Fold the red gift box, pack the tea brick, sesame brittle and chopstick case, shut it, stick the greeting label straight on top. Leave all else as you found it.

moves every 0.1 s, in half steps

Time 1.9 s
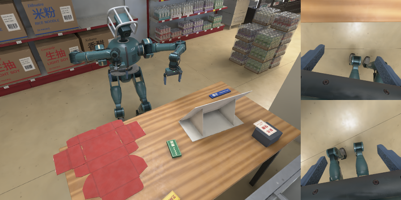C540 R440696548501600500404501471110e365653555 L541710553500600501405500470110e563665623

hold
R500496500 L500496500
R500486500e500486500 L500486500e500486500
R500474500e500472500 L500472500e500472500
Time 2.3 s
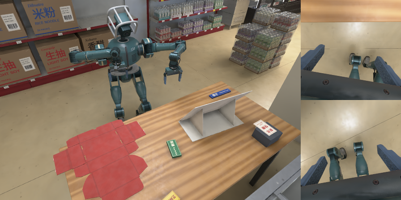C540 R440694548501600500404501471110e365652555 L541707553500600501405500470110e563664623

R500462500e500462500 L500460500e500460500
R500452500e501456502 L500452500e499456498
R500448500e501454502 L500448500e499456498
R500452500e500456500 L500452500e500456500
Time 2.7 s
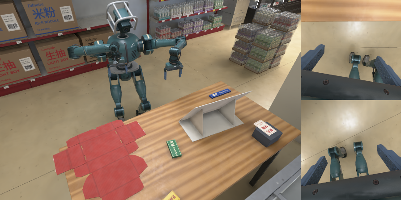C540 R440684548501600500404501471110e365643555 L541697553500600501405500470110e563655623

R500458500e500458500 L500460500e500458500
R500460500e500460500 L500462500e500460500
R500462500e500460500 L500462500e500460500
R500460500e500460500 L500460500e500460500
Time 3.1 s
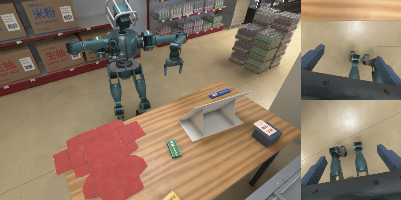C540 R440676548501600500404501471110e365635555 L541689553500600501405500470110e563646623

R500460500e500460500 L500460500e500460500
R500460500e500460500 L500460500e500460500
R500460500e500460500 L500458500e500458500
R500460500e500460500 L500460500e500460500
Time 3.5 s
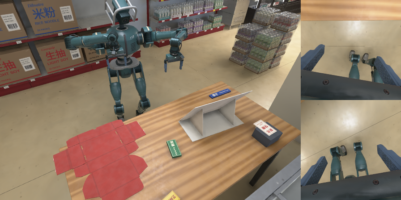C540 R440668548501600500404501471110e365626555 L541681553500600501405500470110e563638623

R500460500e500460500 L500462500e500460500
R500462500e500460500 L500464500e500462500
R500470500e499464498 L500468500e503464501
R500482500e499474498 L500480500e503474501
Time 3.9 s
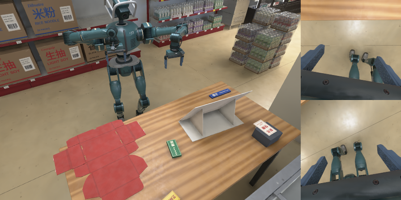C540 R440660548501600500404501471110e365618555 L541673553500600501405500470110e563629623

hold
hold
hold
L500498500
hold
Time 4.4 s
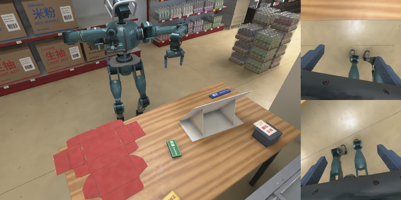C540 R440660548501600500404501471110e365616555 L541673553500600501405500470110e563628623

R500498500
B501498501
B504495501
B506492502
B508489503
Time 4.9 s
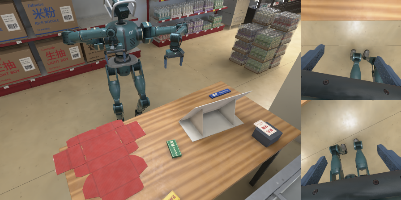C540 R439659546501600500405501470110e364616553 L540673551500600501405500470110e562628622

B510486504
B512483505
B513480506
B515478507
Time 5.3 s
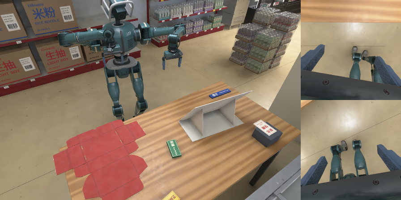C540 R435659540501600500405501469110e360616545 L537673546500600501405500468110e557628617

B517475507
B519473507
B521471508
B523469509
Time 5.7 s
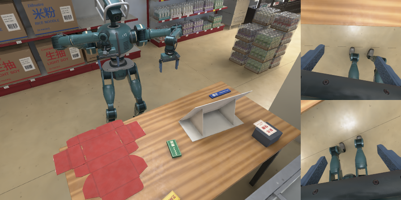C540 R429659529501600500406501467110e354616532 L530672537500600501406500466110e550628609

B523467510
B524466510
B525465511
B526463511
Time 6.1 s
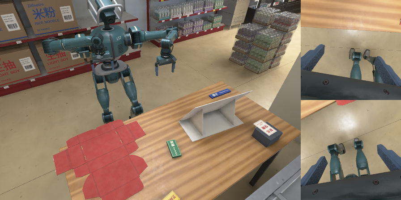C540 R422659515501600500407501464110e347616516 L523672526500600501407500464110e540628598

B527462511
B528461511
B529460511
B529459512
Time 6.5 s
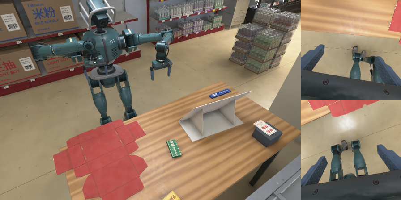C540 R415659498501600500408501461110e339616497 L515672513500600501408500460110e530628585

B529459512
B528460512
B528460511
B529460512
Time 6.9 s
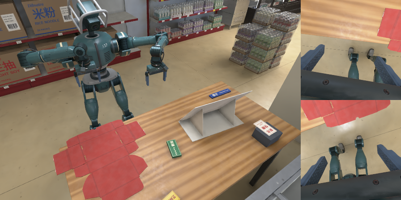C540 R408659483501600500409501458110e332616476 L508672501500600501409500458110e519628572

B528461511
B527462511
B526463511
B526464511
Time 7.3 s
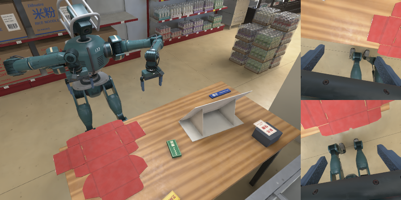C540 R402659465501600500411501455110e326616457 L501673487500600501411500455110e510628559

B524466510
B523468509
B522469509
B520471508
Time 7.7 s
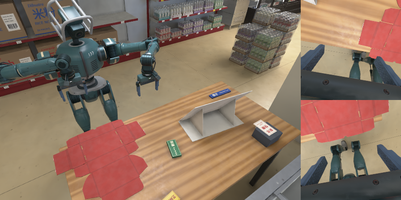C540 R396659449501600500412501452110e321616440 L495672473500600501412500452110e502628547

B519473508
B517476507
B515479506
B513482505
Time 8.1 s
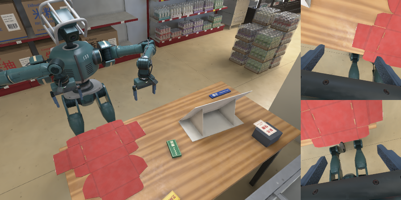C540 R392659438501600500413501450110e318616428 L491673464500600501413500450110e497628538

B511484505
B509487504
B507489503
B505492502
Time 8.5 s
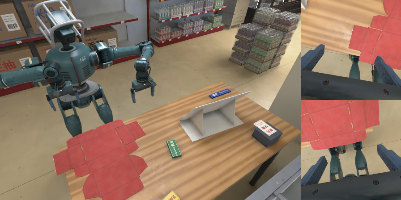C540 R391659432501600500414501449110e316616421 L488672459500600501414500449110e494628533

B503495501
hold
hold
R530502541531520482500 L469528484496500509460
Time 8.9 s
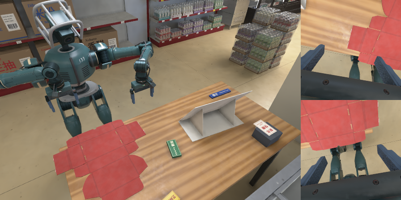C540 R390659431501600500414501449110e316616419 L488673459500600501414500449110e493628532

R561502579562542463500 L437554470490500516460
R576486587578554460500 L421568460488502520460
R575466576581556465500e480546488 L422564462486502521460
R574446561582558471500 L423566463487500523460
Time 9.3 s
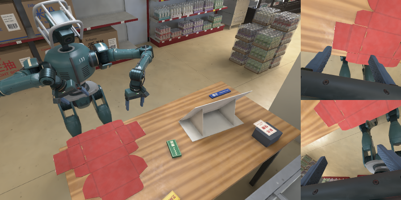C540 R404656447532585542408539491110e313626416 L473685451487599493415485450077e493635529

R571434542584560475500 L422566462487500523460e499532480
R568428519583560482500 L423564461488500520460
R563426499585558485500 L424564463488500520460
R561426482586558492500 L423564463486502521460
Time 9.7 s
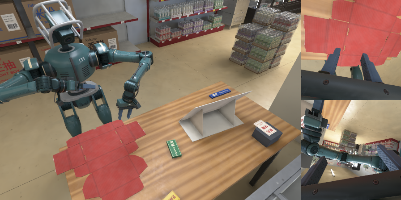C540 R418642452565545561424537554110e309634415 L457699443472595485418468452041e493642524

R554432465588558495500 L424562463486502521460
R549442450587556498500e482516500 L424562463488500520500e491540469
R544456437587554502500 L424564463488500520500
R538472426589552506500 L424564463486500521500
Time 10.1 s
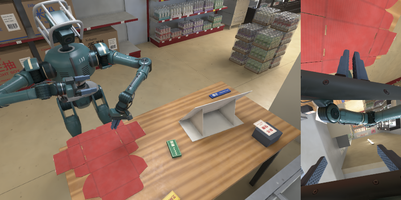C540 R429629442588510546455490588110e306638415 L440712436458588477424452456005e490652517

R533490420590552508500 L424564463486500521500
R526510419588552513500 L424562463486500521500
R520528422587550516500 L431558466488500520500
R512552428586548518500 L458536479493500513500
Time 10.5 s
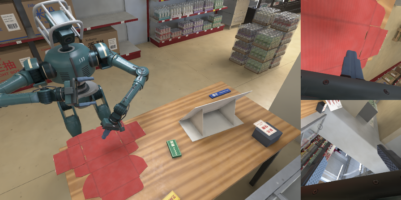C540 R434631425599499512490431572110e304635416 L424725428445578469432437461000e485665511

R505576436586548523500
R497594450584548528500
R489612465585548533500e520454508
R477628485582548536500e527458509
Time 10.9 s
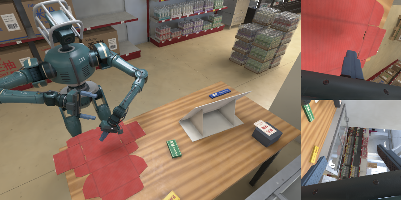C540 R434650414596520483523404515110e307625417 L423727427444576468434436462000e484667511

R464642505578548543500e534456509
R450642526572546548500 L500500500
R437642544568544553500
R423632560560542555500
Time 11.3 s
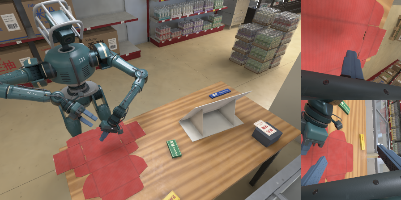C540 R425677417578557474545420461110e314617419 L423727427444577468434436462000e484667511

R410622574553540558500e540484504
R400602581545536560500e533500499
R389590586540532565500
R378572590535528568500
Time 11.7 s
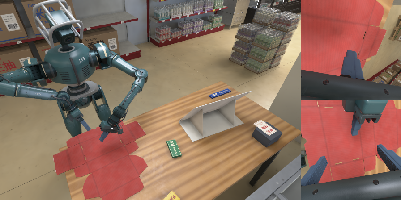C540 R402703434534593486553469421110e322615420 L423727427444577468434436462000e484667511

R383558587527522565500 L500500500
R447560568515512542500e571514502
R520574548506504517500e600534502
R560582539
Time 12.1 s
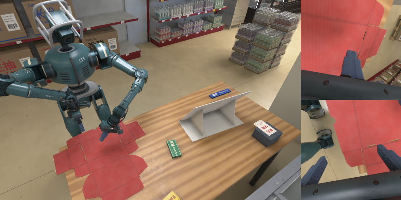C540 R390717448502600496549495413110e336618420 L422727427444577468434436462000e484667511

R561578536
R539548523
R515518508
hold
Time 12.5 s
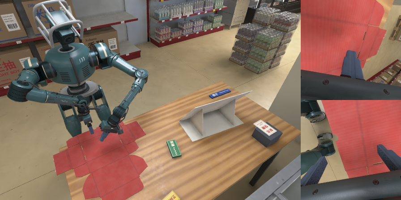C540 R398727453502600496549496413110e349627421 L423727427444577468434436462000e484667511

hold
hold
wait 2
R502498499
hold
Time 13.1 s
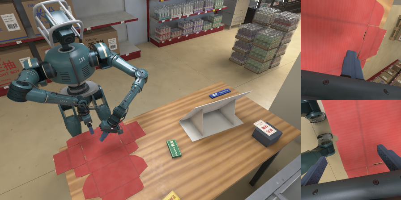C540 R398727453502600496549496413110e348627421 L423727427444577468434436462000e484667511

hold
hold
R504530507477500490500 L510540502e496514500
R507556514457500477500 L517576502
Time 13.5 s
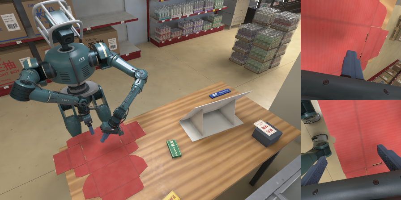C540 R399731454507599485549484414110e351627422 L424732427444577469434436462000e484667511

R510558520461498477500 L518580504
R508548512478500484500e539560509 L510558502
R504540503489500492500e507562492 L502542499
R503536496496500497500e491560487 L500534500
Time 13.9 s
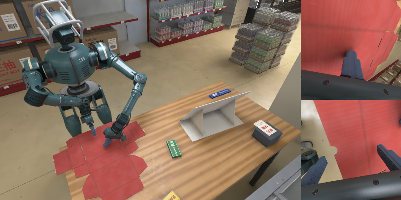C540 R400740455517594470547466418110e361638425 L426742427444576468434435462000e481675511

R501522497e487540489 L501530502
R501510497
hold
hold
L501526502503500496500
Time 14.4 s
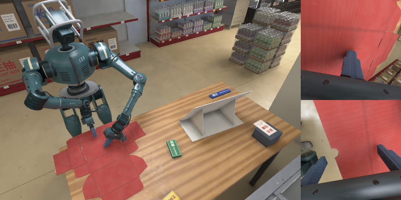C540 R401743455517594470547465419110e360643424 L426743427443575467434434463000e481675511

R501500497
hold
R502502495
hold
hold
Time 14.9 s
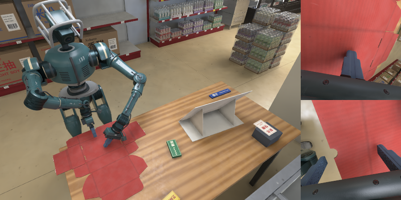C540 R401743455517594470547465419110e360643424 L426743427443575467434434463000e481675511

hold
R507500487e487510493 L501534502
R512500476e475518486 L501540502
R516500469
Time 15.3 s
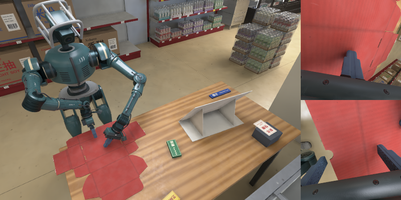C540 R402743452517594470547466419110e357645422 L426743427443575467435434463000e481676511

R516496469
R515484477
R510472484
R510460481
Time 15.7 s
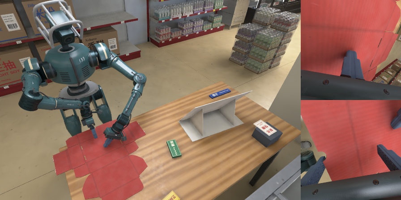C540 R403739450516594471547467418110e355642421 L426743427443575467435434463000e481676511

R513454477502500499500
R519456468507500501500
R524460459512498498486
R527468452519498493500
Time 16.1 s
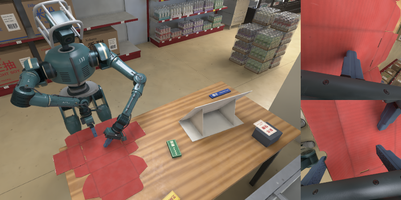C540 R406730445516596479548474416100e349635420 L426743427443575467435434463000e481676511

R528478450523496488477
R526488450525494487500
R526496450522496486478
R523508452517496485500e462518488
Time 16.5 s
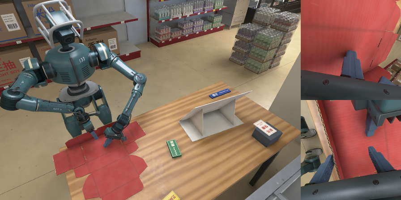C540 R411727438524597495549484414074e338636416 L426743427442575467435434463000e481676511

R522516455514496484476
R517522464511498486500
R514526470507498487478
R510528479504498491500
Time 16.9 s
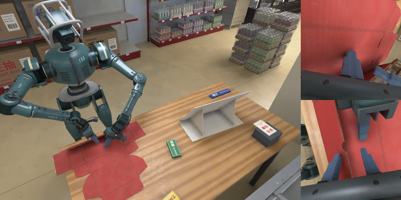C540 R414731432534594505549487414043e333641414 L426743427443575467435434463000e481676511

R505528484
R505524484498500496500
R503518489497502499500
R496498505493502508500
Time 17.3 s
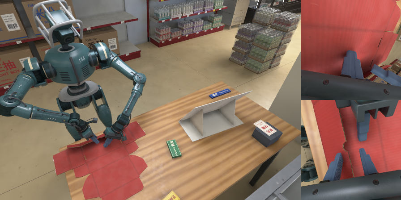C540 R414732432535593506549487414037e331643414 L426743427443575467435434464000e481676511

R485478523490504516500
R476468541489504517500e522452509
R473468548491502514500e518454509
R483482532
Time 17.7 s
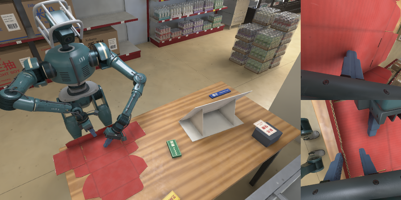C540 R409725441525597499549486414036e335635415 L426743427442575467435434463000e481676511

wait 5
R503504496
hold
hold
R495498507498502505503 L501494502
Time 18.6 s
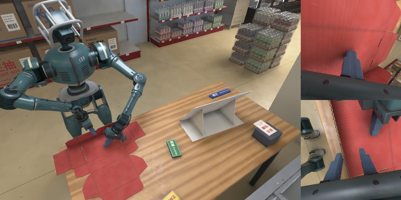C540 R409725441525597498549486414036e336634416 L426743427442575467435434463000e481676511

R486492516494502510500 L501448502
R478488518492502511500 L499406503e525436501
R472488515491502509500 L502392508500504496540e525432505
R465494502491502509500 L506416520501514488500
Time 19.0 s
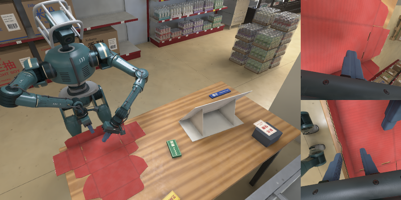C540 R404723444518598493549485414039e338631417 L426727428444577469433436463002e485665512

R464500492491502509500 L512448532501526479500
R461500486491502509500 L519476549500540470500
R459500485491502509500 L522494561500548464500
R459500485491502509500e490484503 L525506566500552462500
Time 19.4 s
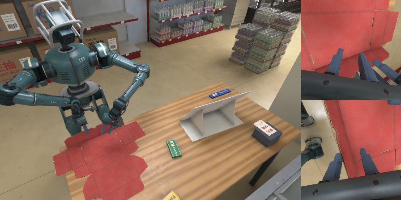C540 R396723442512598486548482414039e335628417 L429720438454587482414451483038e488657513

R460502487489502510500e495482503 L527508565501552459500
R459502485489504510500 L529506564501554459500
R459500485489504510500e482504496 L529504564501554459500e503462501
R459500485491502509500e477514494 L528504562501552459500
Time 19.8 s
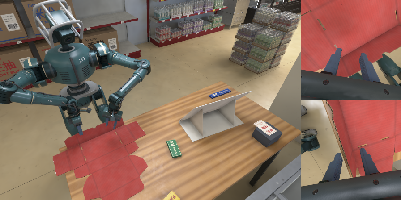C540 R389723439506598480548479415039e333626417 L435721450474596494404475515040e489650514

R460500487491502509500e476512492 L528504562501552459500
R459500485489504510500e478514493 L529504561501552459500
R459500485488504508500e477518494 L530502559501552459500
R459500485488502508500e477512494 L529502557502552461500
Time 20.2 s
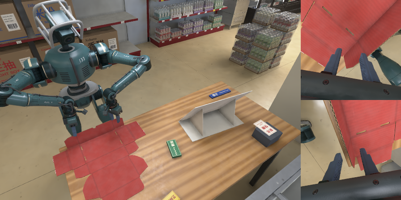C540 R379722436498596472547476415039e327629415 L442721464506600498416506555040e489644515

R459500485489502510500 L528500558502552461500
R459500485489502510500e483508498 L528500558499552460500
R461500486491504509500e475518495 L527500552499548462500
R476500492e480516497 L517498532501530477500
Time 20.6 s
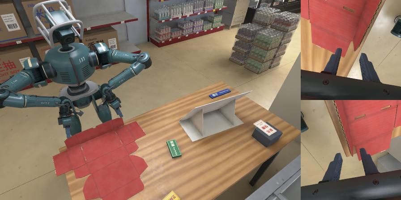C540 R371722433492593465548473417039e323631415 L447721475530595492443524579040e489640516

R492500497 L506498511502510490500
L501502502
hold
hold
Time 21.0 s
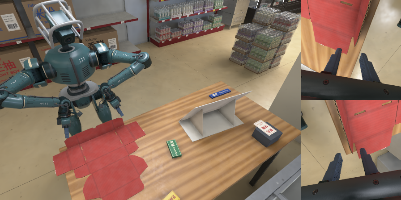C540 R369722432491593464547473416039e322632415 L448721478536593489452528583040e489639516

hold
R498500501
R497500504
hold
hold
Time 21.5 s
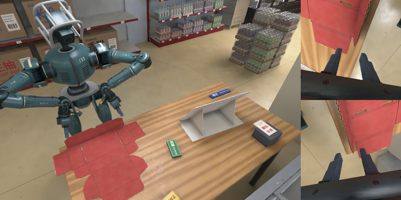C540 R369722433491593464547473416039e322632415 L448721478536593490452528583040e489639516

R500500500
hold
R498512492497502499500e496518497 L498514496497498499500
R492544475495506494500e476554492 L490552489492492497500
R489568465493510490460e466574491 L487576484490490498460
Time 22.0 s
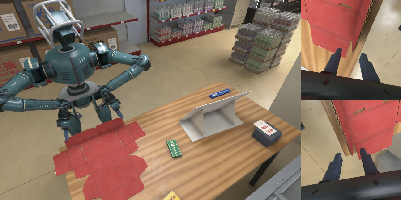C540 R368725431492592463546470416039e320637414 L448726477537592488450530581040e488643513

R494564471e479564495 L494568483493494499500
R503544485e492548497 L503546487
R504520495 L504522495
L502506499
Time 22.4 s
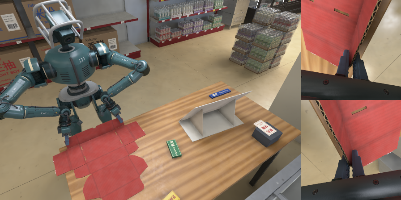C540 R368735427493592461542467415003e317647413 L447736474538592486448533579005e486650509

hold
R503498496497492504500e500504500 L503498496501508497500
R511494486494468510500 L508494485504530491500
R520488474489440517500e504496498 L510488472509554482500
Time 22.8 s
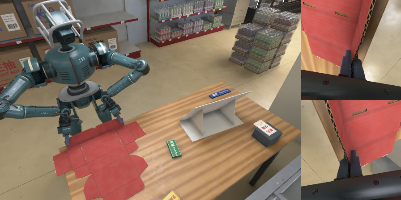C540 R369734425495590457556467424002e317647413 L448735472539590483462533586002e486648509

R533484467484416526500e500502500 L509484457514580475500e489480483
R543482471482402530500e502504499 L504482446517596468500e495494491
R552484480480396531500e505498502 L493484443517604467500e495494491
R560486489481392532500e509498500 L482486444518608466500e495490491
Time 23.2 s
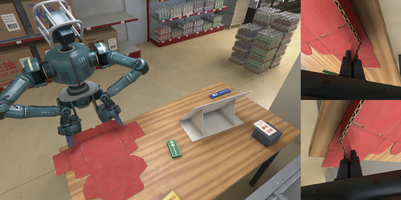C540 R379731419511585448596478485002e317647413 L448732461540585465533522592002e484645507

R562488502481390532500e506500499 L470488446518608466500e497500495
R560492512481390532500e506498499 L462492452518608466500e498500496
R556498525480390531500e506496499 L453496461518608466500e499506498
R549502533482392530500e504498500 L448500473517608467500e499498498
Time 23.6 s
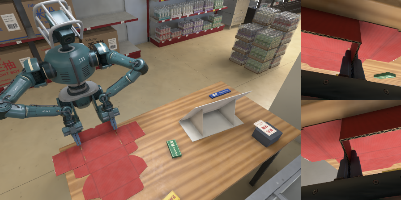C540 R390730421529583451585501552002e319646413 L441731453529583452587499550002e483645505

R541506544481390532500e504502503 L442506483519610468500e498498496
R531510547482396530500e504494500 L443508494517604468500e498498496
R519510546484404526500e503494501 L449512506517596471500e498492496
R509510538489424522500e500490500 L463510510513576477500e500500500
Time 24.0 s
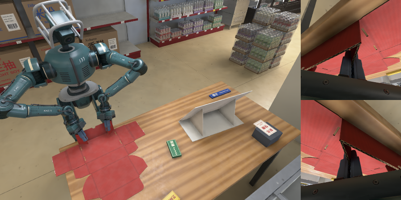C540 R397731431540585466525525593002e322646413 L429732451510585449594476477002e482644503

R502506521495458512500e503492501 L482506509506540490500
R497500499502498499500 L504500503499500503500
R492494475511542486500 L527494495492458515500
R482492457517576476500 L544490493486426525500
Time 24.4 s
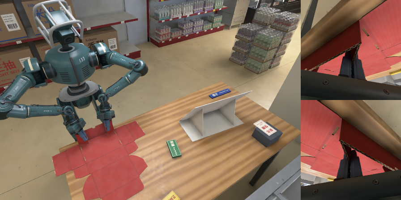C540 R397731430540585466528524593002e321647413 L429732451510585449595477480002e483647505

R473492448518594470500 L555492498482406530500
R464494451518600470500 L560492507480400531500
R458496459518598470500 L558494517482404530500
R459498469516586474528 L549498520484416526528
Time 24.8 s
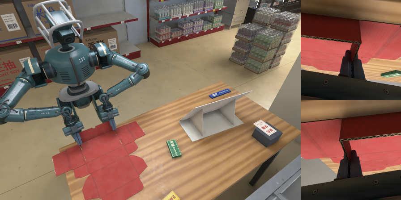C540 R390730422529583452584501554002e313656414 L441731452528583451588499548002e487657512

R464502478512566480500 L533500521488434520500
R476502488507542487500 L519502515491458514500
R488500495503520494500 L509500509495480507500
L504500503
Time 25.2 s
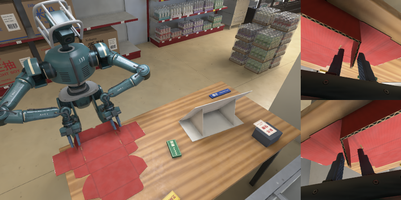C540 R386730419523583449595492530030e310660415 L445731455533583455572509569030e488661515

hold
hold
hold
hold
R492452515e495468496 L491454514
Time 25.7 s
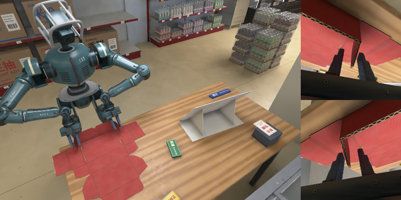C540 R386730419523583449595492530030e310660415 L445731455533583455572508569030e488661515

R484410526502504499515 L484410526501496502515
R482410518512522494500 L491410525502480512500
R487442500526542489500 L506442512502460526500e510472515
R494474480538564482500 L521474496503436541500
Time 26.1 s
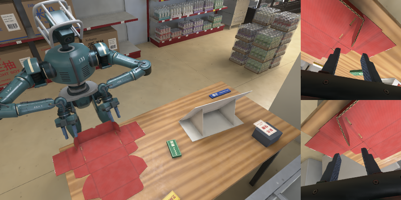C540 R383714423519586453598486515045e307652415 L443715459532586460560514578045e490654518

R499492467547582478500 L529494487503418555500
R502506461551592476500 L533506481504408556500
R505510457547594478500 L535508475503406553500
R508514455541594479500 L534514471502406546500
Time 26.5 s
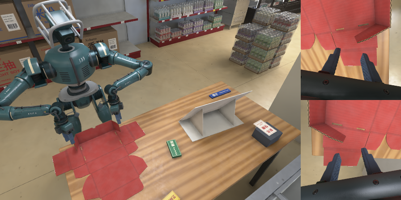C540 R384714414511597479576478439045e303655416 L451715455513597480484522596045e492657523

R511518452536596482500e504514500 L537518467501404540500e498520505
R515524450529598487500 L537524463501402533500e494518492
R516526444525602492500 L539528457505398527500e490516480
R520532442522606495500 L540532455507396521500
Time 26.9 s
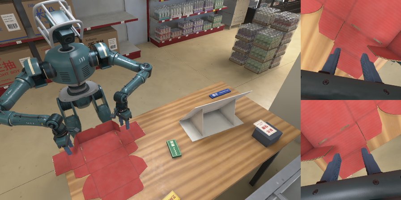C540 R387719403509599492513491401045e306659415 L459721446502599488420509559045e490661521

R521536440519606497500 L540534452506396517500
R521538440518606500500 L540536452508394516500
R521536440518606500500 L540536452508394516500
R522538442518606500500e555518501 L540536452508392516500
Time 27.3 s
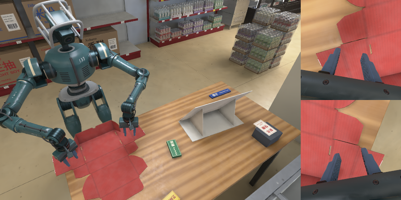C540 R392727390506600501439504421045e316664415 L467728436497600495401496485045e485667513

R521534444516598501500e554516504 L538534456507400514500
R513520464509562500500e535510502 L523520470505438509500
R504508487e512504501 L510508488
hold
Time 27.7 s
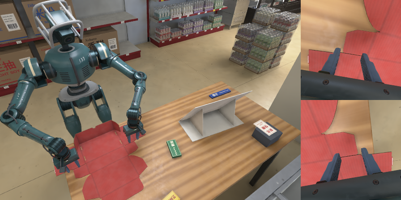C540 R394731384507600504414508449045e324667416 L471732431493600496414492449045e481669507

hold
R500500500500500500500
L500500500500500500500
R500520504 L500520500
R503556510 L503556496
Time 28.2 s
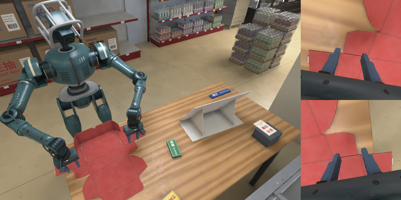C540 R394731384507600504414508449045e324667416 L471732431493600496414492449045e481670507

R503572510 L503572496
R503556505 L498556496
R501530502 L497530499
R501514502
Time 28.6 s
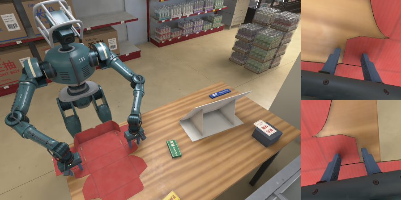C540 R395742386507600504414508450045e326672417 L472744430494600496414492449045e478675506

R501514502500500500500
hold
hold
R507508505 L492508497
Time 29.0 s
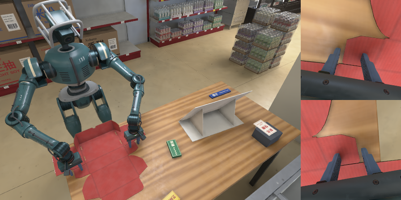C540 R395742386506600503414507450045e326672417 L472744430494600496414493449045e477675506

R514504509 L487504493
R517502511 L481502490
R520502512 L478500489e496496493
R514496509499500498500 L487494493497500499500e503492496
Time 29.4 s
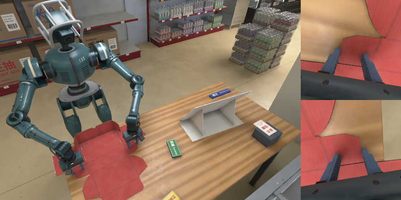C540 R397742387505600503414506450047e327672418 L470744429495600497414494449047e477674504

R514486509495500498500 L488486495495500496500
R516472510489498501500e499478494 L485472492495500491500
R520462512486498503500 L478462489495502487500
R529456517483500502500 L471456483494502483500
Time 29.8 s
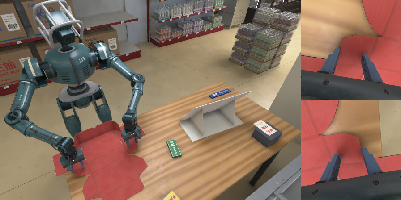C540 R397738387501600495414499450047e327669416 L469739429503600496414501449048e478671504

R529458517484500499500 L471458483491500487500
R505472506505498479500 L492472497485502515500
R476496488531494459500 L522496516479506547500
R459530476543496453500 L539528523479506560500
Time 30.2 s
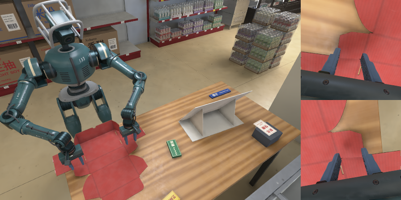C540 R397733388513599498415510449045e320668416 L469734429495599487414489451045e482671510

R463546476541498457500 L537546519483502558500
R477540487526500473500 L522540511490500537500
L506516503496500513500
R500500500
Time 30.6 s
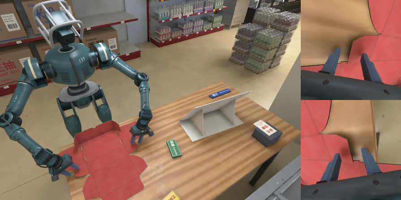C540 R393739385533593518420538453045e314674418 L474740432468593479420462454045e483677517

hold
R503500501500500500500 L497500499500500500500
R522502511503498494500 L483500489497500506500
R540498525507498487500 L467498479493500513500
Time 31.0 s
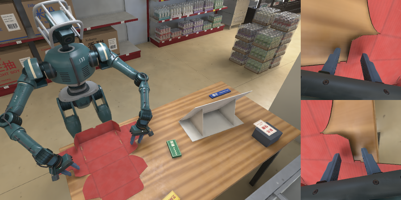C540 R394739385535592518421539453045e315675418 L472740431467592478421460454045e483678516

R541484526504498482500 L462484479486500512500
R531466520498500479500 L469464484480502508500e511498521
R531452520492500480500 L468450483479502502500e516488523
R534450523485500485500e478484496 L465450480481500494500
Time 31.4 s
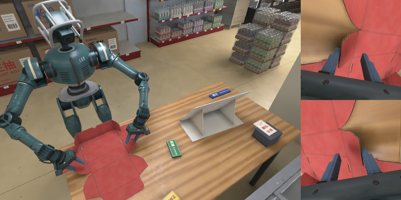C540 R401733390547587518427549452045e312676419 L465734427461586468423450460046e484678519

R543458527488498490500 L456460476486500494500
R549468529493498495500 L450470474491500496500
R555486532 L445486468
R558500533 L443500464
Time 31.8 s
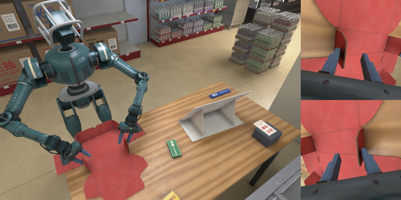C540 R411726396550585513430549448045e314674418 L455728421465585462421451463046e483676517

R555518532 L445518468
R549532529 L451530471
R539542523 L462540479
R527542518 L471540483
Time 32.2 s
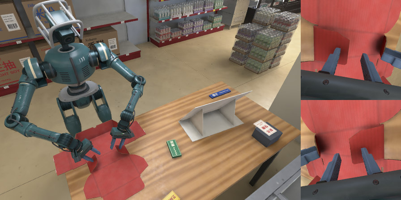C540 R422732402550586513430549448045e323677419 L445733415464585462421451464045e478680510

R514526509 L485528492
R504506503 L496506497
R491480496496502505500 L510480506502498495500
R480460488494502510500e488466486 L523462513506498490500
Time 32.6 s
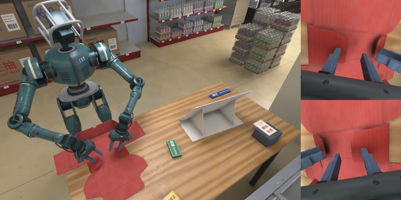C540 R423734403549586512429548448045e324678420 L444735415466586462421452463045e477680509

R467456479491504514500 L535456520510498484500
R457462473490504519500 L544462524510496481500
R450472469488504524500 L553472529513494477500
R449482468486504525500 L553482529515494477500
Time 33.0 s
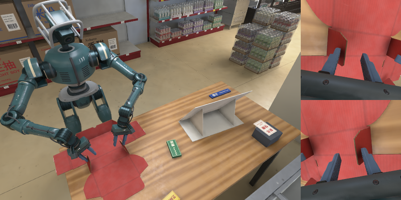C540 R414726398538593503422534447045e321670417 L453727419479592468416466457045e481673510

R467492479490504516500 L535492520511496483500e511474499
R486498491
L501500502
hold
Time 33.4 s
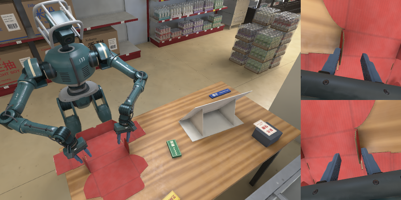C540 R410725395531595499419526447045e320668416 L457726422486595472415475454045e483670510

hold
hold
R466482504498500510525 L519482533506500495525
R428468508498500519500 L539468570513498491500
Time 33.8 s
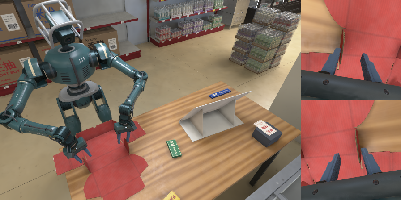C540 R408724395528596499418523447050e319667416 L458725424488596474414477454048e484669511

R397476515499502521500e434468498 L545476600518496491500
R386498523504502521500 L538500613520498494500
R380510524508502520500 L537512618522500495500
R382516525508500520500 L535518619521500498500
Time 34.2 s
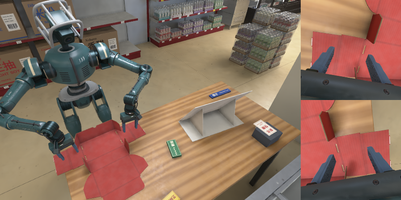C540 R388721398516599499416513448070e303662417 L466722444493599485414486451070e491666526

R396534518506500517500 L533532602517498498500
R417554509504500512500 L532554580514498497500
R444576500504500507500 L528576551
R468584494 L523586527504500500500
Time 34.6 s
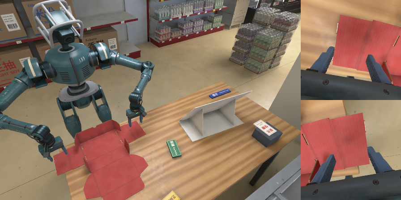C540 R368729401506600502415507448070e293664421 L473730463495600496414494449070e493667538

R484574495 L513576511e495520503
R495552498 L501552502e495512491
R500528500 L499526498
hold
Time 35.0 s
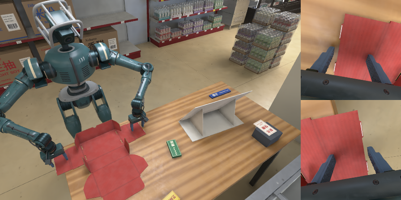C540 R365743401505600504415506448070e293668421 L475744465495600497414494449070e493670538

hold
R509500504e506492495 L492506497
R517498507e512496494 L485502492
R522498511 L478502489
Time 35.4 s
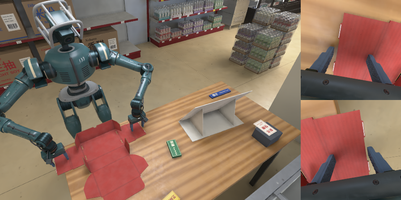C540 R367743401505600503415506448070e294668421 L475744465496600498414496448071e492671537

R516498510 L476500488
R514492509498500501500 L481496490498502501500
R515486508497500504500 L481488490500502500500
R518476509497500506500 L481478490503500496500
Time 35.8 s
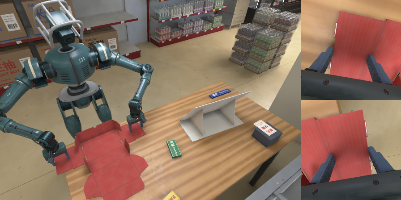C540 R367742402502600502414503449073e296668420 L473743464498600499414498449073e492671535

R522470511495498507500 L478470489503500494500
R526466516495498507500 L474466484504502491500
R532466519494498510507 L468464483506502490500
R537470524494498510500 L462468479506502490506
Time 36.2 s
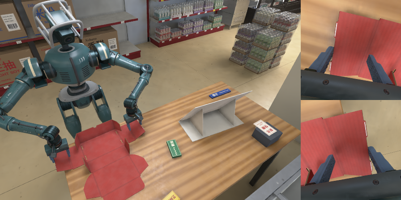C540 R369735403491599495414489450073e301666418 L471736463509599505415511448074e491669530

R536476522497498506500 L462474479504502495500
R514486509510498484500 L485484492490502516500
R485496492524498463500 L511496508477502539500
R459512478530498453500 L533512521471500549500
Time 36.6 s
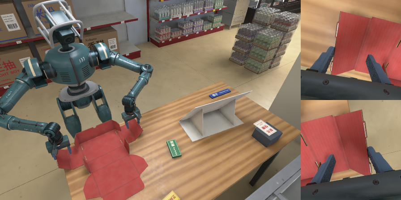C540 R371731404498600499414498449071e298665418 L470732462501600501414502449070e492668532

R458524475526500455500 L540524525472500546510
R467536479518502466500 L534536518477500534500
R481538485512502476500 L522540511485500523500
R492526493506500486500 L509526504492500511490
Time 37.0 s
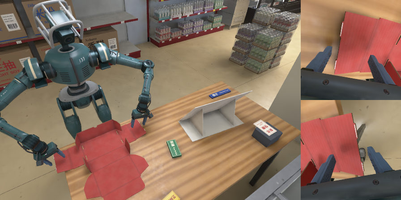C540 R364737400524596515418528451070e285667425 L476738466475596485418471451080e494670547

hold
hold
hold
hold
hold
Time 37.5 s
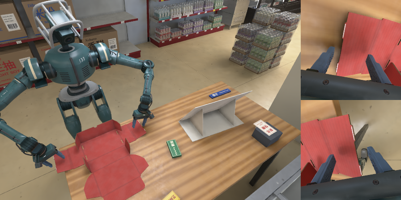C540 R364739399527595515418531451070e285667425 L477740466474595484418469451070e494670548

R523500518e514500493 L484500490
R542496530e523500488 L470496482
R543480527499500503500 L468480481502500499500
R530464518497502506500 L475464486504500495500
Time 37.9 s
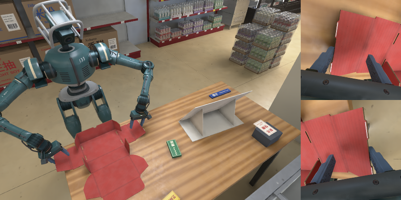C540 R370736404525596514418529451071e288667423 L472737464475596485418471451071e493670545

R533464521497500506500 L465464480503502494500e502486470
R539476523497500508500 L460476475505502493500
R545494526496500509500 L452492473505500493500
R548504527493500513500 L451504471506500490500
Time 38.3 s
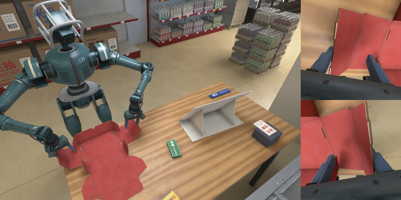C540 R378732408518598510416521451071e294666420 L465733459482598489416479450070e493669538

R550512531492498515500 L449510470508500485500
R545516526495498512500 L454514472507500487500
R514518509512500480500 L486518494490502519500
R477516490530500449500 L519516515469502554500
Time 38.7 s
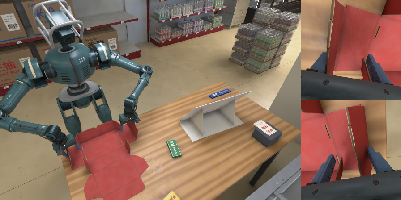C540 R383735411522596514417526451071e301669419 L459736456477596487417474451070e491671532

R475512486533500442500 L521512514465500559500
R495506496525500453500 L507506501471498544500
R510494502513502473500e480502510 L494494492483500524500
R512478505504502491500e496492500 L491478491
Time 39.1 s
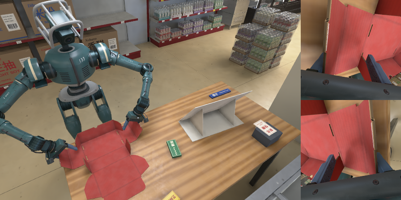C540 R382735411548583528428556458070e288672425 L460736456452583472428444458070e492675545

R518460509498500501500e505486493 L484460490501500497500
R523450515497500506500 L477450487503500494500
R533446521496500509500 L465446480507500492500
R545448526495500512500 L456448476508500489500
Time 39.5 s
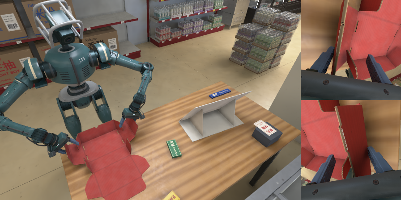C540 R387724414543587525425550456071e290668423 L455725453457587475426450456070e493672542

R555458532493498513500 L446458469507500487500
R560470537491498514500 L441470465509500486500e493486434
R563484539490500516500 L436482463510500484500
R562496538491500518500 L440494466510500481500
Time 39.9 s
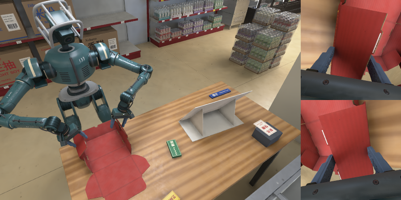C540 R399718420533593519420538453070e303666418 L443719447467592481420462453070e491669529

R542502525495500512500 L461500477
R511506508 L490500494
R476504488503502496500e472494503 L524498512497500504500
R450506472503500494500 L548498527497500506500
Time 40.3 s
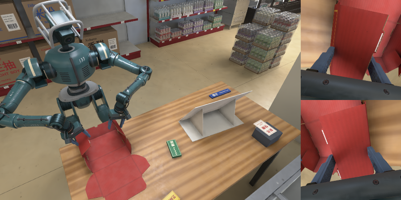C540 R399718420531593518420536453070e308665416 L444719447469593482419464453070e490669524

R433514462505500493500 L565508538495500507500
R432520461505500493500 L568516539495500507500
R454514472 L545514526
R481506490501500497500 L516506510499500503500
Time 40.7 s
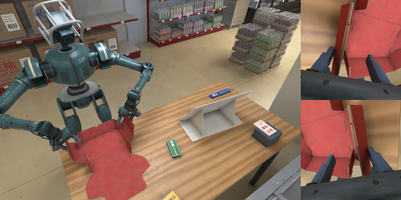C540 R388720414535591521421540453070e295665420 L454722453465591479421459454070e493669537

hold
R500500500
L500500500
hold
R493482495 L510476506
R479450486 L529436517
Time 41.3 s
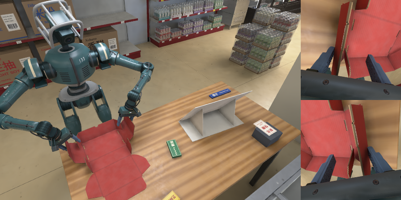C540 R388720414535591521421541453070e295665420 L455722453465591479421459454070e493668538

R468424481 L541406524
R465418480 L541398526e513450525
R470424477499500503470 L522414511501500497460e508460507
R481434476498500505500 L489444488501500493460
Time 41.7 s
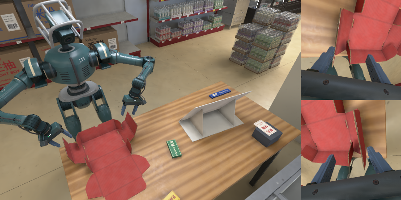C540 R381703410535592520421540453070e289658421 L463701458466592479421460454065e496659542

R500456470496500509500 L454476463503500489460
R527486466490500516500 L428498443504500487460
R552510462486500525500 L414510434503498485460
R567524459483500529500e611484470 L411514431501498484462
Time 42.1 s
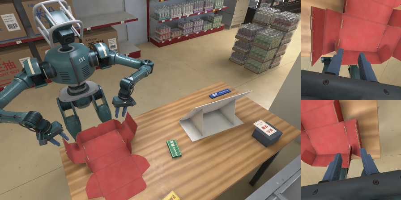C540 R385699403524596514417528451040e300655416 L449698447475595481418469453029e492659526

R571528459483500529500 L419520439501500484500
R568530458482500527500 L429532445502500486500
R563538461485500523500 L444550457502498490500e464510440
R558550463489500517500 L460570471499500494500
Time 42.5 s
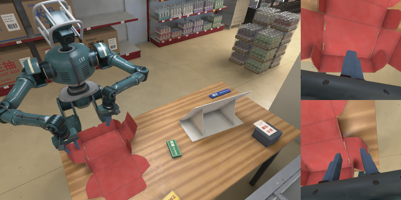C540 R399705394504600504414506449040e325653413 L434705436485597482415478452000e484660507

R550562465492500511500 L478588484498500496500
R544572468 L492606493
R530562475 L499588498500500500500
R514534488 L500546500
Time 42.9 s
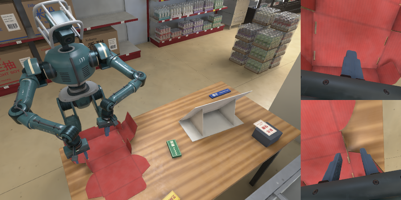C540 R409718388499600501414500449040e339658416 L431725433486597482415479452000e480669506

R503510496
hold
hold
R513540504506502503495 L506528499
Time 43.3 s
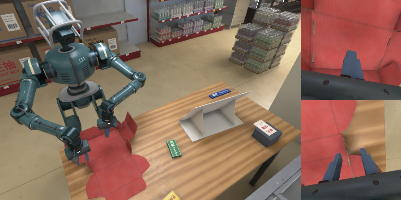C540 R409719387500600500414500449040e340659416 L431726433486597482415479452000e480670506

R524576508513502507492 L510558497
R523586513516500510500 L511572499
R512566510514500509492 L510562497e493520504
R506538508508500507500 L504548500
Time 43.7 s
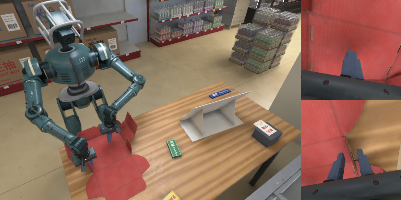C540 R413734389494599511414500450024e353666423 L433739433486597482415479452000e478675507

R505514504504500503492 L503534501
R504500503 L501524502500502500500
R503500501500500500493 L500520500
R505500502 L499526498
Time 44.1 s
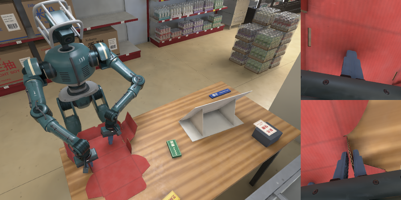C540 R414735390493599512414500450012e357667425 L433743433486597482414479453000e478677507

R505502502497500499497 L500534500
R503498501490500494500 L500534500
R502494504482500487497e430492464
R498488510473500482500
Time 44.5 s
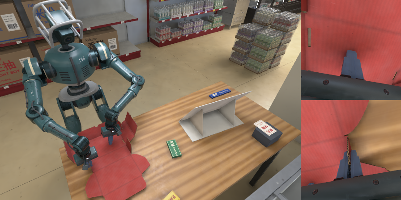C540 R414734391497600505414499450003e350666421 L433743433486597482414479453000e477677507

R497484515468500481500
R491482522469500480500
R487482531472498481500
R484486542478498484500 L500534500
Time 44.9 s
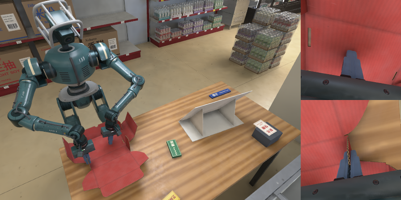C540 R412732393509598481413499451002e332664416 L433743433485597483414479453000e477677507

R484490551485496488500
R484500556491494491500
R484510556495494494500
R485520557497494495500
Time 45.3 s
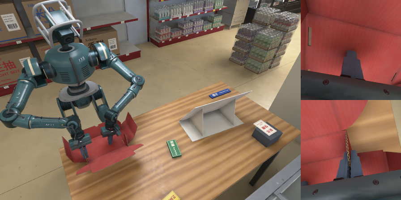C540 R406730401518591464412498453002e323665415 L433743433485597483414479453000e477677507

R485528553500492496500e481512503
R487538549504492498500
R491542543504492500500 L503534496499498498500
R493546539505494502500
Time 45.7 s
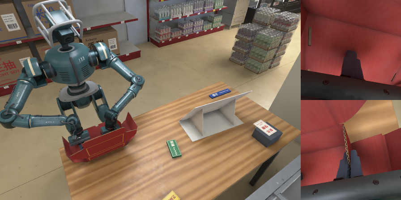C540 R402734408521589459412499452003e319667416 L433743433485597482414479453000e477677507

R498544530
R502534521508492503500
hold
hold
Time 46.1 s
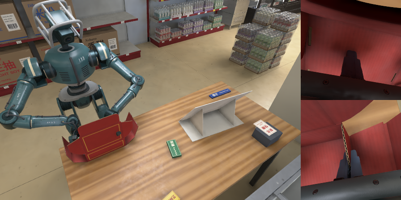C540 R401737411522588458412499452003e318670417 L433743433486597483414479453000e477677507

R507518510
L504530498
L504502498
L504464498
L501428497
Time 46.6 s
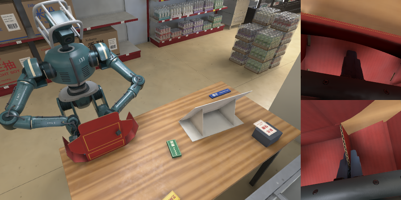C540 R402738412522589460413500451002e318670416 L433741433486598483414479452000e478676507

L501408497e517454498
L503414501500504500500
L505424504499512498540
L510442511499528498540
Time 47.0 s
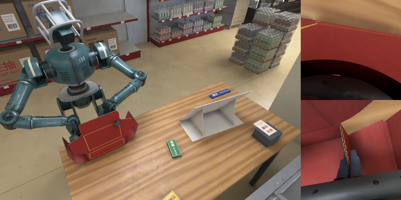C540 R402738412523589461413500450002e319670417 L434724433486597482413479454000e481667507

L516460514498542496540
L522480520498558496540
L525492526498570496540
L528498528497576495540
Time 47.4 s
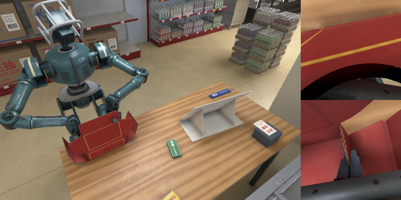C540 R402738412523589461413500450002e319670417 L438717438482598487402481494035e484664510

L530500527497576495540
L531502529497576495540e514486518
L531502529495576496538
L530500527495578496500
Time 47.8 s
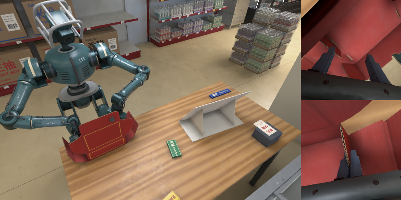C540 R402738412523589461413500450002e318670417 L443717443480598494410485541067e487662515

L531500529497578495500
L533500528496578493500
L530500527496574493500
L520500517498548496500
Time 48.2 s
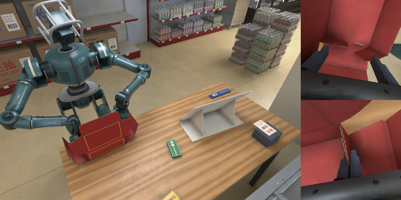C540 R402738412523589461413500450002e318670417 L451716450483599502451490587091e489661518

hold
L503502501500504500500
hold
hold
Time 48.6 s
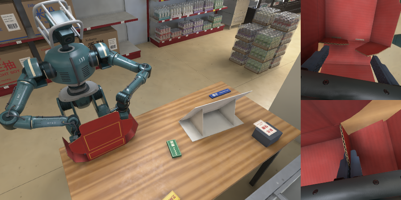C540 R402738412523589461413500450002e318670417 L452716451484599503459490591091e489661518

hold
hold
hold
L501502497
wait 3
L488526511503502501495
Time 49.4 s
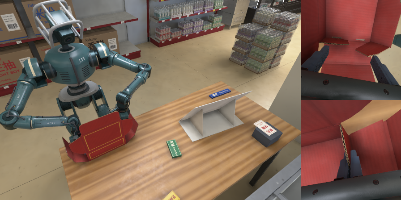C540 R402738412523589461413500450002e318670417 L452716451484599503459490591091e489661518

L477550521505502502493
L481548516505500502500
L492526502503496501494e496508497
L494516492501490502500e496500493
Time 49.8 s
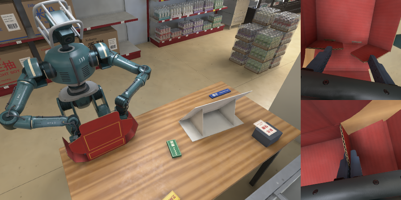C540 R402738412523589461413500450002e319670417 L449723454483598506459487590080e489664518

L489516488501484502500
L486516489504480503500
L485518492507480505500
hold
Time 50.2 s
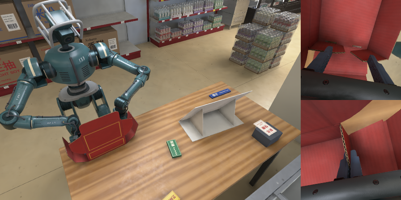C540 R402738412523589460413500450002e319670417 L447724451481598507450484585078e487664515

hold
hold
R495504507506498503523
R490490512509498504500
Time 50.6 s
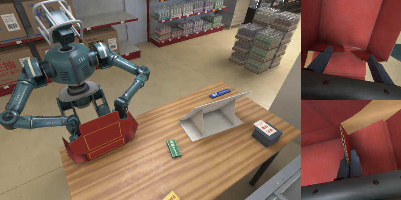C540 R401738413523589461414500450005e318670417 L446724450480598507447483583078e487664515

R486446521
R482406527504500503500e483454489
R480390531503498501500e480442488
R473394523504498498492
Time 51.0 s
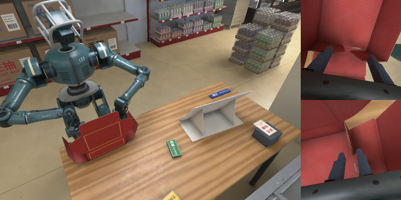C540 R398722419522591464414501449025e315662415 L446724450480598507447483583078e487664515

R460414496509492486500
R446438465514486475493
R431458441516482465500
R424472431516480460500
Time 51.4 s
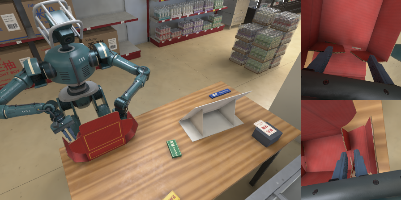C540 R387708414540588475421519442015e290655420 L446724450480598507447483583078e487664515

R417494430514482466500
R411514433510486472500
R419534443510488479500
R439550460508490485500
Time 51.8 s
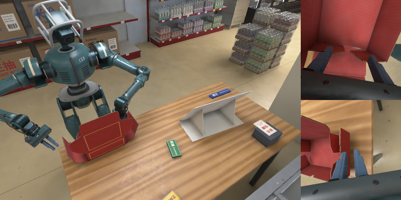C540 R371708402559580487433539437015e267653435 L446724450480598507447483583078e487664515

R482576487506494490500
R523590513503496494500
R530564518503496496500
R514524509
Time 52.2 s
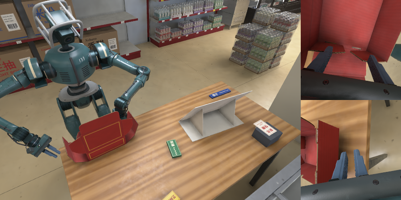C540 R370724401565575494440547436015e269658434 L446724450480598507447483583078e487664515

hold
hold
R526522507503496494500e519510485 L501516506503498501500
R550538515506492490505e536522474 L505516509
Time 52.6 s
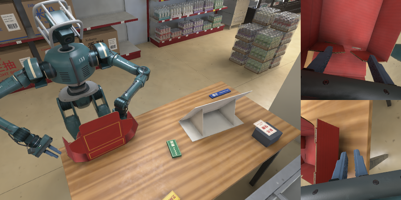C540 R371726402567574496441549436015e271658433 L446724450480598507447483583078e487664515

R556526521506492490500 L507516510503496501500
R549500524505494493514 L509516509500496500482
R545480522 L510520502495496496500
R545470522501498497519 L511524494488496490474
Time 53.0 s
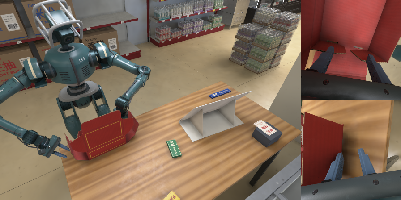C540 R381729406571571501447554435033e277662428 L448724451480598505445484582071e488664517

R549472524500500500500 L510524493484496486500
R555482528499502503517 L507524496481496485500
R555490528497504506500 L504520500488498490500
R554496531494506510500e548506475
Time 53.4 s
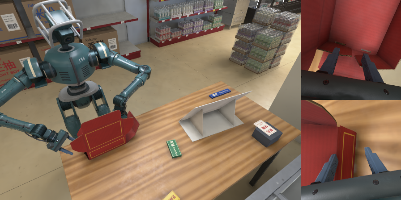C540 R393723412569572499445552435059e283662424 L449726449491599490443503582049e489665520

R553498533492508515500e556506473 L503516501502498499500
R554496535491510518500e560510473
R538496521493508513500
R515500508 L498514505504502503500
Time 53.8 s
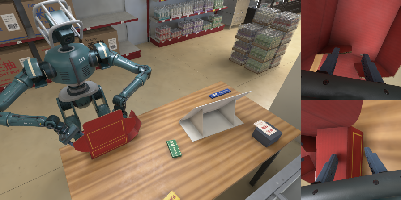C540 R402722417561579490436542436059e294664420 L450726448492599488442505581050e489665520

R503502501
L498514505504500503500
hold
R504504503499502503515
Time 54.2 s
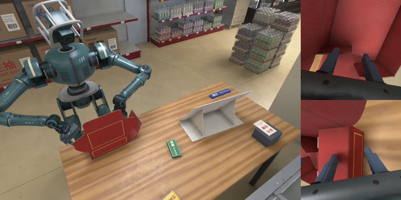C540 R402722418561579490436542436059e295664420 L450726448492599488442505582050e489665521

R522508516494508510500
R538516530490514519507
R535532529485518528500
R513550516482520534477
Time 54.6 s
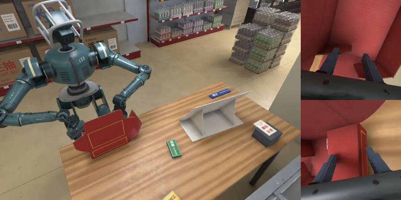C540 R407723422549584477425527440061e306667417 L450726449493599488442506582050e489665521

R491572505483520536500e577522496 L499514503
R478592496484518540460
R465604489489516540460
R503506494502500499500 L503506494501500502500
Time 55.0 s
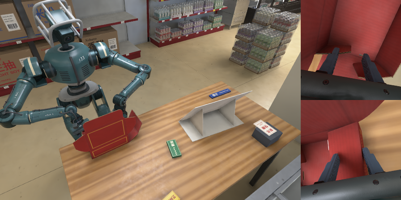C540 R408723423538585464418513445051e317667416 L450726449493599488442506581050e489665521

R505506493505498497500
R506512495500498504500
R501518502497500513514
R502518504 L499506503503500501500
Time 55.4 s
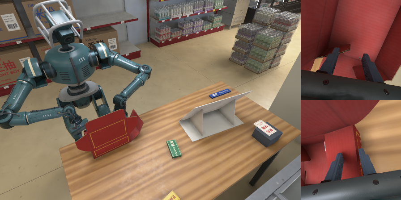C540 R408722422541584466419517444039e314668416 L450726448493599487442506581050e490665521

hold
L500506500
hold
L501506502505502504518
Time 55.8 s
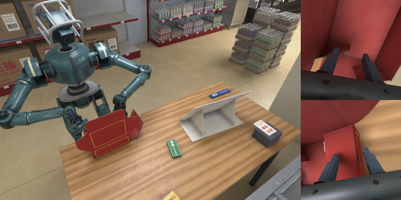C540 R408722422540585466419516444052e315667416 L450726448493599488442506581050e489665521

L502504508517506511500
L506500512530510518518
L510498515535518520500
L515500515532524517500
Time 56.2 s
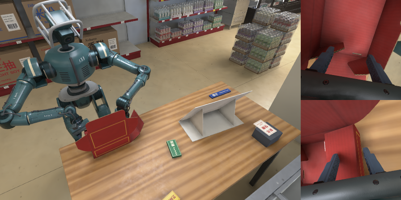C540 R408722422540585466419516444052e315668416 L451724451481598507452484586072e488664517

L520504517522532511500
L524508517511538503500
L524514517502536499500
L521516514494530497500
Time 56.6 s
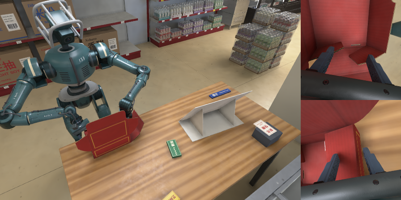C540 R408723422540585466419516444052e315668416 L455724454482597516475480595071e487664516

L514520511487516496500
L506522503484502495490
L503522496487488496500
L503522492492478497481e503502510
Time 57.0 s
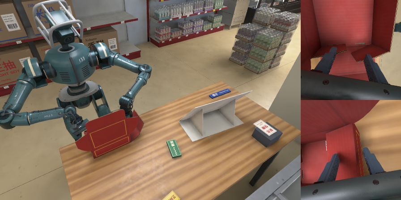C540 R408724422540585466419516444052e315668416 L456725454486599504474492596057e490664521

L498524492493472499500
L495524496491472496494
L497526495488478495500
L497528499488484495500
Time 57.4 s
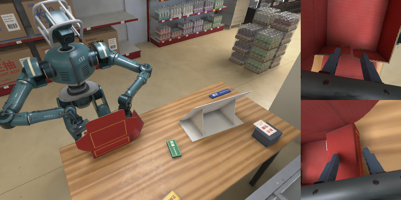C540 R408724422540585466419516444052e316668416 L455726452489599494459501591045e491664523

L499526503
L500526504500496500500
hold
hold
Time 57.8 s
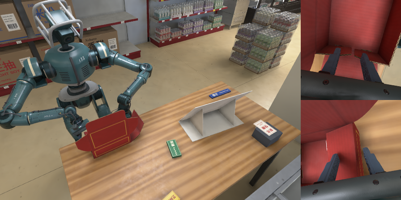C540 R408724422540585466419515444052e316668416 L455726451491599489456506590044e491664525

R505514502507498501512
R509526504512496501508
R510536506507500505500e516508501
R507542505498504510489
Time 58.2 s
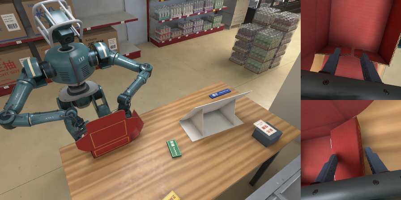C540 R409728423539587471419518444061e317669416 L455726451491599489456506590045e491664525

R500542500492508515500
R489540497491510518490
R482534491491510518460
R477528487492508515466
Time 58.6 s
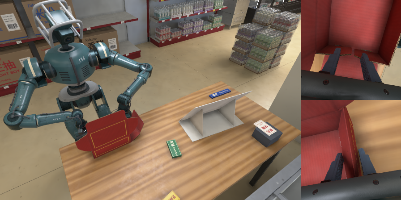C540 R407736423526589463414504449030e323672417 L455726451491599489456506589044e491664525

R483518489
R486514491498504505500
hold
hold
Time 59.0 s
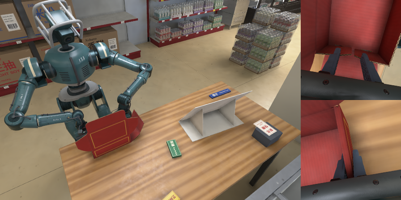C540 R406737422523589461413501451010e324673418 L455726451491599489456506589044e491664525

hold
R498506496499500503497
R498508496
R498510496
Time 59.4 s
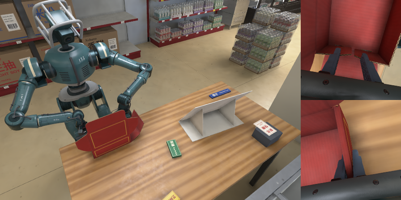C540 R406737422523589460413500451009e324673418 L455726451491599489456506589044e491664525

R498516496
R498524496
R498530496
R497534499
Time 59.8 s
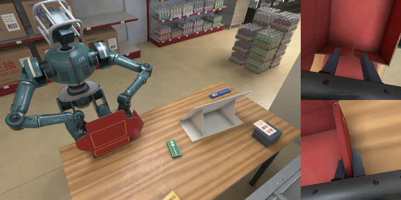C540 R406739422522589459413500451009e324674418 L455726451491599489456506589044e491664525

R497536499
R497540499
R497542499503498501500e497510504
R499542498
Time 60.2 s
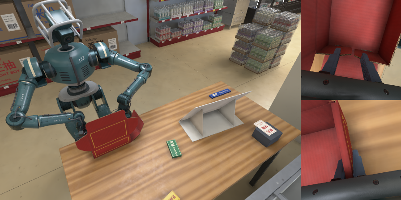C540 R405740422522589461413500451010e325674418 L455726451491599489456506589045e491664525

hold
R498538496
hold
hold
R500538496499498498509
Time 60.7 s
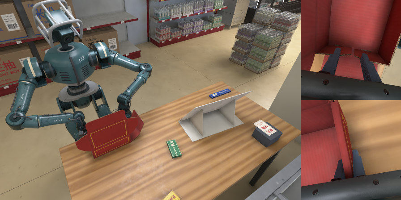C540 R405740422522590461413500451009e325674418 L455726451491599489456506589044e491664525

hold
hold
hold
L501502506505498502500
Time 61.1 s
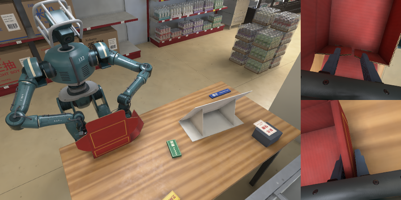C540 R406740423522590463413501451018e324674418 L455726451491599489456506589044e491664525

R498534492493500499500 L504460507505494504500
R495528491 L511434508499476512469
R495518491 L528442510492446520500
R495514491 L540468517490424528500
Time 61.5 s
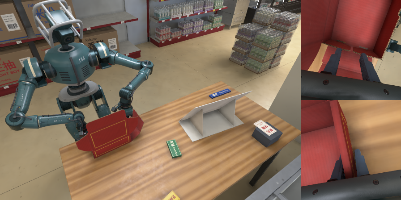C540 R405740423522591464413501450018e324674418 L457717453488598487445504583041e493661531

L547478521488412533500e516492593
L547480521486410534500e511488596
L549482522486408534500e505488597
L550484523486410534500e500486595
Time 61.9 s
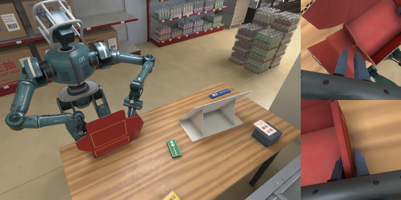C540 R405740422522590462413500450018e324673418 L468711458480591464404489525015e496659551

L552484523486412534500
L559492526488424533500
L568508532491450530500
L573526537491474525500
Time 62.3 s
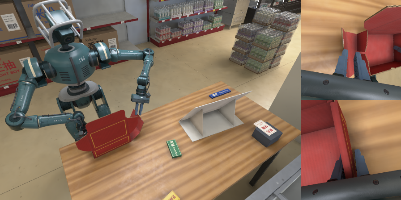C540 R405740422522590462413500450018e324674418 L480710464483583447409466476015e494656568

L570542536490496521500
L541562519490506516500
L495582494494506510500
L470576482497504506500
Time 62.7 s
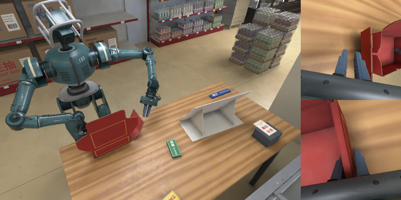C540 R405740422521590462413500451018e324674418 L488722468474577441414454478015e493658571

L480540488
hold
hold
L499502498
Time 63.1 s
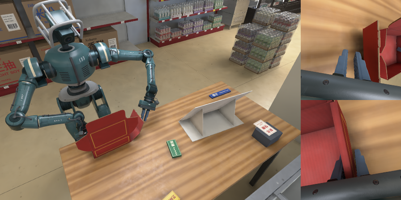C540 R405740422522590462413500451018e324674418 L485727467472576441415452479015e493660570

L490512494499502503500
L476532483496506509500
L463534476495506512505
L458514472494506510500
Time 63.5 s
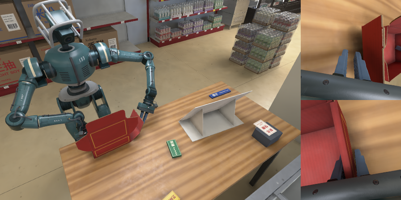C540 R405740422521590462413500451018e324674418 L482731465468574440416449482015e493664567

L458490472497504506518e503504480
L460476471
L459472469500500500520
L453478466501498497500
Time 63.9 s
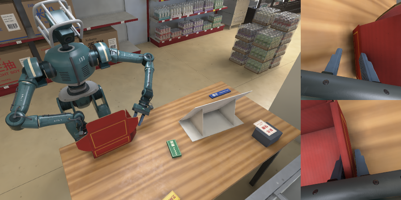C540 R405740422521590462413500451018e324673418 L472727459464571439418445485043e494664563

L451486467502496495517
L449494466505496493500
L448498469508494489500
L441496469511490483500
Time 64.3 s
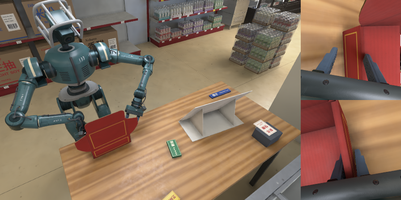C540 R405740422521590462413500451018e324673418 L463725452471575441415451480059e494665556

L446498474510492484500
L467504483505496493500
hold
hold
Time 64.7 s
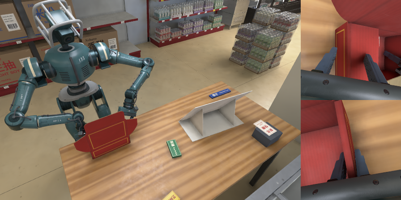C540 R405740422522590462413500450018e324673418 L456724449479579442413458475060e494667549

hold
hold
L489510483508496489514
L478518471514490479506
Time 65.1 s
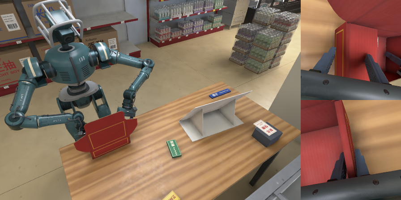C540 R405740422522590462413500450018e324673418 L455724448481580444412461473064e494668547

L481534476517484471500e485524422
L493550495519480468478e483522432
L506556508519480468500
L515554515518482470460
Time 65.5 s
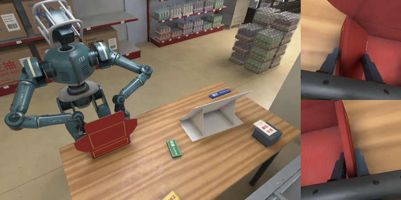C540 R405740422522590462413500450018e324673418 L453734446510589455411488457046e491672533

L520546517515486477460
L522534516511490483490
L516522510506496490475
L509512504
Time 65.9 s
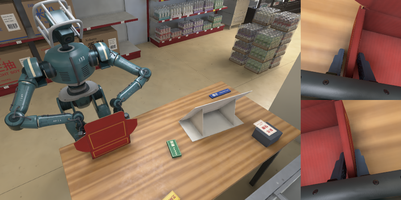C540 R405740422522590462413500450018e324673418 L456739449522589461412500452026e489675529

hold
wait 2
L498506496
hold
L498510496501500502500
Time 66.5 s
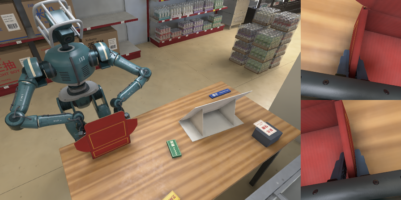C540 R405740422522590462413500450018e324673418 L457739449522589461413501451009e489675529

L498516496
L498522496
L499528498
L499532498
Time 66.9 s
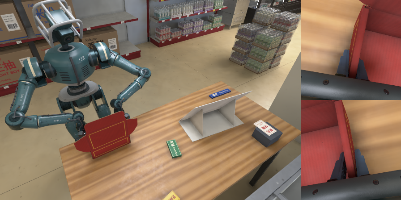C540 R405740422522590462413500451018e324673418 L457740449522589461413500451010e488676529

L497536499
L497540499
L497542499
L499544498
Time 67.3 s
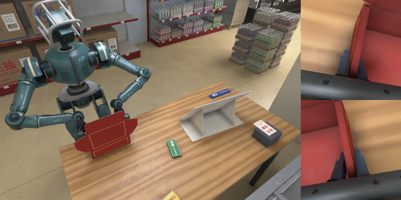C540 R405740422522590462413500451018e324673418 L457741449522590462413501451010e488676529

hold
hold
hold
hold
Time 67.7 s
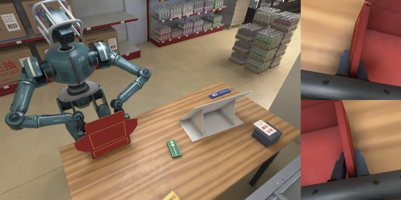C540 R405740422522590462413500451018e324673418 L457741449522590463413501451010e488676529

L498542496497500499511
hold
hold
hold
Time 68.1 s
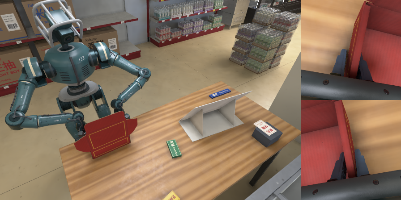C540 R405740422522590462413500451018e324673418 L456741449520591463413499451021e488676529

R501510497496500497506 L501532497495500496504
R500470496 L501490497
R497422495e491462487 L501442497e511472499
R495390494496498500493e488442481 L504398495493500495500
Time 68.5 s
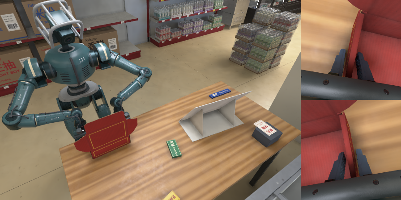C540 R404730421522590461413500451024e323670417 L456734449521590462412500452025e489674529

R480396497498488505500e478438484 L510388506496504497540
R448430495501462520500 L540424520498510496540
R415464492501434533500 L574462534498514496540
R393484494502416539500 L595484541497516495540
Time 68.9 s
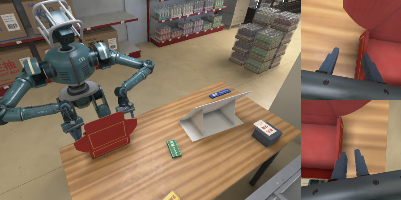C540 R391717420518593469436487424017e312658414 L467720454520589459409501458056e494664538

R390488496503410537500 L602494535497518495500
R387490495504410534500 L602500515497516495500
R394490496505414531500 L605500493497514495500
R432496499504444521500 L603498469497510495500
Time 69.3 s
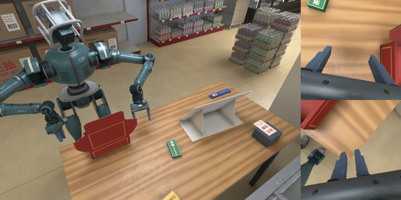C540 R371714419512597480490481402017e290650419 L486719457518588456405504468082e496660552

R475500499502478508500 L604498453495508496500
L603500442494506497500e501496463
L603500438493506495500
L602498436495506494500
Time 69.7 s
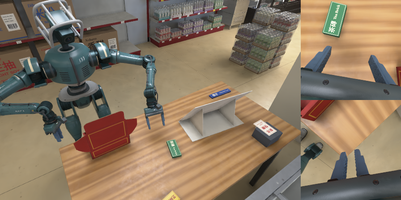C540 R368714419511598482500482402017e288650421 L508719445518585451404505473082e496659546

L600498437495504494500
L602498436495504494500
L593498441494506497500
L559500463496504497500
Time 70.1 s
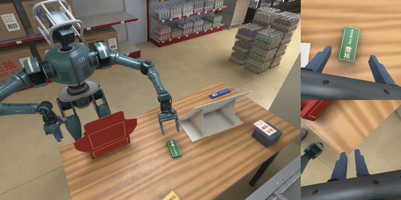C540 R368714419511598482500482402017e288650421 L531718431519583447403507477082e493662531

hold
L501500497
hold
L498508496
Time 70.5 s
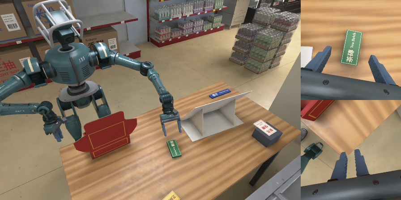C540 R368714419511598482500482402017e288650421 L532718431519582447403508477082e493662528

L500542487
L502580478500498500500
L504594478
L503584485
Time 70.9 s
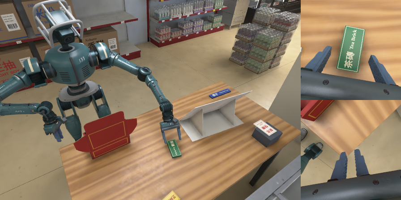C540 R368714419511598482500482402017e288650421 L533734427520582447403508476082e488669521

L501570493
L499558498
L500534500
L500514500
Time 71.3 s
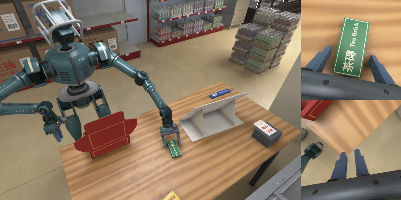C540 R368714420511598482500482402017e288650421 L533742426520582446403508476082e484674516

hold
L500512500502500499493
hold
hold
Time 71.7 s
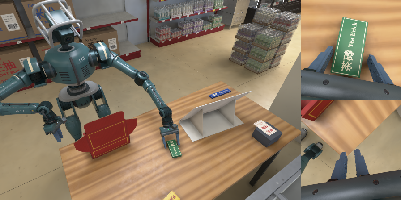C540 R367714420511598482500482402017e288650421 L532742426519582446403507477076e484675516

L505510502503498496493
hold
L509510504501498497493
hold
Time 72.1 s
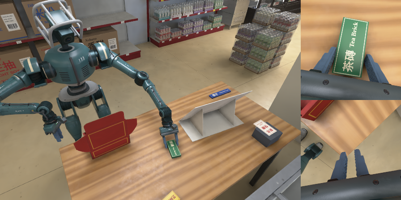C540 R367714420511598482500482402017e288650421 L532742426518582446403506477063e484675516

L509510504503498496493
hold
L508508503503500496493
hold
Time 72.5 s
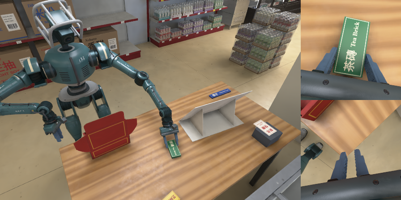C540 R368714420511598482500482402017e288650421 L532742426519582446403507477058e484675516

L506510503502498499493
L506510503502498499504
hold
hold
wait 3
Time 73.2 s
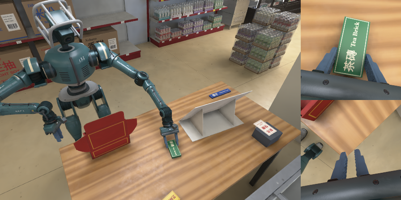C540 R368714420511598482500482402017e288650421 L532742426519582446403506476058e484675516

L499464507504504498500e520472526
L488424515504510498500e540452551
L462416535500524500500
L435440561502538504500
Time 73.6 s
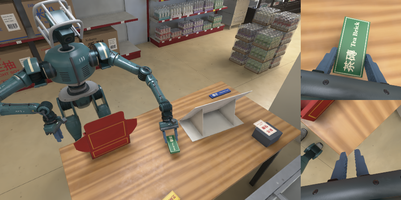C540 R368714419511598482500482402017e288650421 L529731430515583446402508484058e490668526

L419458578503548505500
L411464584503554505500
L406470589503556505500
L408470588502556508500e507474584
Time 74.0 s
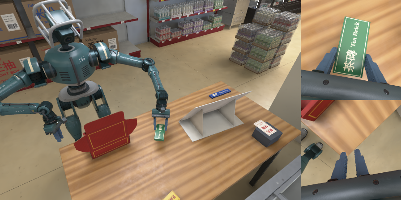C540 R368714419511598482500482402017e288650421 L514725445496584446401505516058e495664547

L409468590502556508500
L408468588503556505500
L407472577503552505500
L403476561503548505500
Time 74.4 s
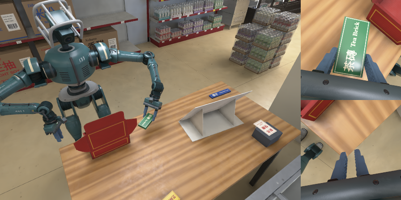C540 R368714419511598482500482402017e288650421 L495719463472584454415501553058e495659562

L395482527502538504500
L386488494501530502500
L382494471499524503500
L382496464499522503500e505514448
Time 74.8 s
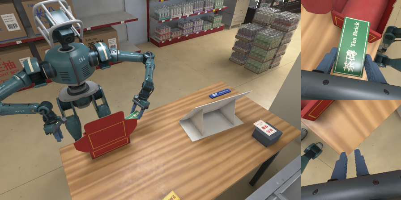C540 R368714419511598482500482402017e288650421 L469715466459584464433499574058e495660560

L382496464498520501500e503514436
L386496462498520501500e499518428
L395500446498518501500
L411502429499516503500
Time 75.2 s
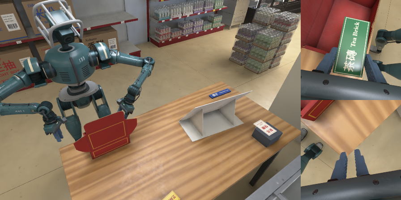C540 R368714419511598482500482402017e288650421 L448715458454583469443499582058e495664544

L424504413497514504500
L435504410497512504500
L463502441498508501500
L489500479
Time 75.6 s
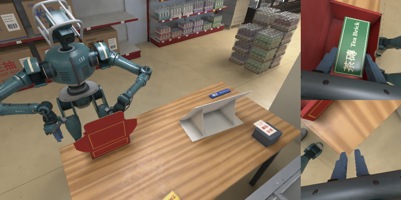C540 R368714419511598482500482402017e288650421 L432716440449582474452498588058e489669524

hold
L503500501
L500508500
L500544500e496514502
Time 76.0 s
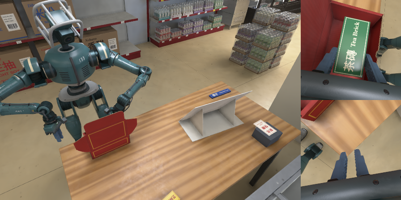C540 R368714419511598482500482402017e288650421 L432717440450582473452499587058e489670524

L501584502e490530503
L502604504e487540505
L500600504498498501500
L499576503
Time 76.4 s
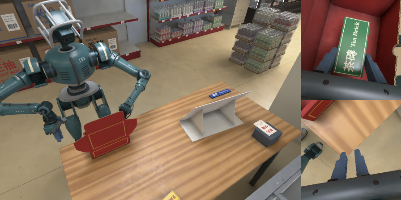C540 R368714419511598482500482402017e288650421 L432736441449582473451499587058e486677524

L500546500500500500514
L502522499
hold
hold
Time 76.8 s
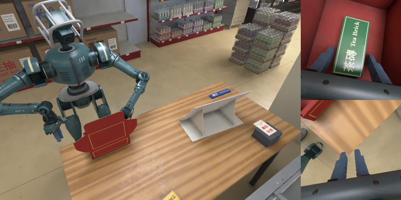C540 R368714420511598482500482402017e288650421 L432742441449582473451499587072e485680524

hold
hold
R484458490499524494540e476478510 L500458500
R467416483501550488540 L502412499
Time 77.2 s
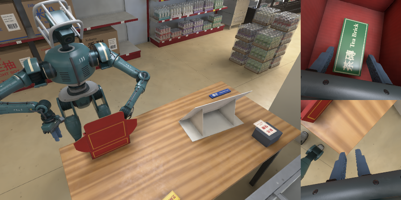C540 R367711419511598482494482402021e286648421 L432740441449582473451498587072e486679524

R459394481499562485540 L503386501499498498500
R460400483499562485540 L507396510503496496493
R460398480501560484536 L525418527506490490500
R459400481501558484500 L544442549508482485493e528446542
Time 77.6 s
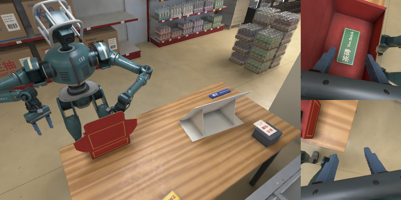C540 R357687414513596475445486418061e276642428 L436717444455585472446499584065e490669527

R460400483502556483500 L561462570511474478500
R461398482503556480500 L574472581514468475500
R461398482505554479500 L575480585513468473500
R461398482504552478500e480480522 L576480587513468473500
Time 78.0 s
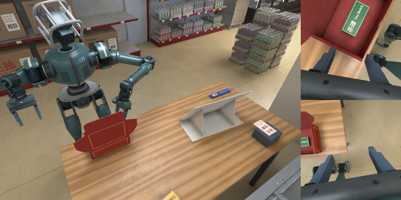C540 R349668411516595472418496442075e269639433 L449711459475593472431504572065e496659542

R461400482504552478500 L576478587515468472500
R462408484503548480500 L577478588515466472500
R477442490503530487500 L577478588515466472500
L574478586515470472500
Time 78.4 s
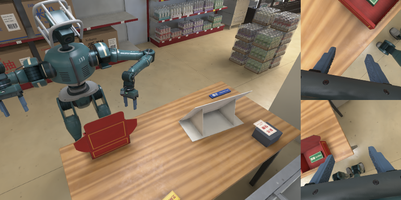C540 R342650408519593468405510471075e267636436 L465706478501598478417513554065e496653558

L547486552510482484500
L519496519
L503500501502498499500
hold
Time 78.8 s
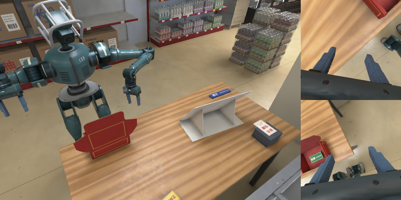C540 R342649408519593468405510472075e267636436 L471704484510598483414517548065e496651563

R500500500
hold
B501501504
B503503511
B505505519
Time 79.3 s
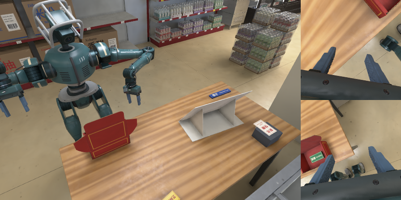C540 R344649408520593468405510470075e269636434 L472704486510598483413517547065e496651564

L503502501 B507507527
B509509534
B510512541
B512514548
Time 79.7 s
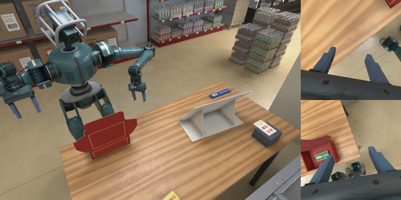C540 R361649405522593470408510461075e283636425 L481704495512598484409517538065e497651576

B514516555
B515517561
B516518566
B517520572
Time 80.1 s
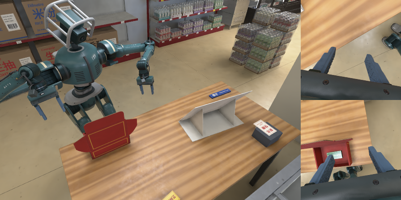C540 R393649405527593475417510446075e313636411 L495704515514598487404517522065e496651597

B518522576
B519523579
B520523582
B520523583
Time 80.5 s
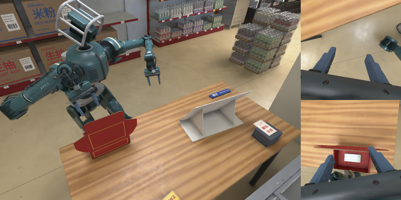C540 R433649414532593482431510428075e354636401 L508705544517598490401517499065e490651624

B520524584
B521525586
B521525586
B520524585
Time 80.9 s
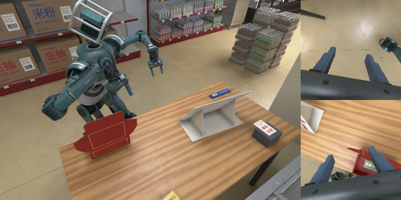C540 R474649434536593490452510413075e401636401 L513705578519598495405517474065e476651651

B519523583
B519523581
B519522578
B519521574
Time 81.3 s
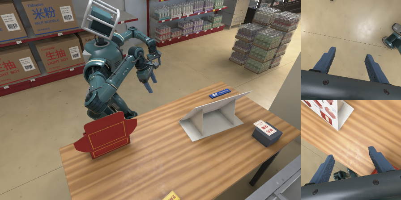C540 R503649457537593498471510405075e443636412 L511704607520598499413517455065e456651673

B517520569
B516519565
B514517559
B513514553
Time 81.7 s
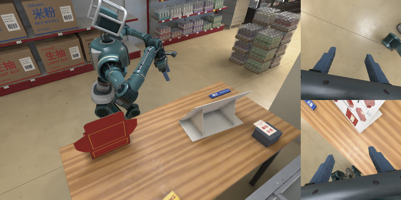C540 R525649486536593506491510401075e475636428 L503705634520598503423517438065e437651687

B512512547
B510511540
B508509532
B506507525
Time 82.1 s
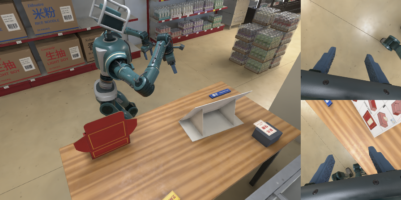C540 R538649508535593511505510401075e493636441 L495705651519598505433517428065e424651693

B505504517
B503502509
B502499503
B503492500
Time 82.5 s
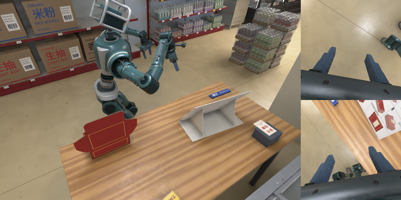C540 R540649513535593512508510401075e498636445 L492705655519598506436517426065e421651695

B507484499
B511476499
B513471500
B514469500
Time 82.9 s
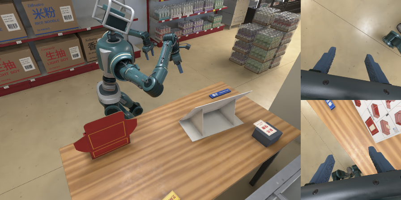C540 R546649507535593512508510401075e504636437 L498705649519598506435517426065e428651688

B514470500
B512475500
B509481500
B505489500
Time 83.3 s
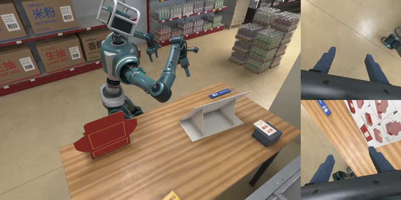C540 R555650497535593512508510401075e512636429 L507704639519598506435517426065e436651679

L498500501
hold
hold
hold
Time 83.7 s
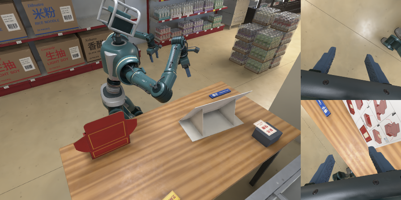C540 R556649496535593512508510401075e513636428 L508704638519598506435517426065e437651678

hold
hold
hold
R511514452498516501500
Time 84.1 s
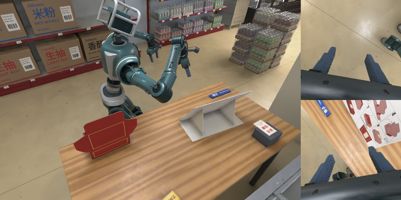C540 R556650495535593512507510401075e513636428 L508705638519598506435517426065e437651678

R520526404498530501500
R523534380499538503500
R524532382497538504500
R524532382496538502500
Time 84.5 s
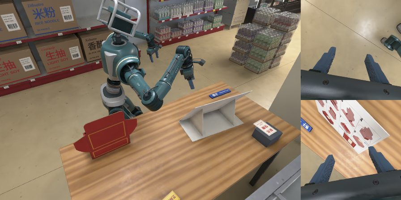C540 R561656471535594501480508402075e502642421 L508704638519598506435517426065e437651678

R523532384496538502500
R522532381496538502500
R523532383496538502500
R522532385496538502500
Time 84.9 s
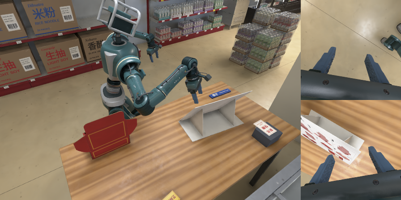C540 R566663446532594490454506412075e492646417 L508704638519598506435517426065e437651678

R523532383496538502500e478510496
R522530385496536500500e486508498
R522530385496538502500e493504499
R522530385496538502500e501500502
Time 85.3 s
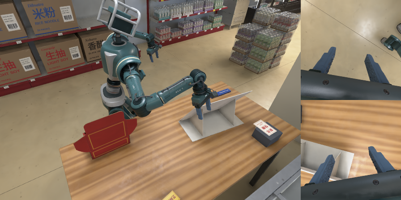C540 R571670421526594480431504428075e489648416 L508704638519598506435517426065e437652678

R522532385496538502500e509498504
R522532385496538502500e518496504
R521530388496538500500e526494507
R511534391496538500500
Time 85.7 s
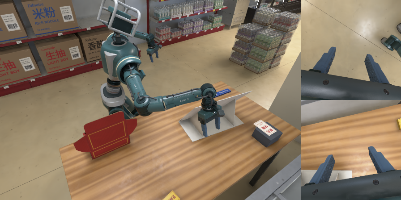C540 R575677397518594472414501449075e492647417 L508705638519598506435517426065e437651678

R499536397496542500500
R479540407493546499500
R460544417492550497500
R436550425493552495500
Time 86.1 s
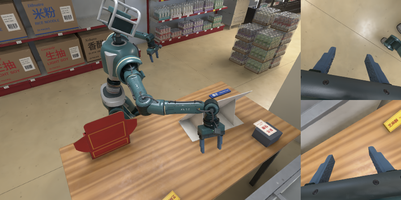C540 R569686378507593464402500482075e493647418 L508705638519598506435517426065e437652678

R421554430492556493500
R413556437490558494500
R412556439490558494500e461512493
R411556438493558495500e469514496
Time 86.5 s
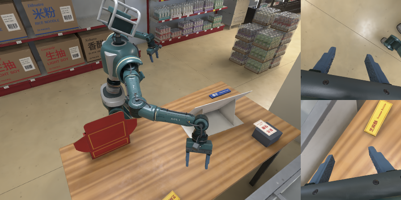C540 R550698364494590457403505524075e484648415 L508705638519598506435517426065e437652678

R412556439493556495500
R412556439491556496500
R411556440491558496500
R412554442492558493500
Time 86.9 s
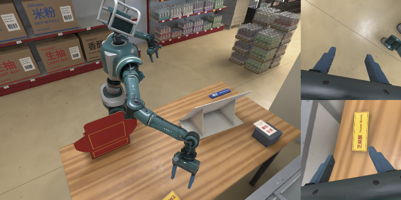C540 R532710351478588458422510562075e481649415 L508705638519598506435517426065e437651678

R417552444493554495500
R449532466494532497500
hold
R498500501500500500500
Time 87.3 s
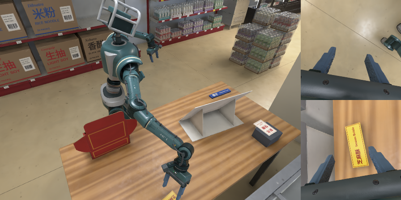C540 R523716345472587460436515576075e482650415 L508704638519598506435517426065e437651678

hold
R502500499
R502500499500500500500
hold
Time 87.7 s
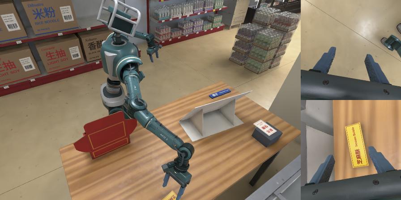C540 R523716345472587460436514576075e483650415 L508704638519598506435517426065e437651678

R501506502
R505542504503500501500
R507578505504500503500
R509582504
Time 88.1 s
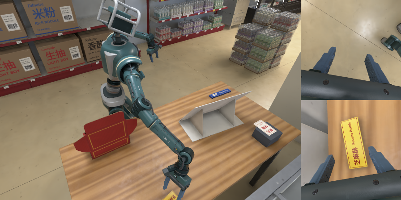C540 R524727346471588462436512576075e488651416 L508704638519598506435517426065e437651678

R507566501501500502500
R502554499
R504554498
R502544499
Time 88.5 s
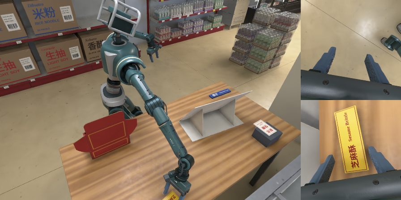C540 R524739346470587462436511576075e504654422 L508704638519598506435517426065e437651678

R501524502
hold
hold
hold
hold
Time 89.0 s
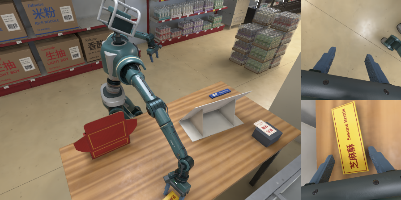C540 R524741346470588462436511576075e506657424 L508704638519598506435517426065e437651678

R500500500500500500493
hold
hold
R500500500500500500493
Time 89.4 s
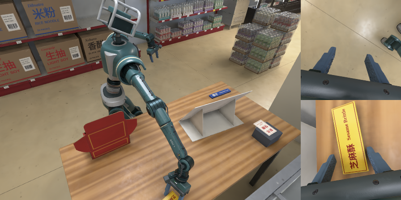C540 R524741346470588462436511576064e506657424 L508704638519598506435517426065e437651678

hold
R500500500500500500493
hold
R499500498500500500493
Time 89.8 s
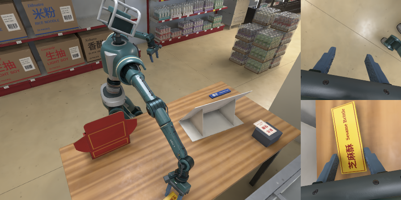C540 R524741346470588462436511576055e506657424 L508704638519598506435517426065e437651678

hold
R500500500
hold
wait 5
R498500501
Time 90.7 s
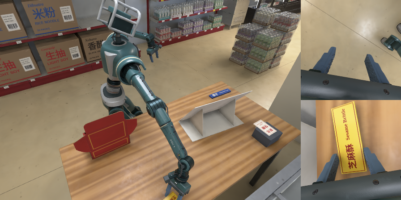C540 R524741346470588462436511576055e506657424 L508704638519598506435517426065e437651678

hold
hold
hold
R505478506503498501500
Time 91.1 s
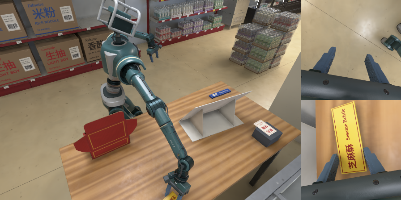C540 R524741347470588462436511576055e506657423 L508704638519598506435517426065e437651678

R508458512504494503500
R510450515504492503500
R517450520506488503500e439484473
R543442539513472507500e451488483 Le501498502
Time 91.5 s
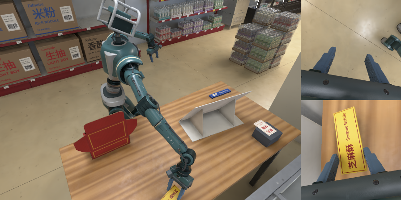C540 R528730350472589464430506571055e495650418 L508704638519598506435517426065e437651678

R563434557518456513500
R574432570521448514500
R576434573523448515500
R575436571523448515500
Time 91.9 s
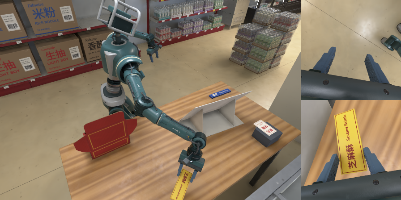C540 R543715365476592469409490540055e491648417 L508704638519598506435517426065e437651678

R577434575523446515500
R569434577520446512500
R564434580515448508500 L499500507500502500500
R552434583509450500500 L497504533501506502500
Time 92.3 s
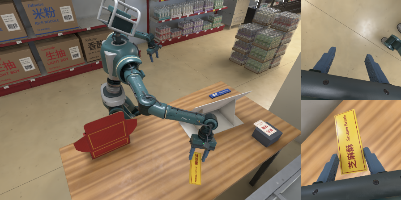C540 R557701381481594472402480500055e495647418 L508705639519598506434517426065e436651678

R545432587503448494500 L493510560500512504500
R535428590499448489500 L490512573498514505500
R533428593497450486500 L491510574500514504500
R529428595495450482500 L491510574500514504500
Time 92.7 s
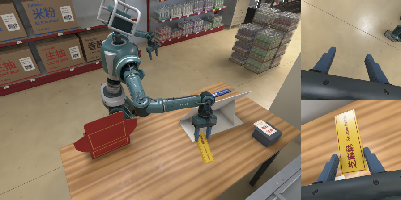C540 R565686401501594467408489464055e490647417 L507707654515599504427514433065e428650678

R530428597495450482500 L491510574500516504500
R528428598495450482500 L490510573500516504500
R529428600497450481500 L492510572501514506500
R523432601496450484500e511504503 L493510573503514505500
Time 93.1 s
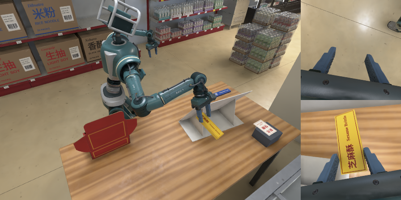C540 R570670421526591469426498433055e488648416 L505709670512599502420511442065e424649677

R514438605498450488500 L493510573502514504500
R501448610498452492500 L491510574500514504500
R489458614500454496500 L490510573500514504500
R477468616501454497500 L492512572501514506500
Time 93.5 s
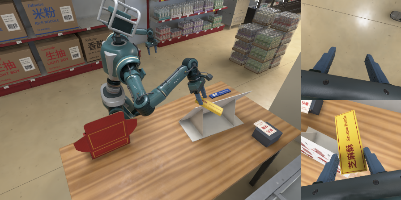C540 R569660444541589479454500411055e492647417 L503711685509600501414508450065e423650677

R469472619501454502500 L493512573501514506500
R466474621502456504500 L492512572500516504500
R466476621502456504500 L490512573500516504500
R463476620501456502500 L492510572503514505500e524500503
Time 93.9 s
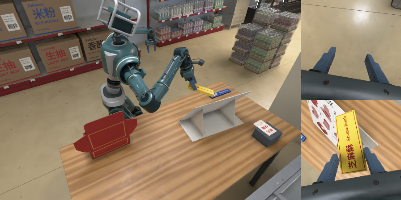C540 R562654469544590493485500401055e499644419 L501714701505600500408504461065e427651678

R464476622501456502500 L493510573503514505500
R464474622502456504500e555460532 L493510573502514504500
R462474623502456504500e555452537 L489512575500514504500
R461472621501456502500e558454542 L491510574500514504500
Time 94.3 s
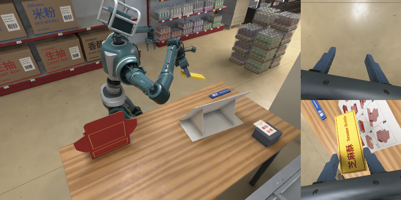C540 R554649494543590507517499402055e510636426 L500716716502600499405501470065e434652678

R465478611502460504500e555458546 L494508566500514504500
R480488566502474504500 L496506540502508504500
R494496523
R500500500 L500498500
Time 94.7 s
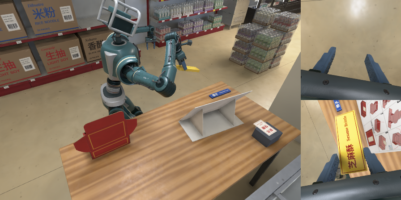C540 R550647506540591514533500406055e517630432 L499717723500600500403500475065e440653678

R500500500
hold
hold
B500501496
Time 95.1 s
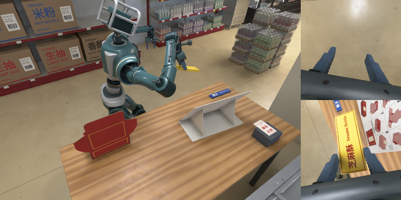C540 R550647506540591514532500405055e517630432 L499717723500600500403500475065e440653678

B500503489
B501505480
B501507472
B501509465
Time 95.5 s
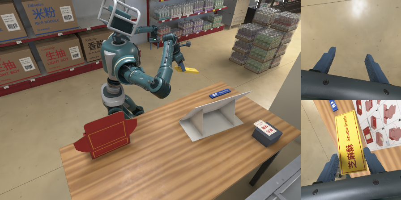C540 R547647501540591511526500403055e511630430 L510717721500600500402500481065e447653679

B502510458
B502512452
B503513445
B503515439
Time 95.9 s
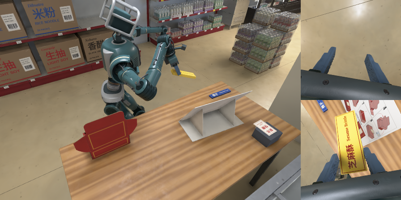C540 R539647491542591505512500401055e494631426 L535717714500600500400500496065e465653682

B503516434
L500500500 B503518429
B504518425
B504519421
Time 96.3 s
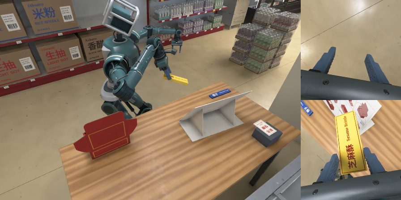C540 R525647479542591496490500400055e468631425 L569717698500600500402500517065e493653681

B504519419
B504520416
B505521415
B505521414
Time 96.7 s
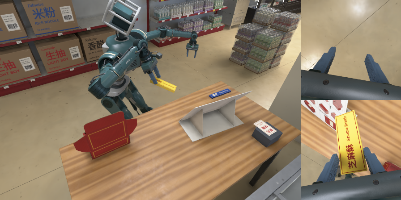C540 R507647469540591486466500406055e438631430 L603717670500600500409500541065e525653673

B505521415
B504521415
B504520417
B504519419
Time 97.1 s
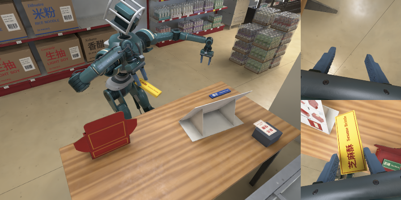C540 R486647464535591477444500417055e410631443 L629717635500600500422500562065e554653657

B504519421
B504518425
B504517430
B503516435
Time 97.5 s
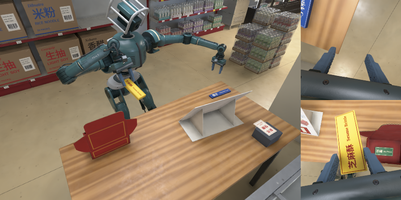C540 R467647463529591470427500431055e388631460 L644717600500600500437500578065e576653637

B502515441
B502513446
B502511452
B502510459
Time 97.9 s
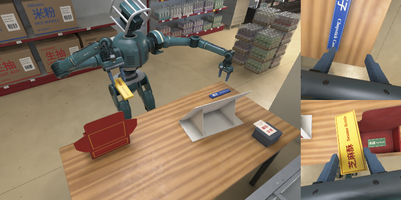C540 R454647466524591465418500443055e375631476 L650717573500600500450500587065e589653619

B502508467
B501507474
B501505481
B500503489
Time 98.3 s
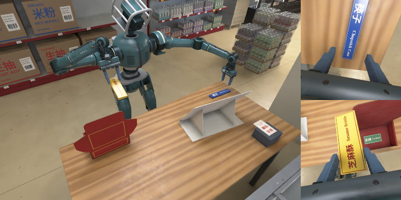C540 R448647467521591464414500449055e369631484 L651717561500600500456500590065e594653610

hold
hold
hold
hold
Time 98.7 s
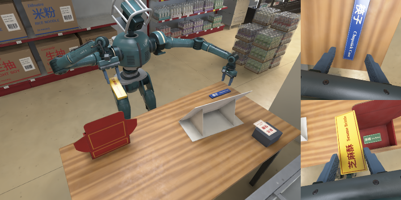C540 R448647467521591464414500450055e369630485 L651717561500600500456500590065e595653609

L484542495
L467582492
L464598492500498500500
L473588491
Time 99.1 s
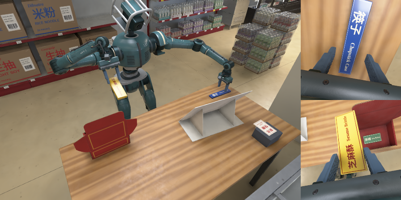C540 R448647467521591464414500450055e369630485 L646730559500600500456500590065e594657610

L484574495
L495560498
L500536500
hold
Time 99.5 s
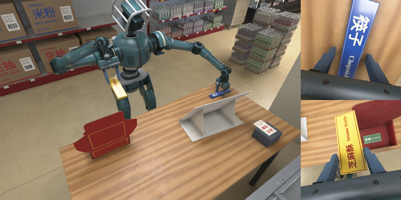C540 R448647467521591464414500450055e369630485 L644743559500600500455500590065e594662608

hold
L500498500500500500493
hold
L500500500500500500493
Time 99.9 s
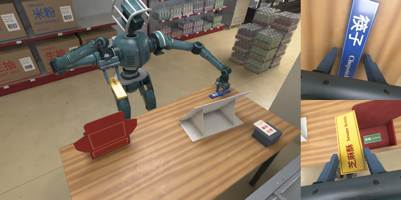C540 R448647467521591464414500450055e369630485 L644743559500600500455500589054e594662608

L500500500500500500493
L500500500500500500493
L500500500500500500493
L500500500500500500493
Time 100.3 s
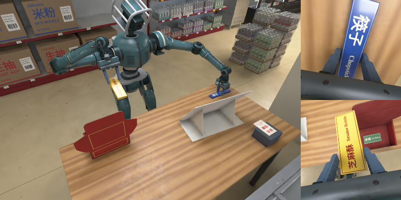C540 R448647467521591464414500450055e369630485 L644743559500600500455500589040e594662608

L500500500500500500493
L500500500500500500493
hold
L500500500500500500493
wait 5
L499500503
hold
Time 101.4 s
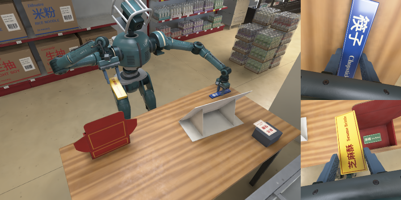C540 R448647467521591464414500450055e369630485 L644743559500600500455500590039e594662608

hold
hold
L490464503
L477428503
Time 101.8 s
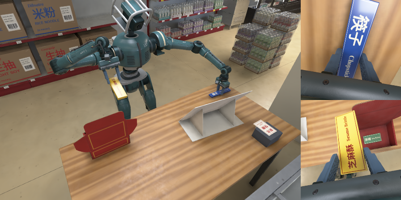C540 R448647467521591464414500450055e369631485 L643741559500600501455499590039e594661609

L472410503
L472410503
L472412503
L472418503
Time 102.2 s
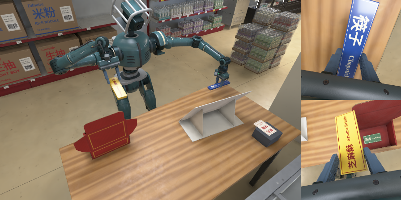C540 R448647467521591464414500450055e369630485 L637722560500600500455500589039e593654619

L483448502
L494482501
hold
hold
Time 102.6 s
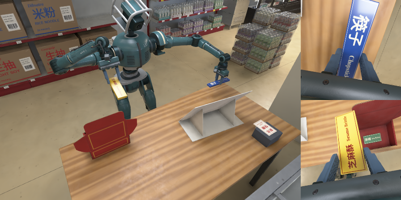C540 R448647467521591464414500450055e369630485 L635716560500600500455500589039e592652621

R485536483508470503490 L457496477500500500490
R468574465519440506500 L414494455
R458592454521430505500 L391492446500498500500e501492502
R459590456516430501500 L391492446
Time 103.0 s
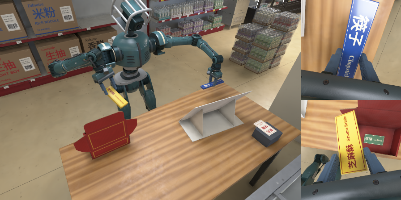C540 R442661460529595487441507420054e362639490 L618714551501600500455500589039e592651622

R463588458512432496500 L394494447
R462586457510434493500 L394494447
R460588453507436487500 L391492446498498501500
R460586453503438485500 L391492446
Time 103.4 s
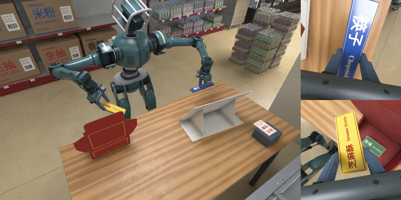C540 R434680451538592511485517403054e358644494 L595713540500600500454501589039e594652616

R461586455498442483500 L394492447501498502500
R463586454494446480500 L393494445501498502500e509510435
R462586452491448478500 L391494446e505508423
R459584451488452477500 L394492447500498500500
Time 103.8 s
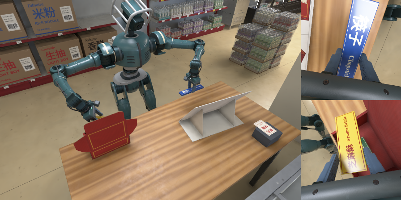C540 R427698441545586524526513404054e360647492 L572711529500600500453500588039e595655602

R461584450484454477500 L395492449
R463580454483460480500 L394492447498498501500
R476550472488474486500 L394492447
L394492447501498502500e474508397
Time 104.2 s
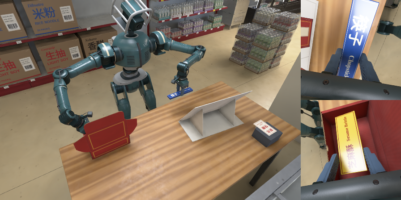C540 R421711433550582528549500413054e365650487 L550710518500600500451500587039e593658582

L395492449501498502500e466502396
Re499492498 L395492449
R500500500 L392494448498498501500
L400494450
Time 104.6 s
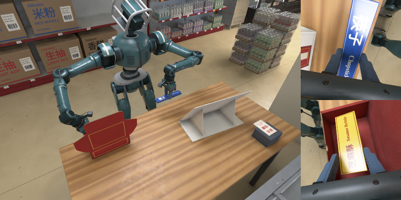C540 R421711433550582528549500413054e365649486 L530709508500600500450500587039e583659560

L437496470
hold
hold
hold
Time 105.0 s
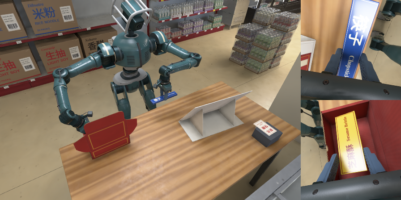C540 R421711434550582528549500413054e365649486 L522708504500600500450500587039e579660553

R503540501
R504580503
R505596504 L500500500
R505588504500498500500
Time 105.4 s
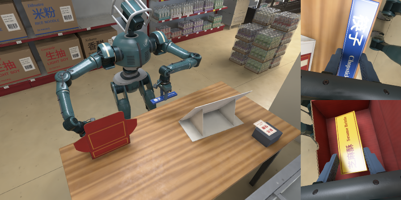C540 R422727434551582528549500413054e368653484 L522708504500600500450500587039e579660553

R504566503
R501540502499500503514
R500520500
hold
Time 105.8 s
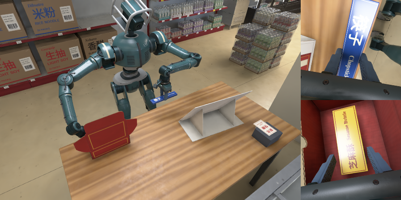C540 R422735434550582528549500413068e371657482 L522708504500600500450500587039e579660553

hold
hold
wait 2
R500452500
R501406502
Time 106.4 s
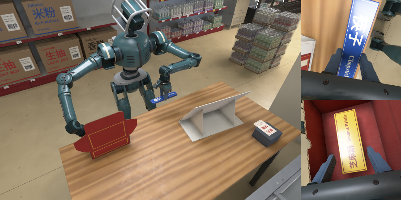C540 R422728434550582528549500413068e370656483 L522708504500600500450500587039e579660553

R506394512497508513500
R513416529495518525500
R523442549490530537500
R529462564485540546500
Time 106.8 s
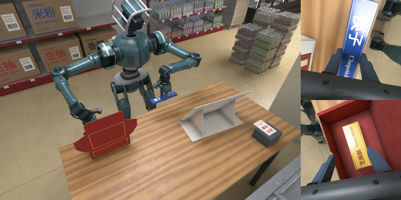C540 R424713440538591519538504408068e361649490 L522708504500600500450500587039e579660553

R533472568476548544500
R535474568464552534500
R533474564460548523500
R520482539474530511500
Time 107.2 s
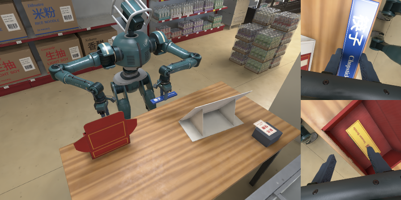C540 R431707455512598483501483401068e357647496 L522708504500600500450500587039e579660553

hold
hold
hold
R501500502500500500500
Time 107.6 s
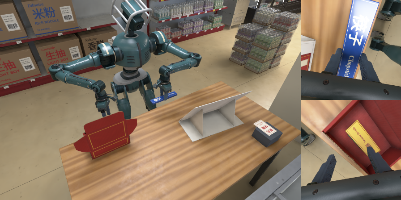C540 R432707456511598482499482402068e357647496 L522708504500600500450500587039e579660553

B500498500
B500495500
B500491500
B499488500
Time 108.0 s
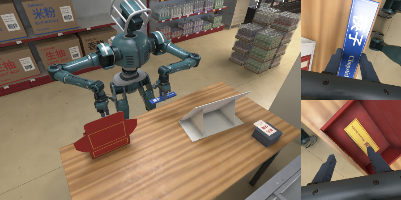C540 R429707455510598482499482402068e355647495 L520708503500600500450500587039e577660552

B499485500
B499482500
B499478500
B499475500
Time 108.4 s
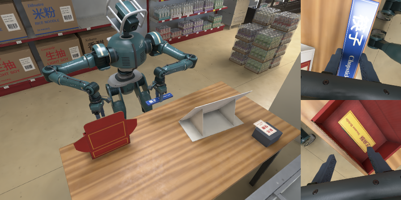C540 R422707451510598482499482402068e348647491 L512708499500600500450500587039e570660549

B499473500
B499471500
B499469499
B499467499
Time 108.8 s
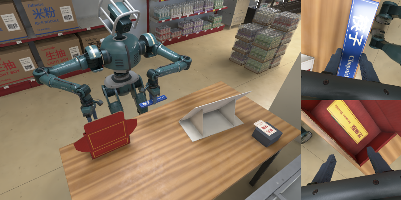C540 R411707445510598482499482402068e338647486 L501708493500600500450500587039e559660543

B498465500
B498463500
B498462500
B499461500
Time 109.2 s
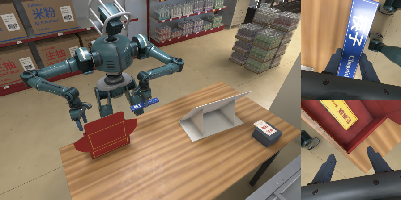C540 R397707438511598482499482402068e324647479 L487708486500600500450500587039e546660536

B499460500
B499459499
B498459499
B498460500
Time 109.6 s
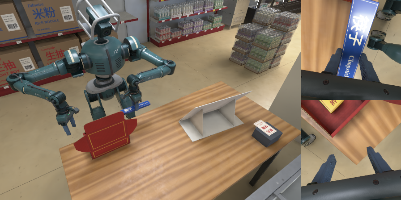C540 R381707430511598482499482402068e308647471 L471708478500600500450500587039e530660527

B498461500
B498461500
B498463499
B499464500
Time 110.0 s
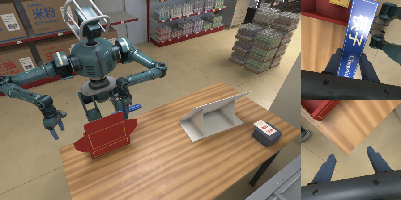C540 R366707423511598482499482402068e294647464 L457708470500600500450500587039e516660520

B499466500
B499467500
B499469499
B499472500
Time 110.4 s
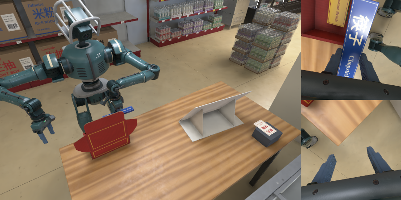C540 R354707416511598482499482402068e281647457 L445708464500600500450500587039e503660513

B499475500
B499477500
B499480500
B499484500
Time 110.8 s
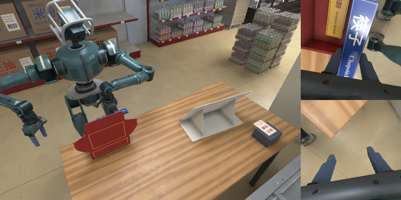C540 R347707412511598482499482402068e272647452 L437708460500600500450500587039e494660509

B499487500
B500490500
B500493500
hold
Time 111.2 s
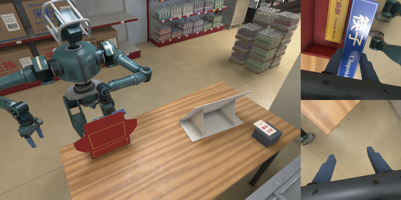C540 R343707410511598482499482402068e268647450 L433708458500600500450500587039e490660507

hold
hold
hold
hold
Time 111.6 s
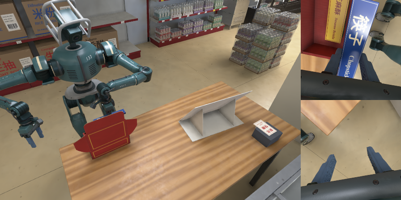C540 R343707410510598482499482402068e268647450 L433708458500600500450500587039e490660507

L489516456
L479532412500498500500
L473540392
L475536400499498498500
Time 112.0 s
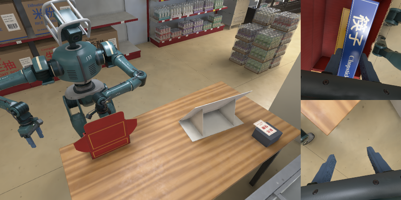C540 R343707410510598482499482402068e268647450 L429714441500600501450499586039e482662498

L485524436
hold
hold
hold
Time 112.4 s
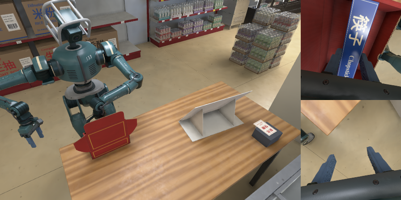C540 R343707410510598482499482402068e268647450 L428716436500600500449500586039e476662493

L498526505500502500500
L499552512500504500500
L501570511
L500570504
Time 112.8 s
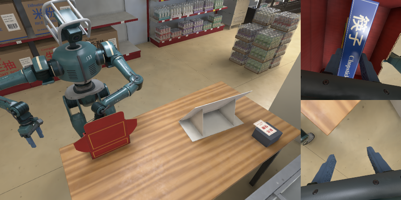C540 R343707410510598482499482402068e268647450 L428725437500600500451500587039e476667495

L500558500
L499536498500500500516
L500518500
hold
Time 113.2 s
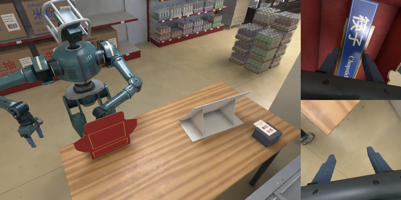C540 R343707410510598482499482402068e268647450 L428734437500600500451500587055e474671495

hold
hold
hold
R533484494515536485471 L500452500e509470495
R567468490531572473500 L501406502499500503482
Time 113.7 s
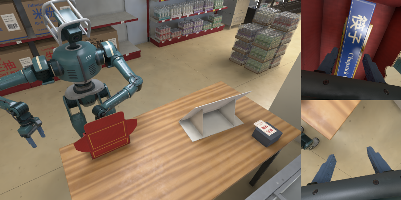C540 R347705409514598487481490402064e269647449 L428728437500600500451500587055e475670495

R583460486540588468500 L508388512497500506500
R582460489543588469500 L517398529495500512500
R580458490548586471500 L526404545490500519500
R579460488552584473500 L531412556488500524500
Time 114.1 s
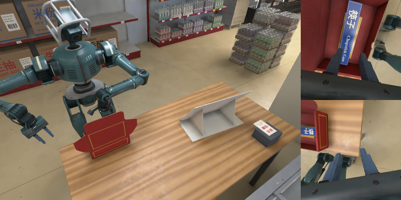C540 R362697408529596502433522429039e278647439 L431709442492600495451501587037e485661501

R581460487558582477500 L535414563487500527500
R578460489561576479500e538496469 L537416562487500527500
R578458489567574481500e539496471 L542418559485500528500
R578458489570570484500e542500472 L550422553484500531500
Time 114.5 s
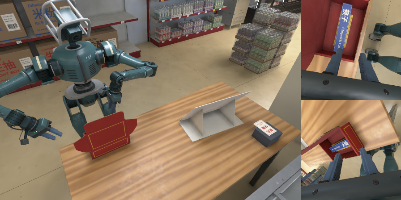C540 R381687405552582523415553502039e287646432 L440689457471594483450500587037e499658520

R578458489577566487500 L561430543483500533500
R576458490580560490500 L572440530482502534500
R573458489586554492500 L580456515482502534500e519498594
R573456489587548493500 L585474499483500533500
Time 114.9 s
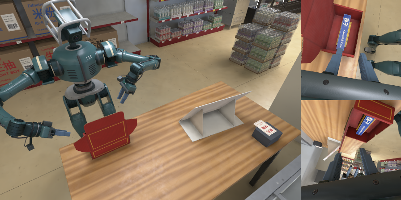C540 R397678403570559540432536564039e297649427 L456677462449581471451500587037e506658543

R572456487589546494500 L584496479487500527500
R568458487586540496500e545538486 L578518464489500522500
R540476491555524497500e529538492 L568540449491500514500
R514492497521510498500 L562556437494500510500
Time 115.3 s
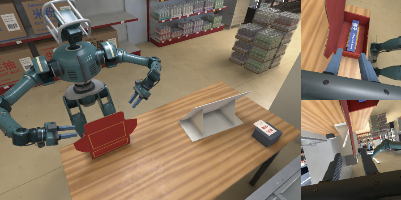C540 R409671401581536547450499587039e306655424 L472682453437570465451499587037e506663546

L559564431497500506500
R500500500 L556564435498498505500
L534542457499498503500
R500500500 L511518483
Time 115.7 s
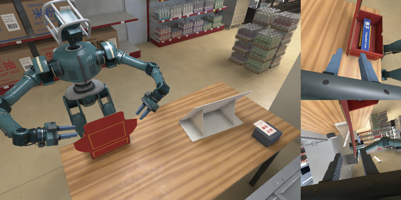C540 R409671401581536546451499587039e306655424 L481693443435567464451498587037e502668535

L499502498499500498500
L498500501
hold
R504502503 L496504497
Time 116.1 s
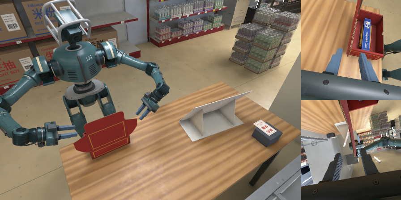C540 R409671401581536546451499587039e306655424 L481693443435567464451499587037e502668535

R524510521506500503500e514514497 L477524485503502501500
R547520539513500507486e525522496 L456546471503504501489
R552524539 L452554468
R541518526504500503461 L461544477500500500466
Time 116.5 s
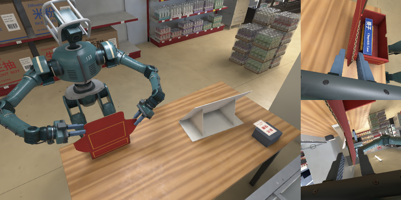C540 R417675407580536548451492587025e310659423 L473702437434567466452497588021e500671531

R522510516 L477522490
hold
hold
L500500500
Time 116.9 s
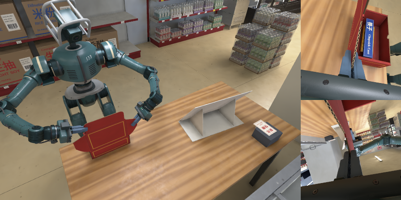C540 R419675409580536548451492587002e311659423 L471703437434567466452498588002e499673530

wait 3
R500500500499500498500
R497498506486500491500
R491500514470500482500
R485502523443500469500
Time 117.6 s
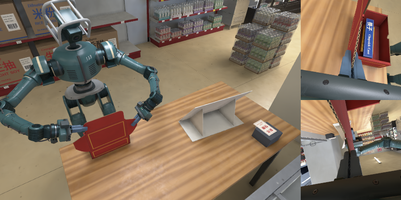C540 R418675410582536544451504587002e308660424 L471703437434567466452498588002e499673530

R482506530422498457500
R482512530415496454500
R484516526416496456500e447536537
R486520521418496455500e455544539
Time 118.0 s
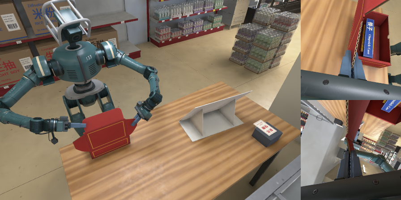C540 R415678416593527525463565567002e294666431 L470703437434567465453500588002e499673530

R489524517419496456500
R491528514417496457500
R494532510417498457500
R497534506417498457500
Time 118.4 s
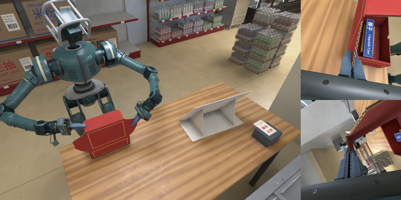C540 R414683418599506515492598516002e290682441 L470703437434567465453499588003e499673530

R499534503420498458500e534608561
R503536496418498459500e553600558
R505534493423498461500e564584550
R504524495454500476500
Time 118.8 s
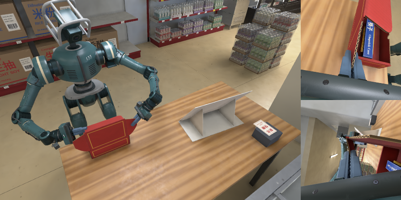C540 R414688417597483518524588460002e300703453 L470703437434567465453499588003e499673530

R502512499489500497500
R498496505532500519500
R495484507566500536500
R497474504582500545500
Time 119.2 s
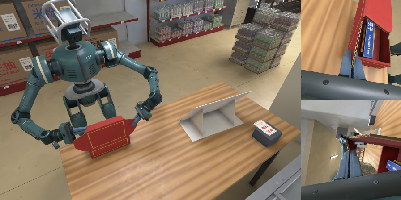C540 R414687418598489515515595474002e296699451 L470703436434567465452499588002e499673530

R499472498587498547500e455380426
R503470492586498545500
R504472487581500544522
R503480487562500533500
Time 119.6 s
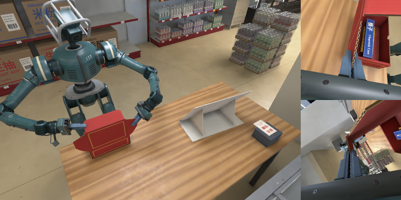C540 R414682418598511516484595528002e291675436 L471703437434567466452498588002e499673530

R499486489537500519525
R469484487520498512500
R432478481506498508500
R433474476475488504500
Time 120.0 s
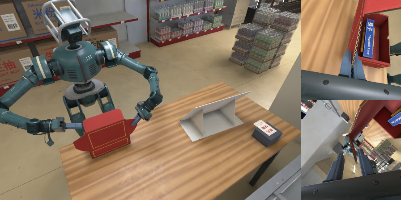C540 R408677414595522521470581550030e287668436 L471703437434567466452498588002e499673530

R464478478438472498500
R488482477419464495500e519496485
R491488478414460495506e527492479
R488494477414458495500
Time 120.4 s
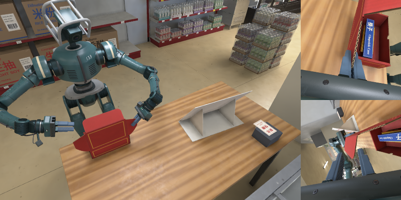C540 R402674410591530528467594504031e289666434 L471703437434567466452498588002e499673530

R488500477416458494500
R490508476417454491500
R490514476418450493500
R488518477419446492500
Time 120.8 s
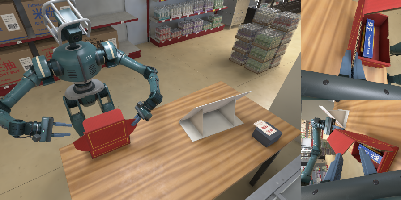C540 R399675404582546534486574434036e296667430 L471703437434567466452498588002e499673530

R487520475423444490500
R487526475427442490500e533496485
R487534475430442491500
R486556478435442493500
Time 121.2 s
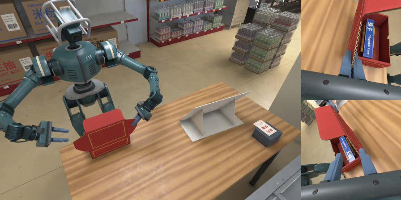C540 R397679400573558537519535408036e303667427 L471703437434567466452498588002e499673530

R488578481444446493500
R494562488466466495500
R497528495486486498500
hold
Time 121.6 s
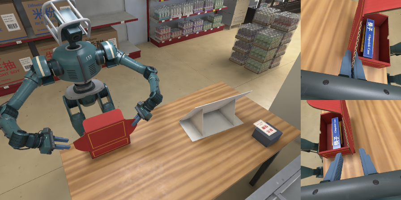C540 R395692396564567539549503413036e307670427 L471703437434567466452498588002e499673530

hold
R521524518496506497500
R542548533494512497490
R547554534496510497500
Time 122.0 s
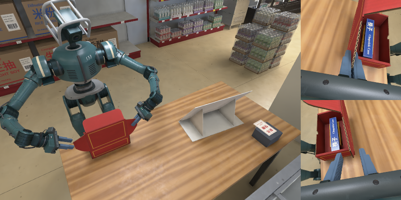C540 R399697400566567534546500411033e306673428 L471703437434567466452498588002e499673530

R540542525499504498467
R524524512
hold
hold
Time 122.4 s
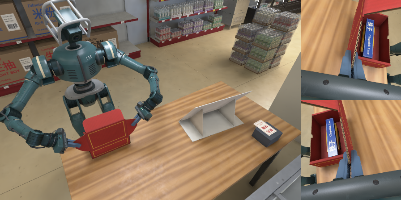C540 R405702403567567533544500410003e308676429 L471703437434567466452498588002e499673530

hold
hold
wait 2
R500500500498504501500 L500500500503498501500
R498500505497520499500e466492509 L499502498499486498500
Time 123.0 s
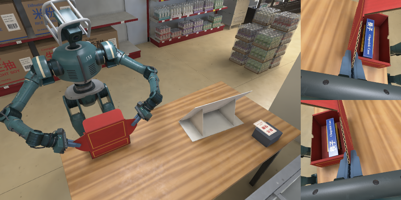C540 R405702403567567533543501410002e307676429 L471703437434567465452498588002e499673530

R495500512497538499500 L497502499496470497500
R493500522497556499500 L492502506495450496500
R495500525497566499500 L489502513496434497500e521488584
R499498528497566499500e448492527 L483502515497430499500e521480575
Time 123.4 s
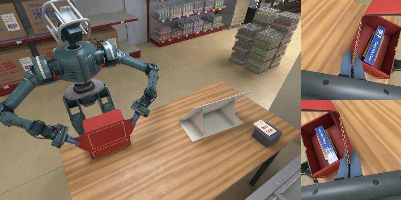C540 R404703406575566504507499400002e294673434 L469703438451566444426502567002e502673543

R501500529499562498500e475516522 L481504516497434499500e509492552
R506500524499562498500e499532516 L480504513498438501500e496518527
R509500522501560497500 L478504509500438500500e487536505
R511502521501562497500 L476504506498438501500
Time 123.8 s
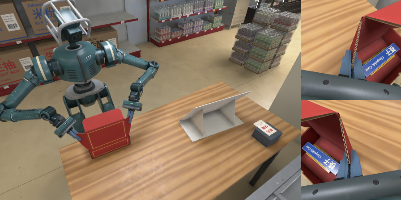C540 R404703412569565468461497408002e292679438 L465704441483565426403503524002e502675551

R515502519500566496500 L474506502498432501500
R519502519500574496500 L472506499497426504500
R523502518500576496500 L474506493496424505500
R523502515500574496500 L475506491496424505500
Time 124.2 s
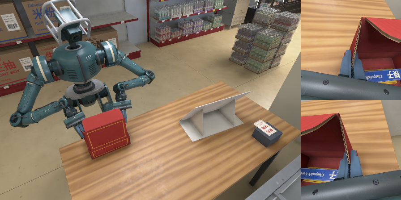C540 R407703416545562436419499442002e312695440 L460704441524562425404501470002e492689538

R515506517493552490500e591540516 L477510499487444500500
R502512521479528486500e527524518 L480516510476472492500e469534491
R493520526468508483500 L484524522467492483500e490526537
R489524531461500482500 L486530525460498480500e494528557
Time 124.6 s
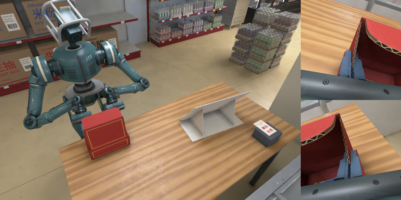C540 R408705419532547418406503465002e321702444 L456706442546547425416497446002e484698533

R488530529456498480500 L487536527457502477500e491528561
R488536529454496481500 L487540527457504473500e491524556
R491534522458494484500 L490540523462504475500e489518544
R494532519464494487500 L491538518468504478500e488516529
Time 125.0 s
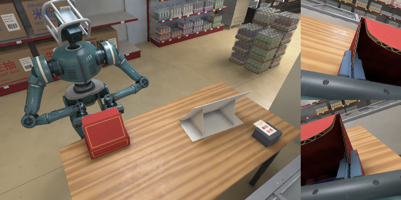C540 R405711425538512408408506462002e312706450 L454712448550512414414494449002e482703545

R497522513478494493500 L494528510482502487500
R501510506493496499500 L497516504495500494500
hold
hold
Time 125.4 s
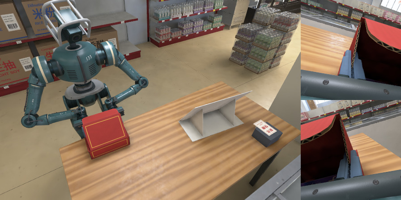C540 R404714426539501408408505461002e311707452 L453714449549501413413494451002e481704547

L500508500505502497516
L497506506
L477504543
L467500580
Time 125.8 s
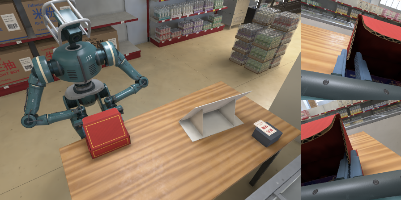C540 R404714426541503409409505459002e311706452 L450714455548502412412496452018e481704549

L506496580e520480557
L554486557500500500482e546450555
L566456520501500502500e551444534
L547424491503498505500e539456505
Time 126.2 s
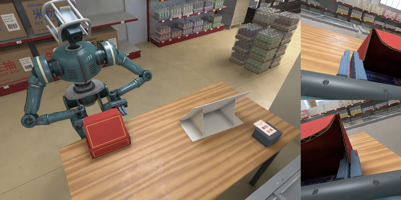C540 R405714426541502409409504459002e311706451 L457710465547503412412495452006e489697560

L525402469505498509500e526470475
L515394459506498511500e520476456
L509390457506500512500e516478440
L507388456507500514500e514476427
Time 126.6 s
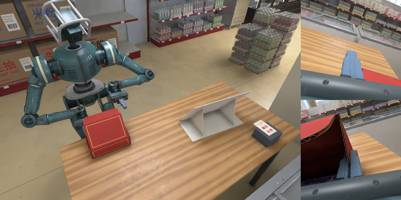C540 R404714426541502409409504460002e311706452 L461685456547511413413490452000e493691552

L495400455511502521500e503478411
L477412451519506533500e490480390
L449432450534512543500e469484365
L429450449546518550500e451476352
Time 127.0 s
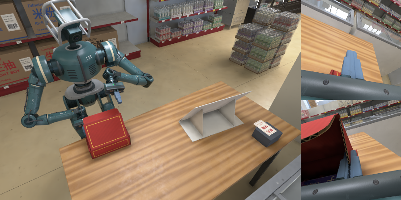C540 R404714426540502409409504460002e311706452 L456669447539532414415478453000e491687529

L412464451556524552500e449448353
L404478457563528544500e466412378
L403504474562528533500e480402414
L410536491559522523500e485422445
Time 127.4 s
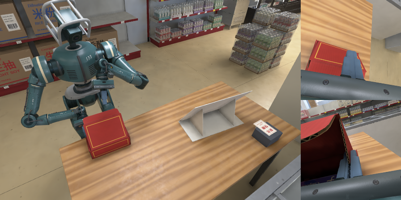C540 R404714426540502409409504460002e311706452 L435665439506577437414472457000e483671503

L417572505555518514500e489444465
L422594515549514508500e493454477
L427604520547512505500e485462476
L428606522547512503500e476470472
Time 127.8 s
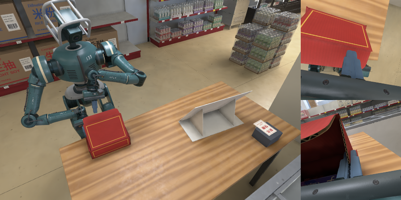C540 R404714426540502409409504460002e311706452 L420682441497594465412481457000e480661496

L452572516530508502500e481484481
L481530507e495492494
Le500498500
hold
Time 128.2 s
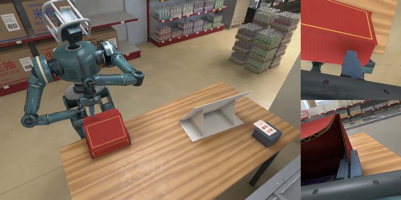C540 R404714426540502409409504460002e311706452 L414691443496597478410486458000e477658493

L502502499
L504512503
L505526506500502500500
L505532506502504499500
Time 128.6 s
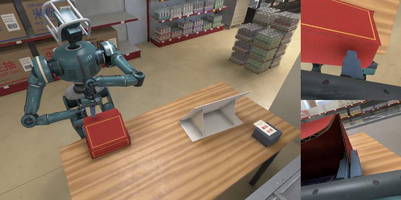C540 R404714426540502409409504460002e311706452 L415693444495597478410486458000e478660494

R500500500499500498516 L505532506
R503500501500502500500 L505522504500502500500
R505496506 L505512504
R492496533498502501500
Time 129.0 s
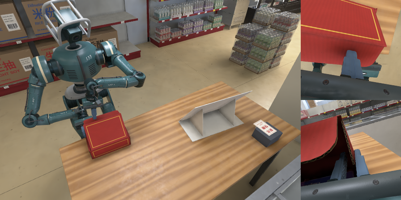C540 R405713427539502408408504461018e312707452 L415698445495597478409486460000e479662496

R473496566
R454496560500500500500
R441494526e449484502
R433500483503494505500e428454479 L499508503
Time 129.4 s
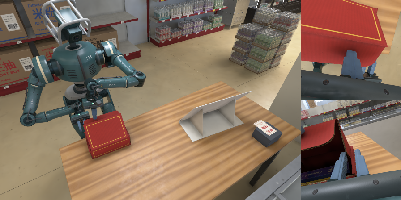C540 R394713436540503408408503460018e306707456 L416698445495597478409487460000e480662496

R437506452507488514500e413428466 L496518509
R453520430515476528500e408402457 L492530515
R469534419522464543540e414380455 L491536518
R488528425531460543540e431378459 L490536516
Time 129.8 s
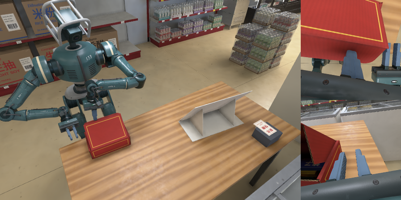C540 R386718421554524420419489442026e287688447 L414704448495597478409487460000e480665497

R504512437538460534540e452390468 L493530513
R515496451539462523540e471408474 L494524510
R523486466536468513540
R526480475536474508540
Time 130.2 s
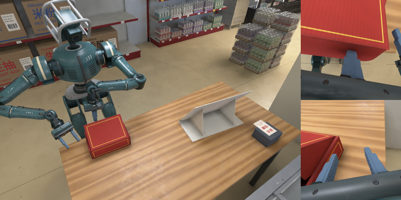C540 R389717412565549442436494423057e280668442 L413707450496598478409487460000e480668498

R526478480533478508535 L500502500
R525478478532478506500e516450474
R524478481530478505500
R522478482528480506500
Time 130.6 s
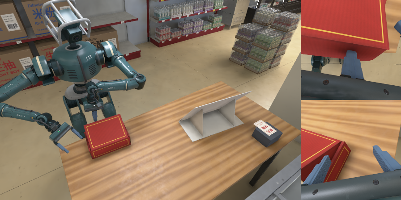C540 R394712408571564470452512413092e283658437 L413707450495598478409487460000e480668498

R522480482528482506500
R520480478528482506500e531484477
R521478480529480508500e534500478
R528476484535474507500e545516474
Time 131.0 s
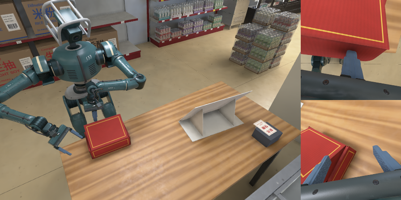C540 R399707404570572494463528411092e289654432 L413707450495598478409487460000e480668498

R534470483541470506500e563528470
R538468500542468499500e566524470
R543470536536470486500
R540476547527476482500
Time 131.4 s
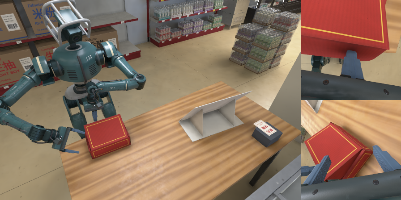C540 R407700407570565530486554417092e301659426 L413707450495598479409487460000e480668498

R522488529514488488500
hold
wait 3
R500502500
R500504500
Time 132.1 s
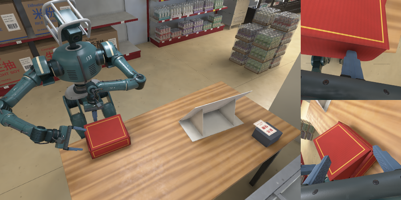C540 R409699409571561534490557418092e303661426 L413707450495598479409487460000e480668498

hold
hold
hold
R531528513
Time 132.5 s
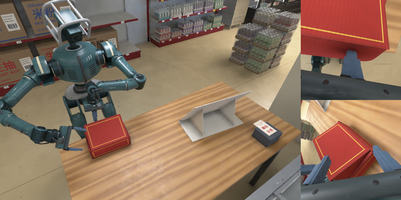C540 R409700409571561534490557418092e303662426 L413707450495598479409487460000e480668498

R562556529
R578570538500498500500
R571566537
R545556535
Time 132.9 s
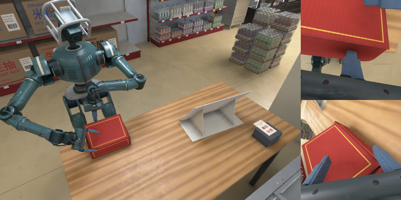C540 R423713416571561535491557418092e314669424 L413707450495598479409487460000e480668498

R521542532e514514502
R506524520
hold
hold
hold
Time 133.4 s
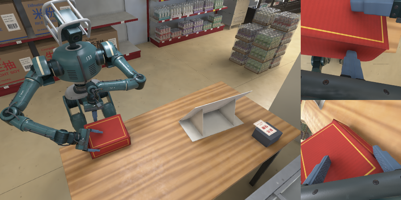C540 R426718420572561534490557418093e316670424 L413707450495598479409487460000e480668498

L495508512
R499506503 L489514522
L491522518
L498524505
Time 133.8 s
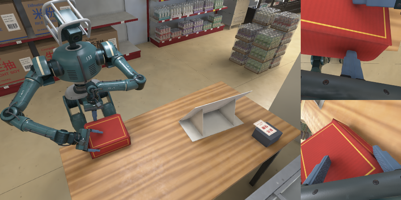C540 R426718420571561534490557418093e316671424 L412710453495597478409487460000e480670499

L503526494
L507524487
L509520482
L510516479500498500500
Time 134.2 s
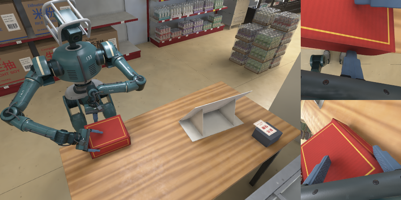C540 R426718420571561534490556418093e316671424 L413715451495598479409487460000e480672500

R501502502 L510512479
R501504502 L508512485
R501510502 L504518491
R499516503 L501522497
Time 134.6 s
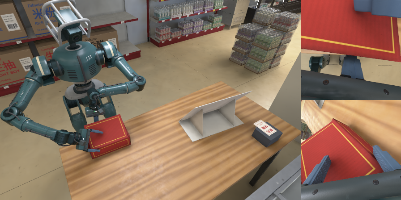C540 R426719420571561534490557418093e316671425 L414718449495598479410487459000e479673500

R498520501 L500526500
R498520501 L500524500
R499518503 L500518500
R499518503 L498510501
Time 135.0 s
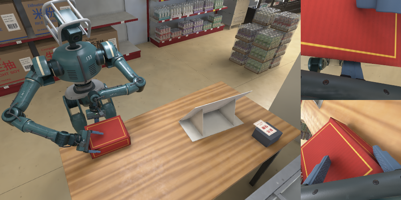C540 R426721420572561534491557418093e317672425 L414723449495598479410487459000e479675501

R499520503 L499504503
R496520502 L499500503
R496520502 L496496509e503494501
R497520504 L491490518e504492500
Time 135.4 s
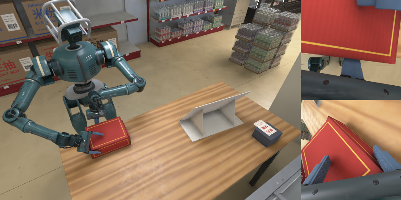C540 R426723420572561534491557419093e317674425 L413723451495598479410487459000e479676501

R497524504 L496476527
R497526504 L506464533
R498526501 L509456536
R496532502 L509460531
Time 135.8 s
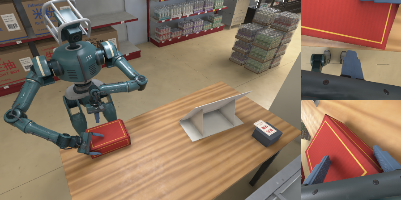C540 R426727420571561535491557418093e318675426 L413716457495597478410486459000e482673503

R498526501 L506476520
R498520501
R498516501
hold
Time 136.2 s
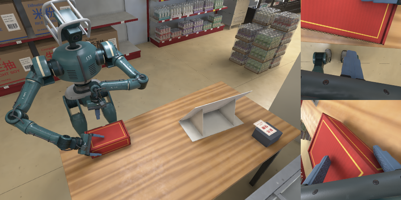C540 R426728420572560535491558419093e318677427 L414713460495597478410487459000e484672504

hold
L500500500
R497508499496500505460 L508500503501498502530
R490474489494498505460 L546500515500490504500
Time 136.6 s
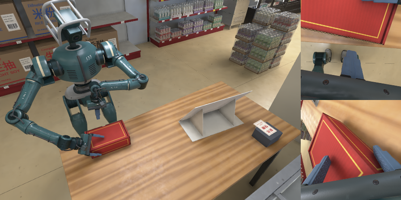C540 R426728420572560535491558419092e318677427 L415713460495598478410486459002e484672504

R480438474488490506460e487450484 L590502530502480508500
R470428455470472511460 L612500539501474511500
R455442440453454522461 L616500541501474511500
R446458431443442529500 L613502540503474510500
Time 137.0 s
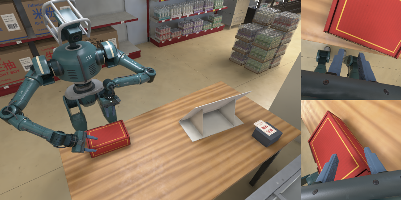C540 R421718414563570535500545411057e318666423 L433713466492597478418481446030e498671526

R443462424442436532500 L614502538503474510500e545470621
R438462419445434537500 L614502538503474510500
R437460418445436542500e544432489 L614500538502474508500
R436454411447436545500e546430494 L616502541500476500500
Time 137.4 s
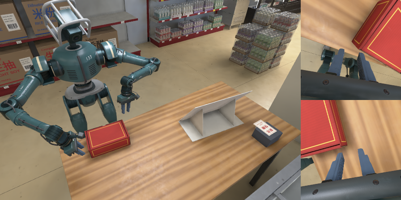C540 R408709398529593522536511407031e326652420 L457713474489597478431477431030e505665551

R438454415451440545500e541442497 L617504543499478489500
R460470444471462531500e525464501 L619508547499478476500
R485492479489486513500 L620512548500480464500
L621512550500482453500
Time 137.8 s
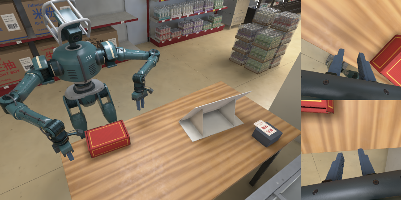C540 R398702384500600500564500423031e331644419 L485715485507597476442485420030e505658569

L622510554500482444500
L623508556499484437500
L620506557501486436500
R500500500 L614502565503488436500
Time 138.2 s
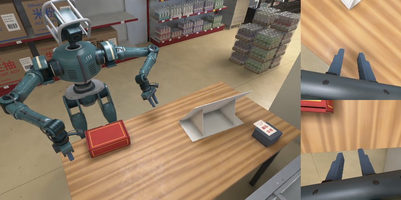C540 R398702384500600500564500423031e332644419 L508717495544587479448505415030e503654579

L605498572506490434500
L591490581513494435500
L578482590518496434500
L566474601524500433500
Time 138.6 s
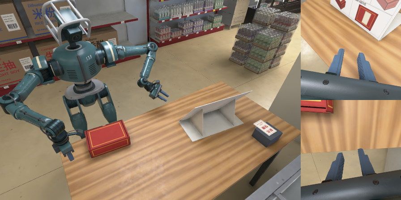C540 R398702384500600500564500423031e332644419 L531715514584554488465537414030e500652585

L555470607530504435500
L550466609533506438500
L545466609535508441500
L540472608535514450500
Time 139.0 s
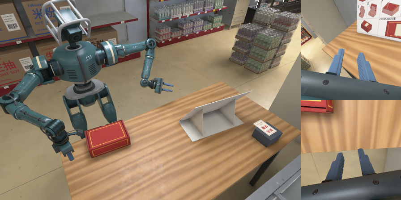C540 R398702384500600500564500423031e332644419 L541709534598519492482564425030e497646592

L534478609537522463500e477450534
L528484607539532480500
L522490608542538494500
L516498609547544507500
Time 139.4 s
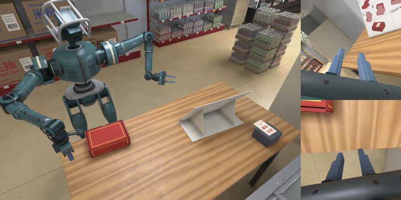C540 R398702384500600500564500423031e332644419 L548704560596501472485587453030e491633599

L513502608549548515500
L511502609548548518500
L509504605546546519500
L504504565530528514500
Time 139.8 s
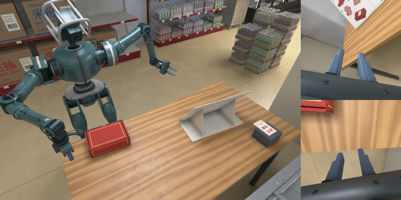C540 R398702384500600500564500423031e332644419 L551704582580526445465593493030e487619598

L501502524512510505500
hold
hold
L501500497500500500500
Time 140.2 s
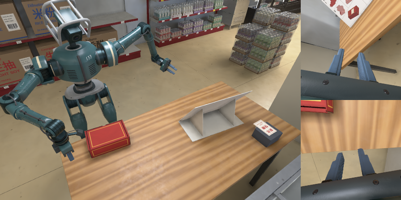C540 R398702384500600500564500423031e332644419 L551705586576531443462593500030e488618598

hold
hold
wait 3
B499502499
B499504497
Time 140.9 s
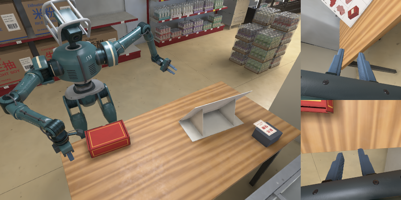C540 R398702384500600500564500423031e332644420 L551705585576531443462593500030e488618598

B498507495
B498509494
B497510493
B496512491
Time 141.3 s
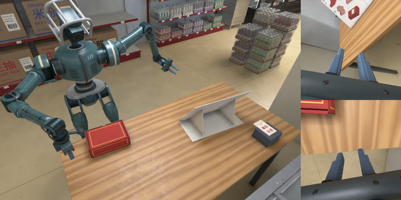C540 R398702386500600500563500422031e332644423 L554705585575531442462593500030e491618598

B495514490
B495517488
B495519487
B495521485
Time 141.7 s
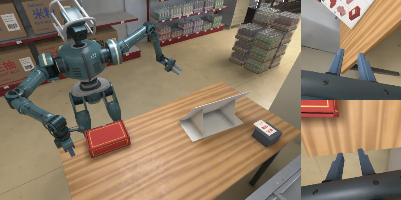C540 R398702390500600500560500420031e333644429 L561705584573531439462593502030e498618599

B494522484
B493524483
B492526482
B492527481
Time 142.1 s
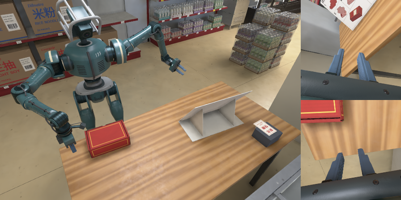C540 R398702396500600500557500418031e335644439 L569705582571531436462593503030e509618600

B492529479
B491531478
B491532477
B491533476
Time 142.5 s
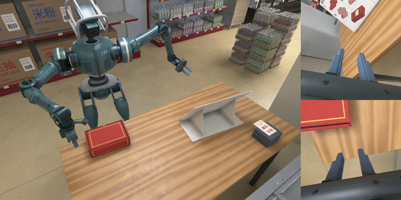C540 R399702405500600500551500414031e339644451 L583705579566531432463593506030e522618601

B491534476
B490536475
B489538474
B489538473
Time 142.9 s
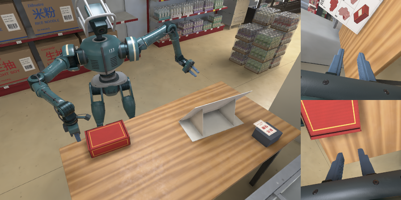C540 R400702413501600500545500411031e344644465 L595705575561531427463593508030e538618601

B489539472
R500500500 B490539472
B489541471
B489541471
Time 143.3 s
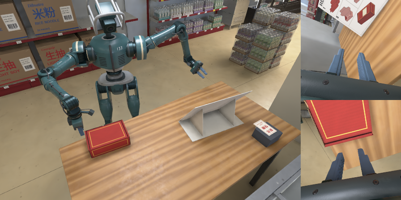C540 R402702425501600500536500407031e350644480 L611705567554531422464593512030e555618599

B489541471
B489541471
B488542470
B488542470
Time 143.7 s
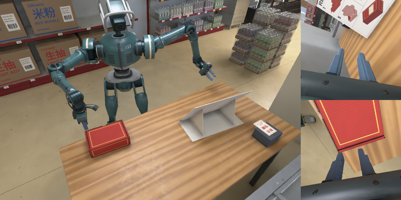C540 R406702435500600500528500404031e359644495 L626705559547531418465593515030e573618596

B488543470
B489543470
B489542470
B489541470
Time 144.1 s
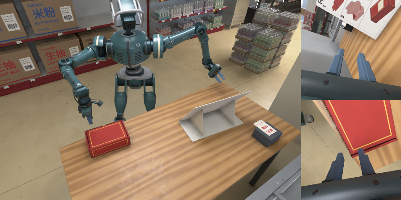C540 R410702445500600500521500402031e369644509 L639705551541531414467593518030e591618591

B489540471
B489541471
B488541471
B489539473
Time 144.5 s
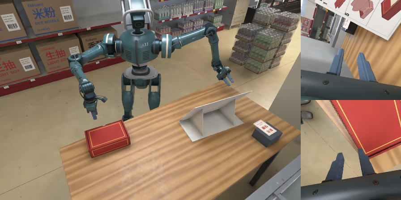C540 R415702456500600500511500401031e379644522 L654705539532531411468593521030e608618584

R500500500 B489538473
B490537474
B490537474
B490535475
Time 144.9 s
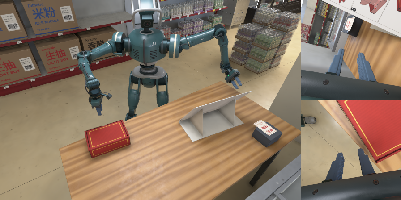C540 R420702463500600500504500400031e390644533 L664705530526531409470593523030e623618577

B490534476
B491532477
B492531478
B492530479
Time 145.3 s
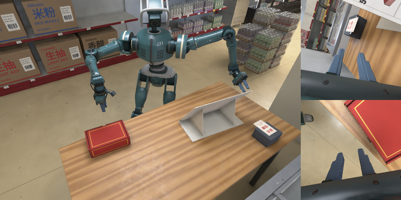C540 R426702471500600500496500400031e400644542 L674705519519531407472593525030e635618570

B492529480
B492527481
B493524482
B493523483
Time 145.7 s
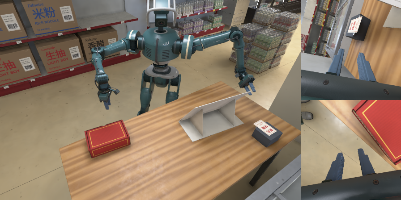C540 R431702477500600500491500400031e409644549 L681705510513531406473593527030e645618564

B494521485
B494519487
B495517488
B496516489
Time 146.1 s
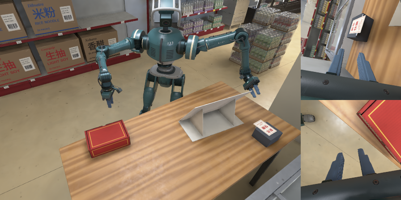C540 R434702480500600500487500401031e415644554 L686705505510531405474593528030e652618559

B496514490
B497511492
B497509493
B498507495
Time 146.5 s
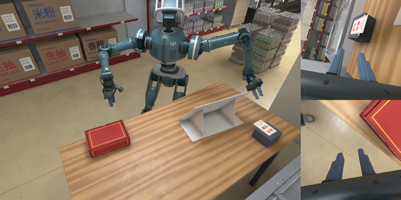C540 R436702483500600500484500401031e419644557 L689705500507531405475593528030e656618555

B498505496
hold
hold
hold
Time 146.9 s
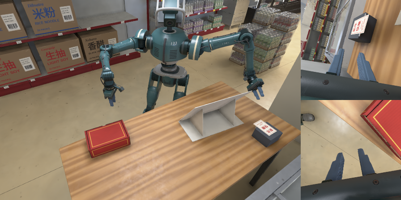C540 R437702484500600500483500401031e421644558 L689705499506531405475593529030e657618555

hold
hold
L483508464504508503500
L468516424506516503500
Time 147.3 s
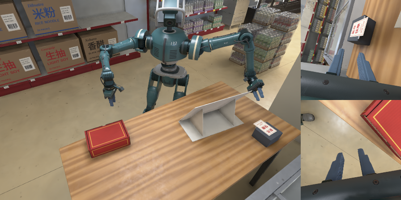C540 R437702484500600500483500401031e421644558 L687706494502532405475592531030e657619554

L460522406507520505500
L459522408507520505500
L460520410507518505500
L463518416507516505500
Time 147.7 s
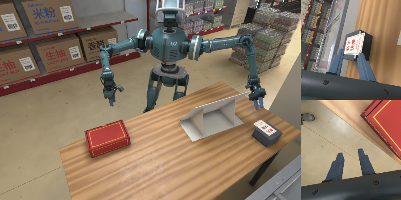C540 R437702484500600500483500401031e421644558 L680710476489536407477590538030e658624550

L477512447506510503500
L493504481503504501500
hold
hold
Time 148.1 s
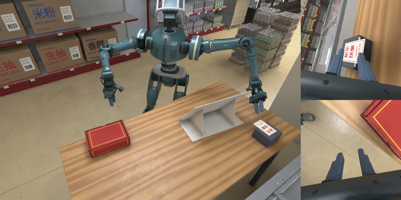C540 R437702484500600500483500401031e421644558 L677711469484538409477588541030e658626549

L499536494480500488500
L497568486461498477500
L494572476462498479500
L498544470473498487500
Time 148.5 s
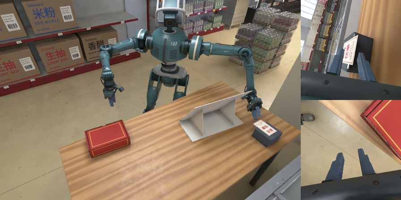C540 R437702484500600500483500401031e421644558 L676723466489520403489597521030e660643545

L496520462485498492500
L495510460491498496470
L500504473
L500502491
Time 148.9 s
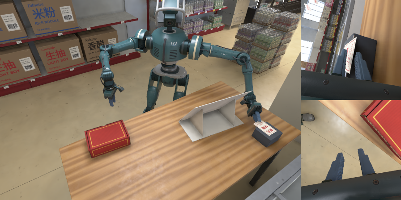C540 R437702484500600500483500401031e420644558 L676725459490514402491598515014e659652542

hold
hold
hold
hold
hold
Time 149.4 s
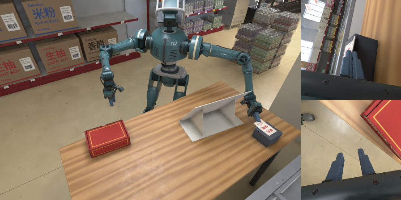C540 R437702484500600500483500401031e420644558 L676724459490513401491599514000e659651542

hold
hold
L500502500504500503500
L500492500515500508500
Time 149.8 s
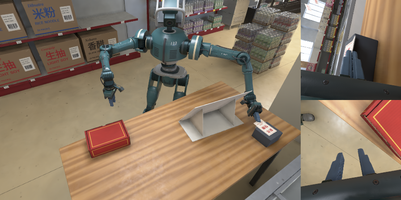C540 R437702484500600500483500401031e421644558 L676724459490514402491598515000e659651542

L500478500528500515500
L499462503529500517500
L501452502525500514500
L500444500522500511500
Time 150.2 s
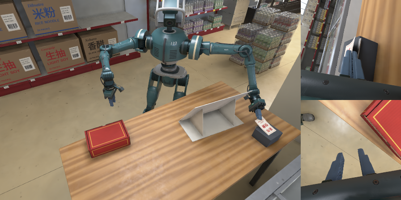C540 R437702484500600500483500401031e421644558 L676717459488531406481592533000e660638546

L500434500513500507500
L500424500499502498500
L500422500487502493500
L500448500
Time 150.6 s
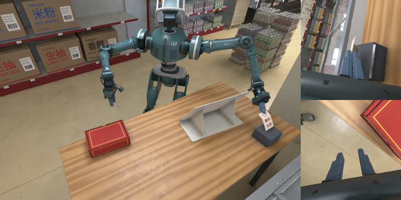C540 R437702484500600500483500401031e421644558 L676702459487533406481592535000e659625551

L500482500495500498500
hold
hold
L517498541499494498500e500486518
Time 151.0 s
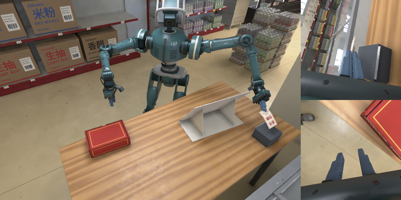C540 R437702484500600500483500401031e421644558 L676700459487530406482593532000e659624552

L531496581496490497500e498472530
L536494601496488497500
L535496599496488497500
L537496598496486497500
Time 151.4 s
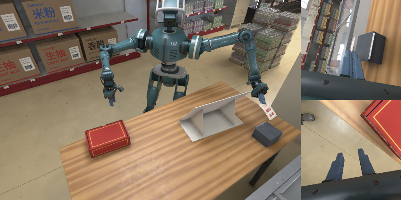C540 R437702484500600500483500401031e421644558 L682699475495529404481594529000e658618558

L537496598495486498500
L535496599495486498500
L533496591496488497500
L520498557
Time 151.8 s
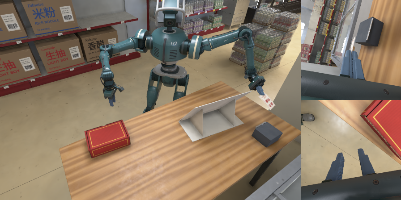C540 R437702484500600500483500401031e421644558 L689698497505526404480595524000e657615561

L507498519
L501500502500500500500
hold
hold
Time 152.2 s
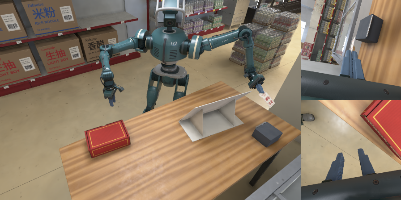C540 R437702484500600500483500401031e420644558 L691697501507525404480595523000e657615562

B500498501
B501496503
B502493505
B503490507
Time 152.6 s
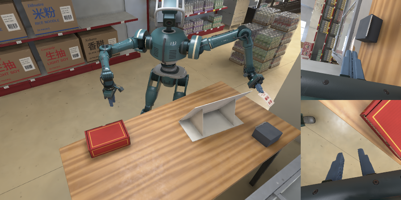C540 R436702483500600500484500401031e419644557 L690697503508525404480595523000e656615563

B504487509
B505484511
B505482513
B506479515
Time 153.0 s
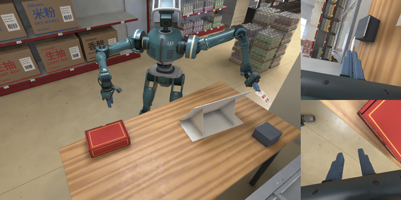C540 R433702480500600500487500401031e414644554 L687697508511525404479595523000e650615567

L500500500 B506477517
B507474519
B508472520
B509470522
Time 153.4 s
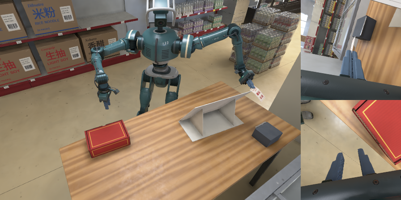C540 R430702476500600500492500400031e406644548 L681698516515525404478595522000e641615574

B510468523
B510466524
B510465525
B511463527
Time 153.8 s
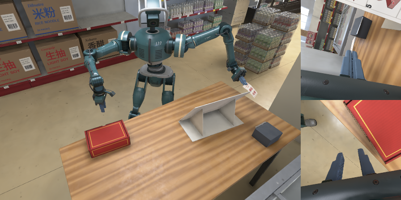C540 R423702469500600500500500400031e395644539 L671697528523525406476595520000e628615582

B511462528
B511461528
B512461528
B512460529
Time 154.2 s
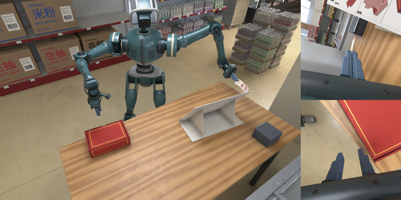C540 R418702462500600500507500400031e384644528 L661698539529525408475595518000e612615590

B512459529
B512459529
B512459530
B512460530
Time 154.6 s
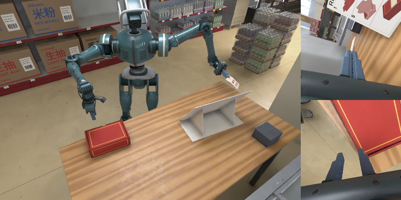C540 R412702452500600500517500401031e373644516 L647697552538525411473595516000e595615598

B512461529
B512462527
B511462527
B511463527
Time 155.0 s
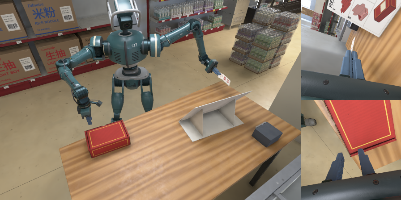C540 R408702443500600500525500403031e363644504 L633697562545525415472595513000e578615603

B511464526
B510466525
B509467523
B509470522
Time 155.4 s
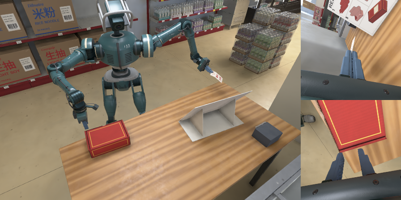C540 R405702434500600500532500405031e356644492 L621697570552525418471595511000e562615607

B508472520
B508474519
B507476517
B506478516
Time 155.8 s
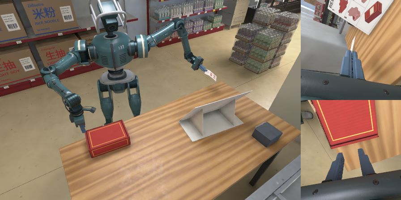C540 R403702428500600500537500407031e350644482 L612697575556525421471595510000e550615609

B505481514
B504484512
B504487509
B503489507
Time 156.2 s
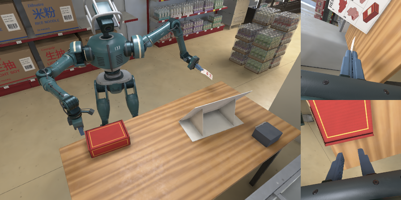C540 R402702424500600500541500409031e347644476 L604697578559525423470595508000e542615610

B502492506
B501495504
hold
hold
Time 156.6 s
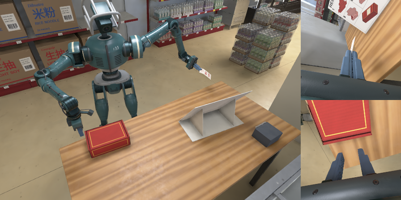C540 R401702422500600500542500409031e346644474 L602697579560525424470595508000e540615610

hold
hold
hold
L468508460501512502500
L437516422500522504500
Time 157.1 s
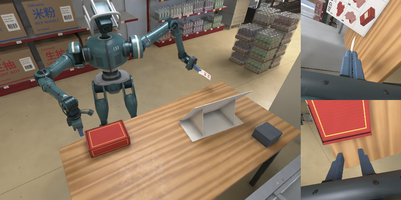C540 R401702422500600500542500409031e346644474 L600698577558526422470595509000e540615610

L421518404501526506500
L420518406501526506500
L420516411497526504500
L417516410496526502500
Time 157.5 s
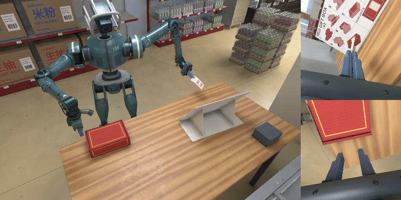C540 R401702422500600500542500409031e346644474 L583702557541527413469594515000e541615608

L417514413495524498500
L414512416491520496500
L412510422487518493500
L411506424486516489500
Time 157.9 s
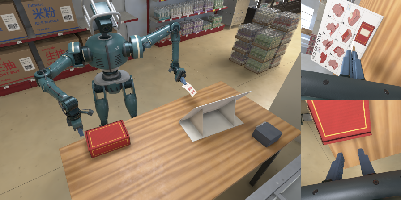C540 R401702422500600500542500409031e346644474 L565705539528521406474596513000e544620607

L407506424483516489500
L407506424483514489500
L408506426483514489500
L406506427485514488500
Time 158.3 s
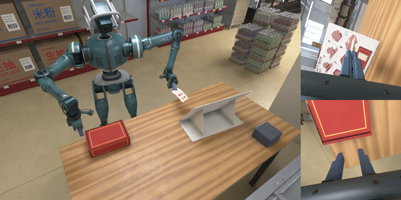C540 R401702422500600500542500409031e346644474 L543706521518505402484599503000e549633603

L405508425485514488500
L406506427483514489500
L406506427483514489500
L406506427485514488500
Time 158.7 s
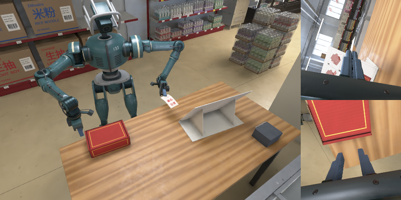C540 R401702422500600500542500409031e346644474 L525707507510494401492599493000e552651594

L407506429486512487500
L407502429489508488500e493582438
L409498432495502487500e487574435
L407494433502498486500e481570433
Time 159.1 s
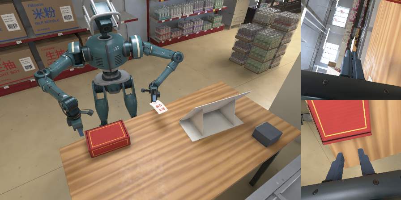C540 R401702422500600500542500409031e346644474 L503708490503486401502599486000e551669582

L403490435506494486500e473572431
L406486436511490486500e463572424
L407484438512486485500e452572417
L408484440514484484500e441570409
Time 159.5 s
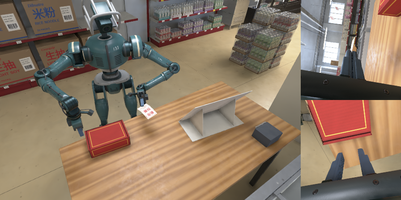C540 R401702422500600500542500409031e346644474 L486705478509491401512599492000e543684566

L408486440514484484500e428566404
L408484440514486484500e416558404
L406486440515490490500e413544410
L403490440514496497500e411532415
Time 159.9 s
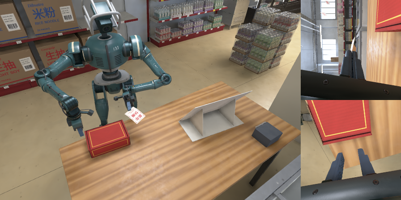C540 R401702422500600500542500409031e346644474 L466702465518500402522597504000e526697545

L400496441514506506500e418520428
L395500442515516515500e429510440
L392504443516526528500e442502453
L388508445518534538500e454498463
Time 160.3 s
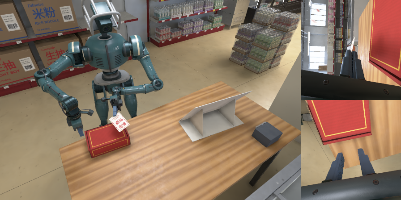C540 R401702422500600500542500409031e346644474 L444702453508512401513598513000e510699532

L387510448519540544500e464494469
L394510451516540544500e468492474
L432506470510526528500e482494482
L475502491
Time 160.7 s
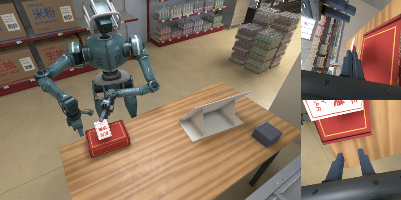C540 R401702422500600500542500409031e346644474 L423704443480521404491597523000e503698526

hold
hold
hold
hold
L502502499
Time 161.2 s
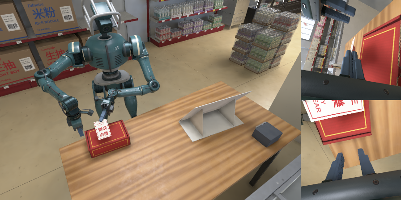C540 R401702422500600500542500409031e346644474 L423704444479521405490597524000e503698526

hold
hold
hold
R530512509 L491526505500498500500
R561524518500502500500 L484550508500496500500
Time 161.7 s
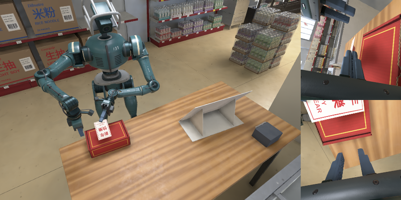C540 R403703423501600500541500409031e348645474 L422706444479521405490597524000e502699527

R576530521 L487552509
R574528520500502500500 L496540505
R575530522500502500500 L497534506
R572530521500502500500e555510497 L496532509
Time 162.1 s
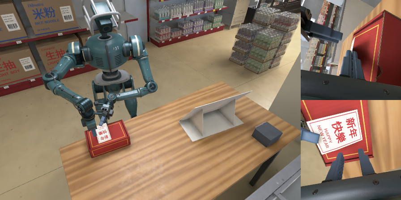C540 R419709427500600500540500408031e359648472 L420715445481521404490597523000e499703530

R561538518500502500500e548512498 L496530509e496508509
R546548515 L498526505e497510504
R523552506 L499518503
R507546501
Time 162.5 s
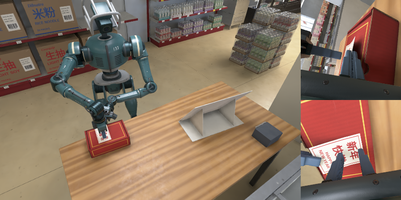C540 R429718430500600500539500408031e367652472 L420720446480521404490597523000e498705532

R498538501
R500526500 L500500500500500500512
R500516500
hold
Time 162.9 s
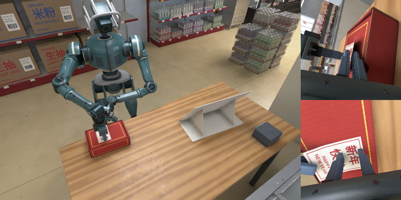C540 R429723430500600500539500408031e368655472 L420720446480521404490597523012e498705532

R500510500 L500502500
hold
hold
L499500503501500502500
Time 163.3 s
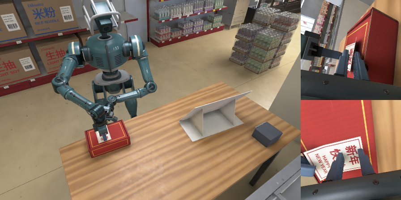C540 R429723430500600499539499408031e368655472 L420720447480521404490597523012e498705532

L488498524506500503500
R500508500 L477496548512500505500
R498494505 L474494554523500510500
R496480513 L480492544533500517500
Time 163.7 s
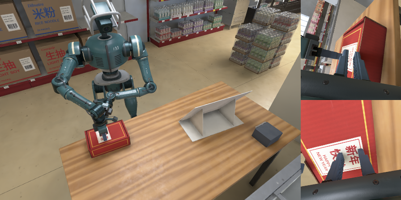C540 R429723431500600500539500408031e367655472 L416720455479529406486594532012e497707534

R481476546 L483490536539500518500
R469486575e431484502 L483492536537500515500
R474506559e452490502 L487494523522500509500
R491518525e483502502
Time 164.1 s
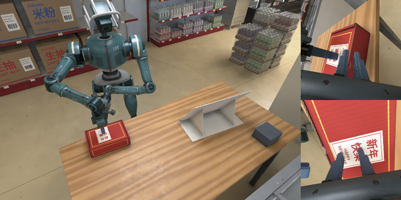C540 R425720441500600500539500408031e357652472 L413718462475547415477582552012e496706533

R498522505 L502502499
R500518500
R500512500
hold
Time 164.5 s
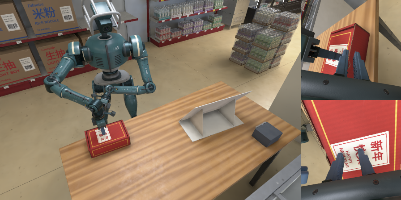C540 R424723442500600500539500408031e357653473 L413718462475548416476581553012e496707533

hold
hold
hold
R496464500 L497498508505500502540
R487424497502500499539 L493496517509500504540
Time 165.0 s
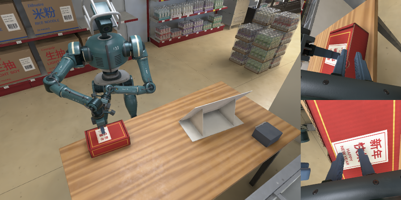C540 R423719442500600500539500408032e356653472 L413718463475550417475580555023e496707533

R462414492 L489494522510500506540
R433438492 L489496522510500506533
R409456486e426472518 L490496521512500505500e496502500
R399466483 L490496521511500503500e493498495
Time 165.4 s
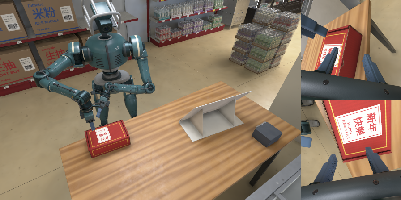C540 R411707440501600500539500408063e344646475 L411717467473554420473575560054e494707533

R392470484 L490494521511500503500
R392470484 L489496522511500503500
R394470483 L490496521510500506500
R400472484499500503500 L490496521510500506500
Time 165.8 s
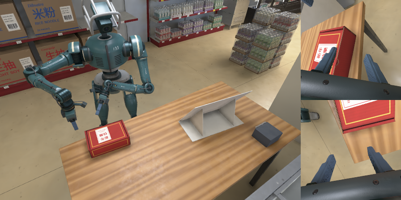C540 R386700436501600500539500408070e328643482 L408716472471560425470568566060e493708533

R436482490 L493496513
R478494496
R499500498
hold
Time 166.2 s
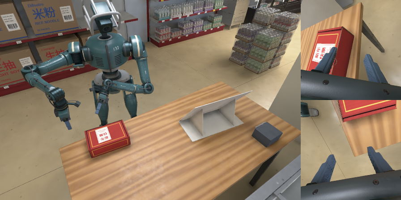C540 R381698435500600500539500408070e323643484 L408715473470561426469567568060e492708533

hold
hold
hold
hold
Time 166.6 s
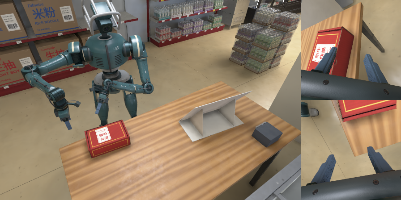C540 R381698435500600500539500408070e323643484 L408715473470561426469567568060e492708533

hold
hold
hold
hold
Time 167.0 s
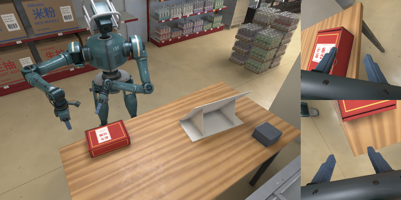C540 R381698435500600500539500408070e323643484 L408715473470561426469567568060e492708533

done
